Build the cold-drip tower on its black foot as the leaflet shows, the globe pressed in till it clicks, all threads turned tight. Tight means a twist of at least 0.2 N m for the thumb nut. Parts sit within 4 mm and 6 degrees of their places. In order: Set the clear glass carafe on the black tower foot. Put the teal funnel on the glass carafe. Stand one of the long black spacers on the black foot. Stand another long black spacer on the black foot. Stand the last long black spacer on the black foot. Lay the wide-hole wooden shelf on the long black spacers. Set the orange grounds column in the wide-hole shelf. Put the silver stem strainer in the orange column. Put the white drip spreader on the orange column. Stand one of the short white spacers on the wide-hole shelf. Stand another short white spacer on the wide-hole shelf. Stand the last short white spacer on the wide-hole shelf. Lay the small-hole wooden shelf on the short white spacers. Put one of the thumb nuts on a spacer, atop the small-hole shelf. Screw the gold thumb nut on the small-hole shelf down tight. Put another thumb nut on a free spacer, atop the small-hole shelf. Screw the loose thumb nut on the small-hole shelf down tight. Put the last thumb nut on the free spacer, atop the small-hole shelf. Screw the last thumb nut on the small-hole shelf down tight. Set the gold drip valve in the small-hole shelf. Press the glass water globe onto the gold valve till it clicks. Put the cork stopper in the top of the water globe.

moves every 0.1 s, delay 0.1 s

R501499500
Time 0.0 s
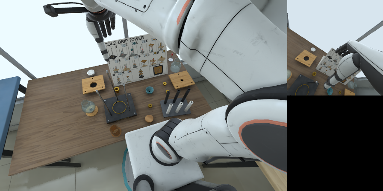C559 R456590367500600500470500595136t521485675i530648677m506649678r482650673l460647646e540528260

Ri499500500m500498500
R501500500i497500500m500473498r500485502l500497502
Ri494500500m501437479r501441491l502469509
Ri493500499m502425446r502418458l509424494
Rm503449441r503434425l510416453
Rm502481461r502473443l505453435
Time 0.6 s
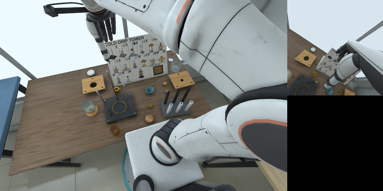C559 R456590367500600499470501595108t521484675i524647677m507581651r483584658l464603654e540528260

Rr501495474l502490452
Rm500499491r501500496l500501485
Ri500501500m500500493r501500493l501500494
R509500504500500501500t500506501i500496500r500501494
R522502511t500511501i500490500
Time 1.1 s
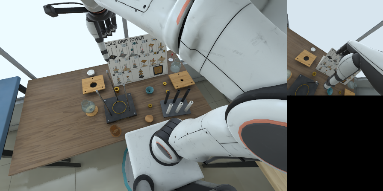C559 R456590367500600500470501595097t521484675i522643678m509562607r486557598l470555588e540528260

R534507516499498504500t500513501i500488500
R541513520498497507500t500513500i500489500
R544517521498497508500t500512500i500488500
R541517520498497508500t500512500i500489500
R538517518498497508500t500512500i500489500
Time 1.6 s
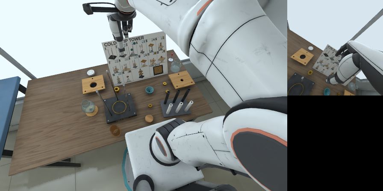C559 R473595376491600496466500594068t522504677i522625678m509562605r486557594l470555585e537529254

R537518518498497507500t500511500i500495500
R538519519498497507500t500503500i500496500
R538519519497497508500t500503500
R542521521497497509500t500503500i500496500r500500499
R544523522497496509500t500515499i500486499m500500497r500500496l500501497
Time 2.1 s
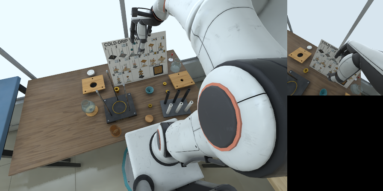C559 R493605386476597490460500592051t522516677i522614678m509562605r486557594l470555585e529527262

R545525522496496509500t500502500i500498500m500499500r500500499l500501500
R545525523496496509500i500505500m500500501r500500501l500500501
R546526523496496509500
R546527523495496509500
R545527523495496510500
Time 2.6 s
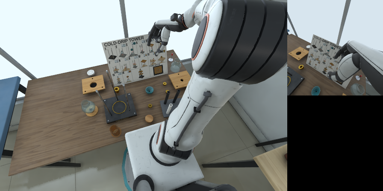C559 R517618398460590481453498588046t522520677i522613678m509562605r486557594l470556585e535529289

R544527523495496509500
R543527522495496509500
R542526521495497509500
R541526520495497508500
R538526519495497507500
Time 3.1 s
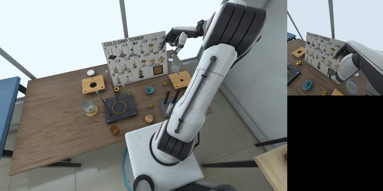C559 R540632410446578469447497585046t522520677i522613678m509562605r486557594l470556585e553545319

R536526518496497507500
R533525517496497506500
R531525516496498505500
R526526513498499503500
R519526509499499502500
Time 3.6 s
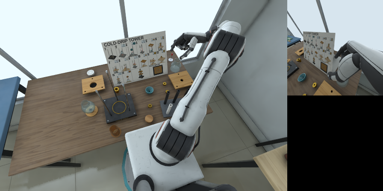C559 R559646420439567459442497582046t522520677i522613678m509562605r486557594l470556585e570573337

R510518505
R503507502
hold
R499498499
hold
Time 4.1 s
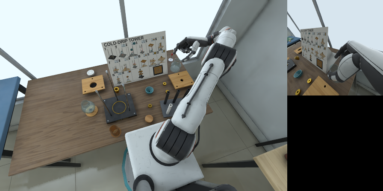C559 R565654423438566457442497581046t522520677i522613678m509562605r486557594l470556585e574586341

hold
hold
R499498498
R499497498
R499498499
hold
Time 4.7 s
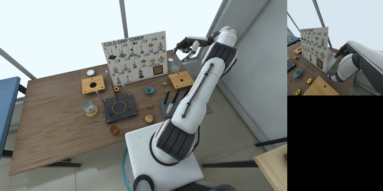C559 R565654422438566458442497581046t522520677i522613678m509562605r486557594l470556585e574585341

hold
R499506498501500499500t500506500i500496500
R500514498t500507500i500495500
R500519499i500495500
R500518499t500504500i500495500
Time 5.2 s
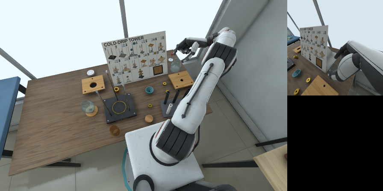C559 R565657422438567458442497581040t522525677i522610678m509562605r486557594l470556585e574586342

R499513499t500504500i500495500
R499509499t500504500i500495500
Rt500504500i500495500
Rt499504500i499495500
Rt499500500i499495500
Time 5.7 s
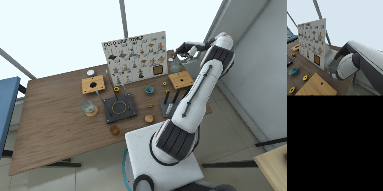C559 R565664422438567458442497581031t522530677i522603678m509562605r486557594l470556585e575590342

Rt500498500i500495500
Ri500494500
Ri500494500
Rt500505499i500497499
Rt501515498i501489497m500500497r500501497l501500497
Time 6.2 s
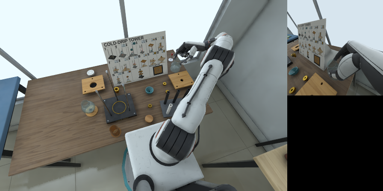C559 R565664422438567458442497581028t521529677i522596679m509562605r486557594l470556585e575590342

Rt502523495i503481494m500499495r500500496
Rt502525494i503477493m500500495r500500496l501501496
R500497499t502526494i503476493m500500495r500500496l501501496
R500488499t502525494m500500496r500500496
R499478499m500500496r500501496l500501497
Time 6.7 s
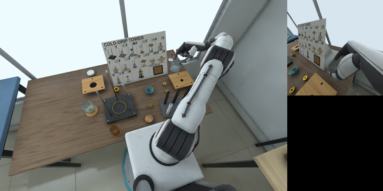C559 R565664422438567458442497581024t521533676i522594678m509562599r486557589l470557580e575590342

R499472499m500500496r500501496l500501497
R500474499m500500496r500501496l500501497
R500486499m500500496r500501496l500501497
R500499499
R499503499m500501497r499502498l500501498
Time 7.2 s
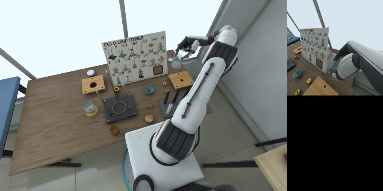C559 R565653423439567459442497581024t521533677i521594678m509562592r486558582l469558575e574584341

hold
hold
Rm500501499r500502499
hold
R500495499e500495500
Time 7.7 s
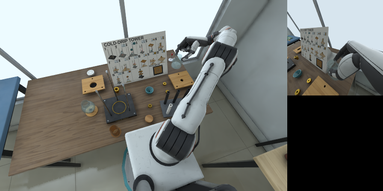C559 R565654422438567458442497581024t521533677i521594678m509563589r486561580l469559573e574585341

R500487499e500488500
R500480499e500481499
R499475499e500477499
R499470499e499474499
R499471499e499475499
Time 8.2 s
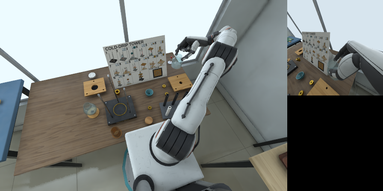C559 R565654422438567458442497581025t521533677i521594678m509564589r486561580l469559573e574586341

R500474499e500477499
R500476499e500478500
R500477499e500478500
R499477498e500478500
R499481498e500480500
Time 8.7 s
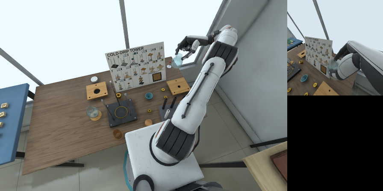C559 R565653422438567458442497581025t521533677i521594678m509564589r486561580l469559573e574585341

R499486499e501484501
Re501494500
hold
hold
hold
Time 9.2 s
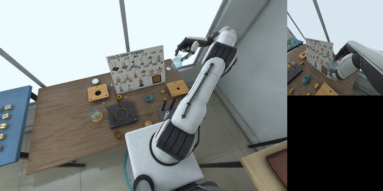C559 R565655422438567458442497581025t521533677i521594678m509564589r486561580l469559573e574585341

hold
R490489491500499500500
R480480482500496500500
R470476476501491500500
R465478473500486500500
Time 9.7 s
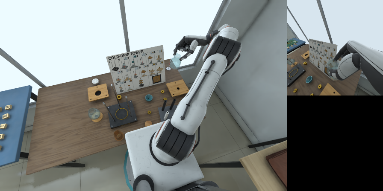C559 R559649417440567456439497579025t521533677i521594678m509564589r486561580l469559573e571578339

R463480472499483500500t501525494
R463481472499482500500
R462481472499481500500
R463482472499481500500
R463483472499481501500
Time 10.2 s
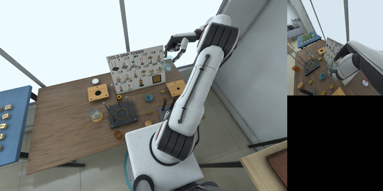C559 R541639402457568440417497556025t520533676i521594678m509564589r486561580l469559573e560564336

R463483472499481501500
R462483471498481500500
R462484471498482500500
R462484471499482501500
R462484471499481501500
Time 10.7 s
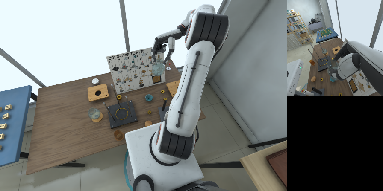C559 R522631386480568429403497525025t520533676i521594678m509564589r486561580l469559573e546555333

R462484471499481500500
R461485470498482500500
R461485470498482500500
R462485470499482500500
R462485470499482501500
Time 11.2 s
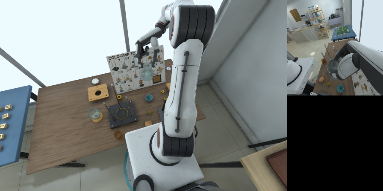C559 R503623370506567426401498490025t520533676i521594678m509564589r486561580l469559573e532548328

R462486469499482501500
R462486469499482500500
R462486469499483500500
R462487468499483500500
R463487468499483500500
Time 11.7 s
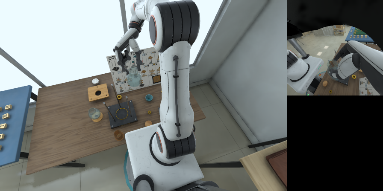C559 R484616353531567433410498457025t520533676i521594678m509564589r486561580l469559573e518543320

R462487467499483500500
R461488467499484500500
R463491468499488500500
R468495471499493501500t503526493
R479506480499497501500
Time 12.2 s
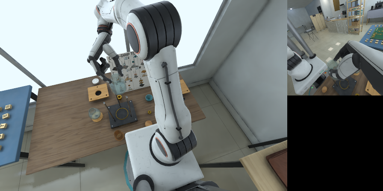C559 R465610337549567444426498433025t520533676i521594678m509564589r486561580l469559573e506541313

R490518490
R497527497
R500527499
R502517499
hold
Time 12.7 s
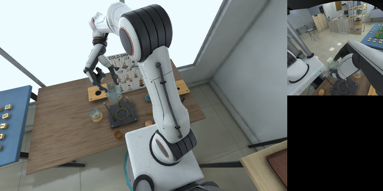C559 R460622333550566444427497432024t520534676i521595678m509564589r486561580l469559573e502543314

hold
hold
hold
hold
R502499500
R503499500
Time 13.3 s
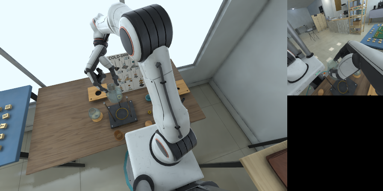C559 R460622333549567444427497432024t520534676i521595678m509564589r486561580l469559573e502543314

hold
hold
hold
R500509499500500501500
R499520500
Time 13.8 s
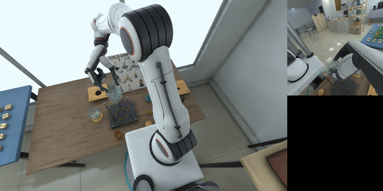C559 R461623333549567444427497432024t520534676i521595678m509564589r486561580l469559573e502543314

R500530500
R501537499
R501542499500500501500
R501543499
R501543500
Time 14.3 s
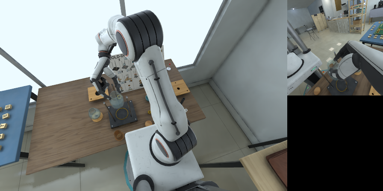C559 R460642333549566443427496432024t520534676i521595678m509564589r486561580l469559573e498549320

R502543500
R502542499
R501542499
R501542500
R501542500
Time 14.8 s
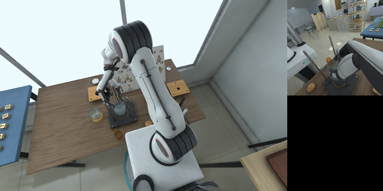C559 R460667333549566443427496432024t520534676i521595678m509564589r486561580l469559573e493559329

R502537499
R502529500
R501515500
hold
R501498499
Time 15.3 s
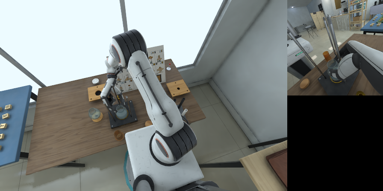C559 R460682333549566443427496432024t520534676i521595678m509564589r486561580l469559573e489569335

hold
R501499500
R501501500
R500502501
R500503500
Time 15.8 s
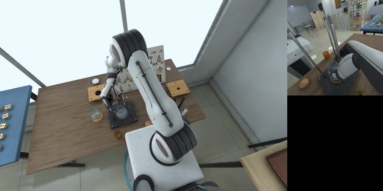C559 R460683333549567444427496432024t520534676i521595678m509564589r486561580l469559573e489569335

R501502500
R501503499
R501503500
R501503499
R501503499
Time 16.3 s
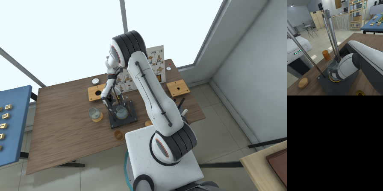C559 R460685333549567444427496432024t520534676i521595678m509564589r486561580l469559573e489571336

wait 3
Rt501513497i502488497
Rt499500500i500499500
R502500499t500499500i500501500
R502497499t500499500i500502500
R502484499t500499500i500502500
R501468499t500498500i500502500
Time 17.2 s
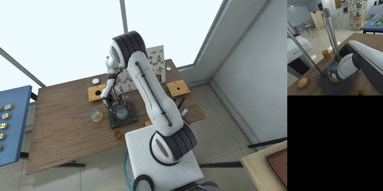C559 R460685333549567444427496432028t521531677i521596678m509564589r486561580l469559573e489571336

R501454499t500492500i500510500m500499506r500497504l501498503
R501447499t500488500i500515500m500499508r500498504l501497505
R501444500499500500500t500486500i500517500m500500508r500498509l501497508
R501445500t500492500m500500508r500498507
R501445500t500497500m500499508r500500505l500500505
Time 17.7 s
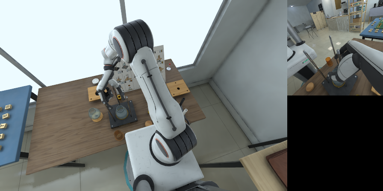C559 R460661333548568444427496432048t521518677i521612678m509563597r486559586l470556578e494556327

R503447500r500500503l500500503
R511452506499503499500r500500503
R521460513499507499500m500500501l501500502
R532471521499512499500r500499502
R541481526499516499500
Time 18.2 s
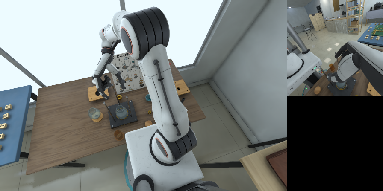C559 R464635336545568442424496436053t521515677i521617678m509562605r486558593l470555584e503546319

R545491528499518499500
R545498528499518500500
R544505527500518500500
R543512526501518499500
R541520524501518499500
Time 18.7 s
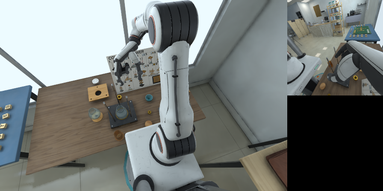C559 R485631351522568430406495465053t521515677i521617678m509562605r486557594l470556585e519543321

R538526522501517499500
R534533519501517499500
R529538516502518499500
R524542512502518500500
R521544509502518500500
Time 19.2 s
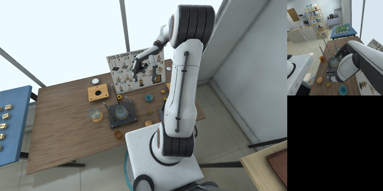C559 R503646363497568427400496500053t521515677i521617678m509562605r486557594l470556585e533548329

R517546507502518499500
R514547505503519499500
R511548504503519499500
R510549502503519499500
R507549500503518499500
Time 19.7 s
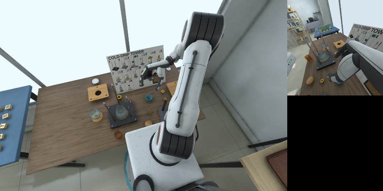C559 R510672367472568432406496535053t521515677i521617678m509562605r486557594l470556585e545556335

R505550499502516498500
R503544499502511498500
R501536499502506499500
R500520499
R500507499
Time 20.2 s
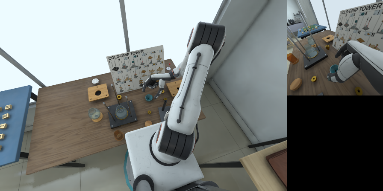C559 R512696368458569441417497556053t521515677i521617678m509562605r486557594l470556585e553567341

hold
hold
hold
hold
R499499499
R498499499
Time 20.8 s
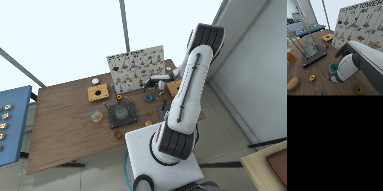C559 R512698368458570442417497556053t521515677i521617678m509562605r486557594l470556585e553567342

hold
hold
hold
R500507499501500500500t500505500i500495500
R500514499501501499500
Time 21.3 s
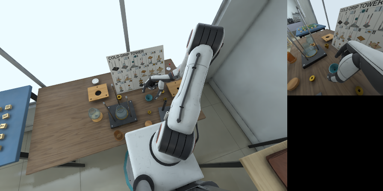C559 R512698368458570443417496556053t521515677i521617678m509562605r486557594l470556585e553567342

R500517499t500505500i500495500
R500516499t500504500i500495500
R499512499t500504500i500495500
R499508499t500504500i500495500
R500504499t500504500i500495500
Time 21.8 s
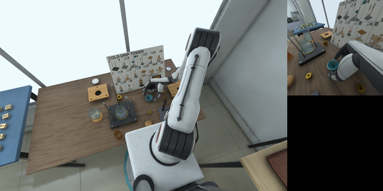C559 R511706368458571443418497557041t521523677i521608678m509562605r486557594l470556585e554573345

Rt500504500i500495500
Rt500505500i500495500
Rt500505500i500495500
Rt500505500i500495500
Rt500503500i500497500
Rt501510498i501490498m500500497r500501497l500500497
Rt501517496i502484496m500499495r500500496l501500496
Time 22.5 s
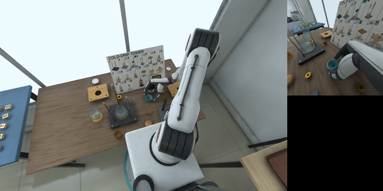C559 R512707368458571443418497557031t521529677i521602678m509562605r486557594l470556585e554574345

Rt502518496i503482496r500500496
Rt501519496i502481496m500500495r500500496l501501496
R500496499m500500495r500500496
R500483499m500500496r499500496l501501497
R498468499500498500500t502519497m500500496r499501496l500501497
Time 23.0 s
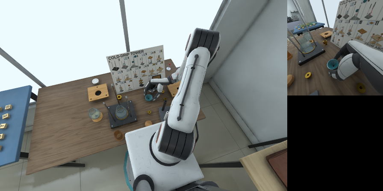C559 R512707368458571443418497557029t521530676i521600678m509561597r486557587l470557579e554573345

R493457496500494500500m500500496r500501496l500501497
R488453493500489500500t502519496m500501496r500501496l500501497
R485454492499485501500
R484456492499482501500m500502498r499502498l500501498
R483459491499481500500
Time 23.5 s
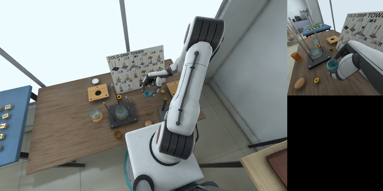C559 R508685366467572439410496544029t521531676i521600678m509562591r486558582l470558574e546559337

R481460490498481500500
R480461489498482501500m500501499r500502498
R480461488498482501500
R479462487498481501500
R478463486498481500500
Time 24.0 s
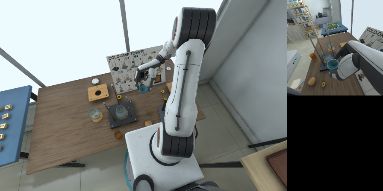C559 R499663360490572431401497511030t521531676i521600678m509564589r486561580l469559573e534550330

R476464485498481500500
R475465484498482501500
R473466484498482501500
R472468482499482500500
R470471480499482500500
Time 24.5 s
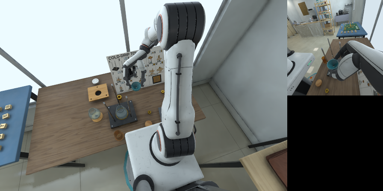C559 R488644352515571432403497476030t521531676i521600678m509564589r486561579l469559573e522544323

R469473478498481500500
R466479476498481500500
R464487475498482500500
R463500474499484500500
R466513475499486500500
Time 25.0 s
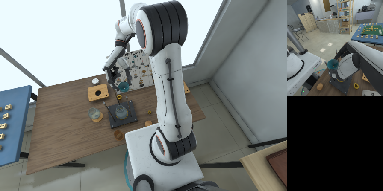C559 R471632341538571441417497444030t521531676i521600678m509564589r486561579l469559573e509542317

R477529482499491500500
R489542491499497500500
R498549497499500501500
R501552499
R502552500
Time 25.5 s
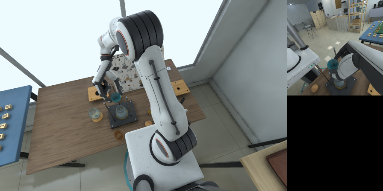C559 R461649333548570446427497432030t521531676i521600678m509564589r486561579l469559573e498550322

R502551500
R501543500t500519496i503481496
R501533500
R502517499
R502505499
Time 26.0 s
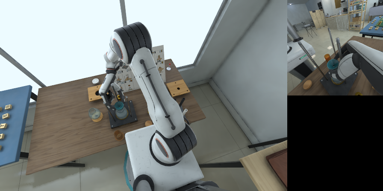C559 R461674333547569445427496432030t520531676i522600678m509564589r486561579l469559573e492562331

R501499500
hold
hold
hold
R502499499
Rt502519497
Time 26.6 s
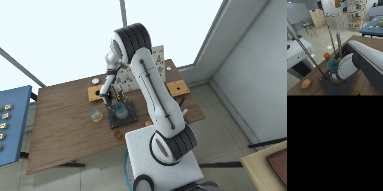C559 R461675333546570446426497432030t520531676i522600678m509564589r486561579l469559573e492562331

R502499500
hold
hold
hold
R499501499501500500500
R498503499
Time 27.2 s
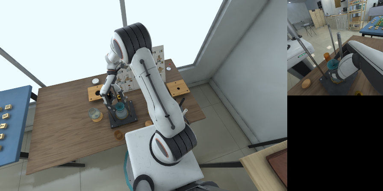C559 R461675333546570446426497432030t520531677i522600678m509564589r486561579l469559573e492562331

R499503499501500500500
R501503500
R501504499t503519496
R501506499
R501507500
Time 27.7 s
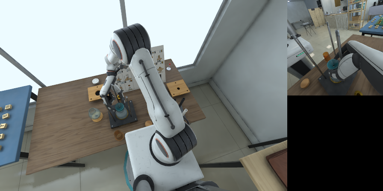C559 R461678333546571447426498432030t521531677i522600678m509564589r486561579l469559573e492563332

R501506500
hold
R501500499
hold
hold
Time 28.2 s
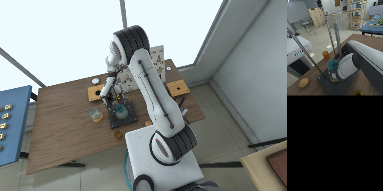C559 R461680333546571447426498432030t522531677i522600678m509564589r486561579l469559573e491564333

Rt501514497i501486497
Rt500505499i500495499
R501498500t500499500i500501500
R502495500t500499500
R502482499t500499500i500502500
R501467499t500498500i500502500
R501454500t500495500i500505500m500499502r500499502l500499502
R501447500t500493500i500508500m500499508l501498505
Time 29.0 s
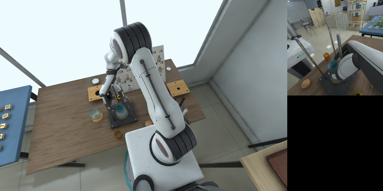C559 R461673333546571447426498432035t521528677i521603678m509564589r486561579l469559573e493560330

R501444499i500506500m500499508r500497508l500498504
R501444499t500498500m500500509r500498506l501498507
R500445499m499499508l501499506
R501450500m499499506r500500503l501499506
R507462504499501499500m500499504r500500503l501500503
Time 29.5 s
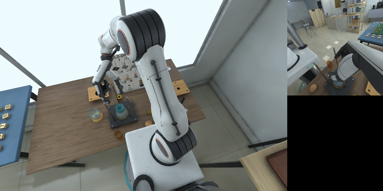C559 R461644334545572448426498432044t521522677i521611678m509562602r486558587l469556581e500546318

R514476510500503500500r500500503
R526491517501507502500m500500501r500500503
R536503524504512503500r500500503l500500501
R542510527506515504500
R543513527507516505500r500499501
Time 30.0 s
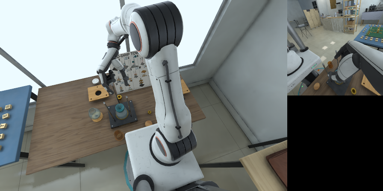C559 R470634341537575446419497441043t521522677i521611678m509562606r486558592l470556584e509541315

R543517525509516505500
R543519524510516504500
R542522522510516503500
R539525520510515503500
R535530517510515502500
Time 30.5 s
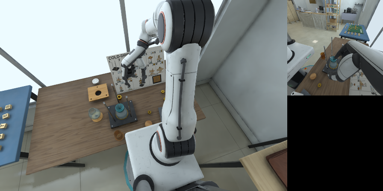C559 R491644355513585450405496469043t521522677i521611678m509562606r486557593l470556585e524539315

R530534514510515501500
R521535509508511501500
R512531504506506500500
R505519502
R501506500
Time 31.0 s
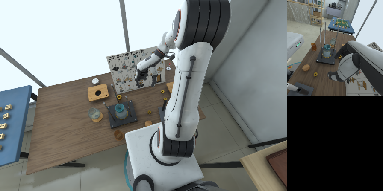C559 R504662363500591460400496491043t521522677i521611678m509562606r486557593l470556585e532540317

R499500499502500500500
hold
hold
B499500500
B492499500
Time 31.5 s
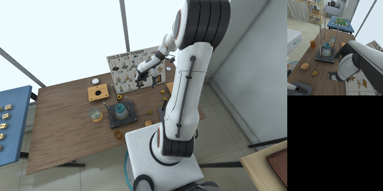C559 R504664363500592462400496492043t521522677i521611678m509562606r486557593l470556585e532540317

B480498500
B465497500
B453496500
B445495500
B442495500
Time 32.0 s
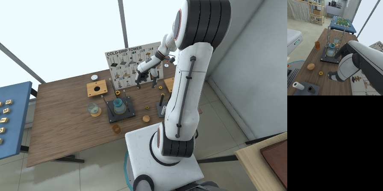C559 R505664362500592461400496491043t521522677i521611678m509562606r486557593l470556585e532540316

B442495500
B446496500
B455496500
B467497500
R500500502 B481498500
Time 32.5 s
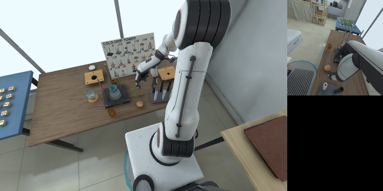C559 R504664363500592462400496491043t521522677i521611678m509562606r486557593l470556585e532540318

hold
hold
hold
hold
hold
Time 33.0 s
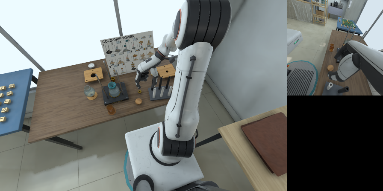C559 R504664363500592462400496492043t521522677i521611678m509562606r486557593l470556585e532540317

R508490503502503500500
R517481509504506500500
R526483513506510501500
R531491516508514500500
R533497518508515499500
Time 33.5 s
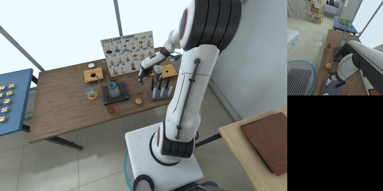C559 R511659367496594467400496500043t521522677i521611678m509562606r486557593l470556585e535537313

R533499518509514499500
R534502518509515499500
R534503518509515498500
R532505518509515497500
R532507518509515496500
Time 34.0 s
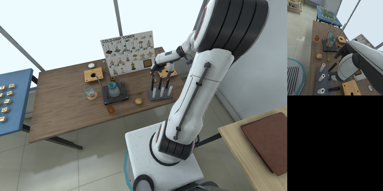C559 R529659378490598484404495528043t521522677i521611678m509562606r486557593l470556585e542535307

R531509517509514495500
R530510517509514495500
R524514514507511496500
R518516511505507497500
R510511506
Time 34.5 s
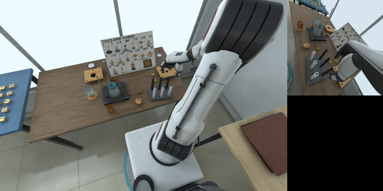C559 R545664389494600500414495551043t521522677i521611678m509562606r486557593l470556585e546535305

R503503502
hold
R499500499
hold
hold
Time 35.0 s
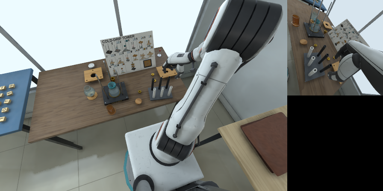C559 R548667391496600502416495553043t521522677i521611678m509562606r486557593l470556585e547536307

R499499499
R498500500
hold
hold
R500499499
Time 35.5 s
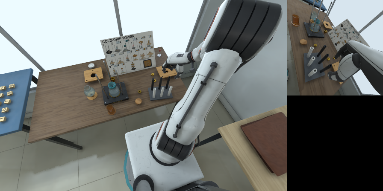C559 R547668391496600503416495553043t521522677i521611678m509562606r486557593l470556585e547536307

hold
R499503499t500506500i500495500
R498509499500501500500
R498514500t500506500i500495500
R499516500t500505500i500495500
R500514499t500505500i500495500
R500510499t500505500i500495500
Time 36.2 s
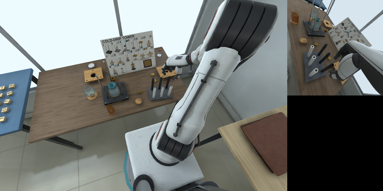C559 R547673391496600502416495554033t521529677i521605678m509562605r486557593l470556585e548538310

R500505499t500505500i500495500
Rt500505500i500495500
Rt500505500i499495500
Rt500505500i499495500
Rt500505500i500494500
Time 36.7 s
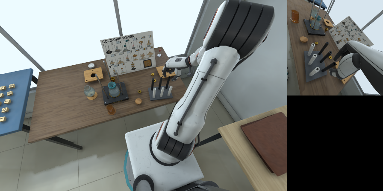C559 R547676391496600502416495554022t521537677i522598678m509561605r486557593l470556585e549539311

Rt500505500i500494500
Rt500505500i500494500
Rt500505500i500493500
Rt500505500i501493500
Rt500505500i501493500
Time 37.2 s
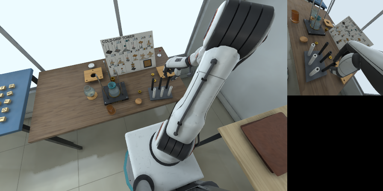C559 R547676391496600502416495554009t522545677i522589679m509561605r486557593l470556585e549539311

Rt500505500i501493500
Rt500504499i500495499
Rt501512496i502488495m500500497r500501497l501500497
Rt501520493i503481492m500499495r500500496
Rt502523492i504479492m500500495r500500496l501501496
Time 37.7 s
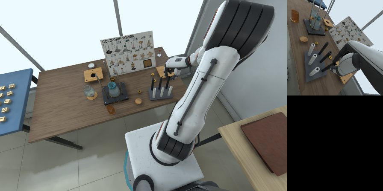C559 R547676391496600503416495554003t522548677i523582678m509562605r486557592l470556584e549539311

Rt502523492i504478492m500500495r500500496l501501496
Rm500500495r500500496
Rm500500496r500501496l500501497
Rm500500496r499501496l500501497
Rt501521493m500500496r499501496l500501497
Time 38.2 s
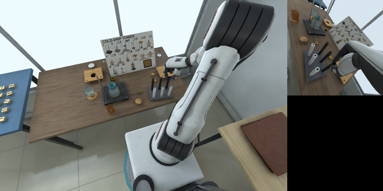C559 R547676391496600502416495554001t522550676i523582678m509562597r486557586l470557578e549539311

Rm500500496r500501496l500501497
R500490499m500501496l500501497
R500475499r500502498
R499460499m500502498l500501498
R498452499r499502499
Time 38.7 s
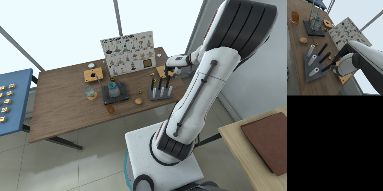C559 R547671391496600503416495554001t522550676i523582678m509563590r486559580l469559573e547537308

R494448500499499500500
R487447500499498500500
R480450500499498500500
R473455499499498500500
R467458500500498500500
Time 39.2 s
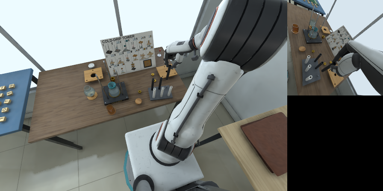C559 R542644391497600503415496552002t522550676i523582678m509564589r486560580l469560572e539531294

R463461500500498501500
R460465500499497501500
R458469500499497501500
R456471500500498501500
R454472499500498501500
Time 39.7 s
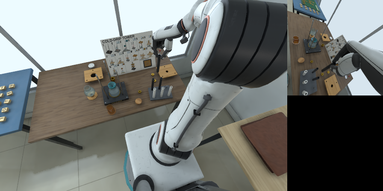C559 R521624391497600502413497548002t522550676i523582678m509564589r486560580l469560572e532528283

R452475499500498501500
R452477500501498501500t502522493
R452479500501497501500
R452480500500497502500
R451481500500498502500
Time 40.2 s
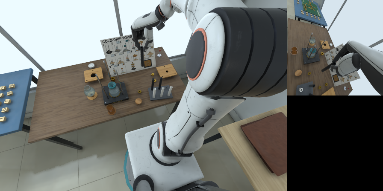C559 R495611391498600502411497545002t522550676i523582678m509564589r486560580l469560572e529527279

R451482500500498501500
R450483499500498501500
R450484500501498502500
R450485500501498502500
R450487500501498501500
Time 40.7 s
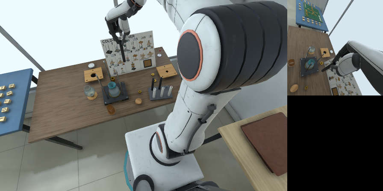C559 R468602391497600501409497541002t522550677i523582678m509564589r486560580l469560572e527528282

R450489500501498501500
R454492500
R462498499500499502500
R476507500
R489509500
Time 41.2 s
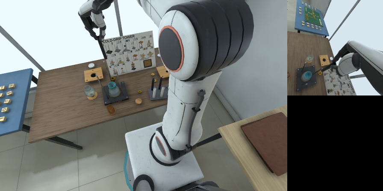C559 R442597391497600501408497538002t522550677i523582678m509564589r486560580l469560572e521529289

R497505499
hold
R502499500
hold
hold
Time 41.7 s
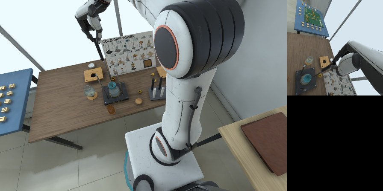C559 R438600391496600501408496538002t522550677i523582678m509564589r486560580l469560572e520530291

R502499499
R503499499
hold
R502498500
hold
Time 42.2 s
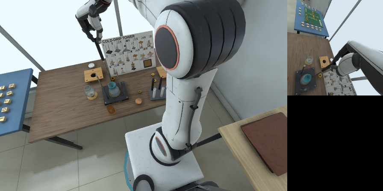C559 R439600391496600501408496538002t522550677i523582678m509564589r486560580l469560572e520530290

hold
R502501499
R503503500
R502504500
R501504500
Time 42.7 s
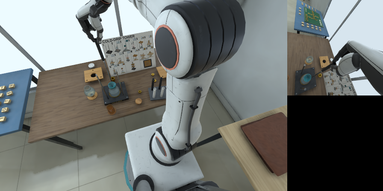C559 R439601392496600501408496538002t522550677i523582678m509564589r486560580l469560572e520530291

R501503499
R502503499
R502503499501500500500
R501502499
R500501499
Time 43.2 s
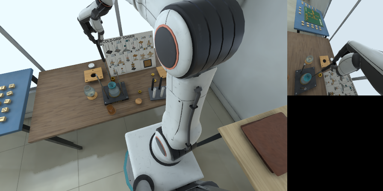C559 R439603392496600502408496538002t522550677i523582678m509564589r486560580l469560572e520530291

hold
Rt503522492
hold
R502500499
R502509499
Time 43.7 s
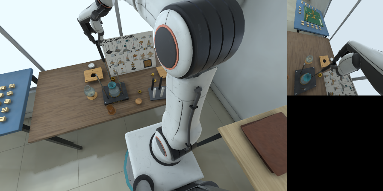C559 R439604392496600502408496538002t523550676i523582678m509564589r486560580l469560572e520530291

R502521499499500500500
R502533500494500502500
R503541502490500505500
R503545503488500506500
R503546503487500506500
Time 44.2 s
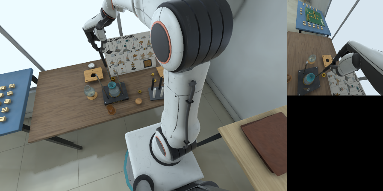C559 R439618392493600494408496538002t524550676i523582678m509564589r486560580l469560572e518531296

R503546503486500506500t500521493
R503547503487500506500
R502546501491501504500
R501546500496501502500
R501544499
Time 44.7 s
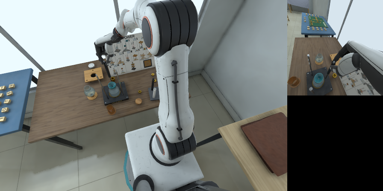C559 R440644392484594471408496539002t523550676i523582678m509564589r486560580l469560572e514540315

R501545499
R501543499
R501539499
R501529499
R501519499
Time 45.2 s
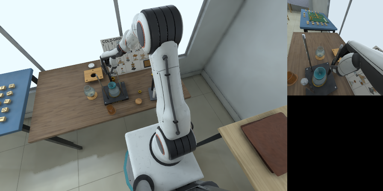C559 R440668392483594470408496539002t523550676i523582678m509564589r486560580l469560572e511548325

R501511499
R501506499t501518494i502481493m500500499r500501499
Rt501511497i501487496
R501500499500500500500t500510497i501489496
Rt500513496i502486495
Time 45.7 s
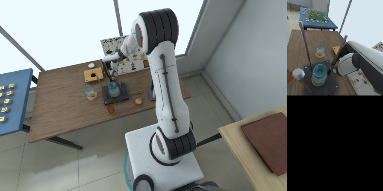C559 R440674392483594471408496540002t523550676i522582678m509564589r486561579l469560572e510550328

Rt501515495i503484494
Rt501513496i502487496
Rt500504499i500496499
Rt500499500i500501500
R501499499t500498500i500501500
R502497500t500498500i500502500
R506490503t500498500i499502500
R512483508t500495500i499506500m500499502r500499502l500499502
R524481514502502500500t500490500i499513499m500500503
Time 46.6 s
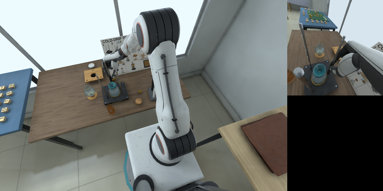C559 R441672393483594470408496540008t522546677i522586678m509564589r486561579l469560572e510550327

R536486519503504499500t499489500i499514499m500498509r500497508l501497507
R545489519504505498500t499493500i499508500m500499506r500498506l502496506
R549492516505505497500m500499509r500496506l501498507
R550493511505505497500i500499500m500500508r500498505l501500505
R551494507505506497500m500500507l500501504
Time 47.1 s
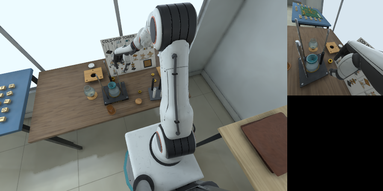C559 R463666403483596479412495547025t522535677i521600678m509562600r486556588l469555581e519545324

R552496502505506496500r500500503l501500503
R552496498505505496500r500501502
R551497495505505496500r500501502
R551498492504505496500
R550498489504505496500
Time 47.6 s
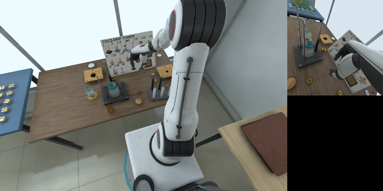C559 R491664404486599490417494556025t521534677i521599678m509562605r486557593l470556585e529539316

R550499487504506495500
R550500483504506495500
R549501481504505495500
R547502479504505496500
R545504477503505496500
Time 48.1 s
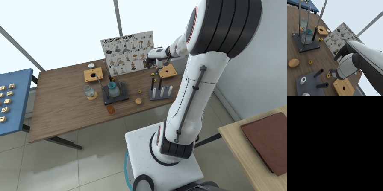C559 R519664397492600500424494564025t521534677i521599678m509562605r486557593l470556585e536534305

R537507479501503496500
R526509484500501497500
R514507491
hold
R500500499
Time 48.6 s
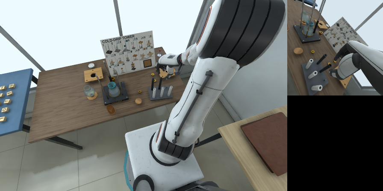C559 R533667389496600503426495567025t521534677i521599678m509562605r486557593l470556585e539532299

hold
hold
hold
R499500500
hold
hold
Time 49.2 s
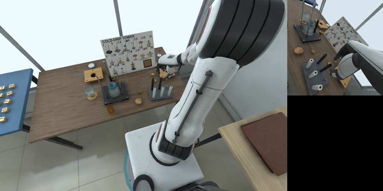C559 R533667389496600503426496567025t521534677i521599678m509562605r486557593l470556585e539532299

hold
R498506499t500505500i500496500
R497513499
R497517500501501500500t500505500i500496500
R499516500t500504500i500496500
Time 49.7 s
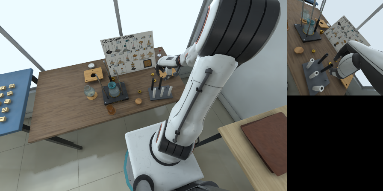C559 R533671389496600503426496567019t522539677i521596678m509562605r486557593l470556585e540533301

R500513499t500504500i500496500
R500508499t500504500i500496500
Rt499504500i500496500
Rt499504500i500496500
R500499500t500504500i500495500
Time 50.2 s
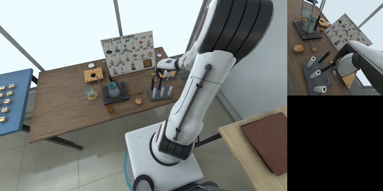C559 R532676389497600503427495568010t521545677i522590678m509562605r486557593l470556585e541535305

Rt500505500i500495500
Rt500505500i500495500
Rt500502500i501495500
Rt501504498i501495498l500500499
Rt502513496i502488496m500500496r500501497l500500497
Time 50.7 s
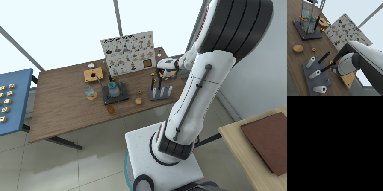C559 R532676389497600503427495568003t521549677i522584679m509562605r486557593l470556585e541535305

Rt502522493i503481493r500500496l501500496
Rt502522493i503480493m500500495r500500496l501501496
Rt503522492m500500495r500500496l501501496
Ri503480493r500500496l501501496
R500496499t504515495i502486495m500500496r500501496l500501497
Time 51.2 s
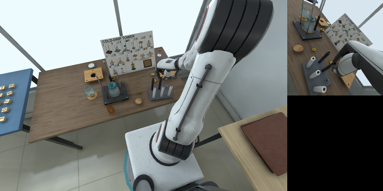C559 R532676389497600503427495568000t520551676i522583678m509563598r486557587l470557579e541535305

R500483499t503509498i501491498m500500496r499501496l500501497
R500467499m500500496r499501496l500501497
R500454499500502500500t503511497i502490497m500500496r500501496l500501497
R499448499499505500500t503514496i502488496m500500496l500501497
R497446499499510500500t503516495i502486495m500501496r500502498l500501498
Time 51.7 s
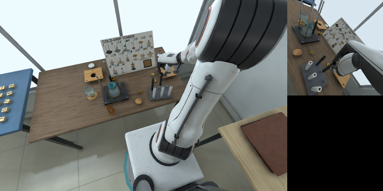C559 R532661389497600504428495569002t521550677i523583678m510563592r486558581l469558574e538531296

R495447498499514500500t503518494i502484494r499502499
R494452497500516500500t504521493i503482493r499502499
R494456498500516500500t504523492i504480492
R492461498499515500500
R491464498499514500500i503480493
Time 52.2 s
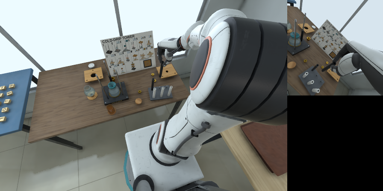C559 R530635388498600504450495586001t521551676i523583678m510564589r486560580l469559572e529527272

R491467497500513500500
R490469497500513500500
R489471497500512500500
R488472497500511500500
R487474497500511500500
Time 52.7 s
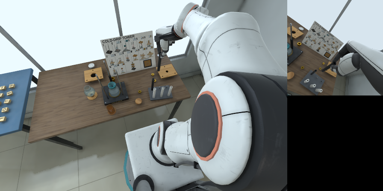C559 R524618387499600505472495596001t521551676i523583678m510564589r486560579l469559572e527528255

R486475496500511501500
R485476496500511501500
R483476496499512500500
R480476495499512500500
R479477494500512500500
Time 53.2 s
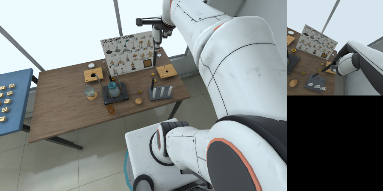C559 R516604385500600505494495600001t521551676i523583678m510564589r486560579l469559572e530530247

R476478494500513500500
R471478493499515500500t505522492
R466478492499516500500
R461479491499517500500
R457483490499518500500
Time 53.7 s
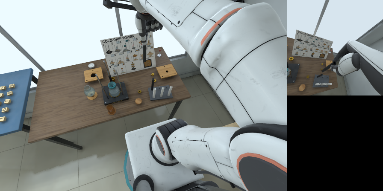C559 R500592381501600505522495597001t521551676i523583678m510564589r486560579l469559572e538530248

R456487489499519500500
R455491489499518500500
R454494489498518500500
R453498488498518501500
R453500488498518501500
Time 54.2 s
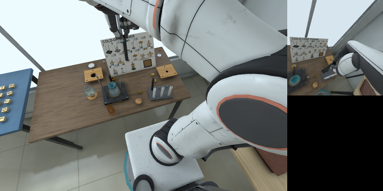C559 R476585375503600505555494583001t521551676i523583678m510564589r486560579l469559572e535527266

R453503488498518500500
R454506488498519500500
R454509488497519501500
R454512488497518501500
R455517489498514500500
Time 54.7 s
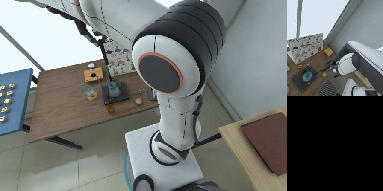C559 R450587368504600504581494559001t522551676i523583678m510564589r486560579l469559572e513529283

R457523489498511500500
R470527492498507501500
R485527495t505521493i503479492
R496516498
hold
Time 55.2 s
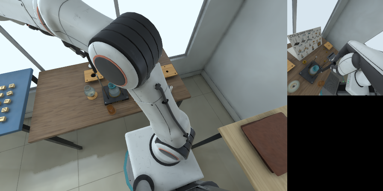C559 R434599363505600503589494546001t522551676i522583678m510564589r486560579l469559572e494537291

hold
Rt503515495i502486495r500501499
Rt503509497i501492497
hold
hold
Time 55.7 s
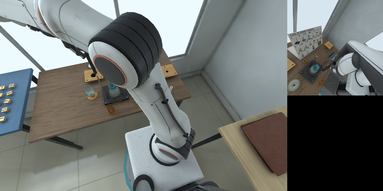C559 R433600364504600502588495546002t523550676i522584678m510564589r486561579l469559572e494537292

R503499499t501510498
hold
hold
hold
R499501498
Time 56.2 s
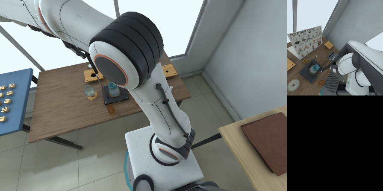C559 R434600363504600502588495546002t524550677i522584678m510564589r486561579l469559572e494537291

R498503497
R499503497
R501502498
R501502499t500510497
R501503500
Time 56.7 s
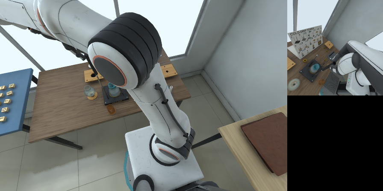C559 R433602363504600502588495547002t524550677i522584678m510564589r486561579l469559572e494537291

R501503500
R502503499
R502503499t501511496i502488496
Rt501513496i502486496
Rt501516495i503484495
Rt501518494i503482494
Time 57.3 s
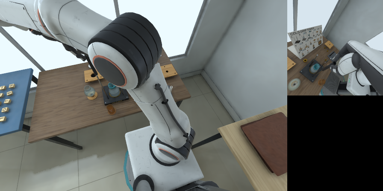C559 R433603363504600502588496546001t523551676i522584678m510564589r486561579l469559572e494537291

Rt502521493i504479493
R501497500
R501493499
R502494499t502518494i502482494
Rt502511496i500489496
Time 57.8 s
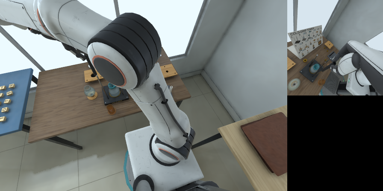C559 R433601363504600502588495546001t522551676i524583678m510564589r486561579l469559572e494537291

R502498500t502509497i500491497
Rt503511497i501489497
R501499500t503515495i502486495
R502501501500501500500t503518494i503483494
R503502503t503520493i503481493
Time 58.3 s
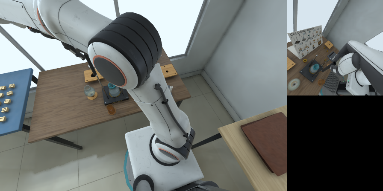C559 R433601363504600502588495546002t522551676i522583678m510564589r486561579l469559572e494537291

R502503502t503522493i503479493
R502503500
R501503499500500501500
R501502499t503521493i504479492
hold
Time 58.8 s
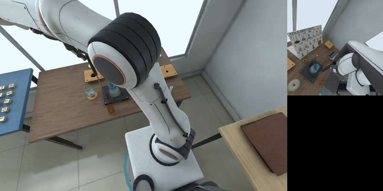C559 R433603364504600501589496546001t522551676i522583678m510564589r486561579l469559572e494537292

hold
hold
R502510499
R502522498
R502534497505500502500
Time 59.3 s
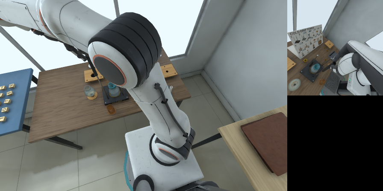C559 R433605364504600501589496546001t522551676i523583678m510564589r486561579l469559572e494537292

R502539496510500505500
R503544494513500507500
R504546495514500508500
R504546496514500507500
R503546496513500507500
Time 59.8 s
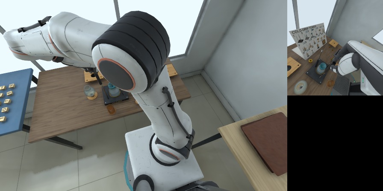C559 R433628363496598519589495545001t521551676i523583678m510564589r486561579l469559572e497535288

R502546498508500505500
R502546499504500503500
R501545500
R502545500
R502542500
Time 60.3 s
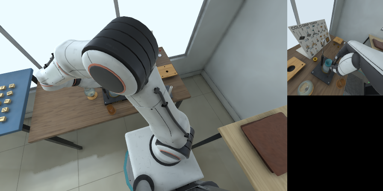C559 R433654362489594532590496544001t521551676i523583678m510564589r486561579l469559572e491537289

R502538500
R501530500t505521492
R501520500
R501512500
R502506500
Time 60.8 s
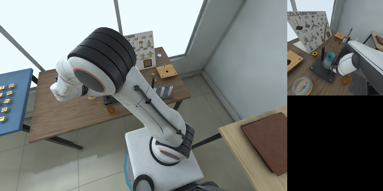C559 R434673362489594532590496544001t522551676i523583678m510564589r486561579l469559572e482544293

Rt505519494i502483494
R501499500t504516495i501486495
Rt504519494i502484494
Rt503512497i501490497
Rt503507498i501494498
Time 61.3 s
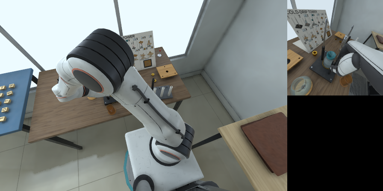C559 R434674362489594532590496544001t522550676i522583678m510564589r486561579l469559572e481544293

Rt501503499i500498499
R501499500500499500500t499500500i500501500
Rt500499500i500501500
R502497499500500500500t500499500i500501500
R505488496t500498500i500502500
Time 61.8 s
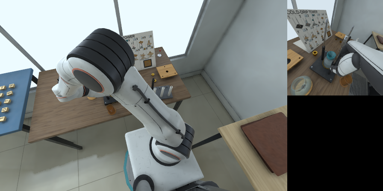C559 R434674362488594532589496545004t522548677i522584678m510564589r486561579l469559572e481544293

R510480492t500495500i499505500m500499502r500499502l500499502
R522478484499500499500t500488499i499511500m500500503
R534483478497501498500t499488500i499511500m499498510r500497508l501497507
R542487477496500498500t499492500m499499506r500498506l501498504
R545490478495500498500i500503500m499499509r500496506l501498507
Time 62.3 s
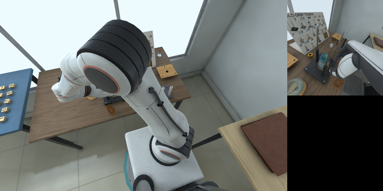C559 R443666356490595530589496545021t522537676i522595678m509563594r486559583l469557575e492537288

R548493481495501497500i500501500m500500507r500498505l501499506
R550494485495500496500m500500507
R551496490495500497500r500500503
R552497496495501497500r500501502l500500501
R552498503495501496500r500501502
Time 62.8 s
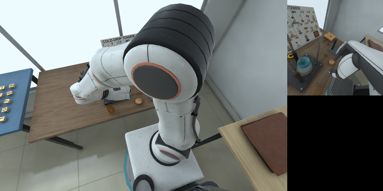C559 R469662346493597521589497546025t521534676i522599678m509561605r486556592l470555584e512529280

R551498509496500496500
R550499516496500496500
R548500522496501496500
R543501529496501496500
R539502534496500496500
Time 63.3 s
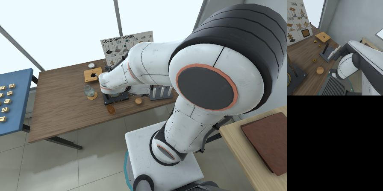C559 R496662352497599512589497546025t521534676i522599678m509561605r486557593l469555584e525527276

R536502539497500496500
R532503542497501496500
R527505544497501496500
R523506546498500496500
R517508539
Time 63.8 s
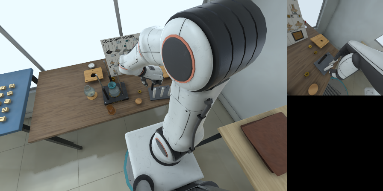C559 R514664372502600502589497546025t521534676i522599678m509561605r486557593l469555584e521528286

R512509530501500498500
R507506517
hold
hold
hold
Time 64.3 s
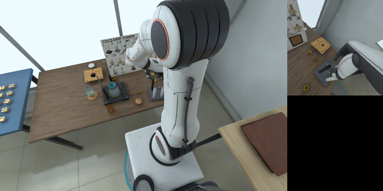C559 R520667385505600501588496546025t521534676i522599678m509561605r486557593l469555584e518531297

hold
R500500500
R499500500
hold
R500499500
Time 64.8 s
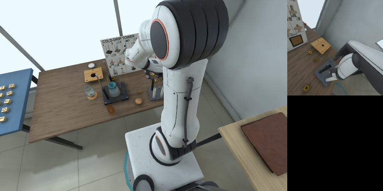C559 R519667385505600502588495546025t521534676i522599678m509561605r486557593l469555584e518532297

hold
hold
R500506501500500501500t500503500i500498500
R499513501t500505500i500495500
R499517500499500501500
R500516499t500504500i500495500
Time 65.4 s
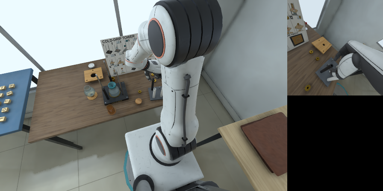C559 R519671386504600501588496546020t521537676i522596678m509561605r486557593l469555584e517532299

R500512500t500504500i500495500
R501508499i500495500
Rt500504500i500495500
Rt500504500i500495500
R500499500t500504500i500494500
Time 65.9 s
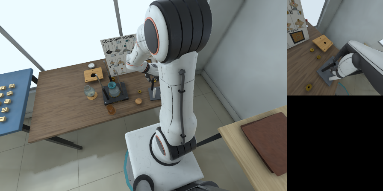C559 R519676386504600501589496546011t522543677i522589678m509561605r486557593l469555584e516534304

Rt500504500i500494500
Rt500504500i501494500
Rt500504500i501494500
Rt500503499i501495498
Rt501512496i502488495m500500497r500501497l501501497
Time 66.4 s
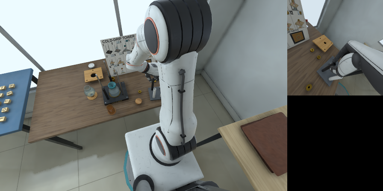C559 R519676386504600501588496546003t522547677i523582679m509561605r486557593l469555584e516534304

Rt502521493i503481492m500499495r500500496l501501496
Rt502522492i503480492m500500495r500500496
Rt502522493i503479492m500500495r500500496l501501496
Rm500500495r500500496
R501497499m500500496r500501496l501501497
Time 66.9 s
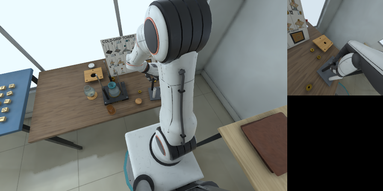C559 R519676386504600501588496546001t522549676i523580678m509562599r486557587l470557579e515534304

R501483499m500500496r499501496l500501497
R499467499m500500496r499501496l500501497
R492457497m500500496r500501496l500501497
R485453496m500501496l500501497
R477453494r500502498
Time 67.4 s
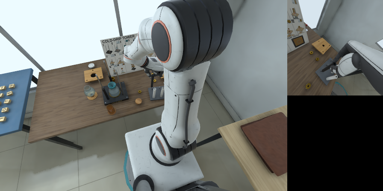C559 R516662385504600501589496546001t522549676i523580678m509562592r486558581l469559574e519531295

R472456493m500502498
R468456492
R467458492r499502499
R466458491
R467458491499500500500
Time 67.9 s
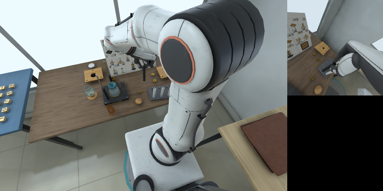C559 R500638381504600502588496546002t522549676i523580678m509564590r486561580l469559572e521528284

R466458492
R465460492
R465460492
R465460491
R464460491500500500500
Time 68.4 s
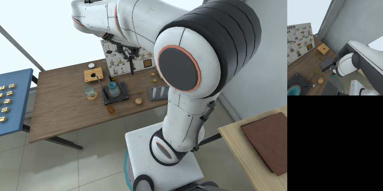C559 R481615377504600502589495546002t522549676i523580678m509564590r486561579l469559572e520528282

R465463491
R466467492
R470474493
R478489495
R487502497
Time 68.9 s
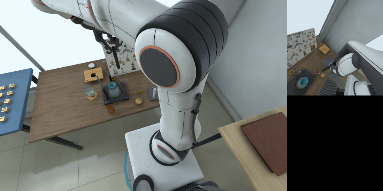C559 R463598372505600502589495546002t522549676i523580678m509564590r486561579l469559572e514529285

R495506499
hold
hold
hold
hold
R502499499
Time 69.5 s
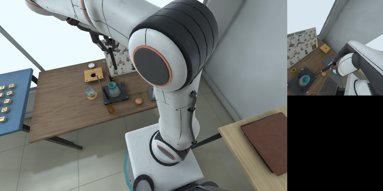C559 R461600372505600502589495546002t522549676i523580678m509564590r486561579l469559572e511530286

hold
R502499499
R502499499
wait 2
R501501500
R501503500499500501500
R502504500
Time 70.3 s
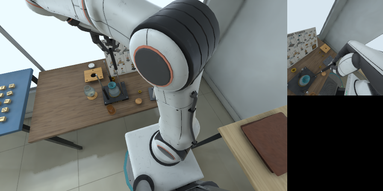C559 R461600372504600502589495546002t522549676i523580678m509564590r486561579l469559572e512530286

R502503500
R502503500
R501503500
R501503499
R501503499t503522493i503480493m500500499
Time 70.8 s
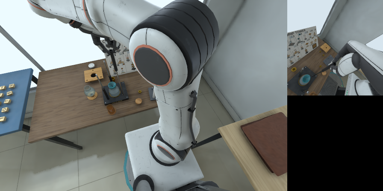C559 R461603372504600501589496546002t522549676i523580678m509564590r486561579l469559572e511530286

hold
hold
hold
R502510499
R502522499501500500500
R502534498505500502500
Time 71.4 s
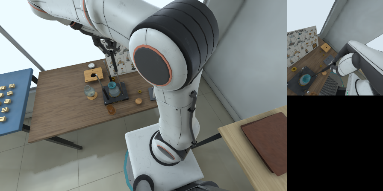C559 R461605372504600501589496546002t522549676i523581678m509565589r486561579l469559572e511530286

R503545496509500505500
R503550495512500507500t503520493i504479492
R503551495513500507500
R504552496514500507500
R503549497513500507500
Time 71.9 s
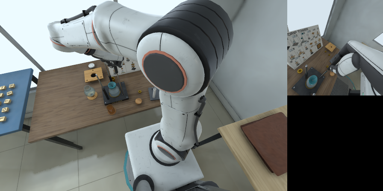C559 R461627372496598518589495546002t522549676i523581678m509565589r486561579l469559572e514529283

R503547497509500505500
R502545499
R501546500501500501500
R502546500
R502544499
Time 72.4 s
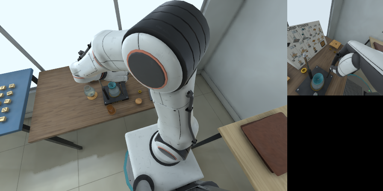C559 R461653371489594532589495545002t522549676i524581678m509564589r486561579l469559572e507531287

R501538500
R502530500
R502520500
R502511499
R502506500
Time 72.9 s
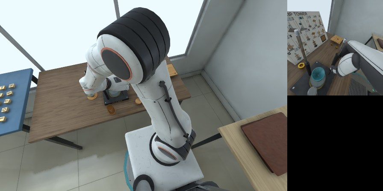C559 R462673371489594532589495545002t522549676i524581678m509564589r486561579l469559572e497536294

R501503500
hold
hold
hold
hold
R502503500500495500500
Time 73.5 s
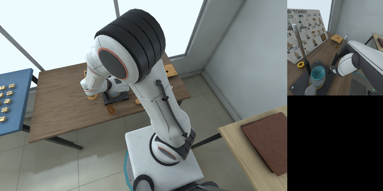C559 R462675371489594531589495545002t522549676i524581678m509564589r486561579l469559572e495537295

R502507500500490500500
R502510501501486501500
R502511501501484501500t504521493
R502512500500485500500
R502513500500489500500
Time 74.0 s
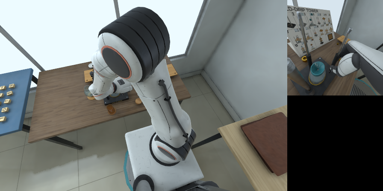C559 R462680371482594528577496564002t522549676i524581678m509564589r486561579l469559572e497536295

R502515500500494500500
R501515499
R501513499
R501511500501500501500
R501508500
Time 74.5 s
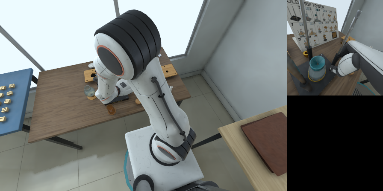C559 R462688371480594526571496570002t523549676i524581678m509564589r486561579l469559572e494539298

R501506499
hold
hold
hold
Rt501511497i501489496
Rt499500500i500499500
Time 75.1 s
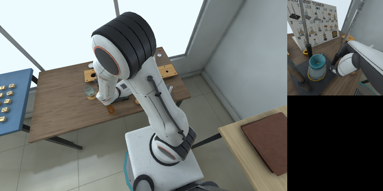C559 R462690371479594527571496570002t523549676i524581678m509564589r486561579l469559572e492540300

R501498500t500499500i500501500
R501495500t500499500i500501500
R501483500t501499500i500502500
R501469500t501498500i500502500
R501457499t500491500i499511499m500498506r500498505l501498504
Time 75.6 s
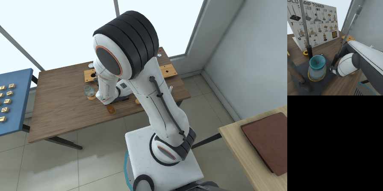C559 R462687371479594527571496570006t522546677i523583679m509564589r486561579l469559572e494539298

R501450499t499487500i499515499m500500506l500498504
R501447500t499484500i499518500m500499506r500498509l501497508
R501447500t499483500i499517500m500496507r500498507l500499505
R501446500t499483500i499516500m499498510r500500505l500500504
R501446500t500487500i500513500r500500503l501500502
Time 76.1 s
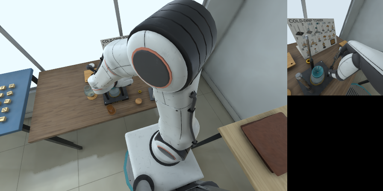C559 R462661371479594527571496570035t522527677i522605678m509562597r486558589l469556580e513529284

R501446501t500494500i500507500r500500503l501500502
R500447501l501500502
R499452501r500499502l501500502
R495457503
R483470509l500499501
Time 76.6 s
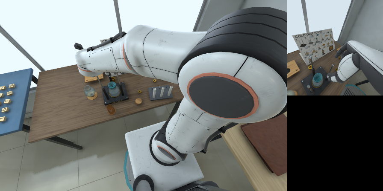C559 R461632371479594527571496570053t521515677i522617678m508561605r486557593l470556584e528527273

R469481516500501500500m500500501
R459495522500502500500
R456504524501502501500
R455512523502501501500
R456518522502501502500
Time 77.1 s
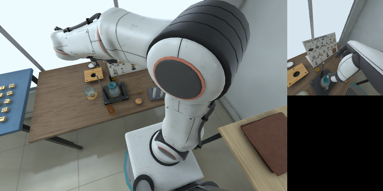C559 R444624380480594527573496568053t521515677i522617678m508561606r486557594l469555585e515529281

R459524521502502502500
R461528521
R463531520502501502500
R465532518502501502500
R466535517502501502500
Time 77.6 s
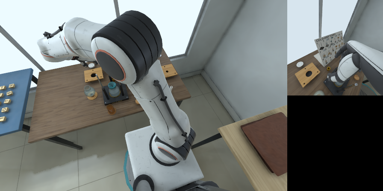C559 R422638392480593530575495566053t521515677i522617678m508561606r486557594l469555585e492539296

R467537517502502502500
R470538516502502502500
R471540515502501502500
R472541514502501502500
R473542514502501502500
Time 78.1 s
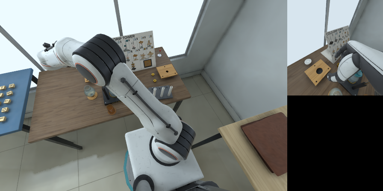C559 R403658401480592533578495563053t521515677i522617678m508561606r486557594l469555585e473557307

R475543513502501502500
R476545512502501502500
R478545511502501502500
R481545510
R487540507
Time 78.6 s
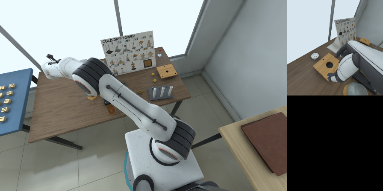C559 R389683408480591535580495560053t521515677i522617678m508561606r486557594l469555585e459583314

R494532504
R498517501
R500505500
hold
hold
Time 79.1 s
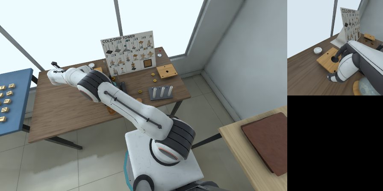C559 R385697410479591536580495560053t521515677i522617678m508561606r486557594l469555585e455597316

R502505500500501501500t500503500i500497500
R502511500t500505500i500495500
R501515500t500505500i500495500
R501513500t500504500i500495500
R501509499t500504500i500495500
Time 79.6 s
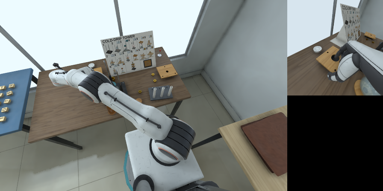C559 R385701411479591536580495559046t521520677i522613678m508561606r486557594l469555585e455600316

R501505499t500504500i500495500
R501502499t500504500i500495500
Rt500504500i500495500
Rt500505500i500495500
Rt500505500i499495500
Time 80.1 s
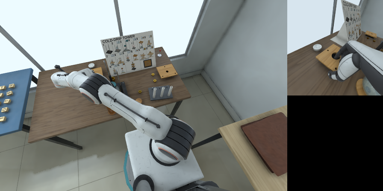C559 R385705411478591536580495560036t521526677i522605678m508561606r486557594l469555585e455603317

Rt500505500i499495500
Rt500500499i500499500
Rt501513497i502487497m500501498r500501498l501501498
Rt502528494i503473493m500500495r500500496l501501496
Rt503538490i505463488r500500496
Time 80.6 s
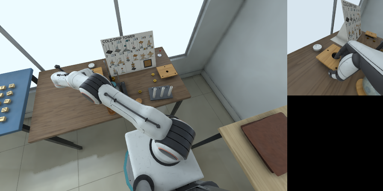C559 R385705411478591536580496560030t521530676i522601678m509562605r486557593l470555584e455603317

Rm500500495r500500496l501501496
Rt504537489i505463488m500500496r500500496l501501497
Rt505537489m500500496r500500496l501501497
Rt506537489m501500496r500501496l500501497
R501497499m501500496r500501496l500501497
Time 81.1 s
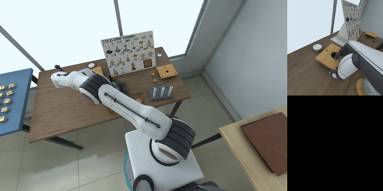C559 R385705411478591536580496560027t520533676i522600678m509562597r486557587l470557578e455603317

Rm500500496r500501496l500501497
Rm500501496r499501496l500501497
hold
Rm500502498r499502498
R501490500
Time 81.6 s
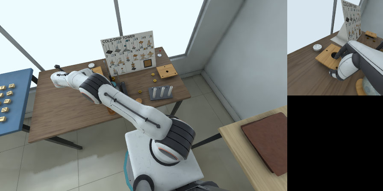C559 R385704411478591536580496560027t520533676i522600678m509563591r486558581l469559573e455602317

R502473499
R503457498m500500499r500502499l500500499
R506447495
R509445492500501500500
R511443491500502500500
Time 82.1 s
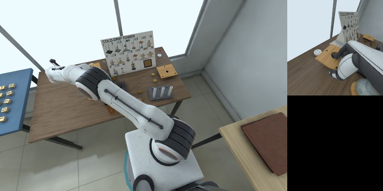C559 R386689410478591536580496560028t520533676i522600678m509564589r486561579l469559572e457589315

R513446489500502500500
R515447487500502500500
R517447485
R519448484500502499500
R521450483
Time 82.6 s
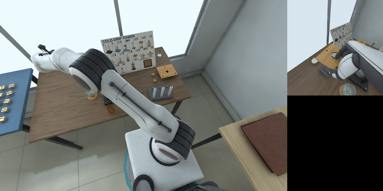C559 R393659404478590537582497558028t520533676i522600678m509564589r486561579l469559572e466566309

R522451481501502500500t507537489
R525453479501502500500
R527456476500502499500
R530460474500503499500
R532464472
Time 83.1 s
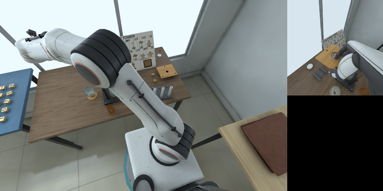C559 R405634393478590538583497555028t522533676i522600678m509564589r486561579l469559572e480547299

R536470469500502500500
R539477466
R540490465500502499500
R540505466t503537489
R533517472
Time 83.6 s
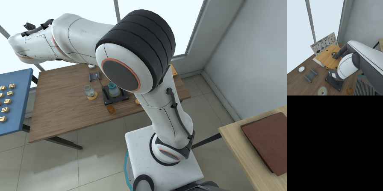C559 R424620376479589540585497553028t523533676i522600678m509564589r486561579l469559572e500533286

R522524482
R511521492
R505511497499501499500
hold
hold
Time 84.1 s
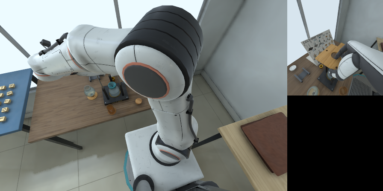C559 R435629368480589540585496552028t521533676i522600678m509564589r486561579l469559572e507531282

hold
hold
hold
R501500500
hold
hold
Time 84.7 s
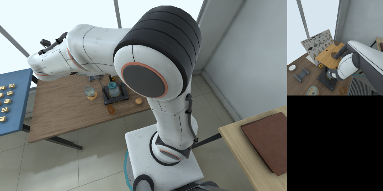C559 R434630368480590539585496552028t521533676i522600678m509564589r486561579l469559572e506531282

hold
R500503500501501499500
R500506501502501499500
R500507501
R501506500
R501505499
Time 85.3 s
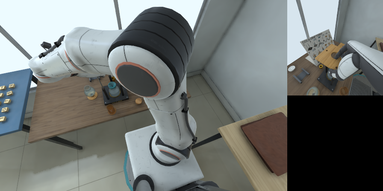C559 R434632368481589541586495551028t521533676i522600678m509564589r486561579l469559572e504531283

R501504499
R501503500
R501502500
hold
hold
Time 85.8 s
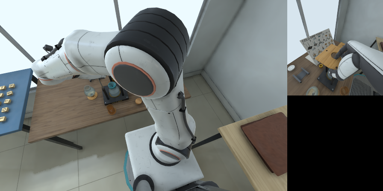C559 R434635368481589541586495551028t521533676i522600678m509564589r486561579l469559572e503532284

hold
R502508499
R502519499
R501530500
R501538500
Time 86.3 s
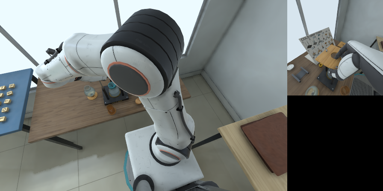C559 R434641368481589541586495551027t523533676i522599678m509564589r486561579l469559572e501533284

R501541500
R501540500
R501538500
R501534500
R501525500
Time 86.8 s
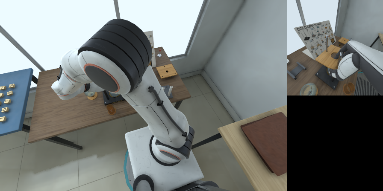C559 R434663368482589541586494551027t522533676i521599677m509564589r486561579l469559572e490538290

R501517500
R501510500
R501505500
R501502499
hold
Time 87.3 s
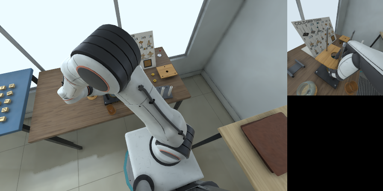C559 R434670368481589541586494551027t522533676i521599677m509564589r486561579l469559572e485542292

hold
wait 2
Rt501519496i502481496
Rt499500500i500499500
R501499500t500499500i500501500
R501496500t500499500i500501500
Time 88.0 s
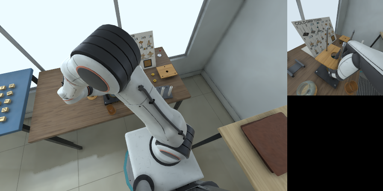C559 R434670368481589541586494551030t522531676i521601678m509564589r486561579l469559572e485542292

R501485500498500499500t500499500i500501500
R502473499495501498500t500498500i500502500
R503470494491503495500t500491500i500509500m500499506r500498505l501498505
R504475488487505492500t500490500i500510500m500499508l500498504
R505488482485505492500m500499508r500497509l501498508
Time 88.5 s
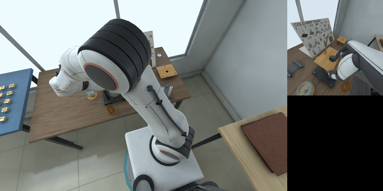C559 R435660366488594532587495549040t522524677i521608678m509563593r486560582l469558575e489539290

R506501478484505492500t499498500m500500508r500499506l501499505
R507511477484505492500m500499508r500500505l501500504
R507516479484505492500r500500503l500500502
R508519481483505492500r500500503l500500502
R507521481483505493500m499500501l501500502
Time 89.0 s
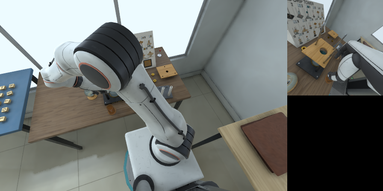C559 R439664353504600504591495542045t521520676i521612678m509561604r486558591l469556582e486542293

R507522482483505494500r500499502l501500502
R506523483483505494500
R506523485483505494500l500499501
R506525486484505495500
R505525489487504497500
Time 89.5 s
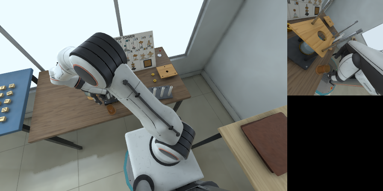C559 R443676342515595472594495534045t521520676i521612678m508561605r486557594l470556584e476552302

R505524490491502498500
R504514494495501499500
hold
R501499500
hold
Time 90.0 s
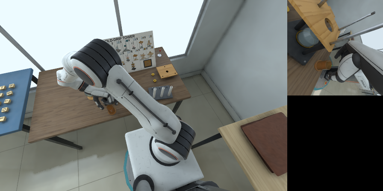C559 R444684338517590460595496532045t521520676i521612678m508561605r486557594l469555585e471559307

R501500500t500504500i500497500
R500506501t500506500i500495500
R499512502i500495500
R500516501t500505500i500495500
R501515500t500504500i500495500
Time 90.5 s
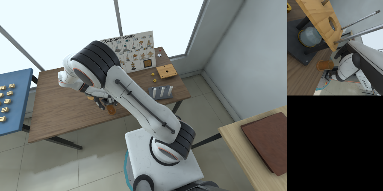C559 R443688339517590460595496532037t521526677i521608678m508561605r486557594l469555584e470561308

R501512499t500504500i500495500
R500507500t500504500i500496500
R501503500t500504500i500496500
Rt500504500i499496500
Rt500504500i499496500
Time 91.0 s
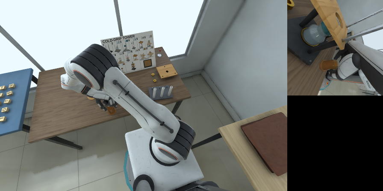C559 R443693339517590460595496532028t521532677i522602678m508561605r486557594l469555585e468564309

Rt501504500i500495500
Rt500499500i500495500
Rt501504499i501495499
Rt501515497i502487497m500501497r500501497l501501497
Rt502524494i503479494m501500495r500500496l501501496
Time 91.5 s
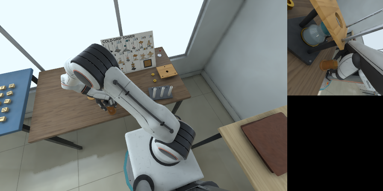C559 R443693339517590460595496532025t521534677i522598678m508561605r486557593l469555584e468564309

Rt502525494i503477494r500500496
Rt502525493i503476493m500500495r500500496l501501496
R501496499m500500496r500500496
R501482499m500500496r500501496l501501497
R501465500t502524494m500500496r500501496l500501497
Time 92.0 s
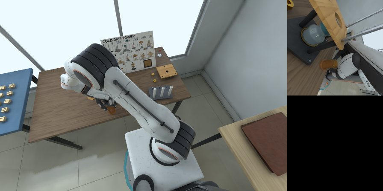C559 R444692339517590460595496532022t522536676i522598678m509562597r486557586l470557578e468564309

R501453501500498500500
R502447502500497499500m500500496r499501496l500501497
R502444504500497499500
R503444507500497499500m500501497r499501497l500501497
R504445510500496499500
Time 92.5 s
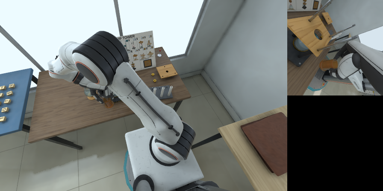C559 R444665341518591462593496536022t522536676i522598678m509562591r486559581l469559574e477552304

R504446513499496499500m500502498r500502499l500500499
R504448518499496499500
R505451524499497499500
R505457533500497499500
R504466540500496499500
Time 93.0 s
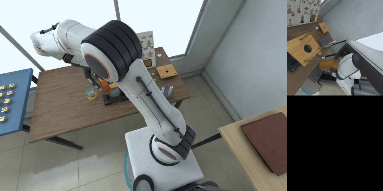C559 R445637351521590463591496542024t522536676i522598678m509564589r486560580l469559572e485545301

R502482547499496499500
R499499549500497499500
R497521542500497500500
R496537530500497500500
R498540517
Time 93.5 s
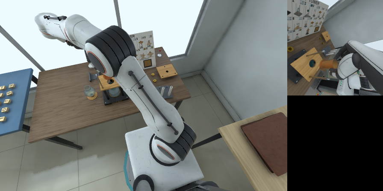C559 R445636374524590463588496547024t522536676i522598678m509564588r486560580l469559572e481554312

R500534507
R501518501
hold
hold
R499501499502500501500
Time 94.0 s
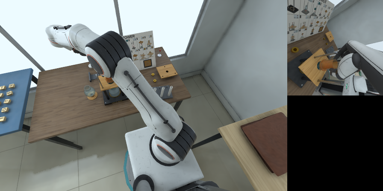C559 R444647377524590463588496548024t522536676i522598678m509564588r486560580l469559572e477560316

R498504499
R499504499502500500500
R501503500
R501503500
R502503500
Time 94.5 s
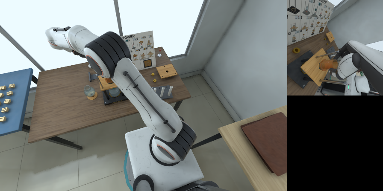C559 R443650378524591466588495548024t522536676i522598678m509564588r486560580l469559572e477560316

R502503499
R501503499
hold
hold
hold
R501497499
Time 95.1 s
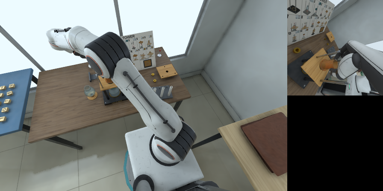C559 R443651378524591466588495548023t520536676i522598678m509564588r486560580l469559572e477560316

R501492499
R502493499
R502496499
hold
hold
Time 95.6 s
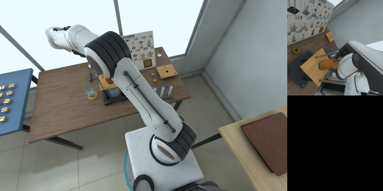C559 R443649377524591466588495548024t521536676i522598678m509564588r486560580l469559572e477559315

R501500500498500500500
R502502500t503525494i502477494r500501499
R502504500499500500500
R501503499
R501503499
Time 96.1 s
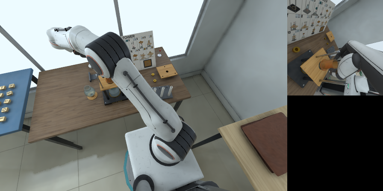C559 R443650377524590464588496548023t522536676i521598678m509564588r486561579l469559572e477560316

R501503499
hold
hold
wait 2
R502503500
R502506500
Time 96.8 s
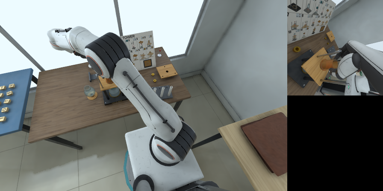C559 R443652377524590464588496548023t522536676i521598678m509564588r486561579l469559572e476561317

R501506499
R501503499
R501501499t501524493i504476493
hold
hold
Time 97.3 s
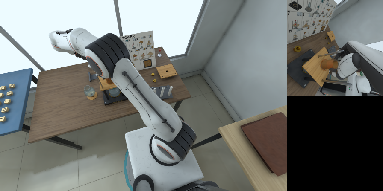C559 R443654377524590464588496548023t522537676i521598678m509564588r486561579l469559572e476562317

hold
Rt501518496i502481496
Rt501506499i501494499
Rt500499500i500501500
R502496500t500499500
R504484502t500498500i500501500
R508470506500499501500t500498500i500502500
R517463515501498501500t500494500i500505500m500499503r500499502l500499502
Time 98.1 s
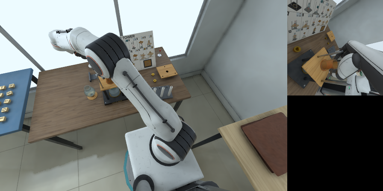C559 R444652378524590464588496548027t521534676i521601678m509564588r486561579l469559572e477561317

R526463525502497501500t500492500i500507500m500499508
R532470532502495501500i500505500m500499508r500497508l501497507
R534476535503493502500m500500509r500498506l501498505
R535482535504493502500m500500508l502497505
R536485537504493502500m500499507r500500503l501498504
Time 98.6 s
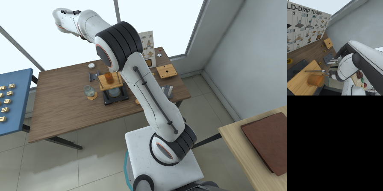C559 R457635392524592469584497555038t521526676i521608678m509563598r486558586l469556578e487553317

R537490538504493502500
R538494539505493503500r500500503l500500502
R538497539505493503500r500500503l501501502
R537499539505493503500r500500503
R537502540505493503500r500500503l500501502
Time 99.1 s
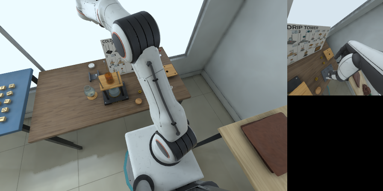C559 R477630414523595477576497565038t521526676i521608678m509561605r486558591l470555583e497548319

R537504539505493503500r500499502
R537507539505493503500
R536509539505493503500
R536512539505493503500
R535515538504493503500
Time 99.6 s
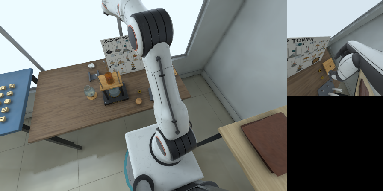C559 R496633437520597486567497574038t521526676i521608678m509561605r486557594l470555585e506549325

R534517538504493504500
R534518538505493504500
R533521537505493504500
R532524536505493504500
R532527536505494504500
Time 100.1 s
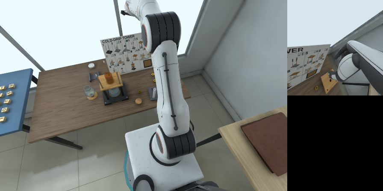C559 R514643458515599493557498582038t521526676i521608678m509561605r486557594l470555585e514556335

R531529535505494504500
R529532533504493504500
R527534531504493504500
R526538530504494504500
R524542528504494504500
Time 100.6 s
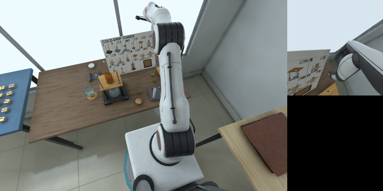C559 R530659478508600499546497589038t521526676i521608678m509561605r486557594l470555585e523569346

R520545524504494504500
R516546519504496503500
R511543512503498502500
R505536506
R501520502
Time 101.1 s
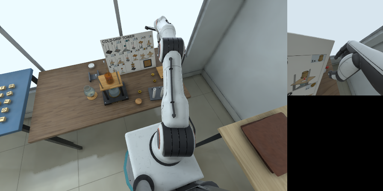C559 R540683489503600502538497592038t521526676i521608678m509561605r486557594l470555585e530590356

hold
hold
hold
hold
hold
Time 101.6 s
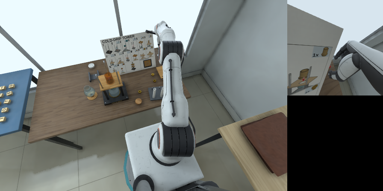C559 R540688490502600504538496592038t521526676i521608678m509561605r486557594l470555585e530593357

R499499498
R498499498
hold
hold
hold
R500494499500494500500t500506500i500494500
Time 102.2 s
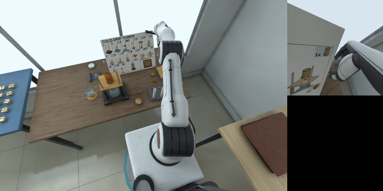C559 R540688490502600504538495592038t521526676i521608678m509561605r486557594l470555585e530593357

R500490499500489500500t500511500i500488500
R501487499500486501500t500503500i500497500
R500489499500485501500t501511498i502490498m500500497r499501497l501500497
R501494499500485501500t500502500i500496500m499500500r499500500l501500500
R500499499500485501500t500502501r500500501l500500501
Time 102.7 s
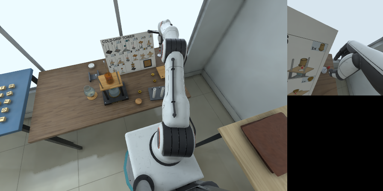C559 R540684490502600504519496598024t522534676i522599678m509562604r486557593l470556584e533589355

R501504499500485501500t500499500i499500500r500500501
R501507499500485501500t501512498i501488497m500501498r500501497l500500498
R500509499500487501500t500502500i500497500m500501501r500500499l501500500
R500508499501490501500t500507499i500492499m500500498r500500498l501500498
R500504499501494501500t499494501i499506501m500500502r500500502l500500501
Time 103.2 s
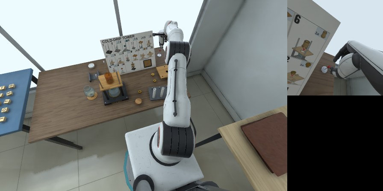C559 R540687490501600504491497600011t522543675i522590677m509562603r486557592l470555583e538594356

Rl500500501
Rr500500502
R500499499
hold
R500500499t500503500i500499500
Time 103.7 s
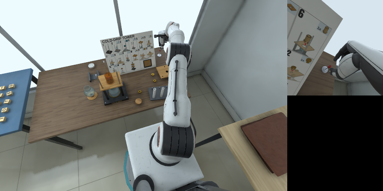C559 R540688490500600504486496599020t521537676i522595678m509562605r486557594l470555584e539596357

R499504498500501500500t500505500i500497500
R499509498i500497500
R499513498t500504500i500496500
R500513499t500503500i500496500
R500509499500500500500t500503500i500496500m499500500
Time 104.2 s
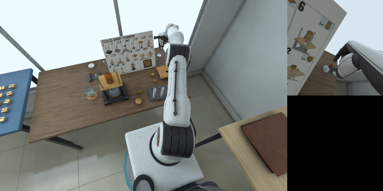C559 R540692490500600504487496599013t521542676i522592678m509562605r486557594l470555584e539598357

R500505499t500503500i500496500
Rt500503500i501496500
Rt500503500i501496500
Rt500503500i501496500
Rt500503500i500496500
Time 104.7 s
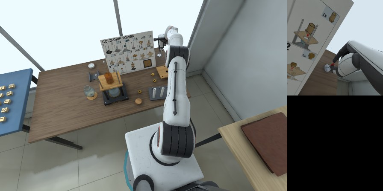C559 R540696490500600504487496599005t521547676i523586678m508562605r486557594l470555584e539600358

Rt500503500i500496500
Rt500503500i500496500
Rt500504500i500496500
Rt500502499i500498499
Rt501508497i501492497m501500497r500500497l501500498
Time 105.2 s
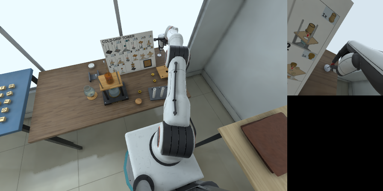C559 R540695490500600504487496599000t522551677i524581679m508562605r486557594l470555584e539600358

Rt501514496i501486495m501500495r500500496l501501496
Rt501516495i502485494r500500496
Ri502485494m500500495r500500496l501501496
Rt502516494i503484494m500500496r500500496l501501497
Rt502517494m500500496r500501496l501501497
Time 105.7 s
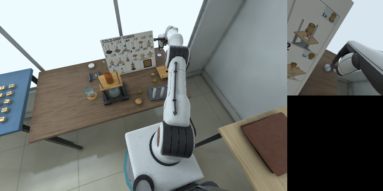C559 R540696490500600504487496599000t521552676i523579677m509562600r486557589l470556580e539600358

R499490499i503483494m500500496r500501496l500501497
R499474498m500500496r500501496l500501497
R499459497500501500500m500500496r499501496l500501497
R498449496m500500496r499501497l500501497
R495447494499502500500
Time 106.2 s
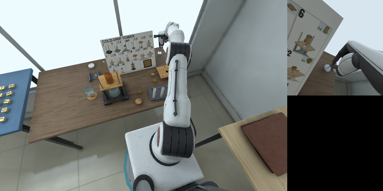C559 R539686490499600504488496599000t521552676i523579678m509562593r486558582l470558575e539593356

R492446491499503500500m500501497r500502498
R490447487500504500500
R488448484500504500500
R485450481499503500500
R482452478499503499500
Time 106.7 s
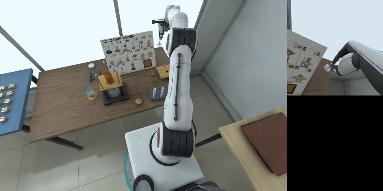C559 R535658485499600505494495600000t521552676i523579678m509564589r486560580l469559573e535572348

R480456475499504499500
R476459471499504500500
R474463469498504500500
R472467467498504500500
R470470464499503500500
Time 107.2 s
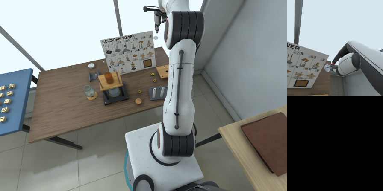C559 R524635472500600505501495600000t521552676i523579678m509564589r486560580l469559573e529552333

R469475462499503500500
R468478461498504500500
R467481460498504500500
R467484460499503499500
R466487460499503499500
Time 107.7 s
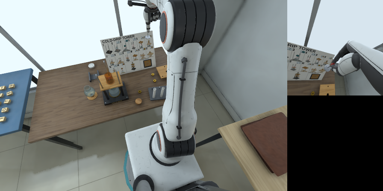C559 R507621451500600505508495600000t521552676i523579678m509564589r486560580l469559573e523538314

R465489459498504500500
R466491458498504500500
R466493458499503500500
R465495458499503500500
R465497458498504500500
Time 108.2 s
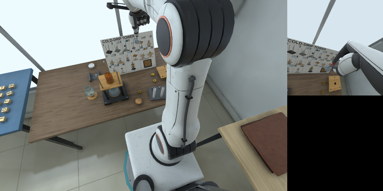C559 R488616429501600506515494599000t521552676i523579678m509564589r486560580l469559573e521531296

R465499458498504500500
R466501458499504500500
R465502458499504500500
R465504458498503500500
R465506458498503501500
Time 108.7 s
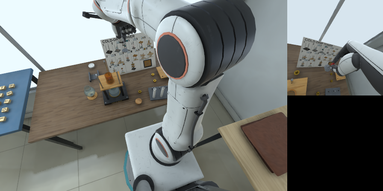C559 R469615407502600506522494597000t521552676i523579678m509564589r486560580l469559573e520528285

R466509459498504501500
R467511459499504500500
R468516461
R469522463498502500500
R476527471
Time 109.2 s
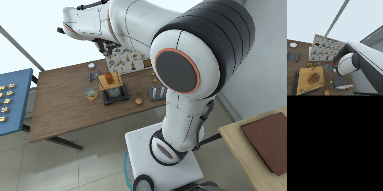C559 R451621385502600506528494596000t521552676i523579678m509564589r486560580l469559573e518528281

R487529484
R495523492
R499510497
R501501499
hold
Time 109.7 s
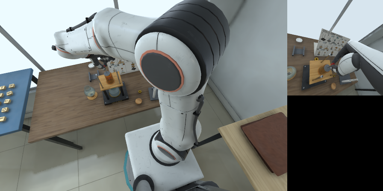C559 R444632376503600504530495595000t521552676i523579678m509564589r486560580l469559573e514529283

hold
hold
hold
R502499501
R503499501
hold
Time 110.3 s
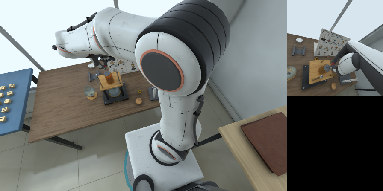C559 R444632377502600504530496595000t521552676i523579678m509564589r486560580l469559573e514529283

hold
hold
R501502501
R501504502
R501505501
R501504500501500501500
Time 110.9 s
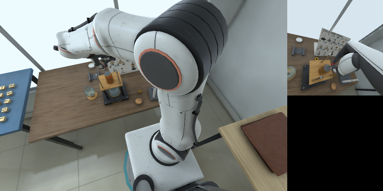C559 R444634377502600504530496595000t521552676i523579678m509564589r486560580l469559573e513529284

R502503500
R502503499
R501503499
R501503500
R501501500
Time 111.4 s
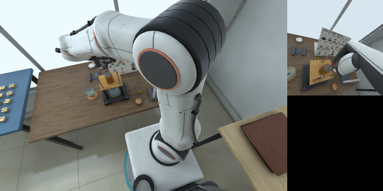C559 R444636377502600504530495595000t521552676i523579678m509564589r486560580l469559573e513529284

hold
hold
R501510499
R502520499
R502523499
R502518499
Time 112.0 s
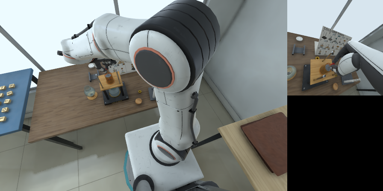C559 R444641377502600504530495595000t521552676i523579678m509564589r486560580l469559573e511530286

R502512499
R502507499
hold
hold
hold
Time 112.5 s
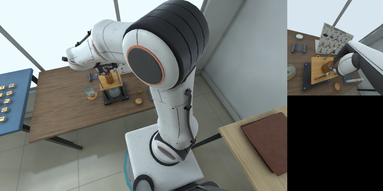C559 R445648377502600504530495595000t521552676i523579678m509564589r486560580l469559573e509531287

Rt501509497i501491497
Rt500499500i500499500
R501498500i500501500
R501495500t500499500i500502500
R501483501t500499500i500502500
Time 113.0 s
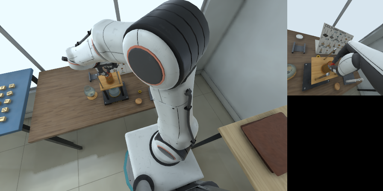C559 R445647377502600504530495595001t521550676i523581678m509564589r486560580l469559573e509531287

R501469504500499499500t500498500i500503500
R502461514499497498500t501491500i499509500m500499506r500500504l500499502
R502460527499495498500t500486500i498515500r500498505l501497508
R502469539499494498500t500483500i498518500m500497507r500496506l500499506
R502481547499494497500t500482500i499518500m500499508r500498507l500499503
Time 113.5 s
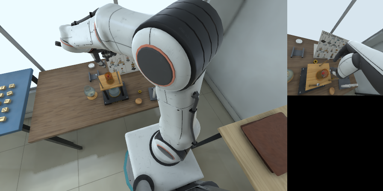C559 R445630386504600504524495597019t521538676i522594678m509562595r486559584l469557578e512530286

R502495551500494497500t500482500i500517500m500500507r500499506l500500502
R502505552500493498500t500487500i500513500m500501506r500501505l501500502
R502517549501493498500m500501504r500500503l501500502
R502527544501494498500i500503500r500500503l500500502
R502538536501494498500l500500502
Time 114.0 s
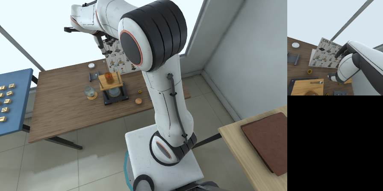C559 R445632413509600502512497599050t521517676i521616678m509562605r486557593l469557581e505535300

R502544527502494498500l500500502
R501549517502494499500
R501549510502494499500l501499501
R501545505502496499500
R500536501501498500500l501499501
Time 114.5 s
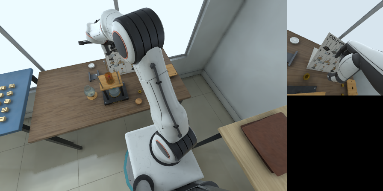C559 R446657424513599503500497600051t521517676i521616678m509562605r486557594l470556584e498545314

R500520499501499500500
hold
hold
hold
hold
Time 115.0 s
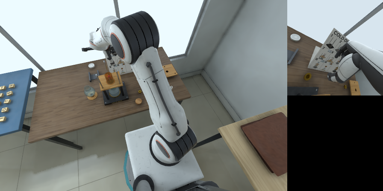C559 R446664425514599504499496600051t521517676i521616678m509562605r486557594l470555585e496548317

hold
B501503500
B500512500
B500524500
B499536500
B499546500
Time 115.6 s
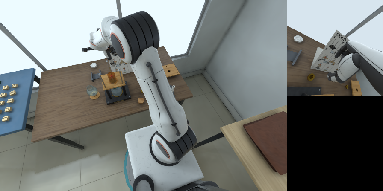C559 R445664425513599504499496600051t521517676i521616678m509562605r486557594l470555585e497548318

B499554500
B499560499
B499563499
B499563500
B499561500
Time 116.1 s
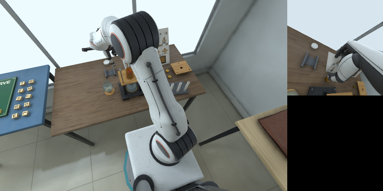C559 R446664425514599504499496600051t521517676i521616678m509562605r486557594l470555585e499548318

B499556500
B499549500
B499540500
B499529500
B500517500
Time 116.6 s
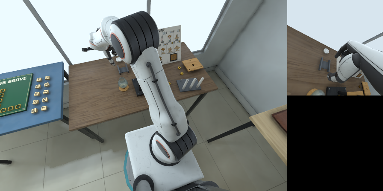C559 R446664425514599504499496600051t521517676i521616678m509562605r486557594l470555585e498548318

hold
hold
hold
hold
hold
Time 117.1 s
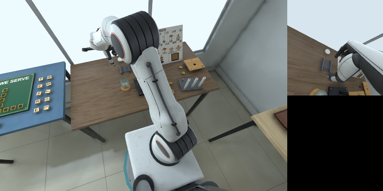C559 R446664425514599504499496600051t521517676i521616678m509562605r486557594l470555585e495548317

hold
hold
R501500511500499500500
R501503523500497499500
R501513534500495498500
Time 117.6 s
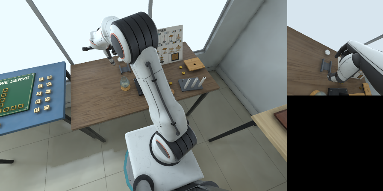C559 R446664428514599504498496600051t521517676i521616678m509562605r486557594l470555585e495549319

R500523540500493497500
R500529543501491497500
R501531544502491497500
R501532543502491497500
R500533543502491497500
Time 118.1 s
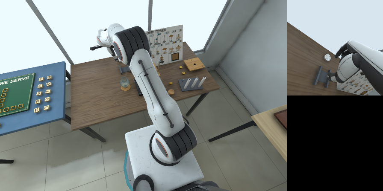C559 R446679450520598505483498599051t521517676i521616678m509562605r486557594l470555585e491566334

R500535542503491497500
R500536539503491498500
R501533531503493499500
R501527522503496500500
R500515512
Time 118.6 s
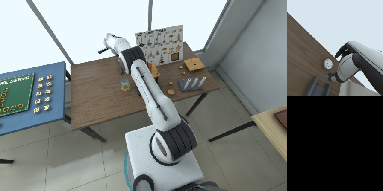C559 R446698470524597509469499595051t521517676i521616678m509562605r486557594l470555585e490595347

hold
hold
hold
hold
hold
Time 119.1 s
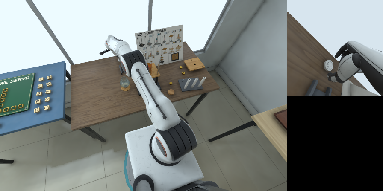C559 R445700472524596511468497595051t521517676i521616678m509562605r486557594l470555585e490601349

hold
R501498499
hold
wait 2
R500505499t500506500i500495500
R499511500500500499500
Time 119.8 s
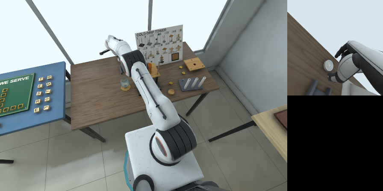C559 R445700472524596512468496595051t521517676i521616678m509562605r486557594l470555585e490600349

R500515500i500495500
R501514499t500504500i500495500
R501510499i500495500
R501506499t500504500i500495500
Rt500504500i500495500
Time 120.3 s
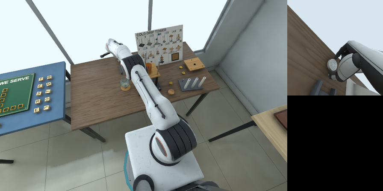C559 R445707472525596511468497595040t521524676i521608678m509562605r486557594l470555585e489607349

Rt500504500i500495500
Rt500504500i500495500
Rt500504500i500495500
Rt500504500i500495500
Ri500495499r500500499
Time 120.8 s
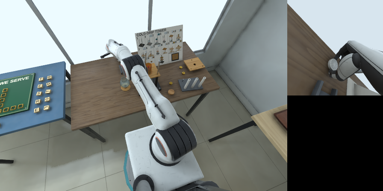C559 R445708472525596511468497595031t521529676i522601678m509562605r486557594l470555585e489607350

Rt501513498i501487497m500500496r500500496l500501497
Rt502522495i503478494m500499495l501500496
Rt502525494i503477494m500500495r500500496l501501496
Rt502526494i503476494m500500495r500500496l501501496
Rm500500496r500500496
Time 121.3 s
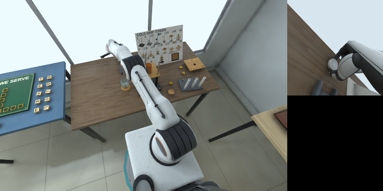C559 R445708472525596511468497595028t521531676i522599678m509562599r486557589l470556580e489607350

Rm500500496r500501496l500501497
Rm500500496r500501496l500501497
R501499498m500500496r499501496l500501497
Rm500500496r499501496l500501497
hold
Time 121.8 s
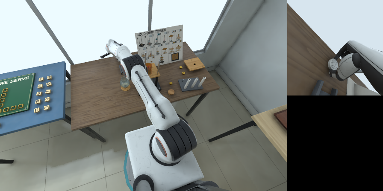C559 R445708472525596512468497595028t521531676i521599678m509562592r486558583l470558575e489607350

Rm500502498r500502498l500501498
hold
R501490499
R502474498500501500500m500500499r499502499
R505458495500504500500
R510451488500509500500
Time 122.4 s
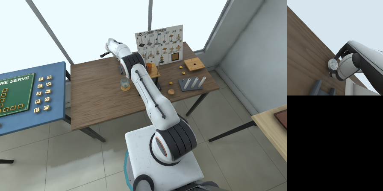C559 R445704472525596512469497595029t521531676i521599678m509564590r486560580l469559573e489603349

R515451482499513500500
R519451478499516500500
R522454475499517499500
R524457472499517499500
R526460471499518499500
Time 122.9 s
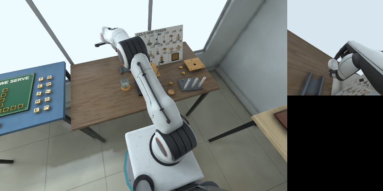C559 R453678463526596506492496600029t521531676i521599678m509564589r485561580l469560572e491578341

R528462470499518499500
R528463468498518499500
R528464467498518499500
R529465467498518498500
R530466467498518498500
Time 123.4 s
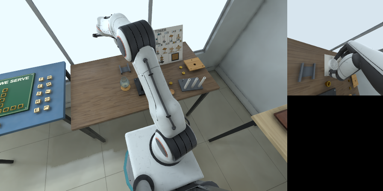C559 R467658446525597498525495597029t521531676i521599678m509564589r485561580l469560572e496558330

R530467466498518499500
R531468465498518499500
R531469465498518499500
R532469465498518498500
R532470465498518498500
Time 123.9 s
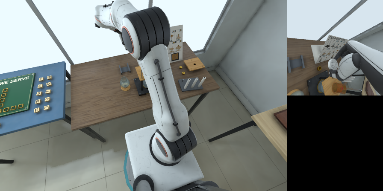C559 R483640427523597489555496583029t521531676i521599678m509564589r485561580l469560572e503545318

R532471464498518499500
R532472464498517499500
R533472463498516499500
R531476465498513499500
R528483469499508499500
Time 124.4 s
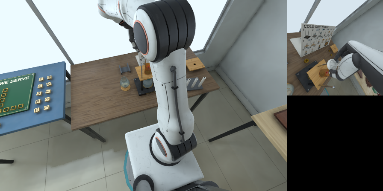C559 R500624408519597482579496562028t521532676i521598678m509564589r485561580l469560572e511536306

R521497477498505499500
R512514487498502499500
R504532495
R501544498
R500544499
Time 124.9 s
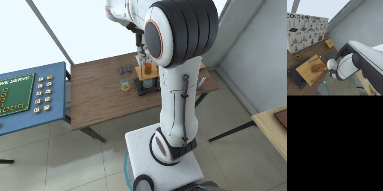C559 R509628398518596480583496555028t521532676i521598678m509564589r485561580l469559572e515533300

R501538499
R501525499
R501510499
hold
hold
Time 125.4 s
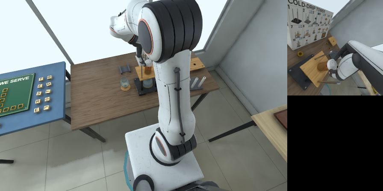C559 R509645398518596479583496555028t521532676i521598678m509564589r485561580l469559572e513536306

hold
R499500501
R498501502501500500500
R499503501
R500505499
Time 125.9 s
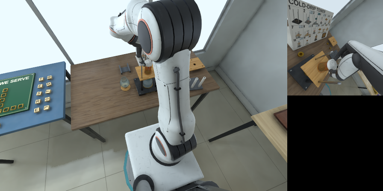C559 R508645399518596480583496555028t521532676i521598678m509564589r485561580l469559572e512536306

R501506499
R501505499
hold
hold
hold
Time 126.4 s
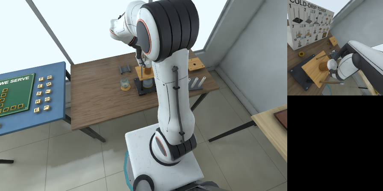C559 R508648399518596480583496555028t521532676i521599678m509564589r485561580l469559572e512536307

R501500499
Rt502519496i503482496
Rt501506499i501494499
R501499499t500499500i500501500
Rt500499500
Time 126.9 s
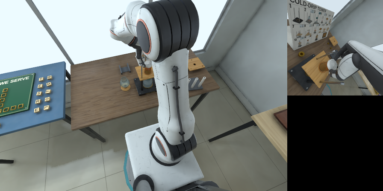C559 R508648399518596480583496555029t521531676i522600678m509564589r485561580l469559572e512536307

R501496499t500498500i500501500
R502485499t500498500i500502500
R506472499t501495500i500506500m500499503r500499502l500499502
R519466498500497501500t501492500i500510500m500499508r500498506l500500504
R533467498500493501500m500498510r500499504l500499505
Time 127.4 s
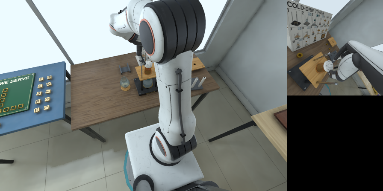C559 R510640398518596480583496556037t521526676i521605678m509563591r486560581l469559574e514535304

R544471497501488503500m499499510r500498509l501497508
R549476497500484504500m499500507
R551481496499483504500m500501505r500499506l501498504
R552485497499483505500r500500503l501500502
R551490497498484505500l501500502
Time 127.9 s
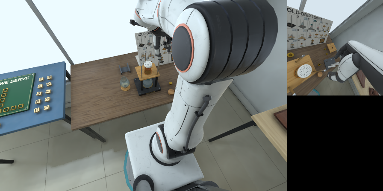C559 R535627398515597483565502576044t521521676i522611678m509562604r486557592l469556583e526528286

R551495498498484505500
R548500498498485504500
R546502498499486503500
R542505498500486502500
R539507497500487502500
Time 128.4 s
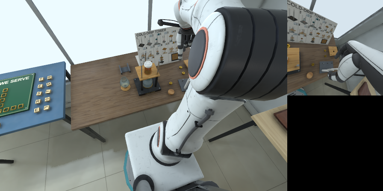C559 R560626397512598483540511591045t521521676i522611678m509562605r486558593l470556584e530527278

R537509497501489502500
R534511498502490502500
R531512498503490501500
R528512498503491501500
R526513497503491502500
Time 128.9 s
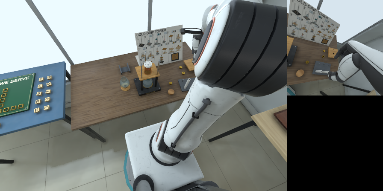C559 R579632396511599488519510598045t521521676i522611678m509562605r486558593l470556584e533528281

R525514497503491502500
R524513497503492501500
R523514498503493501500
R522515498504492502500
R522517498504492502500
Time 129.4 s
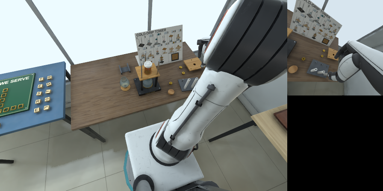C559 R592640396508599494503506600045t521521676i522611678m509562605r486558593l470556584e539529287

R523519497504492502500
R524522497504491503500
R527527497504489503500
R528533497504488503500
R527539498503487503500
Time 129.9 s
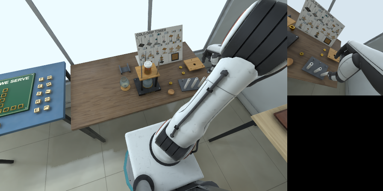C559 R606653395503600502484498599045t521521676i522611678m509562605r486558593l470556584e552534296

R525543498501488503500
R517539499500492502500
R509532499
R502517499501499499500
hold
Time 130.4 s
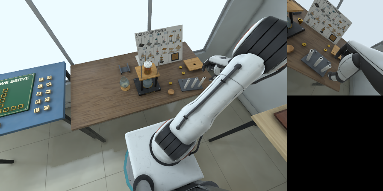C559 R615673395498600504469496595045t521521676i522611678m509562605r486558593l470556584e570546308

hold
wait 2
R499499500
R498499500
hold
hold
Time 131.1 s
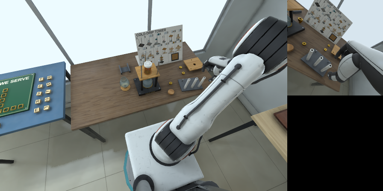C559 R615673395499600505469495595045t521521676i522611678m509562605r486558593l470556584e570546308

hold
R499507500t500506500i500495500
R498514501500501500500
R498518501i500495500
R498517500500500500500t500504500i500495500
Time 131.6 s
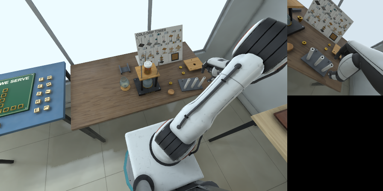C559 R615678395499600504470495595037t522526676i522607678m509562605r486558593l470556584e571548309

R499513499t500504500i500495500
R499507499t500504500i500495500
R499503499t500504500i500495500
Ri500495500
Rt500503501i500495500
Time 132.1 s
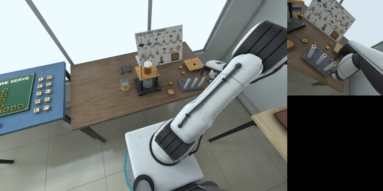C559 R614683395499600504470496595028t521532676i522599678m509562605r486558593l470556584e574550311

Rt500503501i500495500
Rt500504500i499495500
Rt500506500i500495500
Rt500506500i500494500
Rt500505500i500494500
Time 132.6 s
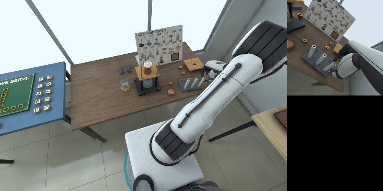C559 R614683395499600504470496595018t522538677i522592678m509562605r486558593l470556584e574550311

Rt500506500i500494500
Rt500505500i501494500
Rt500505500i501494500
Rt500506500i501494500
Rt499506500i500494500
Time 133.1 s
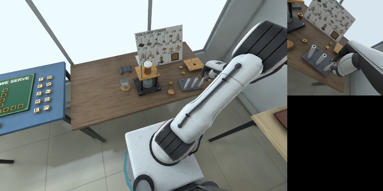C559 R614683395499600504470496595005t522546677i523582679m509562605r486558593l470556584e574550311

Rt500505498i501494498
Rt501513495i502486494m500500496r500500497l501500497
Rt502521492i504479491r500500496
Rt502523492i504478491m500500495r500500496l501501496
Rm500500496r500500496l501501496
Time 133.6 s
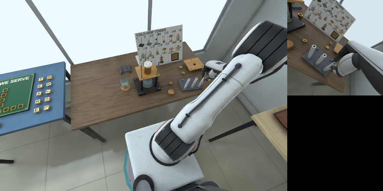C559 R614683395499600504470496595002t522548676i523580678m509562601r486557590l470556582e574550311

Rt502522493m500500496r500500496
Rm500500496r500501496l500501497
R499496499m500500496r500501496l500501497
R499483499m500500496r500501496l500501497
R499467500m500500496r500501496l500501497
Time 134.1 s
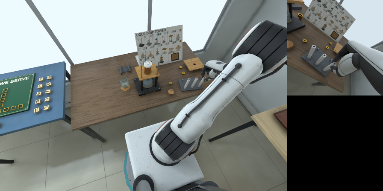C559 R614682395499600504470496595002t522548676i523580678m509563595r486558584l470558576e573550311

R497455500m500500496l500501497
R492450501499499500500m500501496r499502498l500501498
R483451502499497500500
R475454503500496501500
R468457504500496501500r500501499
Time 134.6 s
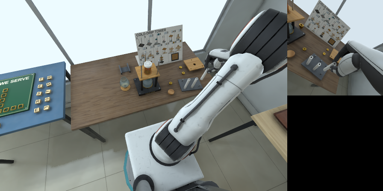C559 R609658396499600504467496594003t522548676i523580678m509564589r486560580l469559573e564541304

R464461505499496500500
R460466506499495500500
R458468506500495501500
R456470506500496501500
R455471507500496501500
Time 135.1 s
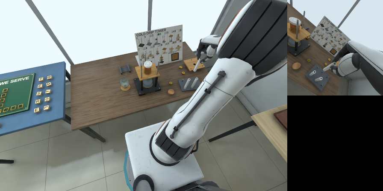C559 R589638399499600504460496591003t522548676i523580678m509564589r486561580l469559572e549533296

R454473507500495501500
R454475506499495501500
R453476506500495501500
R453476507500495501500
R453477507500496501500
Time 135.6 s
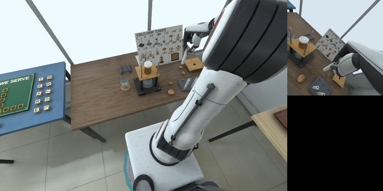C559 R564624403499600504452496588003t522548676i523580678m509564589r486561580l469559572e539529288

R453478507500496501500
R452479507500495501500
R452480507500495501500
R451481507501496501500
R452481507501496501500
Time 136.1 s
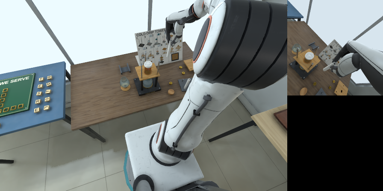C559 R537613407499600503445497583003t522548676i523580678m509564589r486561580l469559572e533528284

R451481507500496501500
R452484507500496501500
R453487507501496501500
R457490506
R469499504
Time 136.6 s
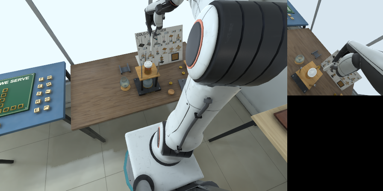C559 R511604411499600503439497579003t522548676i523580678m509564589r486561580l469559572e530528284

R482507502
R493507501
hold
hold
hold
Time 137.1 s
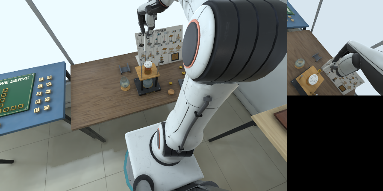C559 R504606413498600503439496579003t522548676i523580678m509564589r486561580l469559572e529528285

hold
R501500499
R502500498
hold
hold
hold
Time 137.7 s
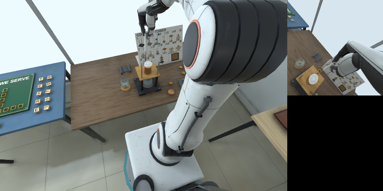C559 R504606412498600504439496579003t522548676i523580678m509564589r486561580l469559572e529528285

R500501500
R500503501
R500504500
R500504499
R500504499
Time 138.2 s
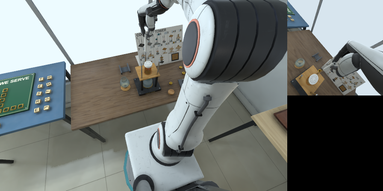C559 R504608413498600503439496579003t522548676i523580678m509564589r486561580l469559572e529528285

R500503499
R501503499
R501503499
hold
hold
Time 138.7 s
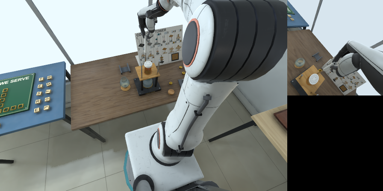C559 R504610413498600503439496579003t522548676i523580678m509564589r486561580l469559572e529528286

hold
R500511499
R500525499
R500538499
R500545499
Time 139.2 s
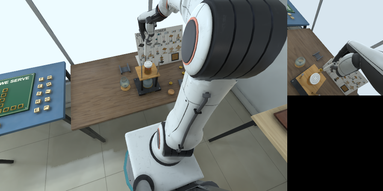C559 R504618413498600503439496579003t522548676i523580678m509564589r486561580l469559572e529528287

R500548499t503522493
R501545499500500501500
R501535498
R501524498
R500513498
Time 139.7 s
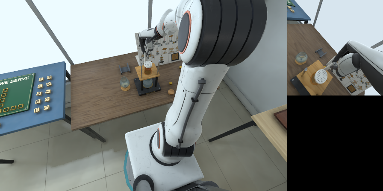C559 R504641412497600503439496579002t522548676i523580678m509564589r486561580l469559572e529530295

R500507499
hold
hold
hold
Rt502517495i503484494
Rt501506498i501494498
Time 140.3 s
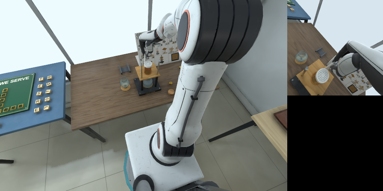C559 R504643413497600503439496579002t522548676i523580678m509564589r486561580l469559572e529531297

Rt500499500i500501500
R500497498t500499500
R500484498t500498500i500501500
R500469499t500498500i499501500
R502463499t500495500i499507500m500499502r500499502l500499502
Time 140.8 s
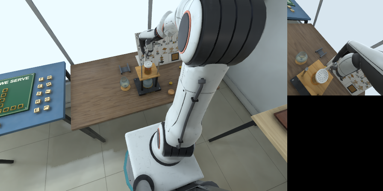C559 R504639412497600503439496579006t522546676i523582678m509564589r486561580l469559572e529530295

R505467499t500490500i499513500m500500503r500496504
R516483496t499489500i499514500m500498510r500497509l501497507
R529496494500499500500t499494500m500499506r500500506l501499504
R541509491499498500500m499499510r500500504l502497505
R547515490500498500500m499500508r500499504l501498504
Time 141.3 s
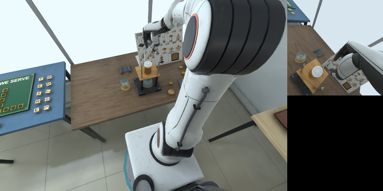C559 R513629411497600504438495578024t521534676i522598678m510562598r486558588l469557578e531529290

R550519489500498500500r500499504
R550520488499497499500r500500503l500500502
R548520489499497499500r500500502l500501502
R548521490499497499500r500500502
R549522490499497499500l500501502
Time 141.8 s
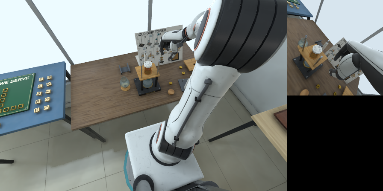C559 R539640405497600504434495575025t521534676i522599678m509562605r486557593l470555583e536530293

R548521490500498500500
R548522489500498500500
R547522489499497499500l501500500
R547523489499497499500
R546523490500498499500
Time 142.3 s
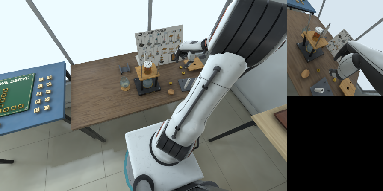C559 R566652400496600504430495572025t521534676i522599678m509562605r486557594l470556585e547534302

R546524490500498499500
R546524490499497499500
R545525490499497499500
R543526490500498499500
R534525492
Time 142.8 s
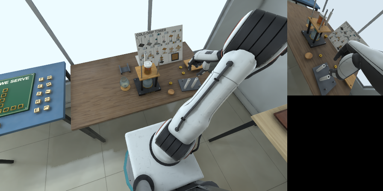C559 R591666394495600503427494568025t521534676i522599678m509562605r486557594l470556585e563544310

R524522494
R512512497
hold
hold
hold
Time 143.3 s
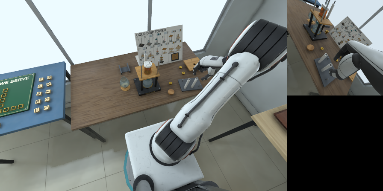C559 R601674392496600503427495568025t521534676i522599678m509562605r486557594l470556585e572550313

hold
R499499499
R498499499
hold
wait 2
R497506501500499500500t500505500i500494500
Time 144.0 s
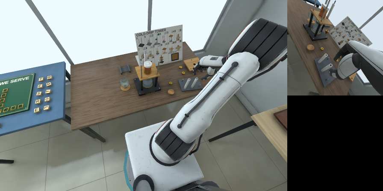C559 R600674392496600503427495568025t521534676i522599678m509562605r486557594l470556585e571550313

R495513502
R496517501500499499500t500504500i500494499
R499516499t500504500i500493499
R499512499500500500500i500495500
R499507499t500504500i500496500
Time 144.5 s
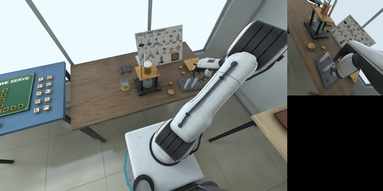C559 R599680393497600503426496567015t521540677i522591678m509562605r486557594l470556585e573553315

R499503499t500504500i500496500
Rt500504500i500495500
Rt500504500i500496500
Rt499504500i500495500
Rt500504500i501495500
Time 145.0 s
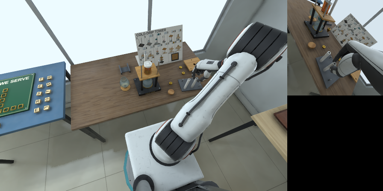C559 R599683393497600503426496567006t522546677i522584678m509562605r486557594l470556585e574554316

Rt500504499i500496499
Rt502512496i502489496m500500497r500501497l500500497
Rt502520493i503482492m500500495r500500496l501500496
Rt503522493i504480492r500500496
Rt503522493m500500495r500500496l501501496
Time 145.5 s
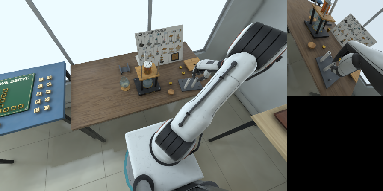C559 R599683393497600503426496567002t521548676i523581678m509562602r486557591l470556582e574554316

R500496500t504522493i503480493m500500496r500500496
R499482500m500500496r500501496l500501497
R499465499t505521493m500500496r500501496l500501497
R497453499m500500496r499501496l500501497
R494447499t506522493m500500496r499501496l500501497
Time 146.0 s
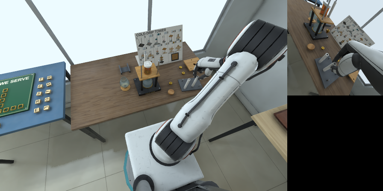C559 R599675393497600503426496567001t520549676i523581678m509562595r486558585l470557577e571550314

R488446498500499500500m500500496l500501497
R481447498m500501497r500502498
R474451498499499501500
R468454497499498501500m500501498r500502498l500501499
R463458496
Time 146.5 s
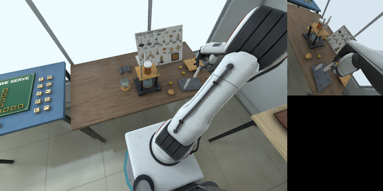C559 R591647393497600504425496566002t520549676i523581678m509563590r486559581l469559573e559539304

R459461496
R456465496499499501500
R454468496499498501500
R452470496
R450472495500499501500
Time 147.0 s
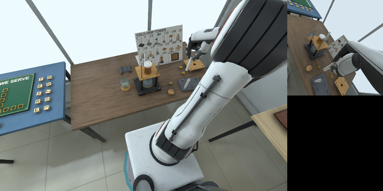C559 R569627391498600503423496564002t521549676i523581678m509564589r486560579l469560572e543531291

R449475495500499501500
R449476495500498501500
R449478496t507522493r499501500
R449480495
R448481495500499501500
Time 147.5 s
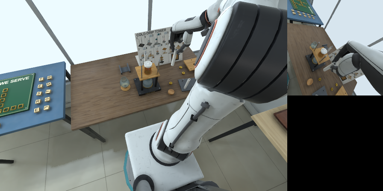C559 R542613388498600503422497562002t521549676i523581678m509564589r486561579l469560572e532527278

R447483495
R446484496500498502500
R447486495
R450489495501499501500
R453493495
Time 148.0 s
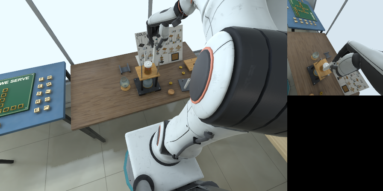C559 R513604386498600502421497561002t523549676i523581678m509564589r485561580l469560572e528527267

R465502497
R480510499t503522492
R491509500
hold
hold
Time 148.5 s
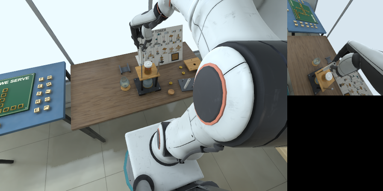C559 R497606384498600502420497560002t523549676i523581678m509564589r485561580l469560572e529527265

hold
hold
hold
R501500500
R502500500
hold
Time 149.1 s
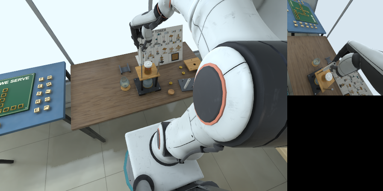C559 R497606384497600503420496560002t523549676i523581678m509564589r485561580l469560572e529527265

hold
hold
R500501501
R500503503
R500504502
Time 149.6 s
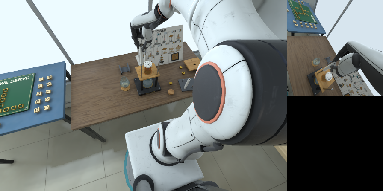C559 R497607385497600503420496560002t523549676i523581678m509564589r485561580l469560572e529527265

R500503500
R500503499
R501504499
R501504500
R501503500
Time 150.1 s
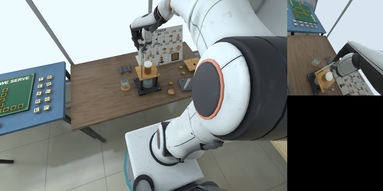C559 R497609385497600503420496560002t523549676i523581678m509564589r485561580l469560572e529527266

hold
R500500499
hold
hold
R501512499
R501526499
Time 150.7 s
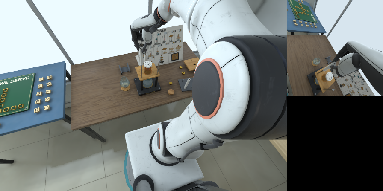C559 R497610385497600503420496560002t523549676i523581678m509564589r485561580l469560572e529527266

R501539499
R501544499
R501547499
R501545499
R501535499
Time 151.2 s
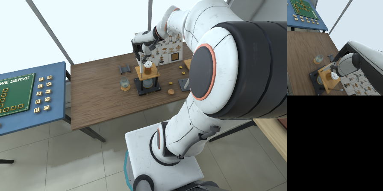C559 R497630385497600502420496560002t523549676i523581678m509564589r485561580l469560572e529527273

R501524499
R500513499
R500506499
R500502499
hold
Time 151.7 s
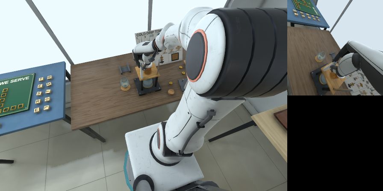C559 R497643385497600503420496560002t523549676i523581678m509564589r485561580l469560572e529527278

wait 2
Rt502515496i502486495
Rt501504499i501496499
R501499500t500499500i500501500
R501496500i500501500
R503484500t500499500i499502500
R508470500t500498500i499502500
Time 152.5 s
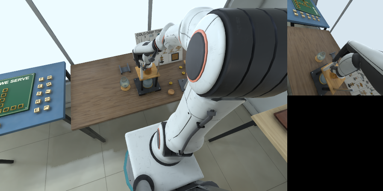C559 R497642385497600503420496560005t522547677i523583678m509564589r485561580l469560572e529527278

R523465501500501500500t500494500i499507500m500500503r500499502l500499502
R537469502t500489500i499513500m500498507r501496505l501498505
R548479503499501500500t499490500i499512500m500496508r500497509l501497508
R553488503499501500500m500500507r500499506l501499504
R554497503499501500500m500501506r500500503l501497504
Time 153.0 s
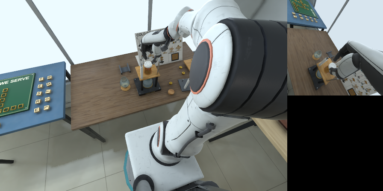C559 R512627386496600504421495561020t522537676i522596678m509561596r486557585l469557577e529527272

R555501503499501499500m500501505r500500503l501498504
R555506503499501499500
R555509503499501499500m500500503r500500503
R554513503499502499500m500500503r500500503l500501502
R553516503
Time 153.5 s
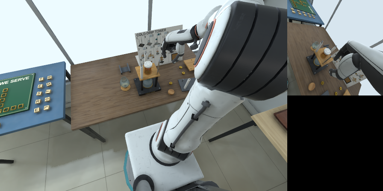C559 R541628388495600503423494563024t521535676i521599678m509562603r486557591l470555583e534528281

R552520502
R549524502500501499500
R547529502500502499500
R543533502
R537538502500501499500
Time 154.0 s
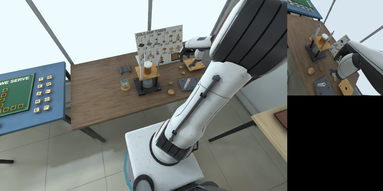C559 R568640389495600503424494565024t521534676i521599678m509562605r486557593l469556585e546532294

R531543502500502498500
R524547501
R517549500
R509544500501501499500
R504535500
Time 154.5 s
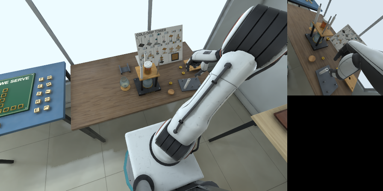C559 R584664390496600503425495567024t521534676i521599678m509562605r486557593l469556585e560541307

R501520499
hold
hold
hold
hold
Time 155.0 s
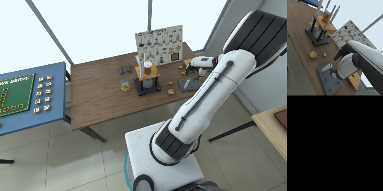C559 R586673390496600503426495567024t521534676i521599678m509562605r486557593l469556585e564544310

hold
hold
R498499499
hold
hold
hold
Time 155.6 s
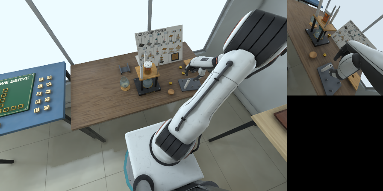C559 R585673390497600503426495567024t521534676i521599678m509562605r486557593l469556585e563544310

R498507500t500505500i500494500
R497514501499500500500
R498518501t500504500i500493499
R499516501t500504500i500493499
R499513499i500495500m499500501
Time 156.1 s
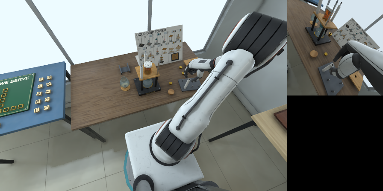C559 R585680391496600502426496567016t521539676i522591678m509562605r486557593l469556585e565546313

R500508499t500504500i500496500
Rt500504500i500496500
Rt500504500i501495500
Rt500504500
Rt500504500i501495500
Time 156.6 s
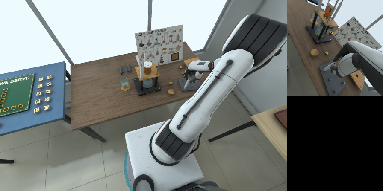C559 R585683391496600502426496567006t522546677i523584678m508562606r486557593l469556585e567548314

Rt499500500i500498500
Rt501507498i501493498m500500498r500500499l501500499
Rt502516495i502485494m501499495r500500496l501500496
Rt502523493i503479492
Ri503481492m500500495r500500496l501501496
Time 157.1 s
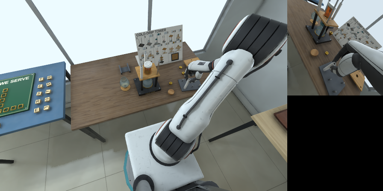C559 R585683391497600502426496567002t521548676i523580678m509561602r486557591l470556582e567548314

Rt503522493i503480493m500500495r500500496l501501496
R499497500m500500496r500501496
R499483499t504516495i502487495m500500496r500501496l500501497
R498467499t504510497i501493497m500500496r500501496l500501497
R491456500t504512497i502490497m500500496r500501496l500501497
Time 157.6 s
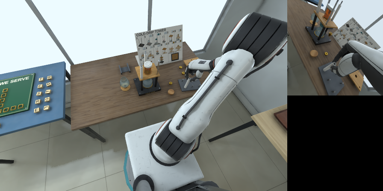C559 R584678391497600503426496567001t520548676i523581678m509562595r486558584l470557576e565547313

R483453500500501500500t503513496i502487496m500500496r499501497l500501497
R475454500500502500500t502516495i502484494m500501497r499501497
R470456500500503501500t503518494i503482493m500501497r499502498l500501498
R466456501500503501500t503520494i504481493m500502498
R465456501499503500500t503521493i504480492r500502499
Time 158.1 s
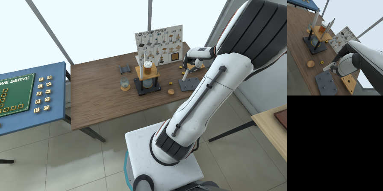C559 R573653391497600504429495570002t521549676i523581678m509563590r486560580l469559572e552536301

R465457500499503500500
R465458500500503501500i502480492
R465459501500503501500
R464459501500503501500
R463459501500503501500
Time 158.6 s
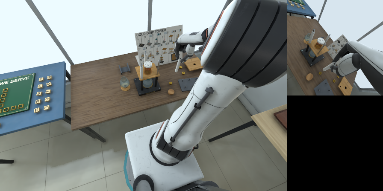C559 R554630392498600503433496574002t521549676i523580678m509564589r486561579l469559572e537529286

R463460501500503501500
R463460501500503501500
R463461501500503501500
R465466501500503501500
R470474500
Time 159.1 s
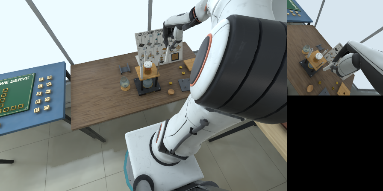C559 R534609393498600503438496578002t521549676i523580678m509564589r486561579l469559572e529527272

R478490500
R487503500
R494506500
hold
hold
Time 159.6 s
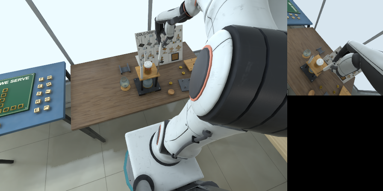C559 R525606393498600503438496579002t521549676i523580678m509564589r486561579l469559572e528527268

hold
hold
hold
R501500500
hold
R501499500
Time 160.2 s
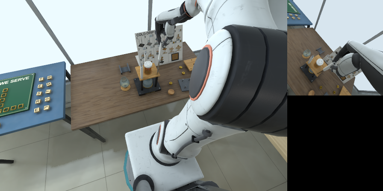C559 R525606393497600503438496579002t521549676i523580678m509564589r486561579l469559572e528527269

hold
hold
R500502500500501500500
R500504501
R500504501
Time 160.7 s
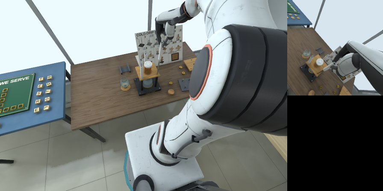C559 R525607393497600503439496579002t521549676i523580678m509564589r486561579l469559572e528527269

R500503501
R500503500t503515495i502487495
R500503499t503509498i501493498m500500499
R500503499
R500503499t502509498
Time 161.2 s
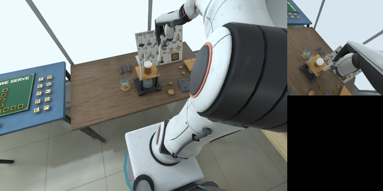C559 R525609394497600503439496579003t522548676i523582678m510564589r486561579l469559572e529527269

Ri501491497
hold
hold
R500512500
R500526500
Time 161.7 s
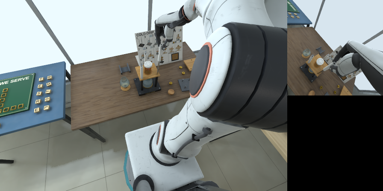C559 R525610394497600504439496579003t523548677i523582678m510564588r486561579l469559572e529527270

R500539500t500510497i501490497m500500501
R501545499t500512496i502488496
R501547499501500500500t501515495i503485495
R500544499t502516495i503483494
R500535499t502518494i503481493
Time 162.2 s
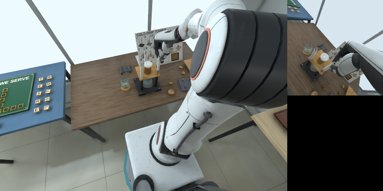C559 R525633394497600503439496579002t522549676i523582678m510564589r486561579l469559572e530527276

R500525499t502520493i503479492
R500514499
R500507499t502517494i503482493
Rt502515495i503484494
Rt502512497i502487496
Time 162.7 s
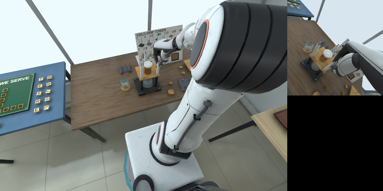C559 R525643394497600504439495579002t522549676i523581678m510564589r486561579l469559572e531528282

Rt502515496i502485495
Rt502518495i502483494
Rt503520494i504480493
Rt503521493i504479492
hold
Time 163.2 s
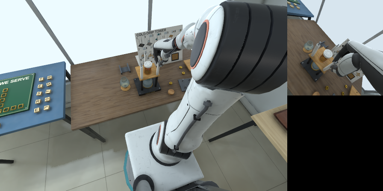C559 R525643394497600504439495579002t522549676i523581678m510564589r486561579l469559572e531528281

hold
hold
hold
hold
hold
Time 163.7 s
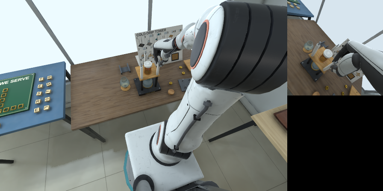C559 R525643394497600504439495579002t522549676i524581678m510564589r486561579l469559572e531528281

Rt501511497i501488496
R500500499t500501500i500499500
Rt500499500i500501500
R500498499t500499500i500501500
R500490499t500498500i500502500
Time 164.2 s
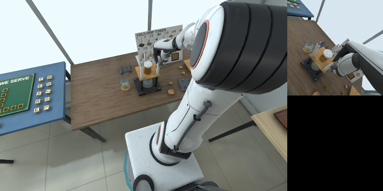C559 R525643393497600504439495579005t521547677i523583678m510564589r486561579l469559572e531528281

R500482500t500498500i500502500
R501480499t500492500i499509500m500500503r500499502l500499502
R501484497499500501500t500493500i498509500m500498509r500497509l501497508
R501497499t500496500m499499506r500499507l501498505
R500509502500500500500m499499508r500499503l501497505
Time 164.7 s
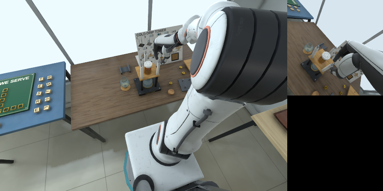C559 R525635393497600504439495579016t521540677i522592678m510563596r486558585l469557577e531527277

R499510501500500499500m499499507r500500503l501498504
R499503500m500499507
Rm500500503r500500503l501500503
Rm500501502r500500503
Ri500500499l500500502
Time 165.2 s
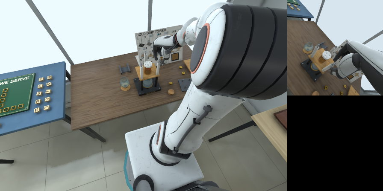C559 R525638394498600503439496579017t521540677i522594678m509561604r486558590l470555583e531527279

Rt500494501i500508501m500500507r500499502
Rt500477503i502521503m499502528r500499502
Rt500461502i506540502m497531559
Rt501459498i507542497m496571561l501501500
Rt501469495i508525496m502580536
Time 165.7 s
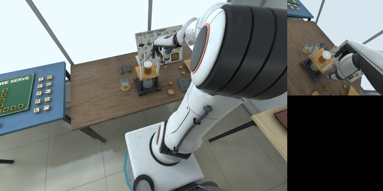C559 R525638394498600503439496579075t521508680i526628681m506580657r486557593l470555584e531527279

Ri506513497m503544509
Rm503521500
Rm501508500
Ri501500500
hold
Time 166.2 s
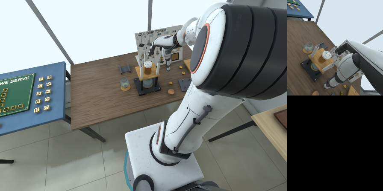C559 R525638394498600503439496579136t522485675i534648677m509649678r486557593l470555584e531527279

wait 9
R513501507
R526504516500501500500
R536512523500503500500
R540518526500504500500
R543522527500505500500
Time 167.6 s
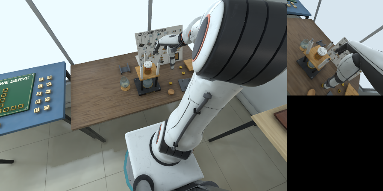C559 R534641400498600503441496580136t522485675i534648677m509649678r486557593l470555584e534528287

R543523527500505499500
R542524527500505499500
R541524527500505499500
R541524526501505498500
R541524526501506498500
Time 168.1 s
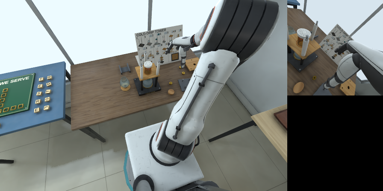C559 R557654415497600501448497585136t522485675i534648677m509649678r486557593l470555584e545536308

R541525526501506499500
R541525526501505499500
R540525526501505498500
R540525527501506498500
R540526526501506499500
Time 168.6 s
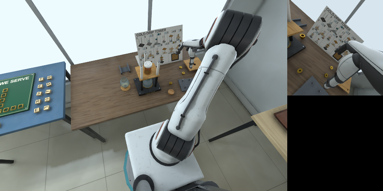C559 R580668429498600500456499590136t522485675i534648677m509649678r486557593l470555584e558550324

R540526526501505499500
R540527526501505498500
R540527526501505498500
R538527525501505499500
R536528524502505499500
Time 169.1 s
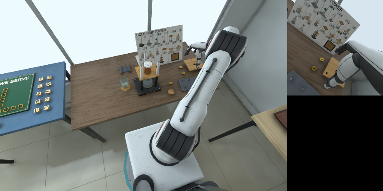C559 R602684443499600499465501594136t522485675i534648677m509649678r486557593l470555584e570573337

R530527520
R522523514502502498500
R511512508
hold
R499497500501500499500
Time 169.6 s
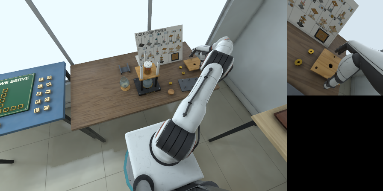C559 R616697452499600499469501595136t522485675i534648677m509649678r486557593l470555584e577596342

R499498499
hold
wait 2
R499498500
R499497500
hold
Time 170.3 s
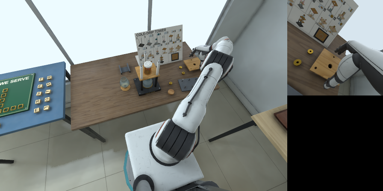C559 R616697453500600500469500595136t522485675i534648677m509649678r486557593l470555584e577596343

hold
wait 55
R499500498
R498504498
R497509499
R497513499
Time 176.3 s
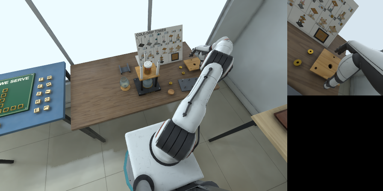C559 R616698453500600500469500595136t522485675i534648677m509649678r486557593l470555584e577596343

R498513499
R499509499
R500505500
R500502499
hold
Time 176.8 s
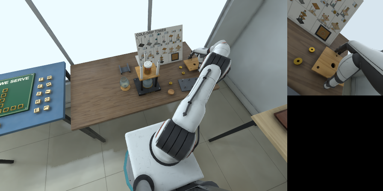C559 R615704453500600500469500595136t522485675i534648677m509649678r486557593l470555584e577600343

hold
hold
Rt499502501i500499500
Rt499512502i500495501m500495500
Rt500511502i500499500
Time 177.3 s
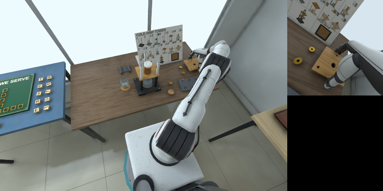C559 R615704453500600500469500595136t522485675i534647678m509649678r486557593l470555584e577600343

Ri500504499m500495500
Rt500500501m500495500
Rm500495500
Rm500501500
Rt500509501i500497501m500498500r500500499l500500499
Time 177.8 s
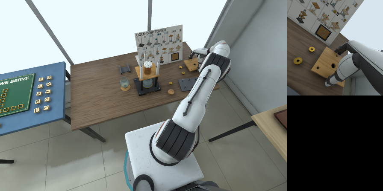C559 R615704453500600500469500595132t521490677i534646678m509641678r486557593l470555584e577600343

Rt500518502i500493502m500493500r500500496l500500496
Rt500521502i500491502m500489500l501500496
Rr500500496l501501496
Rt500519502i499491502m500488501r500500496l501501496
Ri499492502r500500496
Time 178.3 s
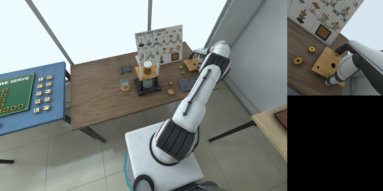C559 R615704453500600500469500595126t521495677i534643679m509642678r486557589l470556580e577600343

Rr499501496l500501497
Rr499501496l500501497
hold
Ri500492502r500501497l500501497
hold
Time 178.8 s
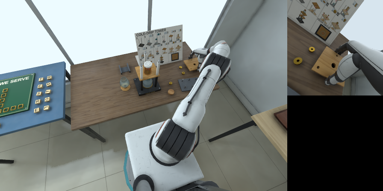C559 R615704453500600500469500595126t521496677i533643679m509642678r486558583l470558575e577600343

Rr500502498l500501498
hold
hold
R496483498r499502499
R491467495
R483455491
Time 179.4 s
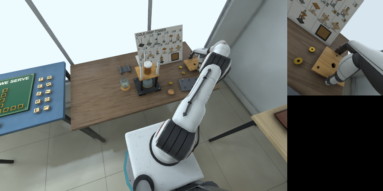C559 R615702452500600500469500595126t521496677i534643679m509642678r486560580l469559572e577597343

R475455487500500500500
R470454485
R468456483
R467457483
R466459483
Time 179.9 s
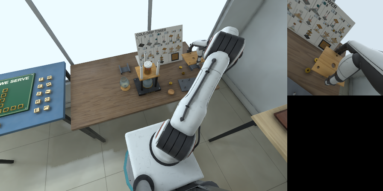C559 R602679446501600501470499595126t521496677i534643679m509642678r485561580l469559572e568569336

R465460482
R464461481
R463461481
R462463481
R461465480
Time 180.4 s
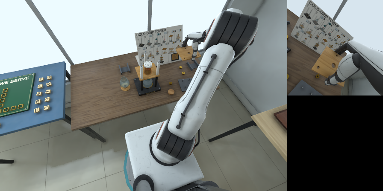C559 R583658437501600501470499595126t521496677i534643679m509642678r485561580l469559572e555549323

R460466480
R460467479
R459469479
R458471479
R456472478
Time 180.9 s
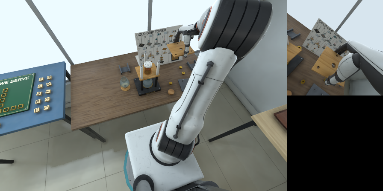C559 R562640426501600501470499595126t521496677i534643679m509642678r485561580l469559572e543535306

R456475477
R456477477
R454480477
R453483477
R452487476
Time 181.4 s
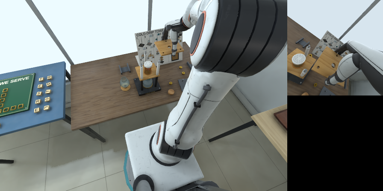C559 R538627414501600501470500595126t521496677i534643679m509642678r485561580l469559572e533529288

R452490476500499501500
R453496476
R456503478
R467511484
R481515490
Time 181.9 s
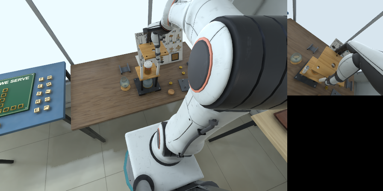C559 R513624402501600501469499595126t521496677i534643679m509642678r485561580l469559572e529527273

R492510495
hold
R501499500
hold
hold
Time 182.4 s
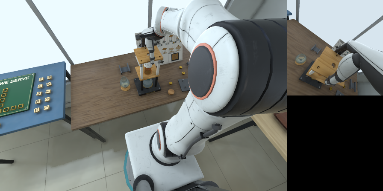C559 R508629399501600501469500595126t521496677i534643679m509642678r485561580l469559572e529527273

hold
hold
R501500499
hold
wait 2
R500503501500501500500
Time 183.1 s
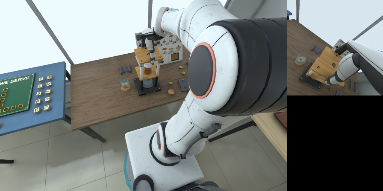C559 R508629399500600501469500595126t521496677i534643679m509642678r485561580l469559572e529527273

R499506503500501499500
R500507502
R500506500
R500505499
R500504499
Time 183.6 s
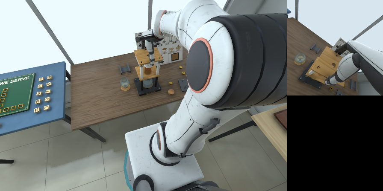C559 R508633400501600500470500595126t521496677i534643679m509642678r485561580l469559572e529527275

R501503499
R501503499
hold
hold
hold
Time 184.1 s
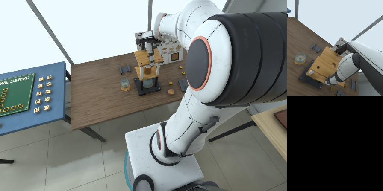C559 R508635400501600500470500595126t521496677i534643679m509642678r485561580l469559572e529527276

R500506500
R500512500
R500512499
R501506499
hold
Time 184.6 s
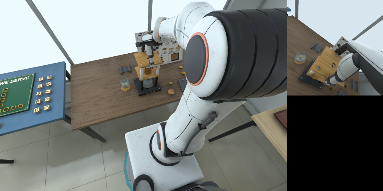C559 R508639400501600500470500595126t521496677i534643679m509642678r485561580l469559572e529527278

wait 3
R500501499t500509501i500496501m500494500
Rt501500500i500499500m500499500
R500500499t500499500i500501500m500501500
Rt500499500i500502499m500502500
Rt500499500i500502499m500502500
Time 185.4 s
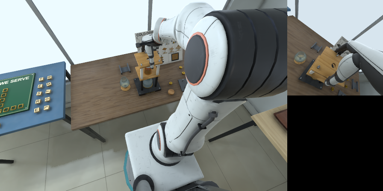C559 R508639400501600501470500595129t522493677i534644678m509643678r485561580l469559572e529527278

Rt500498500m500503500
Rt500493499i500504499m500505500r500497504l501498505
Rt500492498i500505498r500498504l500498504
Rt500495499i500506498r500498509l501498508
Ri500505498r500499506l501499505
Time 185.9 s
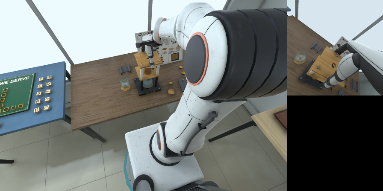C559 R508639400501600501470500595136t521486676i533646678m509648678r485559583l469557575e529527278

Ri500506498r500500503
Ri500502499r500500503l501500502
Rl501500502
Ri500499500r500500503l500500503
Rr500499502
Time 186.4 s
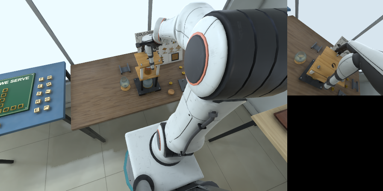C559 R508639400501600500470500595136t521484675i533649677m509649678r486558591l470556582e529527278

Rr500499502l501500502
hold
R500492500t500508501i500490501m500494500
R500479500t500513501i500484501m500489500
R506472503t500514501i500486501m500488500
R516476508i500503500m500488500
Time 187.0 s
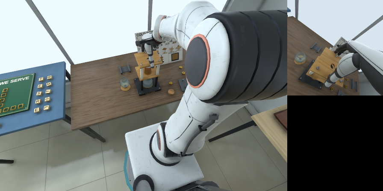C559 R508635400501600501470500595128t521491676i533638678m509642678r486557594l470556585e529527276

R527484515500499500500m500488500
R536494521500496500500m500488500
R541503524500494500500t500502498m500488500
R541510524500493500500t500509500m500488500
R540515523500491500500t500512500m500488500
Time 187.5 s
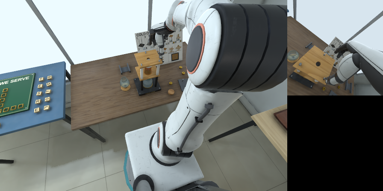C559 R523628409501600501465500594109t521501677i533641678m509622678r486557594l470556585e530528283

R540520523500490500500t500512500m500488500
R540524523501491500500t500511500m500489500
R537527521501491500500t500510500m500495500
R535529520501491500500t500510500m500497500
R534531520501491500500t500509500
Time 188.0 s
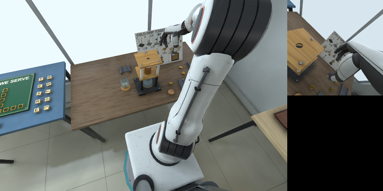C559 R544640422500600500448500586082t522519677i533641678m509604678r486557594l470556585e539534305

R533533519500491499500t500502500i500499500m500499500
R532534518500491499500t500500499i500495501m500497500r500500499l500500499
R531536517501491500500t500499500i500497500m500499500r500500501l500499500
R529536516501491500500t500502500i500493500
R528538516501491500500i500490499m500501500l500500501
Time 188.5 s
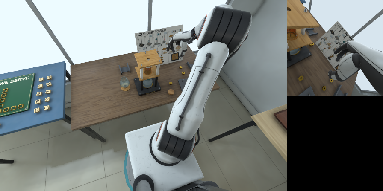C559 R562659433500600500434500575072t522525676i533637678m509601678r486557593l470555584e552550326

R527540515501490500500i500489500m500501500
R525540514501491500500t500502500i501488500
R525540514501491499500i501487500r500500499
R524541513501491499500t500502500i500488500
R521542512501492500500t500502500i500488500
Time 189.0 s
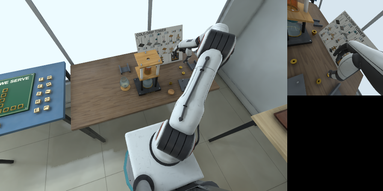C559 R577682442499600500421500561061t522528676i534618678m509603678r486557594l469555585e565575341

R518539510501495500500i500488500
R513533508501497499500t500506499i500499500m500497499r500500499l501500498
R508521505t499500500i500499500m499500500r500499500l501500500
R503508502t499500500i500498500m500499500r500500501l501500500
Rt500506499i499493499m500497499r500501498l500501498
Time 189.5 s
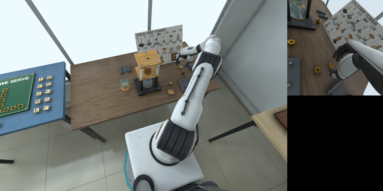C559 R585701447499600500415499553050t522532676i534607678m509601677r486557593l470555584e571602348

Rt500499500i500497500m500501500r500501500l500501500
Rr500500501l500500501
hold
hold
R498498499
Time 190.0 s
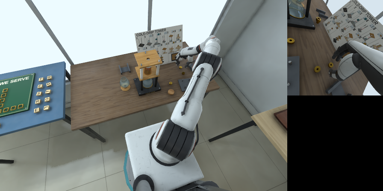C559 R586702447500600500415500553050t521531676i534602678m509602678r486557594l470556585e571602348

hold
hold
hold
R499504500t500504500i500495500m500496500
R498509500
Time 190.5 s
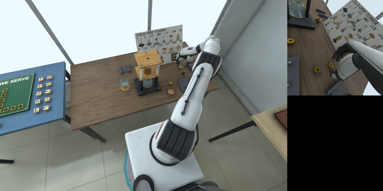C559 R586702447500600500415500553050t521531676i534602678m509602678r486557594l470556585e571601348

R498512500t500504500i500495500m500496500
R499511499500500500500t500503500i500495500m500496500
R499509499t500503500i500495500m500496500
R499505499t500503500i500495500m500496500
R499501499t500503500i500495500m500496500
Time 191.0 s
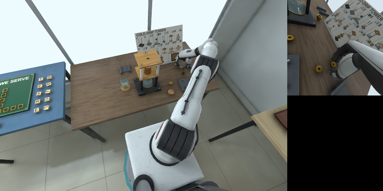C559 R585708447500600500415500553036t521537676i534593678m509595678r486557594l470556585e571607349

Rt500503500i500495500m500496500
Rt500503500i500495500m500496500
Rt500504500i500495500m500496500
Rt500504500i500495500m500496500
Rt500504500i500494500m500496500
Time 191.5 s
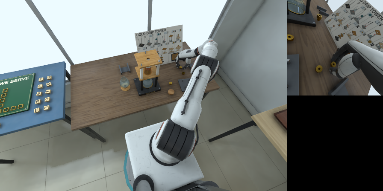C559 R585708447500600500415500553024t522542676i534585678m509588678r486557594l470556585e571607349

Rt500504500i500494500m500496500
Rt500499500i500500499m500496500
Ri499501499m500496500
Rm500495500
Rt500505499i499497499m500500499r500500499
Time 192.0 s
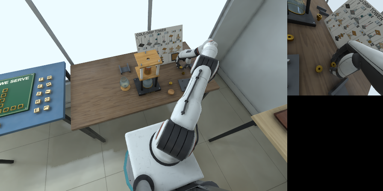C559 R585708447500600500415500553020t521541677i534583678m509582678r486557594l470556585e571607349

Rt501512498i499494499m500499499r500500496l501500497
Rt501516496i499493498m500497498l501501496
Rt501512497i499494498r500500496l501501496
R499496499m500495498r500500496l501501496
R496483498r500500496
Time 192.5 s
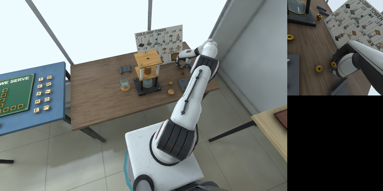C559 R585708447500600500415500553017t521544676i534582678m509583678r486557589l470557580e571607349

R492467496r500501496l500501497
R486455493500499500500t502512497i499493498m500494497r500501496l500501497
R480452490500497500500t502511497m500495498r500501496l500501497
R475450489500496500500t502513497m499494498r499501496l500501497
R473451487499497500500t502515496i498492497m499493497l500501497
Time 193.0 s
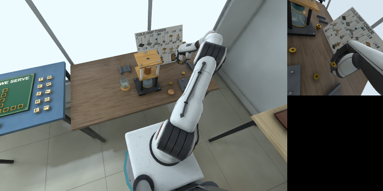C559 R578689444500600501414499551017t521544676i534582678m509583678r486558583l470558575e567588346

R472452487499497500500i498491497r499502498
R471453487499496501500
R470454486499496501500r500502499
R469455485499496500500
R467456484498496500500
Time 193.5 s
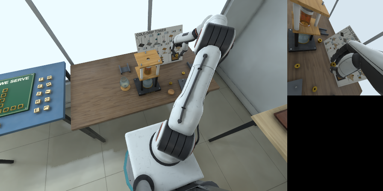C559 R563664438500600502411500545016t521544676i534582678m509582677r486560580l469559573e558565338

R466457484498496501500
R464459484499496501500
R463460483499496501500
R462462483499496501500
R461464483499496500500
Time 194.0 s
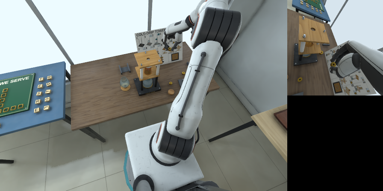C559 R544641429500600501408500539016t521544676i534582678m509582677r486561580l469559572e548549327

R459467481499496500500
R457470480499496501500
R456475480499497501500
R454479479499497501500
R453486478500497501500t501513497i498492498m500495498r500501499
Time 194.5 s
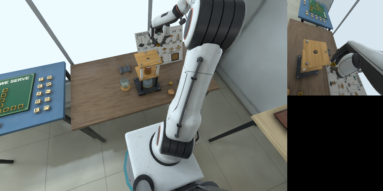C559 R521626419500600501405500533016t521544676i534582678m509582677r486561580l469559572e538539315

R456495480500497501500t501514496i498492497
R468507485t502515496i498491497m500494498
R481515491m500494497
R492511495
hold
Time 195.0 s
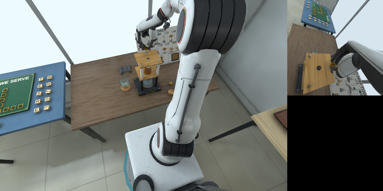C559 R503628411500600500404500529016t521544676i533582678m509582677r486561579l469559572e531535307

hold
Rt502510498i499494498m500496499
hold
R501500499
R502500499t501511497
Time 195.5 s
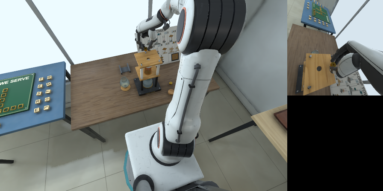C559 R503628411500600500404499530017t521544677i534582678m509583678r486561579l469559572e531535307

hold
hold
hold
R500501500
R499502502500500499500
R499503501
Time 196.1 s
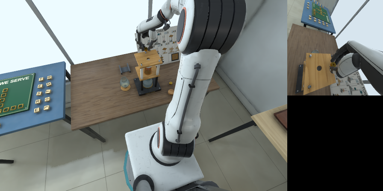C559 R504628411500600500404499530017t521544677i534582678m509583678r486561579l469559572e531535308

R500503499
R500504499
R500505499500501500500
R500506499500508500500
R501505499500516500500
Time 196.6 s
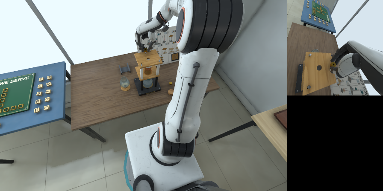C559 R503631412501600500405501530017t521544677i534582678m509583678r486561579l469559572e531535309

R501501499500519500500t502512497i499493497m499495497
R500500499501518500500t503513496m499494497
R500500499501511500500t504515496i498492497m499493497
R500499498501504500500t504516496
hold
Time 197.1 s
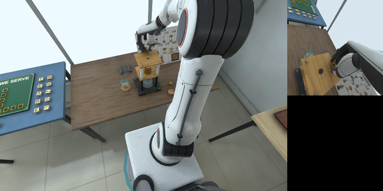C559 R503633412500600499417501556016t520544676i534581677m508582677r486561579l469559572e530532302

Rt504511497i499495498m500496498
Rt503508498i499496499m500497499
Rt501503500i500498500m500499500
R500499499t499500500i500501500m500501500
Rt500499500
R500500500t500499500i500502500m500502500
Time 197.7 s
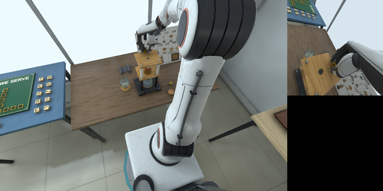C559 R503633412500600500417500556019t520542677i534582678m508584678r486561579l469559572e530532301

R499499500t501498500i500502500m500502500
R498499501501500501500t501495500i500507500m500507500r500499502l500499502
R498498501501500502500t501489499i500514500m500513500r500500505
R498499501501500502500t502484499i500518500m500517500r500498505l501497507
R497498501502500502500t501483499i500519500m500517500r500495506l501498505
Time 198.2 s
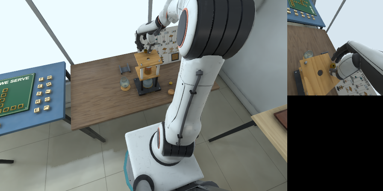C559 R502633413499600501417498556040t521533676i534594678m508595678r486561583l469558575e530532301

R497498501t500485500i500518500m500517500r500497506
R497498501501500502500t500486500i500517500m500517500r500500503l501500502
R497499502501500502500t500485501i500516500m500517500r500500503l501500502
R498499502502500502500t500487500i500513500m500514500r500500503l500500502
R497498502502500502500t500494500i500508500r500500503l500500502
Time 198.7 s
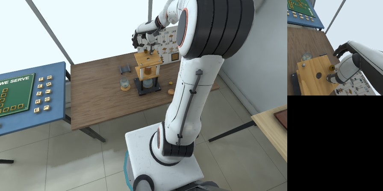C559 R500632414495600503417494556096t521507677i534623678m509624678r486557590l470556581e530532302

R497498501501500502500r500500503l500500502
R497498501501500502500l501500502
R497498501501500502500l501500502
R497499501501500502500l501499502
R493499504501500501500
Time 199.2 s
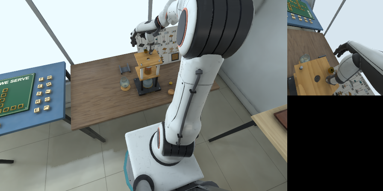C559 R498632416492600505418490556104t521504676i534629678m509629678r486557594l470556584e530533302

R490499506
R493499504
hold
hold
R495499496t500503500
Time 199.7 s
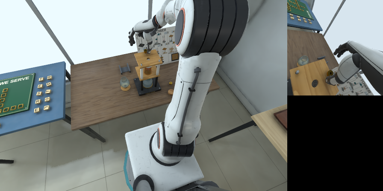C559 R495632418491599506418490556106t521502676i534629678m509629678r486557594l470555585e530533304

R490499493
R486499495t500504501
R486499501
R488499507t500507501
R491499511t499510501
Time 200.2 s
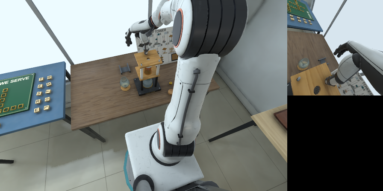C559 R489632417491599505418490556110t523498676i534629678m509629678r486557594l470555585e528533303

R497499514t496511501
R503499515t493510501
R509499514t489508500
R514499511t485504500
R518500505t484497499
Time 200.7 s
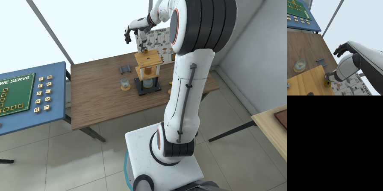C559 R489631423491599505418490557093t527515678i534629678m509629678r486557594l470555585e528535308

R518500498t490491499
R514500492t495488499
R510499488t500488499
R504499486t505494500
R499499486t507498500
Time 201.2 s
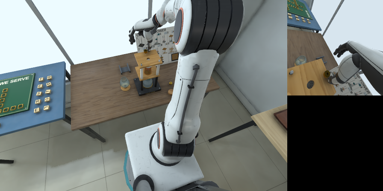C559 R496632421491599506418489556104t514504676i534629678m509629678r486557594l470555585e530534307

R493500488t506501500
R489499491t505502500
R487499495t504503501
R486499500t503505501
R488499506t502507501
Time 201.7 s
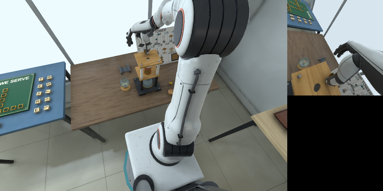C559 R491632416491599506418490556109t522499676i534629678m509629678r486557594l470555585e529533303

R491499511t501508501
R497499514t498509501
R502499515t495507500
R508499514t491507500
R513499512t487507500
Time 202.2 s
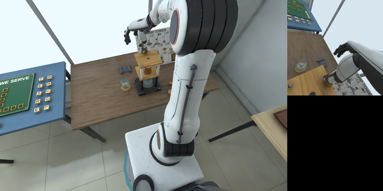C559 R488632422491599504418490557104t534504677i534629678m509629678r486557594l470555585e528534307

R518499507t484502500
R519500500t483493499
R517501493t486485499
R513501488t492480499
R505500485t499485499
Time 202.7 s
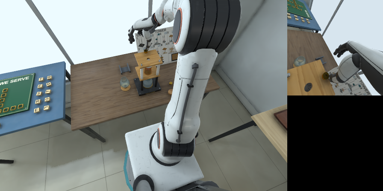C559 R495632422491599506418489556098t513509676i534629678m509629678r486557594l470555585e530535308

R498498486t506495500
R494499488t508501501
R490499491t507503501
R487500496t505504501
R487499501
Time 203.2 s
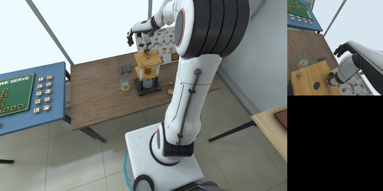C559 R492632416491599506418489556108t520499676i534629678m509629678r486557594l470555585e529533303

R488499506t502507501
R491499511t500509501
R497499514t498510500
R503499515t494509500
R508499514t490507500
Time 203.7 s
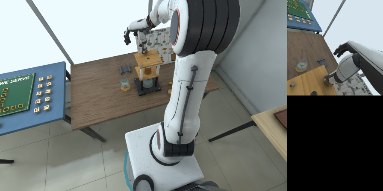C559 R488632420491600505418490557106t531502676i534629678m509629678r486557594l470555585e528534306

R513499512t486506500
R518499507t483500500
R519500499t485492499
R516500492t490486499
R511499488t497485499
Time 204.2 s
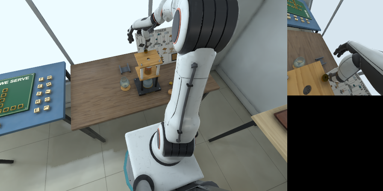C559 R494632423491599506418489556094t514514676i534629678m509629678r486557594l470555585e529535308

R505499486t501490499
R499499486t506497500
R494500488t507501501
R490499491t506502501
R486499496t505503501
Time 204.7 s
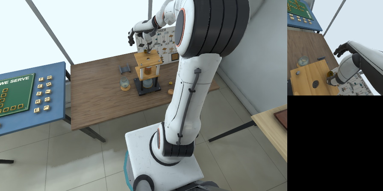C559 R494632417491599506418489556107t519501676i534629678m509629678r486557594l470555585e530533303

R486499501t503505501
R488499506t502507501
R492499511t500509501
R497499514t498509501
R503500515t495507500
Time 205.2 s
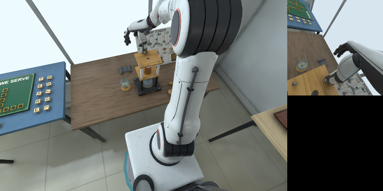C559 R488632419491599505418490556106t528502677i534629678m509629678r486557594l470555585e528533305

R509499514t490507500
R514499511
R518500506t483498499
R518500499t486491499
R516500493t489485499
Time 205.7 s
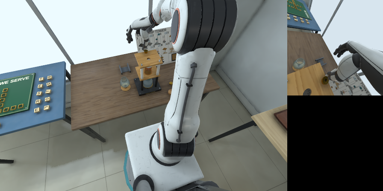C559 R492632424491599506418490557088t521519677i534629678m509629678r486557594l470555585e529535308

R512499488t496484499
R505499485t501489499
R499499486t506497500
R498500491t507502501
Rt506503501
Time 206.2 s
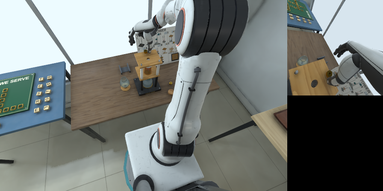C559 R495632418491599506418489556107t517501676i534629678m509629678r486557594l470555585e530533304

hold
Rt503503500
hold
R495499496
R490499493t502504501
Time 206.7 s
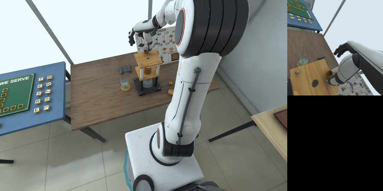C559 R495632418491599506418490556106t521502676i534629678m509629678r486557594l470555585e530533304

R486499496
R486499501
R488499506t501507501
R492499511t499509501
R497499514t497509501
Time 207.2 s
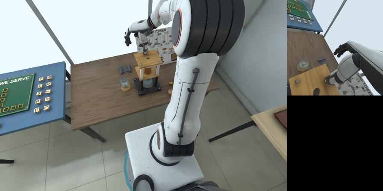C559 R488632418491599505418490556107t526501677i534629678m509629678r486557594l470555585e528533304

R503499514t493507500
R509499513t490504500
R514499511t486500499
R517499505t487494499
R517500498t491489499
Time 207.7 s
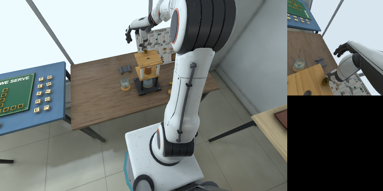C559 R491632424491599505418490556091t522517677i534629678m509629678r486557594l470555585e529535309

R515499491t495486499
R510499487t500488499
R504499486t504494500
R498499487t506500500
R494500488t505502500
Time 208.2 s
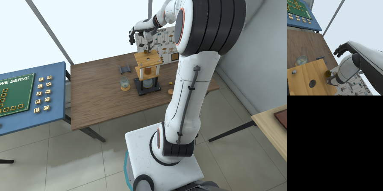C559 R495632419491599506418489556107t517501676i534629678m509629678r486557594l470555585e530534305

R490499491t504503500
R487499496t503504501
R486499501t503505501
R488499506t502507501
R490499509t500509501
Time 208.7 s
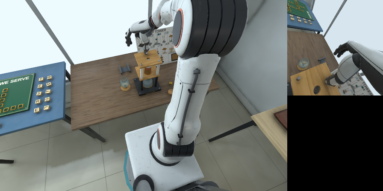C559 R489632417491599505418490556110t524498676i534629678m509629678r486557594l470555585e528533303

R493499507t497510501
R494499502t494509501
R494498499t493506500
R494497498t495502500
R496497498t499498500
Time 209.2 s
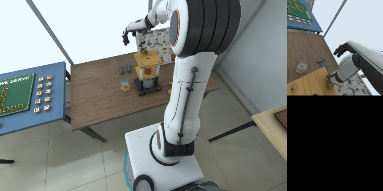C559 R485631419491599505418490556099t521509677i534629678m509629678r486557594l470555585e527534305

Rt501496500
Rt501496499
hold
Rt501501500i500497500m500497500
R501495499500495500500t501506500i500495500m500495500
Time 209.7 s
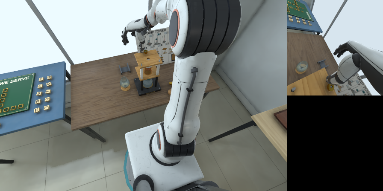C559 R484631418491599506418490556103t521504676i534629678m509629678r486557594l470555585e527533304

R502491499500490499500i500494500m500495500
R506489498499488499500t500505500i500494500m500495500
R511490496499487499500t500505500i500495500m500495500
R514494495499487499500t500505500i500495500m500495500
R516498494499488499500t500505500i500495500m500495500
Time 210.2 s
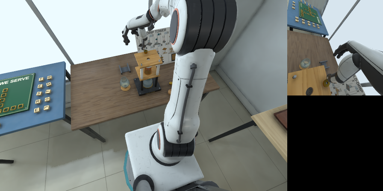C559 R488627417492600504408491538086t522513676i534620678m508621678r486557594l470555585e528535308

R516500493499488499500t500505500i500495500m500495500
R516501494499488499500t500504500i500495500m500495500
R516501494499488499500t500504500i500495500m500495500
R516501494499487499500t500504500i500495500m500495500
R516501494499487498500t500504500i500495500m501495500
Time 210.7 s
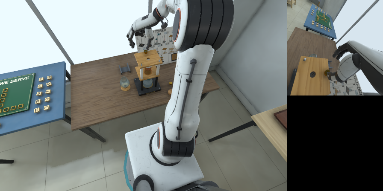C559 R496627414493600502402493516071t522520676i534611678m508613678r486557594l470555585e531537313

R516502493499488498500t500504500i500495500m501495500
R514501493499488499500t500504500i500495500m500495500
R513501494499488499500t500504500i500495500m500495500
R509503496499487498500t500504500i500495500m500495500
R503503498499487498500t500504500i500495500m500495500
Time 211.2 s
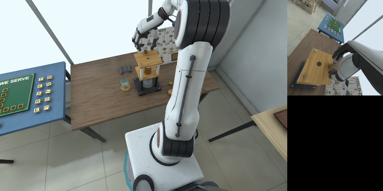C559 R504628412495600501400495493056t522526676i534603678m509604678r486557594l470555585e533541318

R500504499499488498500t500504500i500495500m500495500
R499505499500488498500t500504500i500495500m500495500
R500506499500487499500t500504500i500495500m500495500
R500506499500488499500t500504500i500495500m500495500
R500506500500488499500t499504500i500495500m500495500
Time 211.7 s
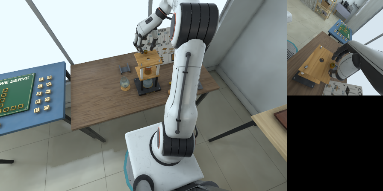C559 R504631411498600500405498469042t522532676i534595678m509596678r486557594l470555585e532545325

R499505499500489498500t499504500i500495500m500495500
R500503499500493499500t500504500i500495500m500495500
Rt500505500i500495500m500495500
Rt500505500i500495500m500495500
Rt500505500i500495500m500495500
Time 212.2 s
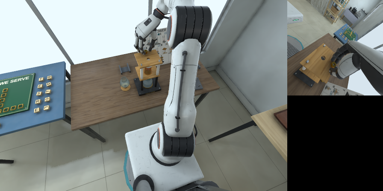C559 R504633411499600500410499456027t521539677i534586678m509588678r486557594l470555585e531549329

Rt500505500i500495500m500499500
Rt500505500i500495500m500501500
Rt500505500i500499500
Rt500505500
Rt501508498i498493498m500494498r500501498l500501498
R500500499500503500500t502517494i497487496m499489496r500500496l500500496
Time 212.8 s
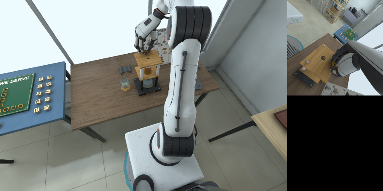C559 R504633412499600500410499456018t521546677i534583679m509588678r486557594l470555585e531549329

R500500499500517500500t502521493i497485495m499488495r500500496l501500496
R501499499500533500500t501518494i498488496m499491496r499500496l501501496
R501499499500540500500t502521493i498487495m499490495r499500496l501501496
R501499500501541500500t503524492i497487495m499488495r500501496
R501499500502542500500t504524492i497487495r500501496l500501497
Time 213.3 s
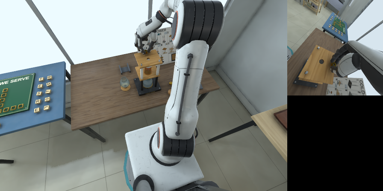C559 R504633411500600498400500496014t520548676i534580678m508586678r486557588l470556579e532541320

R501499499502541500500t505524492m500487495r500501496l500501497
R502499499502540499500t506524492r500501496l500501497
R502499500502538499500t508523492r500501497l500501497
R502499500502533499500
R502499500502528499500i496487495m499486494r499502498l500501498
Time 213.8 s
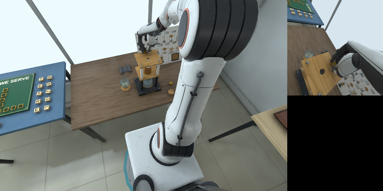C559 R504634411499600498425501566012t518549675i535579678m509586678r486558582l469558574e530531298

R503499500501526499500
R503499500501519499500
R503499501501509498500t511522493r500502499
hold
hold
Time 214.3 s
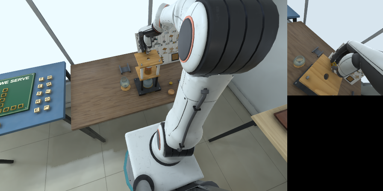C559 R504634411499600499456500590012t516550675i535579678m508586678r486560580l469559572e529529289

hold
Rt506511497i498493498m500493497
R504498501t499500500i500499500m500499500
Rt500499500i500501500m500501500
R504498501501498500500t500499500i499502500m500501500
R503499500500488500500t501498499i499502499m500502499
R502500500500479499500t500497500i499501499m500503500
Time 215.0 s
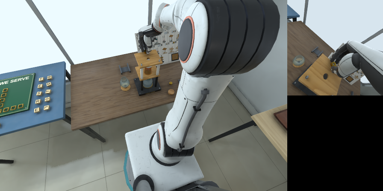C559 R504633411500600500453500588017t516548675i536583679m508588679r486561579l469559572e529529289

R502500501500475500500t502491501i500512500m500508500r500498505l501498505
R502499500500470500500t503489501i500516499m500509500l500498504
R501500499500464500500t504492501i498513499m500505500r500497509l501498508
R500500499499461501500i498504500r500499506l501499504
R500500500499460501500i499499501m501500500r500500505
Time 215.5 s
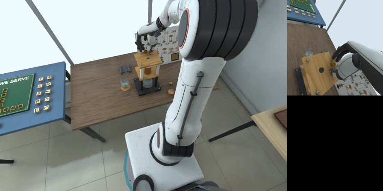C559 R504633411501600501413500550041t520536676i534599677m508597678r486558588l469556579e530532300

R500500500499459501500r500500503l500500502
R500500499498459501500i500498500r500500503
R500499499498459500500l500500502
R500499499498459500500r500499502l501500502
R500500499498471500500l501500502
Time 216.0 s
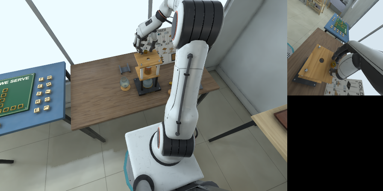C559 R504633412500600501403500476040t521536677i534597678m509597678r486558592l469556582e532543321

R500500499498488500500
Rl500499501
hold
hold
hold
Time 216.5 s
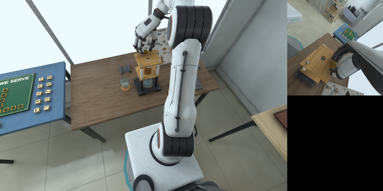C559 R504633411500600500409499458040t521536677i534597678m509597678r486557593l470555584e531548329

R500500499500499500500t501504500i500496500m500495500
R500500499500498500500t501505500i500495500m500494500
Rt500505500i500495500m500494500
R500499499t500504500i500495500m500494500
Rt500504500i500495500m500494500
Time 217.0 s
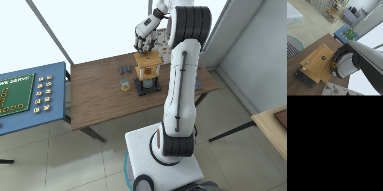C559 R504633411500600499410499457029t521541677i534591678m509591678r486557593l469555584e530549329

Rt500504500i500494500m500494500
Rt500504500i500494500m500494500
Rt500504500i500494500m500499499
Rt500499500i500494500
R501499499500503500500t500501500i500499500m500497499
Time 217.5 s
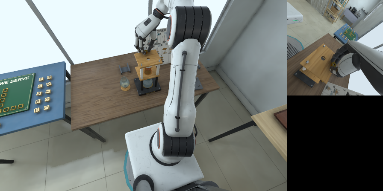C559 R504633411500600499410499457018t521545677i534583679m509586679r486557593l469555584e530549330

R501499499500519500500t501511497i499496498m499491497r500500499l501501499
R501499499501536500500t502520494i498492496m499488495r500500496l501501496
R501499499501544500500t503523493i498490496m499487495
R501498500502546500500t503524492i498490496m499485493r500500496l501501496
R501498501502547500500t506526491m499482492r500500496l501501497
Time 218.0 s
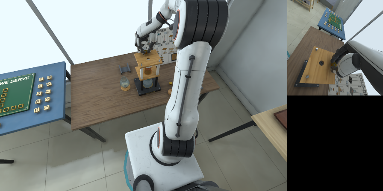C559 R504634411500600498400500508014t518548676i534579677m509587679r486557590l470556580e532541319

R502498500502544500500r500500496l501501497
R502498500503528500500t510525492r500501496l500501497
Rt513524492i497492497m498481492r499501496l500500497
Rm498480491r499501496l500501497
hold
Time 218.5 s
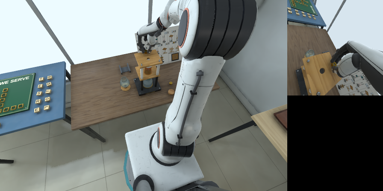C559 R504634411499600499417500556012t514549675i534578677m510587679r486558583l470558575e531532301

R502498502501503500500t515524492i497491497m498480491r500502497l500501498
R502498502500515499500
R502498501500527499500
R503498501501530499500t516525491r499502499
R503499501501527499500
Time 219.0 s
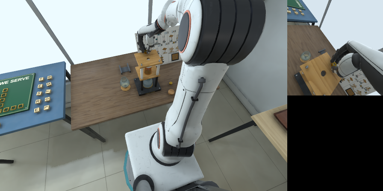C559 R504634411499600499434501575012t515549675i534579677m509587679r486559580l469559573e530530296

R504499501501523499500
R504498501501514499500t518525492
Rt509522492m498478490
hold
Rt504521493
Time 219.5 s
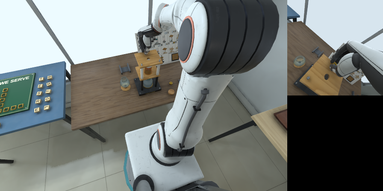C559 R503634411499600499456501590009t526552675i533577677m508587679r485561580l469559573e529529289

Rt502514496i499495498m500485494
Rt501503499i500499500m500496499
Rt500499500i500501500m500501500
R506498502t500499500i499502500m500501500
R507494502t500498500i499502500m500501500
R511482501501500499500t500497500i499502500m500501499
R520472500501499499500t499492500i500509499m500505498r500499502l500499502
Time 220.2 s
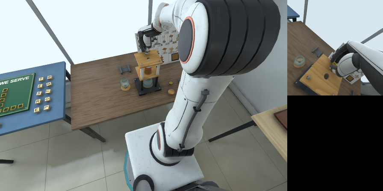C559 R504632411500600499456501590016t525549675i535582678m509591680r485561580l469559573e529529289

R531472494500498500500t498486501i500517500m500509498r500498506l500498505
R541481491500496500500t497484501i500519501m500511499r500498505
R547495490500495500500t497490501r500498508l501498507
R547510491499494500500t498495500r500499507l501499506
R544524492499494500500i500502500r500499506l501499505
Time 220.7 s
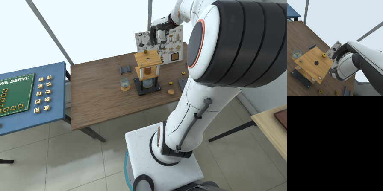C559 R524623408500600501451499587049t522532677i534601678m509603678r486557589l469556580e531528283

R539532493499494499500r500500503
R534538493499494499500r500500502l501500502
R530541493499494500500
R527544494500494500500
R524544495500495499500
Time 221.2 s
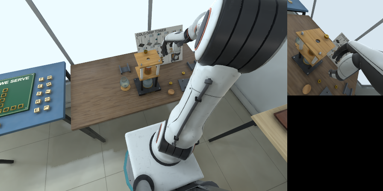C559 R543643405499600500441499581051t522531676i534603678m509603678r486557594l470556585e536530293

R521546495500495499500
R518547496500494499500
R516548497500494499500
R514548497500495499500
R512549497501495500500
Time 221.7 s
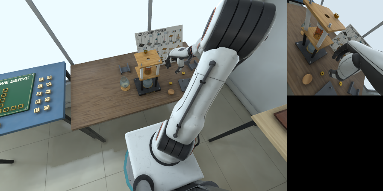C559 R554669403500600499432500573051t522531676i534603678m509603678r486557594l470556585e546537309

R510548497501495500500
R507549497501495500500
R504546499501496499500
R503540499
R501528499
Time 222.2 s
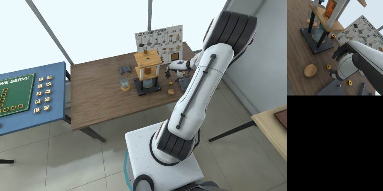C559 R558696402500600500426500567051t522531676i534603678m509603678r486557594l470556585e556550324

R500513499
R500502499
R500498499500500500500
hold
hold
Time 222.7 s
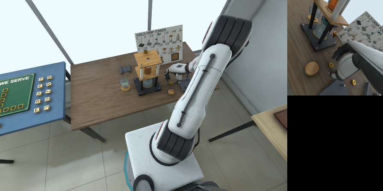C559 R558701402500600500426500567051t522531676i534603678m509603678r486557594l470556585e558554328

hold
hold
R499499499
hold
R499499499
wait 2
R498504501i500499500m500499500
R497510502t500504500i500496500m500495500
R498513501i500496500
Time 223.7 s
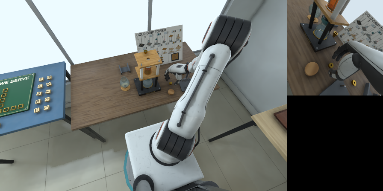C559 R557703402500600500426500567050t522531676i534602678m509602678r486557594l470556585e558555329

R500512499t500504500i500496500m500495500
R500509499t500503500i500496500m500495500
R500505499501500499500t500503500i500496500m500495500
R500502500t499503500i500496500m500495500
Rt499503500i500496500m500495500
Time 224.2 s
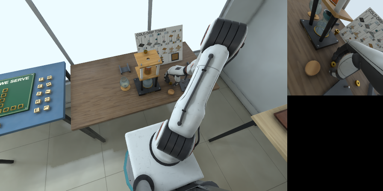C559 R557708402500600500426500567036t522537676i534595678m509593678r486557594l470556585e559558332

Rt500503500i500496500m500495500
Rt500504500i500496500m500495500
Rt500504500i500496500m500495500
Rt500504500i500495500m500495500
Rt500504500i500495500m500495500
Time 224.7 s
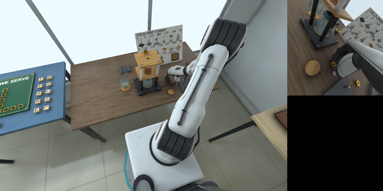C559 R557708403501600500426500567023t521542676i534588678m508585678r486557594l470556585e559559332

Rt500504500i500495500m500495500
Rt500501500i500495500m500498499
Rt500502500i500499500m500498499
Rt501509498i499497499m500496498r500500498l500500498
Rt501516495i498495497m500494497r500500496l501500496
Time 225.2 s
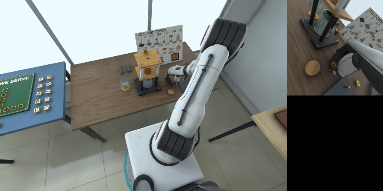C559 R557708403500600500426500567017t521544677i534584678m509581678r486557594l470556585e559559332

Rt501517495i498493497m500493497r500500496
Ri499491498m500492497r500500496l501501496
R500496499i499491498r500500496l501501496
R500482499r500501496
R499467498i498492497r500501496l500501497
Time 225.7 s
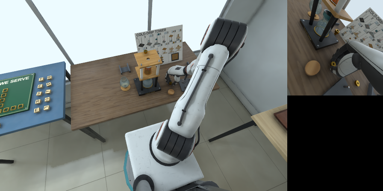C559 R557707402500600500426500567014t522546676i534583678m509581678r486557587l470557578e559558331

R499460495
R498461490500499500500r500501496l500501497
R495464477500497501500
R492466465499495501500r499501497l500501497
R489467459499494500500
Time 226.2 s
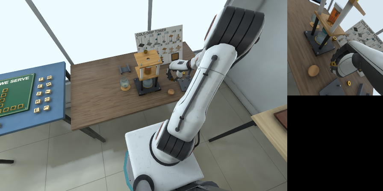C559 R556687395500600501424499565014t521546676i534583678m509581678r486559581l469558574e554546319

R485466458499492500500r499502498l500501499
R482465460499491500500
R479464463498492501500
R475462467498492501500
R472461471498491501500
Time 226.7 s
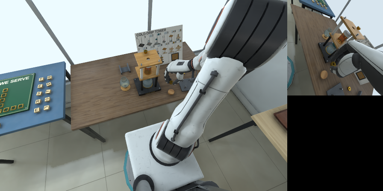C559 R547668375500600502416499554014t521546676i534583678m509581678r485560579l469559572e544532298

R469461478498491501500
R466460484498491501500
R463460492498491501500
R461461499498491501500
R460463507498492501500
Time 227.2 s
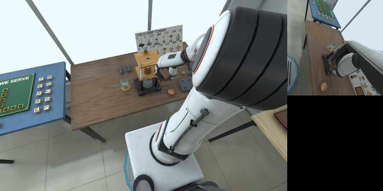C559 R529646366500600502408500539014t521546676i534583678m509581678r485560579l469559572e531527276

R459465513499492501500
R459468519499491501500
R460471524499492501500
R462477528499494502500
R466484529500495502500
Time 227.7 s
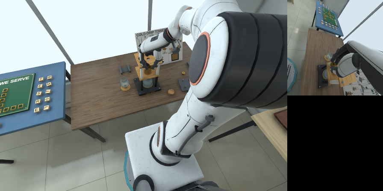C559 R507629375501600500403501525014t521546676i534583678m509581678r485560579l469559572e530527275

R476496523
R486506514
R494507506
hold
hold
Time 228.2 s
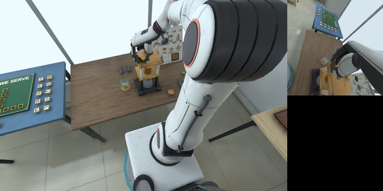C559 R498628384500600499402501521014t521546676i534583678m509581678r485560579l469559572e529528285

hold
hold
hold
R501500501
hold
hold
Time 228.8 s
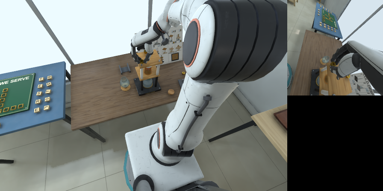C559 R498629384500600500402500522014t521546676i534583678m509581678r485560579l469559572e529528285

hold
R500501500500499500500
R499503501
R499503500t502515496r500501500
R500503499
R501504499
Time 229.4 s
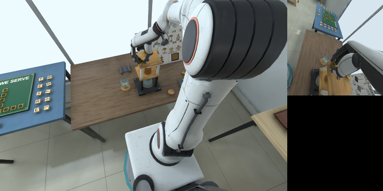C559 R497630385500600500402500521014t522546676i534583678m509581678r485560580l469559572e529528287

R501506500501501500500
R500506499501508500500
R500506499500515500500
R501504499500519500500
R501501498500519500500
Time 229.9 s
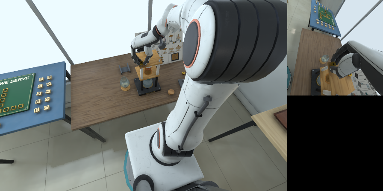C559 R497633385500600500405500532014t522546676i534583678m509580678r486561580l469559572e529528284

R501500498501511500500
R501500498501504500500
hold
hold
Rt502512497i499494498m499494498
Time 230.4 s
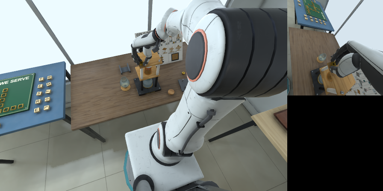C559 R497633385500600501413499548015t522546676i534583678m509581678r486561580l469559572e529527278

R500500499t501504499i500498499m500498499
Rt500499500i500501500m500501500
Rt500499500i500501500
R499500500500500501500t500499500i500502500m500502500
R498500500t500498500i500502500m500503500
R497499501501500501500t500495500i500506500m500508500r500499502l500499502
R496498502501500502500t500489500i499511500m500514500r500498506l500500504
R496498502501500502500t501483499i499515500m500517500r500498505l501497507
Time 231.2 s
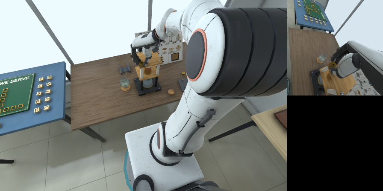C559 R496633385499600501412498548025t521541677i534588678m509586678r486560580l469559573e529527279

R497499501501500502500t501480499i500517500m500517500r500498509l501499504
R497499501501500502500t500484500i500517500m500517500l502497505
R497499501501500502500t500486501i500516500m500517500r500499506l501498504
R496498502501500502500t500487501i500516500m500517500r500500503l501499504
R496498501501500502500t500487500i500515500m500515500r500500502
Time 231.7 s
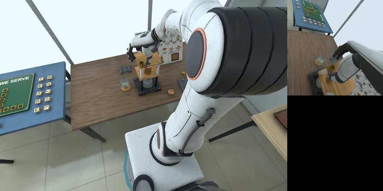C559 R494632386495600503413494548078t521515677i534614678m509615678r486557592l470555582e529527279

R497499501501500502500t500493500l500500502
R497499501501500502500
R497499501501500502500
R496498502501500502500t500501500
R492499504
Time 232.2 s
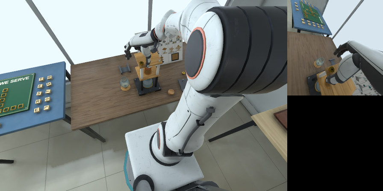C559 R492632387492600504413491548105t521503677i534629678m509629678r486557594l469555585e529527280

R490499505
R493500503
R498499501
hold
hold
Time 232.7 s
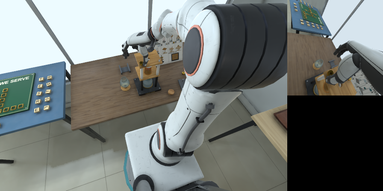C559 R488632389491599505413490548105t521503677i534629678m509629678r486557594l469555585e529528282

R496499496
R491499493
R487499495t500503500
R485499499
R487500505t501507500
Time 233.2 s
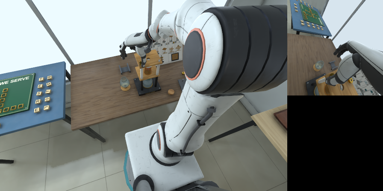C559 R484632388491599505413490548109t521499676i534629678m509629678r486557594l469555585e529527280

R490500510t500509500
R495499514t497510501
R501499516t494508501
R507499515t490507500
R512499513502498500500t486508500
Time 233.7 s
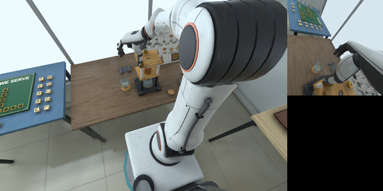C559 R481632393491600503414490550106t535502676i534629678m509629678r486557594l469555585e528528285

R515499510t484507500
R518500506t474506500
R517500501t472502500
R516500497t468497500
R513500494t465491499
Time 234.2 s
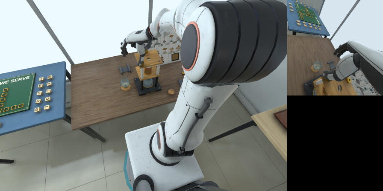C559 R486631392490599504415489552090t540518677i534629678m509629678r486557594l469555585e529528285

R509500493t468484498
R503501494t464479496
R498500496t464480495
R490500499t476494495
R486500500t501499500
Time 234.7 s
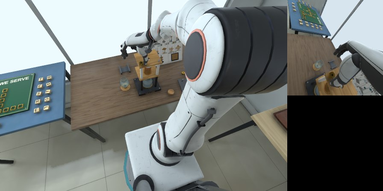C559 R485632388491599505414489549109t500499673i534629678m509629678r486557594l469555585e529527279

R488500505t512505503
R490499509t518510504
R492500512t519515504
R494500512t523518504
R500502509t525515503
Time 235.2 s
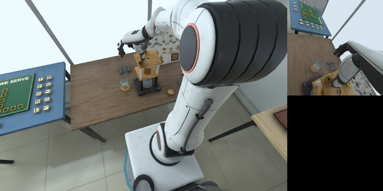C559 R482631393492600505412491547109t505499674i534629678m509629678r486557594l469555585e528528284

R507501506t525512502
R513500501t520504501
R515501497t513497500
R514501491t506489500
R512501487t502482500
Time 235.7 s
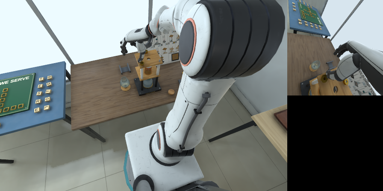C559 R486631395491599505413489547083t531525676i534629678m509629678r486557594l469555585e529528287

R508502483t501473500
R505502481t501465500
R501502481t504458499
R497503482t508451498
R494504486t513446496
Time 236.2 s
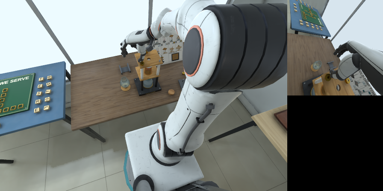C559 R486630390490599507412488547077t514531676i534629678m509629678r486557594l469555585e529527281

R492505491t517444494
R494505496t520445492
R497505499t523452493
R502505503t526460493
R507505505t526464493
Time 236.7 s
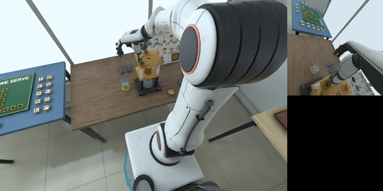C559 R480630392491599506411489544100t511508677i534629678m509629678r486557594l469555585e528528283

R511505505t527469493
R515505503t522474494
R519505498t517479494
R520505493t514481494
R518505488
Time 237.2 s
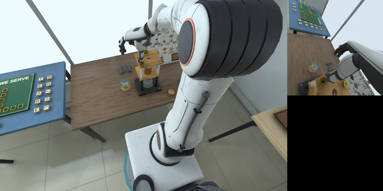C559 R484630396491599505412489546093t531515677i534629678m509629678r486557594l469555585e529528287

R516505484t508473496
R512504480t506468497
R507504479t504464498
R502504479t504461498
R498504481t505461498
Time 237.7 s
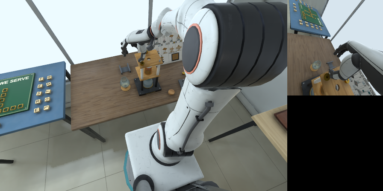C559 R487631391490599507412488547077t519531675i534629678m509629678r486557594l469555585e529528282

R494504485t509460498
R492503490t509461498
R493503496t510465498
R495503501
R499503506t513473498
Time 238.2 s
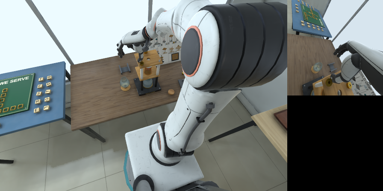C559 R481631390491599506411489545092t507516674i534629678m509629678r486557594l469555585e529528281

R503503508t513477498
R509502508t511480498
R514502506t509482498
R517502502t503483498
R519503497
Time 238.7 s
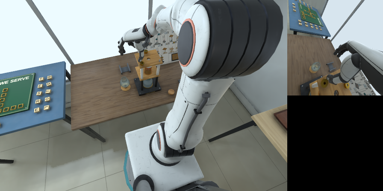C559 R483631396491599505412489547098t522510675i534629678m509629678r486557594l469555585e528528287

R518503491t501479498
R513501487
R505499486t500505502
R501500487t499511504
R500499492t500510503
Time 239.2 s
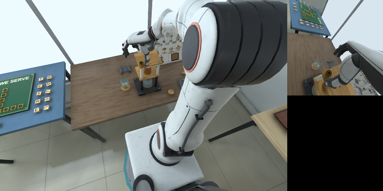C559 R488632391490599505413489548112t522495674i534629678m509629678r486557594l469555585e529528283

R500499497t504505502
Rt500503500
Rt499503500
R499500499t498503500
R495499496t498503500
R491499493t498504500
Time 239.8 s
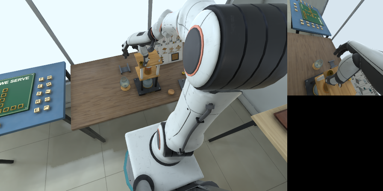C559 R488632389491599505413489548106t522502676i534629678m509629678r486557594l469555585e529527281

R487499495
R486500499t500506501
R487500506t501508501
R489499511t499510501
R495499514t496512501
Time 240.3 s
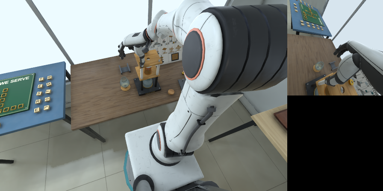C559 R482632388491599505413490548110t524498676i534629678m509629678r486557594l469555585e528527281

R501499516t493510501
R507500515t489509501
R512500514t485509500
R517501509t482502500
R518501501t483492499
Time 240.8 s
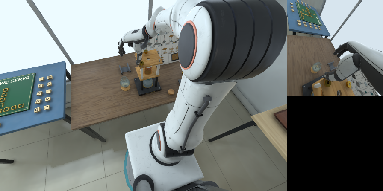C559 R482631395491599504414490550091t529517678i534629678m509629678r486557594l469555585e528528286

R515501493t490487499
R511500489t496487498
R505499487t505493499
R500500486t508497500
R495499488t508499501
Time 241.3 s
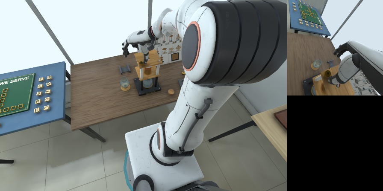C559 R488632392490599505413489548104t513504676i534629678m509629678r486557594l469555585e529528283

R490499490t507501501
R487499494t506503501
R486500499t504505501
R487500506t502506501
R490499511t500507501
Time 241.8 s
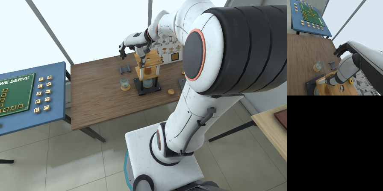C559 R483632388491599505413490548109t524499676i534629678m509629678r486557594l469555585e528527280

R496499514t497508501
R502499515t494507500
R508500514t490504500
R512500513t486502499
R516500508t483495499
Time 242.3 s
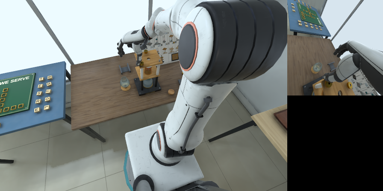C559 R481632393491599504414490549096t533512677i534629678m509629678r486557594l469555585e528528286

R518500501t485489498
R516501494t491484499
R512500489t498485499
R506499486t503492500
R501499486t507499501
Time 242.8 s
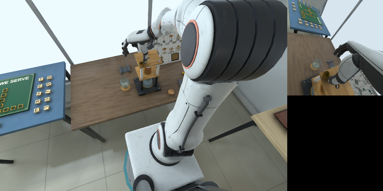C559 R488632393490599505413489548105t513503676i534629678m509629678r486557594l469555585e529528285

R495499488t507503501
R490500491
R487500495
R486500500t502505500
R488499506
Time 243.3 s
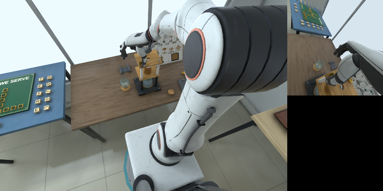C559 R485632388491599505413490548109t520499676i534629678m509629678r486557594l469555585e528527280

R490499510t500509501
R496499514t497510501
R501499516t494510501
R507499515t490508500
R512499514
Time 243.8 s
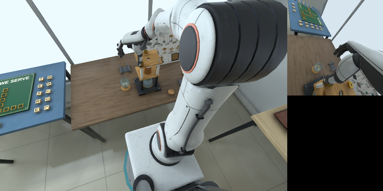C559 R481632392491600504413490549106t533502677i534629678m509629678r486557594l469555585e528528285

R516500510
R519500504t480494500
R517501495t484486499
R514501489t489480499
R506500485t498485499
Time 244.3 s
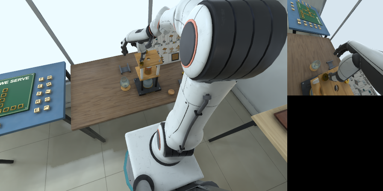C559 R487632394491599505413489549093t514515677i534629678m509629678r486557594l469555585e529528286

R500499486t506495500
R495499488t509500501
R491500491t508502501
R487499495t506503501
R486499500t504505500
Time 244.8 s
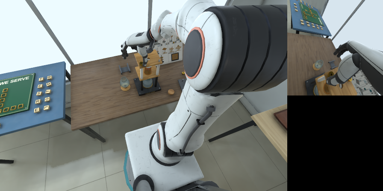C559 R486632388491599505413489548108t519500676i534629678m509629678r486557594l469555585e529527280

R488499506t503507500
R491499510t500509500
R496499514t497509501
R501499515t494507501
R507500514t490505500
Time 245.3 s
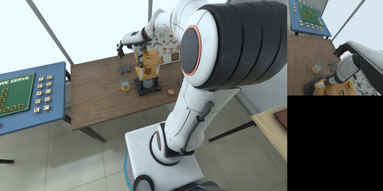C559 R481632391491599504413490549104t530504676i534629678m509629678r486557594l469555585e528528283

R513500513t486502500
R517500508t484495499
R518500501t488489499
R516500494t492484499
R511500489t499486499
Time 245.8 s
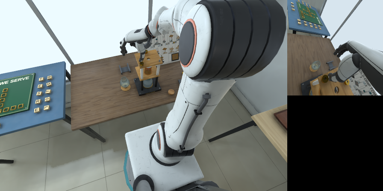C559 R486632395491599505413489548094t516514677i534629678m509629678r486557594l469555585e529528286

R505499486t503492500
R501499487t506499501
R500499492t506502501
Rt504503500
Rt503503500
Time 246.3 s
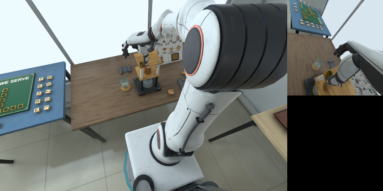C559 R488632390491599505413489548107t519501677i534629678m509629678r486557594l469555585e529527281

Rt502503500
hold
Rt502504500
R498499497
R493499494
R488499494t501504501
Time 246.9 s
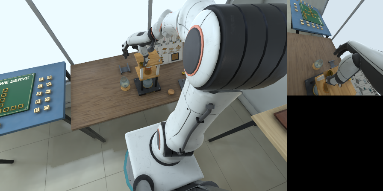C559 R488632389491599505413489548106t521502676i534629678m509629678r486557594l469555585e529527281

R486500497t501505501
R486500502
R488500508t500509501
R492499512
R498499515t495508500
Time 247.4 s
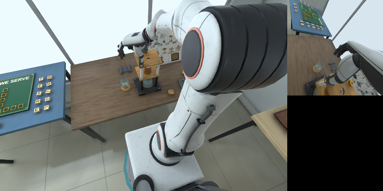C559 R481632389491599505413490548106t526502677i534629678m509629678r486557594l469555585e528528282

R505500515t492505500
R511500514t488503500
R515500509t486496499
R516500502t489491499
R516500496t493486499
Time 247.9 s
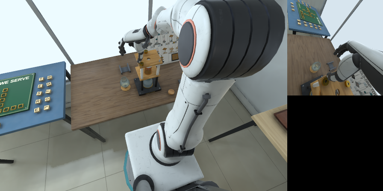C559 R483632395490599505413489549090t522518677i534629678m509629678r486557594l469555585e528528287

R513500491t498487499
R508499487t502491499
R503499486t505498500
R497500487t506501501
R492500488t504502501
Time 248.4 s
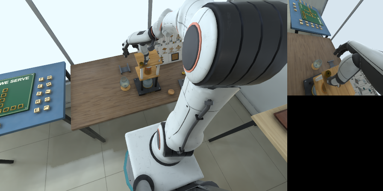C559 R488632391490599505413489548107t517501676i534629678m509629678r486557594l469555585e529528283

R489499492t504503501
R487499497t503504501
R488500499t503506501
R492500497t501508501
R496499494t499508500
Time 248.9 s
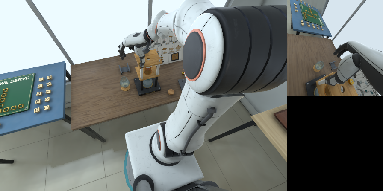C559 R483632387491599505413490548108t523500677i534629678m509629678r486557594l469555585e528527280

R498497493
R499497494t499499500
Rt499497500
R500500499t499497500
hold
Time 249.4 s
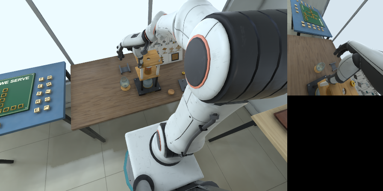C559 R481631385491599505413489548103t522505677i534629678m509629678r486557594l469555585e529527277

hold
R501495499500495500500t500504500i500495500m500495500
R502491500499490499500
R505489500499487499500t500504500i500495500m500495500
R509491500499487499500t500504500i500495500m500495500
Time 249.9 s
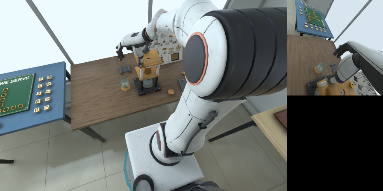C559 R481629385491600504409490541097t522507677i534625678m509625678r486557594l469555585e528527279

R512495499499488499500i500495500m500495500
R513498499499488499500t500503500i500495500m500495500
R514500500499488499500t500504500i500495500m500495500
R513501500499488499500i500495500m500495500
R513501499499487498500t500504500i500495500m500495500
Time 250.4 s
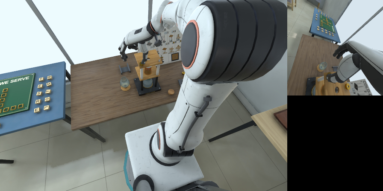C559 R487627384492600502402492518084t522512677i534617678m509618678r486557594l469555585e529528286

R513501499500487498500t500504500i500495500m500495500
R513501499500488499500t500504500i500495500m500494500
R514502499499488499500t500504500i500495500m500494500
R513501499499488498500t500504500i500495500m500494500
R511502499499488498500t499504500i500495500m500494500
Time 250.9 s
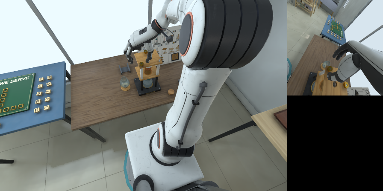C559 R495628384494600500400494495069t522518677i534609678m509609678r486557594l469555585e530530294

R507502499500488498500t500505500i500495500m500494500
R503504500500487499500t500505500i500495500m500494500
R500504500500487499500t500505500i500495500m500494500
R499506499499488498500t500505500i500495500m500494500
R499505499500488498500t500505500i500495500m500494500
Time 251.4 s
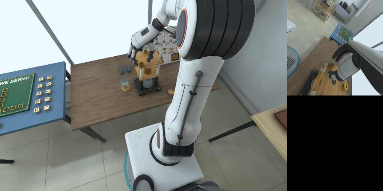C559 R498630384496600500404496471053t522525677i534601678m509599678r486557594l469555585e530532301

R500505499500488499500t500506500i500495500m500494500
R501506499500488499500t500506500i500495500m500494500
R500505500500489499500t500506500i500495500m500494500
R500503499500493499500t500506500i500495500m500494500
Rt499506500i500495500m500494500
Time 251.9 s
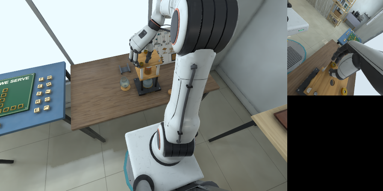C559 R498633384499600499413499450035t522534677i534592678m509589678r486557594l469555585e528535308

Rt499506500i500495500m500498500
Rt500506500i500495500m500500499
Rt500506500i500494500m500500499
Rt500506500i500494500
Rt500506500i500499500
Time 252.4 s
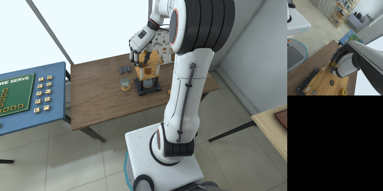C559 R498633384499600500415499448020t521544677i534584678m509586678r486557594l469555585e528535308

Rt500506498i499497498m500497498
Rt501515495i498491497m500492497r500501496l501501497
R500499499500503500500t502524491i498486495m499487494r500500496l501501496
R500499499500517500500t503526491i498486495m499486494r500500496l501501496
R500499499500533500500t502526491i497486495r500500496l501501496
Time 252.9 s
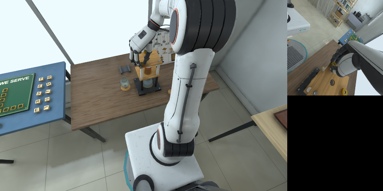C559 R498634384500600499412499453014t522548676i534581678m508585677r486557590l470556581e528535308

R500498499501540500500r500500496
R501498499502541500500r500501496l501501497
R501498500502541500500t503526491r500501496l500501497
R501498500502541500500
R502499500502540500500r499501496l500501497
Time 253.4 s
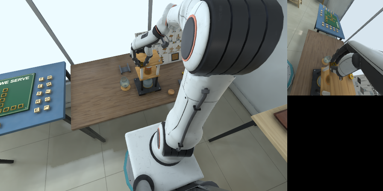C559 R497634384500600498403500526014t521548676i534581678m508585678r486558584l470558576e530529289

R502499500502538500500
R503498501502533499500m500485494r500501497l500501498
R503498501502527499500t506525491i497488496r500502498
R503499501501525499500
R503499501501520498500
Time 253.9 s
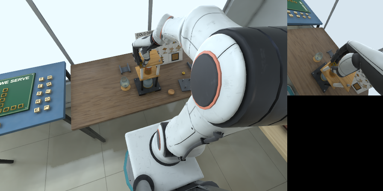C559 R497634384499600499437500577014t518549676i534580678m510587678r486560580l469559573e530527270

R504499501502510498500
R504499501501503499500t509525492m498483493r499501499l500500499
hold
hold
Rt506515496i498492497m500490496
R504498501t501502499i500499499m501499499
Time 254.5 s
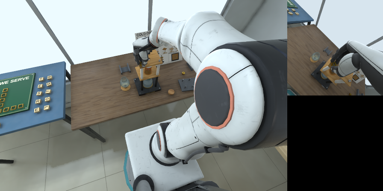C559 R497634384499600499448500585013t517549676i534581678m508586678r485561579l468559572e530527265

R504498501501499499500t500499500i500501500m500501500
R503498501501497499500t500499500i499501500m500501500
R503499500500489499500t500498500i499501500m500502500
R502500500500481499500t500497500i499501500m500503500
R502500501500477500500t501493500i499508499m500507499r501498503l501498503
R501500500500472500500t502490500i500515499m500510499r500498505l502496504
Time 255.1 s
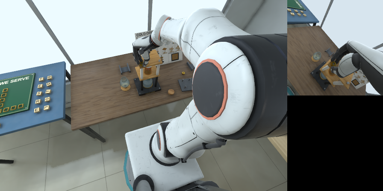C559 R498633384500600500435500576021t517546676i534586679m509590679r485561579l468559572e529527268

R501500500500466500500t503492501i499514499m500506500r500500507l500499506
R500500500499462501500i500505500r500499507l501499504
R500500500499460501500i500498500r500499504
R501500500499458500500t501500500m500499500r500500503l500501504
R501500500499459500500r500500503l500501504
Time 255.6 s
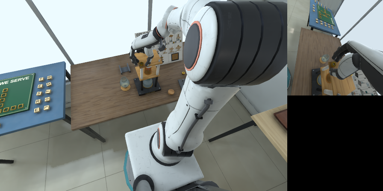C559 R498633384500600501403500523041t520536677i534599678m509598678r486558588l469556579e529528286

R500500500498459500500r500500503l500500502
R500500500498459500500r500500503l501500502
R500500500498468500500r500499502l501499502
R500500500498485500500r500499502
R500500499
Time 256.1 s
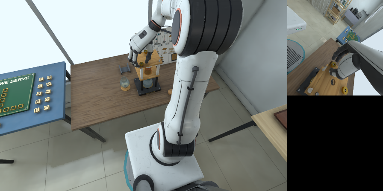C559 R498633384499600501412500453040t521536677i534597678m509597678r486558593l469556584e528534306

hold
hold
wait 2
R500499498
hold
hold
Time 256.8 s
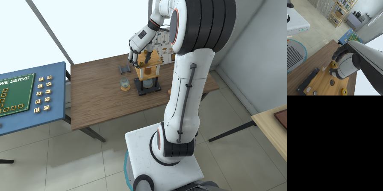C559 R498633384499600499413499450040t521536677i534597678m509597678r486557594l470556584e528535308

hold
R501499499500499500500t500505500i500496500m500495500
R501499499500498500500
Rt500505500i500496500m500495500
Rt500505500i500496500m500495500
Rt500504500i500496500m500495500
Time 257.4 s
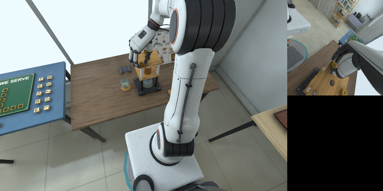C559 R498633384499600499414499448030t521541677i534593678m509592678r486557594l470556584e528535308

Rt500505500i500496500m500495500
Rt500505500i500496500m500495500
Rt500500499i500496500m500499499
Rt500499499i500496500m500500499
R500499499500503500500i500495500
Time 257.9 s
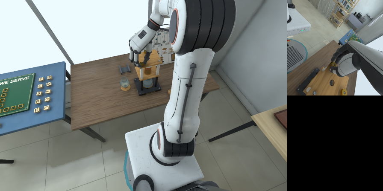C559 R498633384499600499414499448020t521545677i534586678m509587679r486557594l470556584e528535308

R500499499500519500500i500495500
R501499499501536500500i500495500
R501499498501545500500t500504499i499498499m500498499
R501499499501546500500t501514496i498494497m500494497r500500497l501500498
R501499501502546500500t502523493i498491496m500489495r500500496l501500496
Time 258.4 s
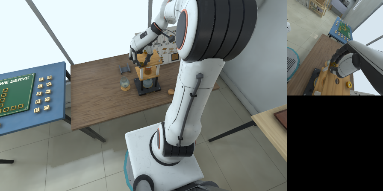C559 R497634384500600498400500491018t521545676i534581678m509587678r486557594l470556584e529531297

R502498501502543500500t503524492i498489496m499486494r500500496
R502498500503527500500r500500496l501501496
R501498501503509500500t507522493m499485494r500500496l501501496
Rt509522493m499484494r500501496
R502498502501500500500t510523493r500501496l500501497
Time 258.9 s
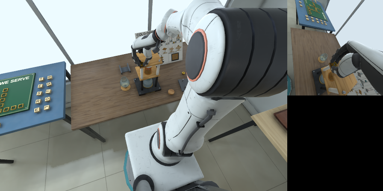C559 R497634383500600499412500548013t516549675i534578677m509588678r486557587l470557578e529527279

R502498502501503500500
R502498502501515500500r499501496l500501497
R502498502501527499500
R502498502501529499500t510523492i497490496r500501497l500501498
R503499502501526499500
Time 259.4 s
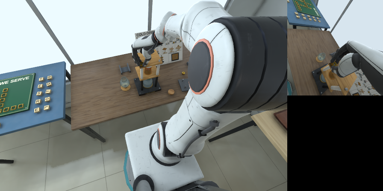C559 R497634383500600499424500565012t517550675i534578677m508588678r486558581l470558574e529527272

R504499503501522499500i497490497m500481492r500502499l500501499
R505498503501513499500
R505498503501505499500t504520493i498492497m499480491r499502499
hold
hold
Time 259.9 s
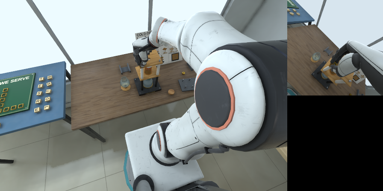C559 R497634383499600499448501585009t523552675i533575677m510589679r486560580l469560572e530527265

Rt503515495i498495498m499485494
R506498503501500499500t501504499i499499500m500496499
Rt500499500i500501500m500501500
R506496504t500499500i500501500m500501500
R510486506t500498500i500501500m500501500
R517476509501501499500t500497500i499502499m500501499
R530477515500502500500t500493500i499507499m500505499r500499502l500499502
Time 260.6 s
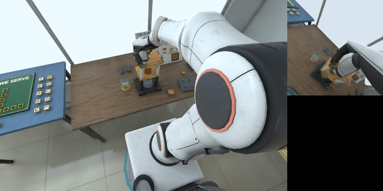C559 R498631384500600500448500585014t522550675i535579678m510592679r486561579l469560572e530527264

R539485519500502500500t499487501i500518501m499509499r500498506l501497504
R545495522500502500500t499484501i500521501m499512499r500499505l501497508
R546503523500503499500i500515501m499507500r500498509l501499505
R547510523500503499500m500502500l501500503
R546515522500503499500m500499500r500499506l501500502
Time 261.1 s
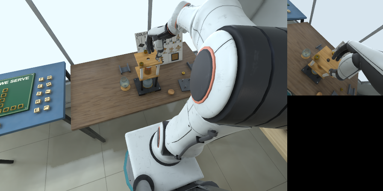C559 R519625394499600500451500587048t521532676i534600678m509604678r486558587l469556579e529527271

R545519521500503499500l500500502
R543523521500503499500r500500502l500500502
R541526520501503499500l500500502
R540529519501503499500r500500501
R538531518501503499500l501499502
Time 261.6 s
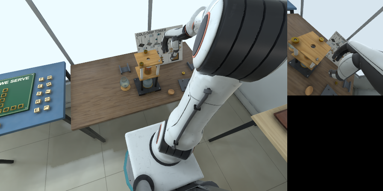C559 R543636406499600499456500590051t521530676i534602678m509603678r486557593l469556583e535529289

R537533518501503499500
R536535517501503499500
R534536516501503499500
R532538516501503499500
R531539516501503499500
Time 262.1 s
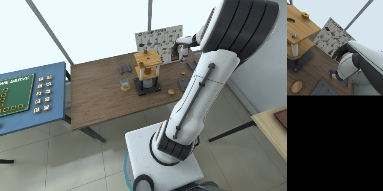C559 R563655416499600499461500592051t521530676i534602678m509603678r486557594l470555584e545536308

R530541515501503499500
R528542514501503499500
R526542513501503499500
R525543512501503499500
R522545511501503499500
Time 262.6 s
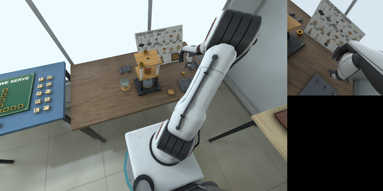C559 R580678424499600499466501594051t521530676i534602678m509603678r486557594l470555584e558550323

R519545510
R513540507502501499500
R508532504
R503517502
hold
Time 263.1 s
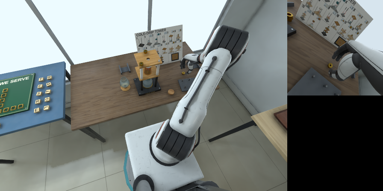C559 R589700429499600499469501595051t521530676i534602678m509603678r486557594l470555584e566566334

hold
R499498499
hold
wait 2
R498498499
hold
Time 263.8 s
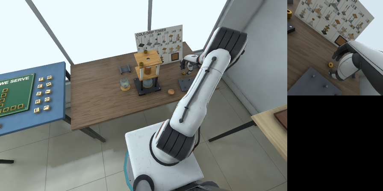C559 R589702430500600500469500595051t521530676i534602678m509603678r486557594l470555584e567567334

hold
hold
R498505500500501499500t500504500i500495500m500495500
R498510501
R498513500i500495500m500495500
R499511500500500500500t500503500i500495500m500495500
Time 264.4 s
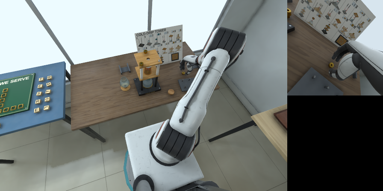C559 R589704430500600500470500595044t521533676i534598678m509599678r486557594l470555584e567568335

R499509499i500495500m500495500
R499505500t500503500i500495500m500495500
Rt500503500i500495500m500495500
Rt500503500i500495500m500495500
Rt500504500i500495500m500495500
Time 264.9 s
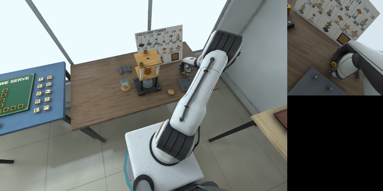C559 R588709430500600499470501595032t522537676i534591678m509591678r486557594l470555584e567571337

Rt500504500i500495500m500495500
Rt500504500i500495500m500495500
Rt500504500i500495500m500495500
Rt499504500i500494500m500495500
Rt499499500i500499500m500498500
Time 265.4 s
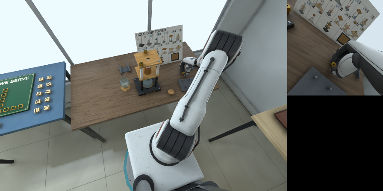C559 R588708430500600499470501595019t522543676i534583678m509583678r486557594l470555584e567571337

R500499498t501506499i499497499m500498499r500500499l500500499
Rt502513497i498495498m500495497r500500496l501500496
Rt502518495i498493497m499493496l501501496
Rt502516496r500500496l501501496
Rt502517496i499491497m500492497r500500496l501501496
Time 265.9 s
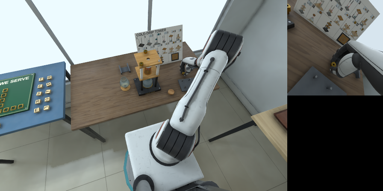C559 R589708430500600499470501595015t521545676i533581678m509581678r486557591l470556581e567570337

Rt502516496i499490497r500500496
R499496499i498490497m500492497r500501496l500501497
R496484497r500501496l500501497
R492469495
R485458491500499500500r499501496l500501497
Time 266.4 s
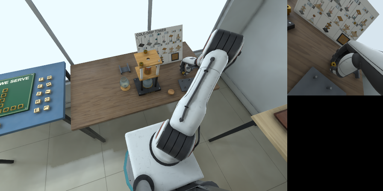C559 R588706429500600500470501595015t521545677i534581678m509581678r486558584l470558576e566568336

R478455487500498500500
R474455484500497500500
R473456483499497500500r500502499l500501499
R471455482499497501500
R471456482499497501500
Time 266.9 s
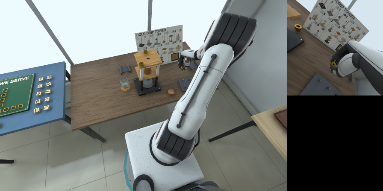C559 R577683423501600501467500594015t521545677i534581678m509581678r486559580l469559572e557550324

R471458482499497501500r499502499
R470459482499497501500
R469459481499497501500
R468459480499496501500
R467460480498496501500
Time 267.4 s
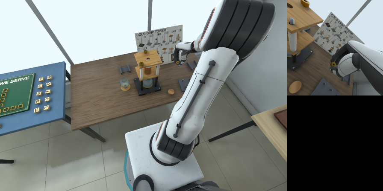C559 R561660414501600501462499592015t521545677i534581678m509581678r485561579l469560572e545536307

R468462480498497500500
R467462480499497500500
R466463480499497501500
R465465479499497501500
R464467478499497501500
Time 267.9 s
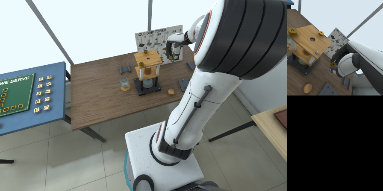C559 R543639403501600501457499590015t521545677i534581678m509581678r485561579l469560572e534529287

R466471479
R469479481499498501500
R477492486
R486504492
R494506497
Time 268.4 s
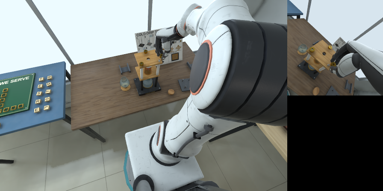C559 R527627393501600501453499588015t521545677i534581678m509581678r485561579l469560572e529527271

hold
hold
hold
hold
hold
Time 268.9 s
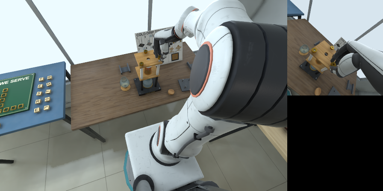C559 R525628393500600500453500588015t521545677i534581678m509581678r485561579l469560572e529527270

R501500500
hold
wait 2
R498502501
R497504502499500500500
R498504502t503516495m499493497
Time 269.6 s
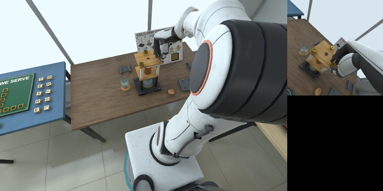C559 R524629393500600500453500588015t521545677i534581678m509581678r485561579l469560572e529527271

R500503501
R501504499
R501506499501502500500
R501506500501509500500
R501506499500516500500
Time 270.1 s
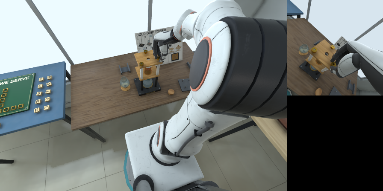C559 R524632394500600500456500590014t522545676i534581678m508580677r485561579l469560572e529527273

R500505499500519500500
R499501500500518499500
R499500500500511499500
hold
hold
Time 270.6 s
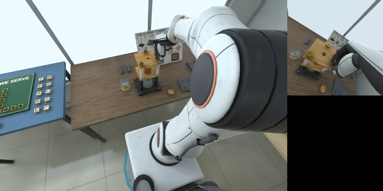C559 R525633394500600499482501598014t521545676i534580678m508580678r485561579l469560572e529527268

hold
Rt502508498i499495498m500497499
Rt500501500i500499500m500499500
Rt500499500i500501500m500501500
R499501500501500500500t500499500i500502500m500502500
R499500501t500499500i500503500m500503500
R500499502t501498500i500503500m500503500
R500499503501500501500t501492500i500512500m500512500r500497504l501498504
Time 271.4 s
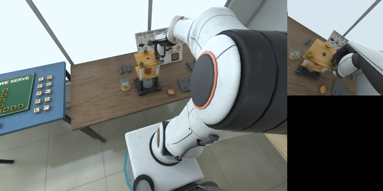C559 R524633394500600500481500598020t520542677i534583678m508583678r485561579l469560572e529527268

R500499504502500501500t501486499i500516500m500516500r501496505l500498504
R500498504503500500500t501481499i500518500m501518500r500498509l501497508
R500498504503500500500t500484500i500517500m501517500r500500506l501499505
R500498503t500486501i500517500m501517500r500500503l501500504
R500499503502500500500t500486501i500517500m500517500r500500503l500500502
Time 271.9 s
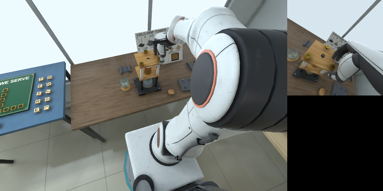C559 R524633396500600504481496598063t521521676i534605678m509606678r486558589l469556580e529527268

R500499504502500501500t500484500i500517500m500516500r500500503l500500502
R500499504502500501500i500512500m500512500r500500503l500500502
R500498504503500500500t500496500r500500502l501500502
R500498503503500500500t500501500r500499502
R500498503l501499501
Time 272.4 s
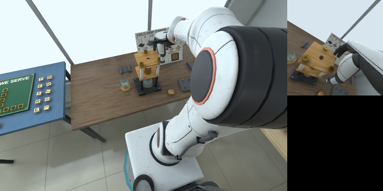C559 R524632399499600508481492598105t521502677i534629678m509629678r486558593l469556583e529527269

R500499504502500501500
R498499508
R498500511
R499499509
R500499503
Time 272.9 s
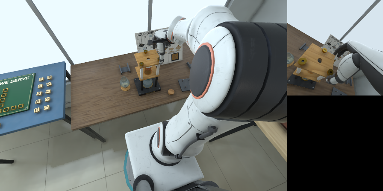C559 R523632403498599510481490598104t521503677i534629678m509629678r486557594l470556584e529527272

hold
Rt500503500
R499500500t500504500
R494500501
R489499503
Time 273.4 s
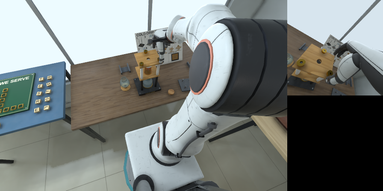C559 R523632404498599510481490598106t521502676i534629678m509629678r486557594l470556584e529527273

R488499507t501505501
R491499511t502507501
R497499514t502510501
R502499515t499512501
R508499514t496513501
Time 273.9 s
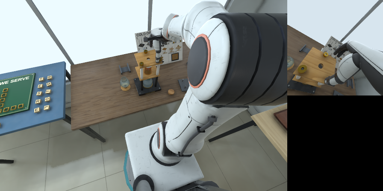C559 R519632407498600510482490598110t526498676i534629678m509629678r486557594l470556584e529527276

R513499511t492511501
R516498505501499499500t488508500
R517499500
R515500493t484496499
R510501487t491492499
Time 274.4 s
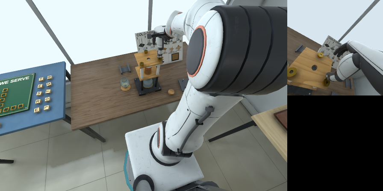C559 R524632411498599510483490598091t523516677i534629678m509629678r486557594l470556584e530527280

R504500485t495490499
R499499486t503493500
R493499488t506495500
R489499491t506498501
R487500496t507499501
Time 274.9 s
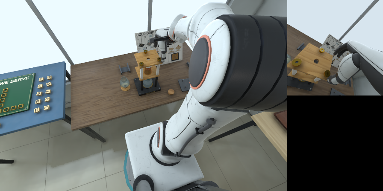C559 R525632405499599511482489598103t515504676i534629678m509629678r486557594l470556584e529527274

R486500502t507501501
R488500507t505503500
R491499511t505505500
R497499514t502507500
R502499515t500508501
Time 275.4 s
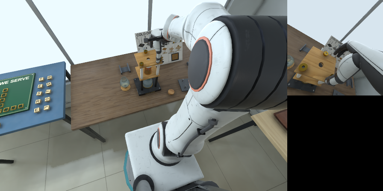C559 R519632406499600510482490598109t524498676i534629678m509629678r486557594l470556584e529527275

R508499513t496509501
R512499510t494507501
R515499505t489507500
R517499500t486506500
R517499494t484501500
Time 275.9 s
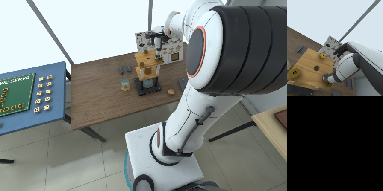C559 R522632411497600509484490598101t538507677i534629678m509629678r486557594l470556584e530527280

R514500489t481492500
R506501484t483485499
R499500483t490484498
R493500487t497489498
R490500492t506497500
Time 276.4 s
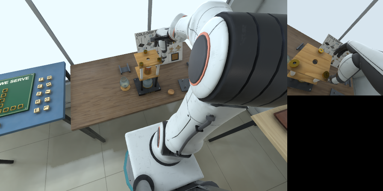C559 R526632406498599510482489598102t512506676i534629678m509629678r486557594l470556584e529527275

R488500497t509501501
R487499501t508502501
R488499506t507504501
R491499511t506506501
R497499515t504508501
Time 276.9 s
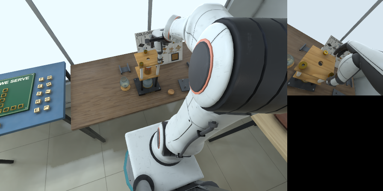C559 R520632405499599510481490598110t520498676i534629678m509629678r486557594l470556584e529527274

R502499516t501509501
R507499513t497511501
R512499510t494508501
R516498505t490508501
R518499501
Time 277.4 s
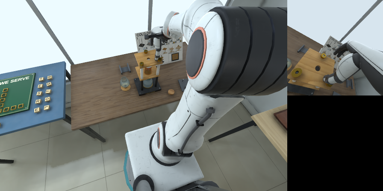C559 R521632411498600509483491598106t534502677i534629678m509629678r486557594l470556584e530527280

R517499495t480506500
R515499491t475501500
R510500486t472491499
R502501483t479482498
R494500485t491483498
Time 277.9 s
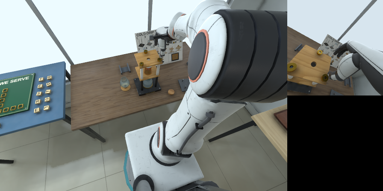C559 R526632408498599510483489598089t517519677i534629678m509629678r486557594l470556584e530527276

R490499490t502491500
R488500497t510497501
R487500502t511501501
R489500507t509503501
R491499511t509506501
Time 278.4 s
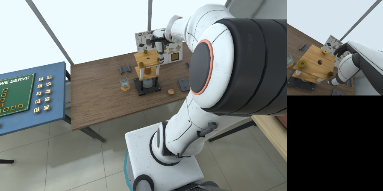C559 R521632404499599510482490598109t515499676i534629678m509629678r486557594l470556584e529527273

R496499514t506509501
R501499515t502511501
R508499514t498511501
R513499510t495509501
R516499504t490507500
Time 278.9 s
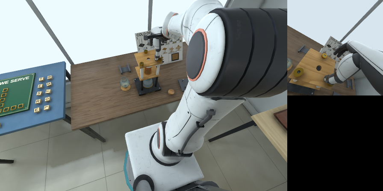C559 R520632410498600509482491598104t531503677i534629678m509629678r486557594l470556584e530527279

R517499499t487503500
R515499493t484495499
R511500488t487490499
R505500484t491486499
R499500484t497487499
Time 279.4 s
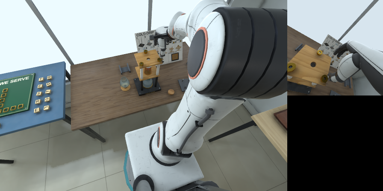C559 R526632409498599510482490598094t517514677i534629678m509629678r486557594l470556584e530527278

R493500488t502494500
R491500492t506499501
R494499495t506501501
Rt505502501
Rt504503500
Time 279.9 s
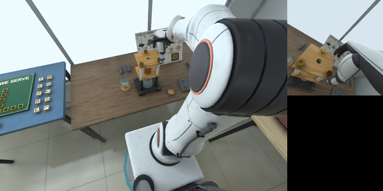C559 R523632404499599510482489598106t518501676i534629678m509629678r486557594l470556584e529527272

Rt503503500
R499500501
R494500502t502504500
R489499503
R489499507
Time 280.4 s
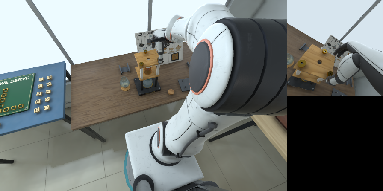C559 R522632404498599510481490598107t521501676i534629678m509629678r486557594l470556584e529527273

R491499511t502507501
R496499514t501508501
R502499515t498510501
R508499513
R512499509t493507501
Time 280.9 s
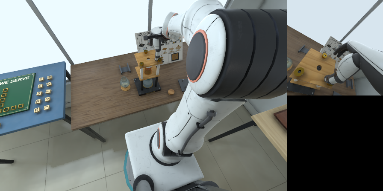C559 R519632410498600509482490598104t529503677i534629678m509629678r486557594l470556584e529527278

R516499505t488507501
R518499501t485506500
R517500494
R511500487t485492498
R504500484t489488499
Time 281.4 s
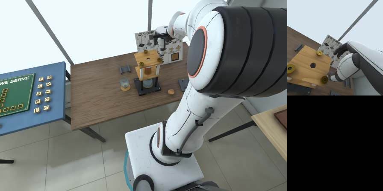C559 R526632410498599510483490598092t520516677i534629678m509629678r486557594l470556584e530527279

R498499485t496488499
R493499488t505494500
R490500491t508498501
R488500496
R486500502t506502501
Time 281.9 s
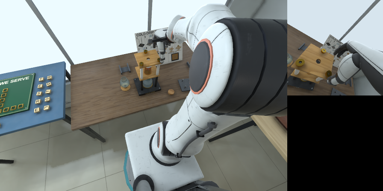C559 R523632404499599510482489598106t517501676i534629678m509629678r486557594l470556584e529527273

R488499507t505504500
R491499510
R493499507t503508500
R493499502t500509501
R493498499t498508501
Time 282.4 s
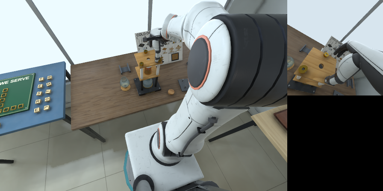C559 R518632406499600510482490598105t525502676i534629678m509629678r486557594l470556584e529527275

R493498498t498502500
Rt498498500
R499499499t498497500
Rt499497500
hold
R500499499500499500500t500502500i500499500m500497500
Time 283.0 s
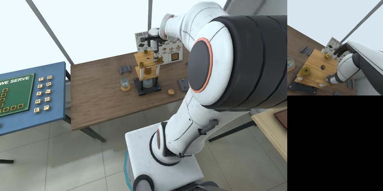C559 R515631406499599510482490598103t521504677i534629678m509629678r486557594l470556584e529527274

R500497499499494500500t500504500i500497500m500495500
R501493500499488500500t500504500i500496500m500495500
R502492499499484500500t500504500m500495500
R504490496499481500500t500504500i500496500m500495500
R507491492499480500500t499504500m500495500
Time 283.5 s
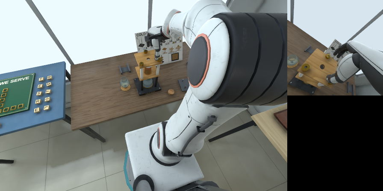C559 R515629406497600509466491594094t522509677i534625678m509623678r486557594l470556584e529527276

R508495490499480500500t499504500i500496500m500495500
R509499490499479500500t500504500i500496500m500495500
R509501490498479500500t500504500i500496500m500495500
R509501490498479500500t500504500i500496500m500495500
R509502489498480500500t500504500i500496500m500495500
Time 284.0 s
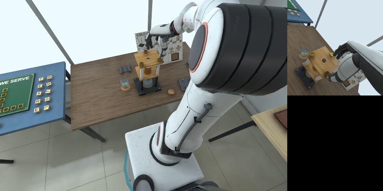C559 R519627401496600506433492573081t522515677i534619678m509615678r486557594l470556584e531528281

R508502489498480499500t500504500i500495500m500495500
R508502489498479499500t500504500i500495500m500495500
R508502489498479499500t500504500i500495500m500495500
R509502489498480499500t500504500i500494500m500495500
R507503491498480499500t500504500i500494500m500495500
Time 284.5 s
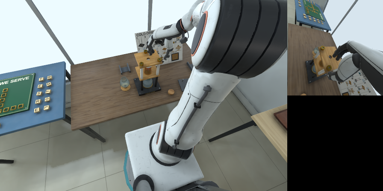C559 R523628395495600504409494542067t522521677i534612678m509607678r486557594l470556584e534529290

R504504495498479498500t500504500i500494500m500495500
R501505498498479498500t500505500i500494500m500495500
R500505499498480498500t500505500i500494500m500495500
R500506499498480498500t500505500i500494500m500495500
R500506499499480499500t500505500i500494500m500495500
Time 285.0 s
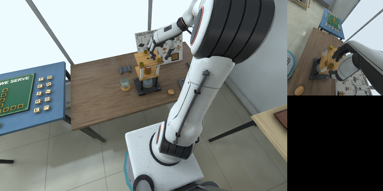C559 R525630393497600501400497504051t522528677i534601678m509598678r486557594l470556584e537533301

R500507499499480499500t500505500i500494500m500495500
R500507499499479498500t500505500i500494500m500495500
R500505500499482498500t500505500i500493500m500495500
R500502499t499506500i500493500m500495500
R500500499500498500500t499506500i500493500m500495500
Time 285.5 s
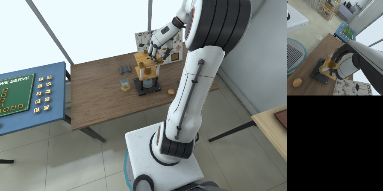C559 R525633393499600500406499466034t522535677i534591678m509590678r486557594l470556584e537537312

R501499498500500500500t500506500i500493500m500495500
Rt500506500i500493500m500495500
Rt500506500i499493500m500499500
Rt500506500i499498499m500500499
R501500499t501508498i499494498m500494498r500500499
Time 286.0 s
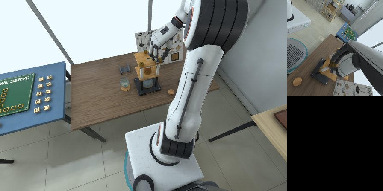C559 R525633393499600500406499465018t521544677i534581679m509585679r486557594l470556584e537538313

Rt502517494i498489496m499489496r500500496l500501497
Rt502519493i498487495m499488495l501501496
R501500499500506500500t502521493m499488495r500500496l501501496
R501499499500522500500t502524492i497487495m500487494r500500496l501501497
R501499499500536500500t503526491i496486495m500486494r500501496l501501497
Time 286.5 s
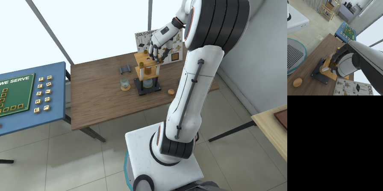C559 R525633393499600499404499472014t521546676i535580678m508583678r486557589l470557580e537537312

R501499499501542500500r500501496l500501497
R501499499502542500500r500501496l500501497
R501499499502542499500r500501496l500501497
R501499500501541499500
R502499500501540499500t508525492m498484493r499501497l500501497
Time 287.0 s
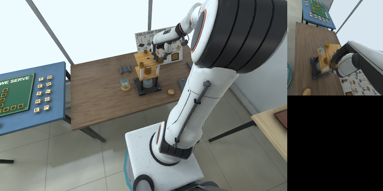C559 R525634393500600499412500547013t517547676i534579678m510584678r486558583l470559575e535530292

R502499500502538499500
R502499500502533499500t510525492r499502498
R503499500502529499500
R503499500502525499500
R503499500501516499500t512524492r500502499
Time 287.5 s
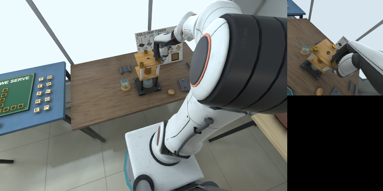C559 R525634393499600499456501590012t516548675i534578678m508585679r485560580l469560572e530527274

hold
Rt514524492m500483492
R503499500501501499500
hold
Rt515525492
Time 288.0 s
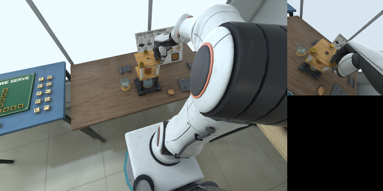C559 R525634393500600500464500593012t515548675i534578678m509585679r486561579l469560572e529527270

Rt512519494i497490496m499486494
Rt504506499i499497499m500495498
Rt500499500i500501500m500501500
R504498500500500499500t500499500i500501500m500501500
R503498501500498499500t501498500i499502500m500501500
R503499501500489500500t500498500i499502500m500501500
R503500501500479500500t501495500i500506499m500504499r500499502l500499502
R502500501501474500500t503489500i500513498m500510498
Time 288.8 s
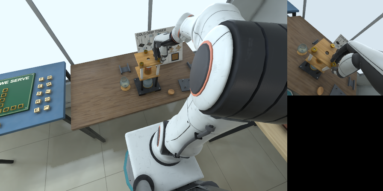C559 R525633393500600500457501590018t515546676i535582679m509588679r486561579l469560572e529527272

R501500500500469501500t504490501i500518499m500509499r500497508l501497507
R500500500499464501500t504495501i498512500m500505500r500498505l501498504
R500500500499461501500i499503501r500496506l501498507
R500500500499459501500i499497501r500498505l501499506
R500500500499459501500m500499500
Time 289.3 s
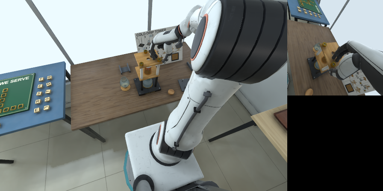C559 R525633393500600501413500548042t520535677i534600678m509598678r486557587l469556579e533529288

R500500500499459501500t501500500r500500503
R500500500499459500500r500501502l500500501
R500500500498462500500r500501502
R500499499498476500500
R499500499498491500500
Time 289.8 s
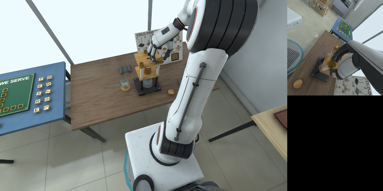C559 R525633393500600501404500474040t521535677i533597678m509597678r486557593l469556584e537536310

hold
R500499499
Rt500502500i500497500m500497500
R500499499500499500500t500505500i500494500m500495500
Rt500505500i500494500m500495500
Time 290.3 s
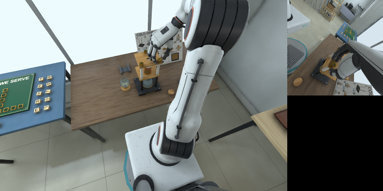C559 R525633393499600500406499466039t521536677i533596678m509596678r486557593l469556584e537537312

R500499499500499500500t500505500i500494500m500495500
Rt500504500i500494500m500495500
Rt500504500i500494500m500495500
R500500499t500504500i500494500m500494500
Rt500505500i500494500m500494500
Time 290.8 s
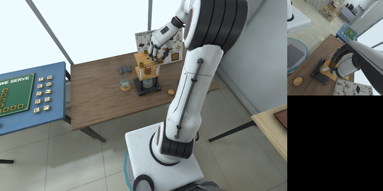C559 R525633393500600500406499465022t522544677i533586678m509588678r486557593l469556584e537538313

Rt500501500i500498500m500499500
Rt501510497i499495498m499496498r500500499l501500499
R500500499500502500500t502520493i498490496m499491495r500500496l501501496
R500500499500517500500t502528490i497486494m499487493
R500499499501535500500m500488494r500500496l501501496
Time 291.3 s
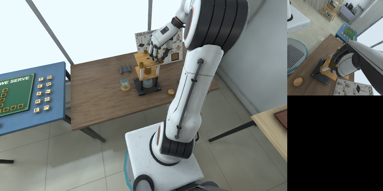C559 R525634393500600499405499469016t522546676i534582678m509584678r486557590l470556582e537538312

R500498499501544500500m500487494r500500496l501501497
R500498500502546500500t506526491i498489496m499485494r500501496l501501497
R501498501502546500500t509525492r500501496l500501497
R501498500502543500500t512525492r500501496l500501497
R501498501502529500500
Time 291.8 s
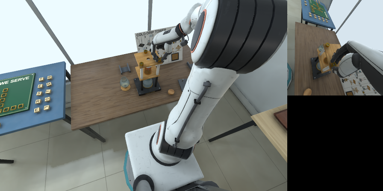C559 R525634392499600498413500549012t513549675i534578677m509586678r486558584l470558576e534530292

R501498501502511499500t516524492m499483492r499501497l500501497
R502499502
R502499502t518524492r499502498l500501498
R502499502501502500500
R502499502501514499500t519525492m498482492r500502499
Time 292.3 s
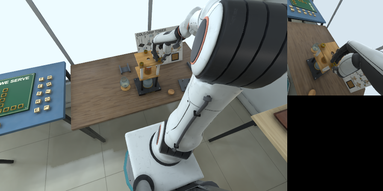C559 R525633392499600500422500563012t513549675i534578677m509586679r486559580l469560573e532528284

R502499502500527499500
R502499502501531499500t520525492i497491497
R503500501501529499500
R503500502501524499500t521526491m500481491
Rt507522492m500479490
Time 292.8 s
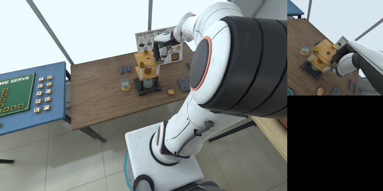C559 R524633392499600499458500591003t530557674i533575676m508588679r486560580l469560572e530527273

R506500501501504498500t497513495i498493497m499477489
Rt492515494i498492497m499484493
R507500500
Rt493513495i499494498m499486494
Rt491498500i500506501m499497497r500499502l501499502
Rt490477503i501517501m500513498r500497509l501498506
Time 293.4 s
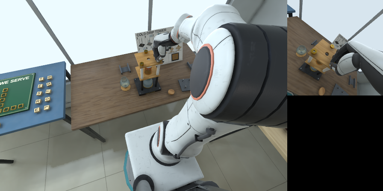C559 R524633393499600500465500594001t532559673i533576676m509587679r486560580l469560572e529527270

R507500501t490467504i501529502m500519499r500497512l501497506
R504495500t491468503i500526501m500519501
R500481500t497485500i500514500m500509500r500500505l500499502
R498465502500502499500t499497500l500500502
R496455504500505498500l500500502
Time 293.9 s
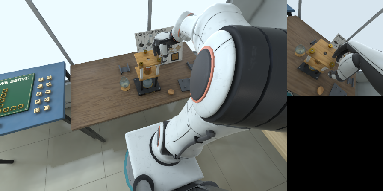C559 R525629393500600500465500594063t521523677i534607678m509608678r486557592l470556579e529527268

R494452508500508497500t501502500l500500502
R492455512500510497500l500500502
R489458516500511497500l500500502
R486460521500512496500l501500502
R482463528499513496500
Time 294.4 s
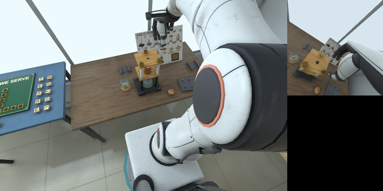C559 R522605398504600500480501598061t521525677i534608678m509608678r486557593l469556583e529527264

R477472535499514496500l501499501
R475487538499514496500
R474506538499513496500
R477525534499513496500
R482540527500513496500
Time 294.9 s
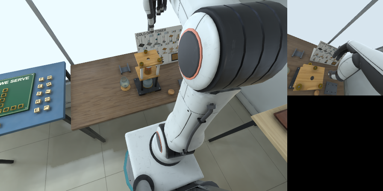C559 R510594417512599496507504600061t522526677i534608678m509608678r486557594l470555584e526528285

R487548519500513496500
R491551513500513496500
R493552510500513496500
R494552508499513497500
R496552507499514497500
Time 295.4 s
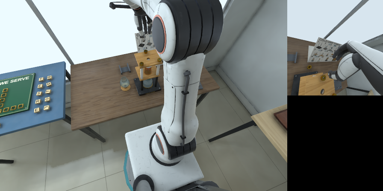C559 R503619427518598490533504594061t522526677i534608678m509608678r486557594l470555584e518534304

R497551506500513496500
R497552504500513496500
R497552503499513496500
R498552503499513496500
R499552503499513496500
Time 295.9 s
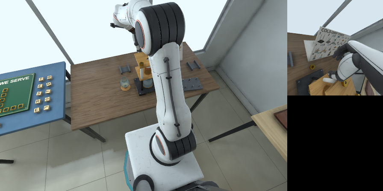C559 R501648430521596483556502583061t522526677i534608678m509608678r486557594l470555584e509545321

R499553502499513496500
R500552502498513497500
R500551501498512498500
R501551501499509498500
R500549500499506498500
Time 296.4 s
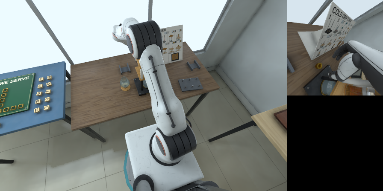C559 R500677431522594474575501566061t522526677i534608678m509608678r486557594l470555584e501565338

R500540499
R501528499
R501513499501500501500
hold
hold
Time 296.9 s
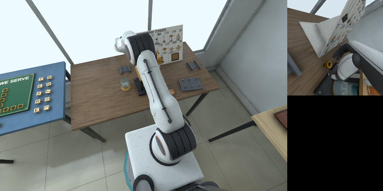C559 R500696431522593472579500561061t522526677i534608678m509608678r486557594l470555584e498578345

hold
hold
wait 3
R501504500t500504500i500496500m500496500
R501510501t500505500
R500513500i500495500m500496500
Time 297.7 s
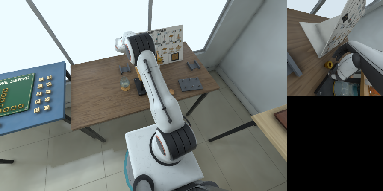C559 R500697431521594472579500561057t522528677i534605678m509605678r486557594l470555584e498578345

R500512500t500504500i500496500m500496500
R500509499t500504500i500496500m500496500
R501506499t500504500i500496500m500496500
R501502499t500504500i500496500m500496500
Rt499504500i500496500m500496500
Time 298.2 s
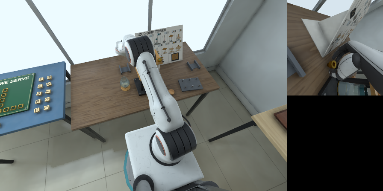C559 R500703431521594472579500561044t522534677i534599678m509599677r486557594l470555584e497582346

Rt499504500i500496500m500496500
Rt500504500i500496500m500496500
Rt500504500i500496500m500496500
Rt500505500i500496500m500496500
Rt500500499i500496500m500496500
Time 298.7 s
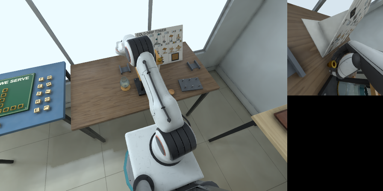C559 R500703431521594472579500561031t521540677i534592678m509592678r486557594l470555584e497582346

Rt500501500i499500500m500501500
Rt501510498i499497499m500498499r500500499l500500499
Rt502519496i499494498m500494498r500500496l500500496
Rt502523493i499490497m499490496l501501496
Ri499489497m499490496r500500496l501501496
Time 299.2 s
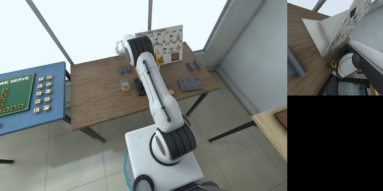C559 R500703431521594472579500561027t521543676i534591678m509591678r486557591l470556582e497582346

Rt502521494i498488497m499489496r500500496l501501496
Rr500500496
R500497500r500501496l500501497
R500485500r500501496l500501497
R501469499
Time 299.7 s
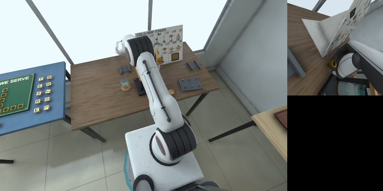C559 R500702431521594472579500561026t521543676i534591678m508590677r486557585l470557576e497582346

R501456499500501500500r499501497l500501497
R501451499500502500500
R501448498499503500500r499502498l500501498
R501448497499503500500
R501448497499503500500
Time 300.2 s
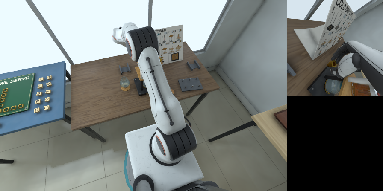C559 R500677431520594472581500559026t521543676i534591678m508590677r486559580l469559572e500570341

R502449497499503500500r500502499
R502449496500503500500
R502448494
R502448493499502499500
R503450491499503499500
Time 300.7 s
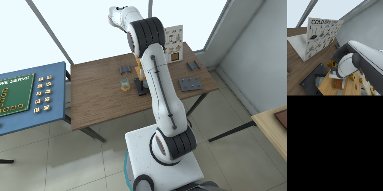C559 R501649429519594472583500555026t521543676i534591678m508590677r486561580l469559572e503559334

R503451489499503500500
R504450486499503500500
R506452481499503499500
R506457475499503499500
R508468466499502500500
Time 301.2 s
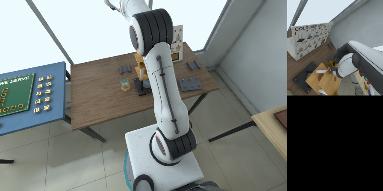C559 R503623421517594470586500550026t521543676i534591678m508590677r486561580l469559572e506550326

R511480459499502500500
R512498457499503499500
R510514459
R507524470
R504524484
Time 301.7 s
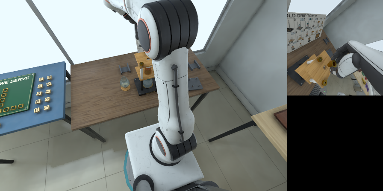C559 R508620400517594470588500547026t521543676i534591678m508590677r486561580l469559572e512537309

R502515494499501500500
R501504498
R501499499
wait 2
R501502501
R500504502500500501500
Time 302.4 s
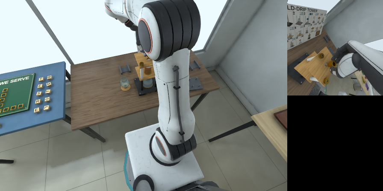C559 R508626398516594469589500546026t521543676i534591678m508590677r486561580l469559572e513536307

R500504501
R501503499
R501503499
R501503499
R501503499
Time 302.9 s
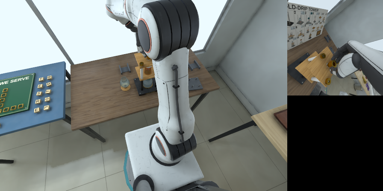C559 R508628399516594469589501546026t521543676i534591678m508590677r486561580l469559572e512537308

R501503499
Rt501520494i498487496
hold
hold
hold
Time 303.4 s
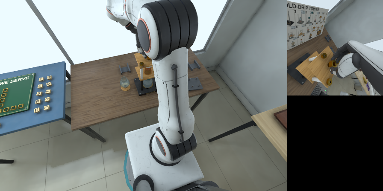C559 R508630399516594469589501546026t520543676i534591678m508590677r486561580l469559572e512537309

R500505499
R500510499
R501509499
R501505499
hold
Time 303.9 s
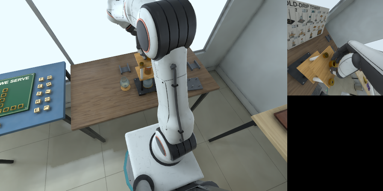C559 R508633399516594469589501546026t520543676i534590678m508590677r486561580l469559572e512538310

hold
Rt502511498i499494499m500495499
Rt500501500i501500500m500499500
Rt500499500i500501500m500501500
R500499498i500502500m500502500
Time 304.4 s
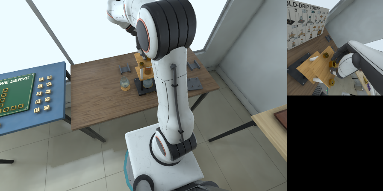C559 R508633399516594469589500546028t520541677i533590678m508590678r486561580l469559572e512538310

R496490498t500499499i500503500m500503499
R490480498500498501500t500498499i500503500m500503499
R476476496502496501500t501492500i500509500m500508500r500497504l501498505
R463480494504493502500t501487500i500514500m500513501r500496505l500498504
R454488493505491503500t501485500i500516500m501516501r500498508l501498508
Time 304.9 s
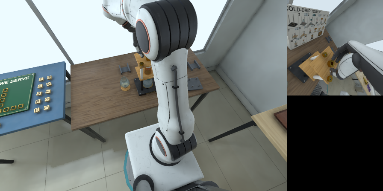C559 R502627398516594471587501549038t520537676i534596678m508596677r486560581l469558573e511537307

R453496493505491504500t501489500r500499505l500499505
R454506493505491504500
R457517493505490505500m500501500r500500503l500500502
R464529493505490505500r500500503l501500502
R472537494505491505500r500500503l501500502
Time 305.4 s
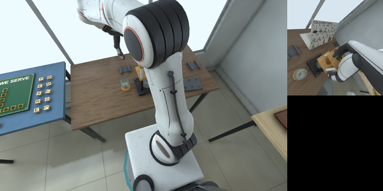C559 R477628395515597483577500564069t521521676i534612678m509612678r486557589l469556581e506536302

R479544496505490506500r500500503l501500502
R485546497505490507500
R491549496505490507500l500499502
R495550496505491506500
R497549497505491506500
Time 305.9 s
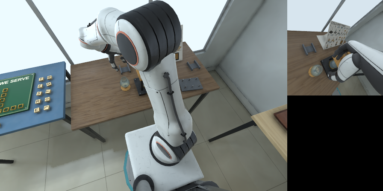C559 R465651394508599493564500577069t521521676i534612678m509612678r486557593l470556584e503537302

R499548498504492506500
R501541499503494504500
R502533499502497503500
R502517499
hold
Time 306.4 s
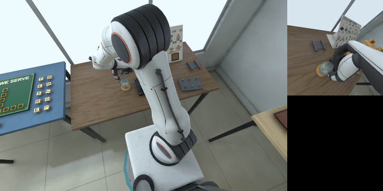C559 R463675394502600499553500585069t521521676i534612678m509612678r486557594l469555585e499540306

R502499499
R502500499
R502501499t500503500i500498500m500497500
R502506500499500500500t500505500i500495500m500495500
R502512501m500495500
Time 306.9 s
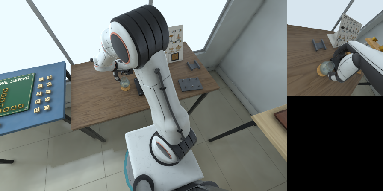C559 R463677394501600500553500585068t521522676i534611678m509611678r486557594l469555585e499540307

R501516501t500504500i500496500m500495500
R501516500t500504500i500496500m500495500
R501512499i500496500m500495500
R501507499t500503500i500496500m500495500
Rt500503500i500496500m500495500
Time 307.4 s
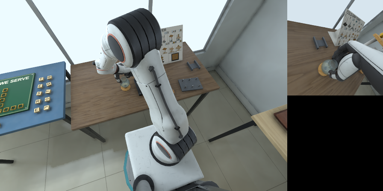C559 R464684394501600499553500584053t521528676i534604678m509602678r486557594l469555585e496544311

R501500499t500504500i500496500m500495500
Ri500496500m500495500
Rt500504500i500496500m500495500
Rt500504500i500496500m500495500
Rt500504500i500496500m500495500
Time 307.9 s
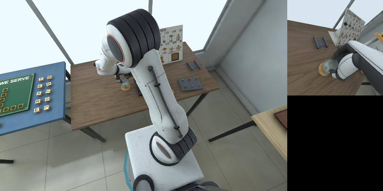C559 R464685394501600499553500585041t522533676i533597678m509594678r486557594l469555585e495544311

Rt500499500i500496500m500500499
Ri500496500m500501499
Rt500501500i500501500m500499499
Rt501516497i499496499m500492498r500500498l501501498
Rt502528493i499490497m499487496r500500496l501501496
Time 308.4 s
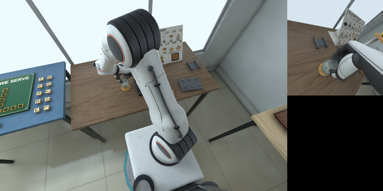C559 R464685394501600499553500585039t522532677i534593678m509593678r486557594l469555585e495544311

Rt501524494r500500496l501501496
Rt502526493i498487496m499486495r500500496l501501496
Rr500500496l501501496
R501497500t503527492m500486494r500501496
R501484500t503528492i498487496r500501496l500501497
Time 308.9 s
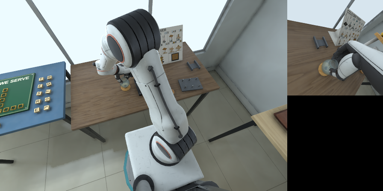C559 R464685394501600499553500585034t521536676i534592677m508591678r486557587l470557579e495544311

R501467500t503529492m500485494r500501496l500501497
R501454499500497500500t503531491i498485496m500484494r499501496l500501497
R502449499500493500500t503533490i498484495m499483493r499501497l500501497
R504447500500490500500t503536488i498483495m499482492r499502498
R505446500500487500500r500502498
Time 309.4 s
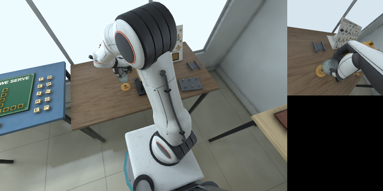C559 R464668394501600500549500587034t522536676i534592677m509591678r486559581l469559574e503537302

R506447500499486500500l500501499
R507447500499486500500r500502499
R509447500500486500500
R512448500500486500500
R515450500500486500500
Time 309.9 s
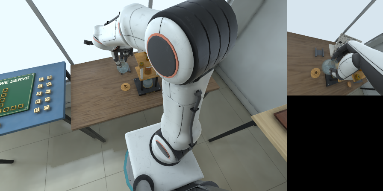C559 R467639394501600500525500597033t521537676i534592678m508591678r486561579l469560572e518529286

R517453501500486500500
R520456501500487500500
R523459502500488500500
R526465501500489500500
R528470501499489500500
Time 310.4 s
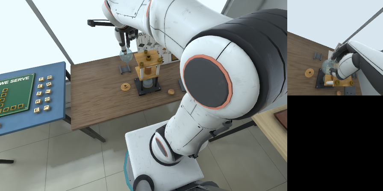C559 R476614395501600500500500600033t521537676i534592678m508591678r486561579l469560572e528527273

R531475502500489500500
R533480502500490500500
R534486502500491500500
R535489502500491500500
R537495502500491499500
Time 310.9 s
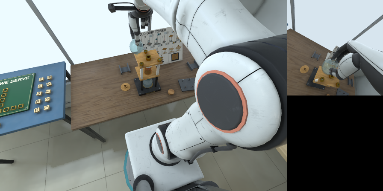C559 R493601396500600500480500598033t521537676i534592678m508591678r486561579l469560572e531527265

R537501503500493499500
R528510502
R517516500500499500500t504535488i497482494m500481492
R507512499500499499500
R502504500
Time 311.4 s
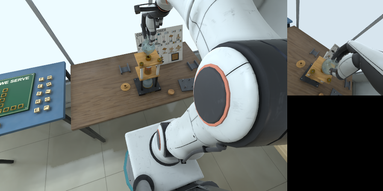C559 R508604398499600500470500595033t521537676i534592678m509591678r486561579l469560572e529527265

hold
hold
hold
hold
R500501501
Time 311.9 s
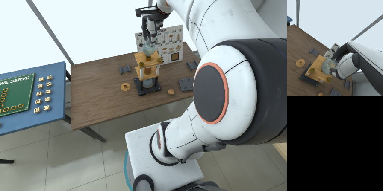C559 R509605398501600500469500595033t522537676i534592677m509591678r486561579l469560572e529527265

R500503502
R500504502499500501500
R501504500
R501503499
R500503499
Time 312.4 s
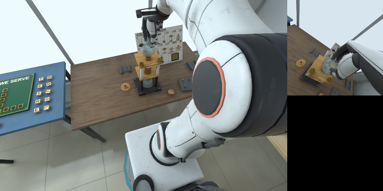C559 R509607398500600499469501595033t522537676i534592677m509591678r486561579l469560572e529527267

R500503500
R500503500t505536489
R500503499
hold
hold
R503503500
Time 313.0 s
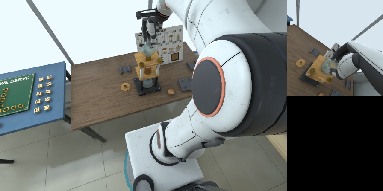C559 R509608399500600499469501595033t522537676i534592677m509591678r486561579l469560572e529527267

R504502501
R502502502
R498502502
R496500501501500500500
R495499499
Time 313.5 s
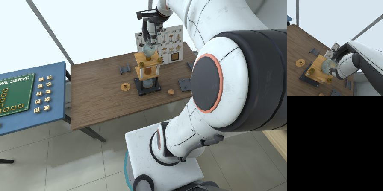C559 R509609399500600499469501595034t522537676i534592677m509591678r486561579l469560572e529527268

R496499496
R499499495
R502499495
R504499495
R505499497
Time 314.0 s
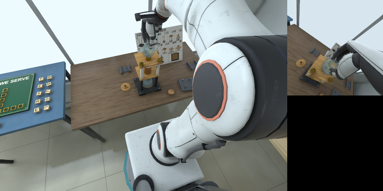C559 R508609398500600500469500595034t522536676i534592677m509591677r486561579l469560572e529527266

R505499500
R504499503
R502499504
R499499502
R497499499
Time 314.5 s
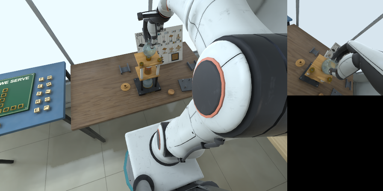C559 R510609399500600500470500595034t523536676i534592677m509591678r486561579l469560572e529527267

R497499498
hold
hold
hold
R501502499
R501505499
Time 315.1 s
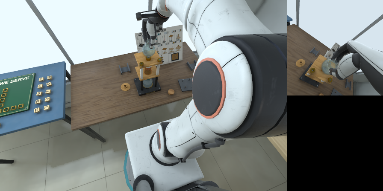C559 R509609398500600500469500595034t523536676i534592677m509591677r486561579l469560572e529527267

R500506500
R500506500
R500506499
R501507499
R501509499
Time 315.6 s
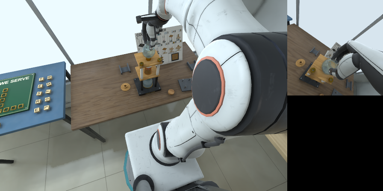C559 R509611399500600500469500595034t523536676i534592677m509591677r486561579l469560572e529527268

R501512499
R500514499
R500516499t503537488i497484495m499483493
R500518499
R501520499
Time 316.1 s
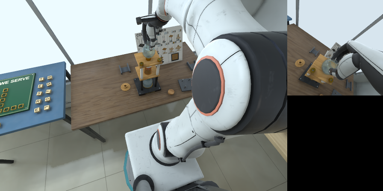C559 R509612399500600501470499595034t522536676i534592677m509591677r486561579l469560572e529527268

hold
hold
R500515498
R501511498
R501506499
R501501499
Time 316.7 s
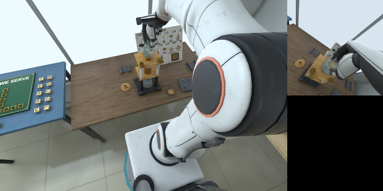C559 R509612399500600501470499595034t523536676i534592677m509591676r486561579l469560572e529527268

R501497499
R501493499
R500490499
R500490499
hold
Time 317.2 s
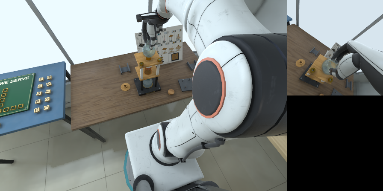C559 R509610398500600500470500595034t522537676i534592677m509591677r486561579l469560572e529527267

hold
hold
hold
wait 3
R500504499
R500508499
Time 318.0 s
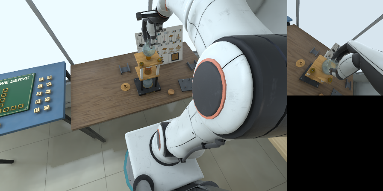C559 R509609399500600500470500595034t522537676i534592677m509591677r486561579l469560572e529527267

R501508499
R501505499
R500503499
hold
hold
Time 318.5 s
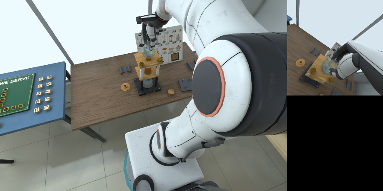C559 R508612399500600500470500595034t522537676i534592677m509591677r486561579l469560572e529527267

R501501499499500500500
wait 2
Rt503528492i498488497m499486495
Rt501510498i499496499m500495498
Rt500499500i500501500m500501500
R502498499t500499500i500501500
R506487497t500499500i500502500m500502500
R512476495500499500500t500499500i500502500m500502500
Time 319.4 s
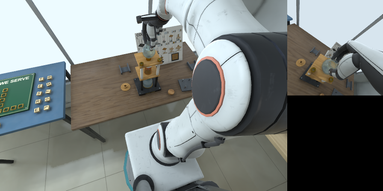C559 R509611398500600499470501595038t522534677i534594678m509593677r486561579l469560572e529527267

R526475489500497500500t500495500i500505500m500507500r500499502l500499502
R539485484500495500500t499491500i500511500m500512500r500500505l500500504
R543502482500494500500t499487500i499515500m500516500r500499506l500498505
R542518482499493500500t500489500i499514500m500514500r500499504l501497508
R538531484499493499500r500496506
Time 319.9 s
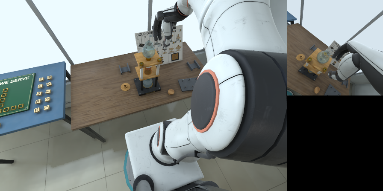C559 R526605391499600501462499592065t521523677i534609678m509609677r486560585l468558577e528527261

R534538487499493499500r500497505l501500502
R529542489499493499500t500499500r500498505l501500502
R525545490499493500500
R522547490500493500500r500500503l501499503
R519547491500493499500
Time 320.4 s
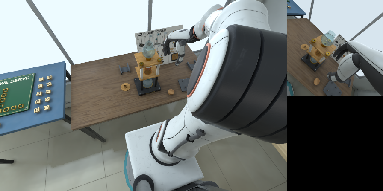C559 R542627385499600500449499586075t522518677i533614678m509615677r486557592l470556583e528527268

R517548493500493499500
R516548494500493499500
R514549494500493499500
R512549495500493499500
R510549496500493499500
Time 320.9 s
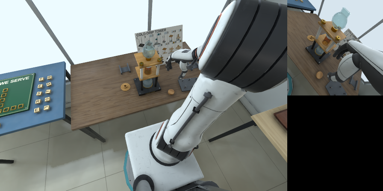C559 R551654381499600500438500578075t522518677i533614678m509615677r486557594l470556585e536528284

R509550495500492500500
R507550496501493500500
R506550497501493499500
R504550498501495499500
R503548499501496500500
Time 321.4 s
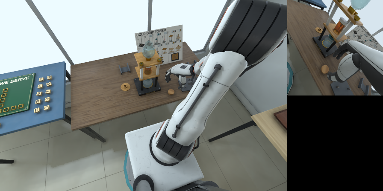C559 R555682379499600500428500569075t521518677i533614678m509615677r486557594l470556585e549536304

R501541499
R500531499
R500517498
R500504499
hold
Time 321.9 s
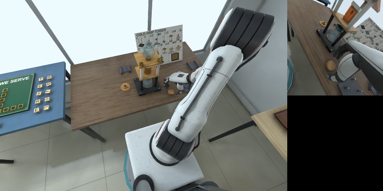C559 R556699379499600500426499567075t522518677i533614678m509615677r486557594l470556585e558546317

hold
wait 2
R499499500
R499498500
hold
hold
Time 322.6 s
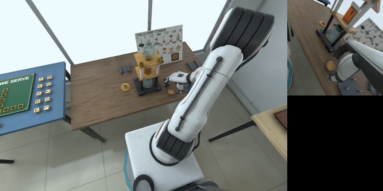C559 R556699379499600501426499567075t522518677i533614678m509615677r486557594l470556585e558545317

hold
R499506501500500499500t500505500i500495500m500496500
R498512502499500499500
R499515501t500505500i500495500m500496500
R500513500t500504500i500495500m500496500
R500510500t500504500m500496500
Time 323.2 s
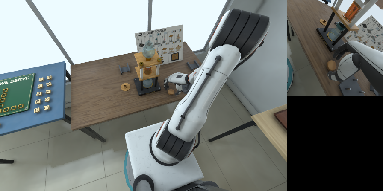C559 R555703380500600499426501567066t522523677i533610678m509611677r486557594l470556585e559548320

R500506500t500504500i500496500m500496500
Rt500504500i500496500m500496500
R500500499t499504500i500496500m500496500
Rt499504500i500496500m500496500
Rt500504500i500496500m500496500
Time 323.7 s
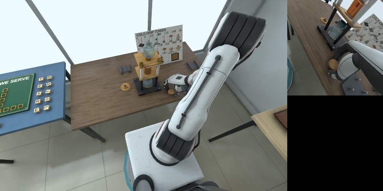C559 R555707380500600499426500567053t522529677i533602678m509604677r486557594l470556585e560550322

Rt500504500i500496500m500496500
Rt500504500i500496500m500496500
Rt500499500i500496500m500496501
Rt500499500i500501500m500496501
Rt500506499i500499500m500499500
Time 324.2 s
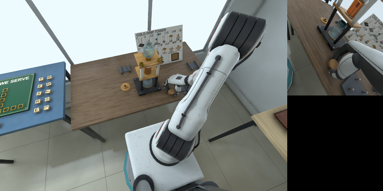C559 R555707380500600500426500567044t521532677i534597678m509598678r486557594l470556585e560550322

Rt501518497i499494499m500496498r500501497l500500497
Rt502527494i499488497m500491496r500500496l501500496
Rt503527492i498486496m499488495r500500496
Rt503527492i498484496m499486495r500500496l501501496
Rr500500496
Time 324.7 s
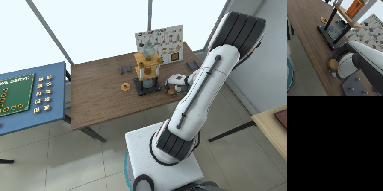C559 R555707380500600500426500567040t521536676i534597678m509597678r486557590l470556581e560550322

R499497500r500501496l501501497
R499483500r500501496l500501497
R499468499
R499456499t502527493r499501496l500501497
R498450500500499500500
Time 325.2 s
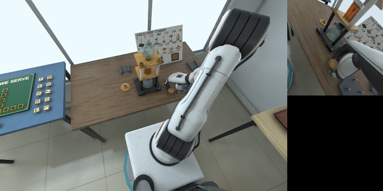C559 R555700380500600500426500567040t521536676i534597678m508596677r487558584l470558576e557546318

R496446501r499501497l500501497
R495446501
R494447501499499501500r500502499l500501499
R493448502499498501500
R492448503r500502499
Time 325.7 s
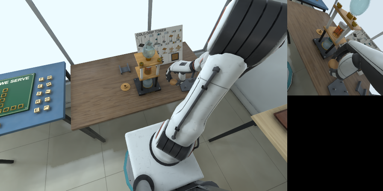C559 R553672381500600501425500566040t521536676i534597678m508596677r486559580l469559572e545533300

R491448503499499500500
R489447504
R488448504499499501500
R486448505499498501500
R486449505
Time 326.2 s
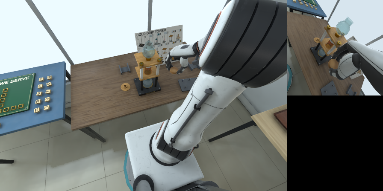C559 R548643383501600501424500565040t521536676i534597678m508596677r486561579l469560572e536528285

R484449506499499501500
R482450507499499501500
R480451508
R478452508500499501500
R475454509500498501500
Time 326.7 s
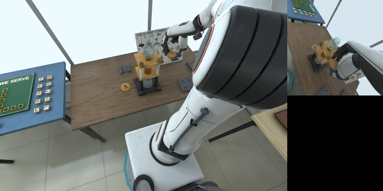C559 R539616386501600500422500563040t521536676i534597678m508596677r486561579l469560572e531527276

R471457510
R466464512500499500500
R462472514
R458488516500499501500
R461505515
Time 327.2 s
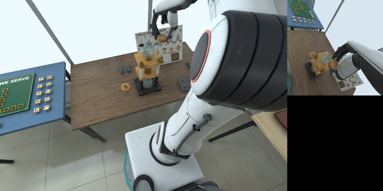C559 R522594393501600500421501561040t521536676i534597678m508596677r486561579l469560572e530527276

R472518510
R485523505
R495517501
hold
hold
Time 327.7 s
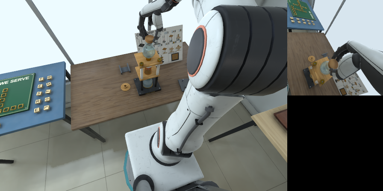C559 R509602398501600499420501561040t521536676i534597678m508596677r486561579l469560572e530527279

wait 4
R501500499
hold
hold
hold
R500501501
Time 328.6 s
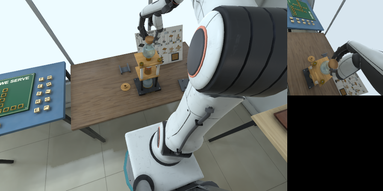C559 R509602397500600500420500561040t521536676i534597678m508596677r486561579l469560572e530527279

R499503502
R499504502
R499504500
R500504499
R500504499501500500500
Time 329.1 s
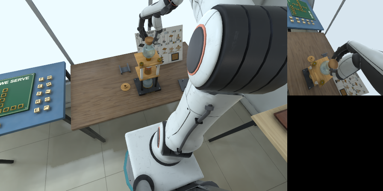C559 R508604398500600500420500561040t521536676i534597678m508596677r486561579l469560572e530527280

R501503499
R501503499
hold
hold
R500504499t503532491i497482495m500485495
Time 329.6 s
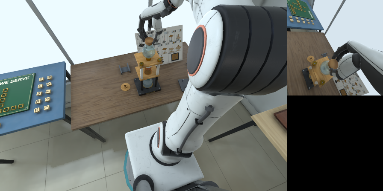C559 R508605398500600501420500561040t521536676i534597678m508596677r486561579l469560572e530527280

R500506499t504536489i497479495m500483494
R501508500t504537488i497479494
R501510500t504538488
R501511500
R501512499
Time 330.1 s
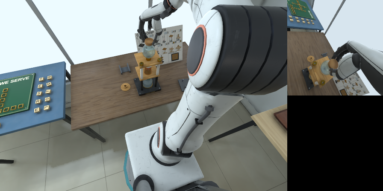C559 R508606398500600501421499561039t521536676i534596678m509596677r486561579l469560572e530527280

R501513500
R501512500
R501513500i498481495
R501512500
R501509500
R501505500
R501503500
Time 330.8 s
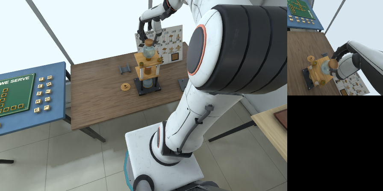C559 R508607399500600501421499561039t521536676i535596678m509596677r486561579l469560572e530527281

R501500499
hold
hold
R501500500500499500500t503529491i497485496m499487495
Rt501510498i499495499m500495499
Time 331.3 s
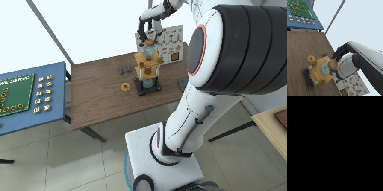C559 R508607398500600500420500561039t521536676i535596678m509596677r486561579l469560572e530527280

R501499500t500499500i500501500m500501500
R500497499t500499500
R499485498t500499500i500502500m500502500
R496472495t500499500i500502500m500502500
R485467485t500495500i500505500m500506500r500499502l500499502
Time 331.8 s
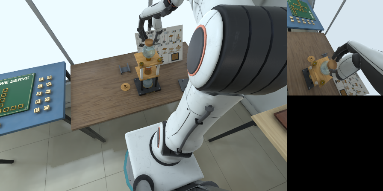C559 R508603398500600501420500560044t521533677i534599678m509598678r486561579l469560572e530527280

R474471474t500490500i500510500m500511500r500496505l500500504
R466475466t500486500i499514500m500515500r500498508l500498505
R464480464t500485500i499516500m500516500r500499506l501497508
R463485463t500484500i500516500m500516500r500500503
R465490465t500488500i500512500m500511500r500500503l501498504
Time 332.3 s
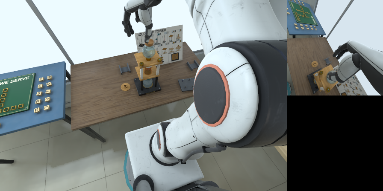C559 R492589383500600501420500560081t521516677i534618678m509618678r486558588l469556580e530527265

R471499471m500506500r500500503l501500502
R480507480r500500503l501500502
R490507490r500500503
R497502497r500500503
hold
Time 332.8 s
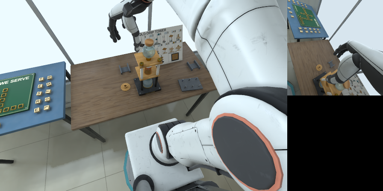C559 R480590371501600501420500560100t521506677i534627678m509627678r486557592l470556584e533529254

hold
hold
hold
hold
hold
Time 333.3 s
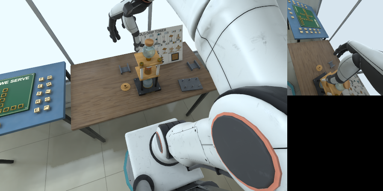C559 R480590371500600500420500560100t521506677i534627678m509627678r486557594l470556584e533529255

hold
hold
hold
hold
hold
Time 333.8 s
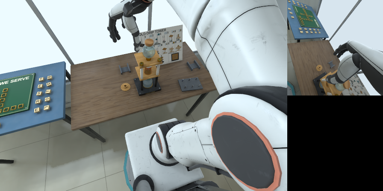C559 R480590371500600500420500560100t521506677i534627678m509627678r486557594l470556584e533529255

done
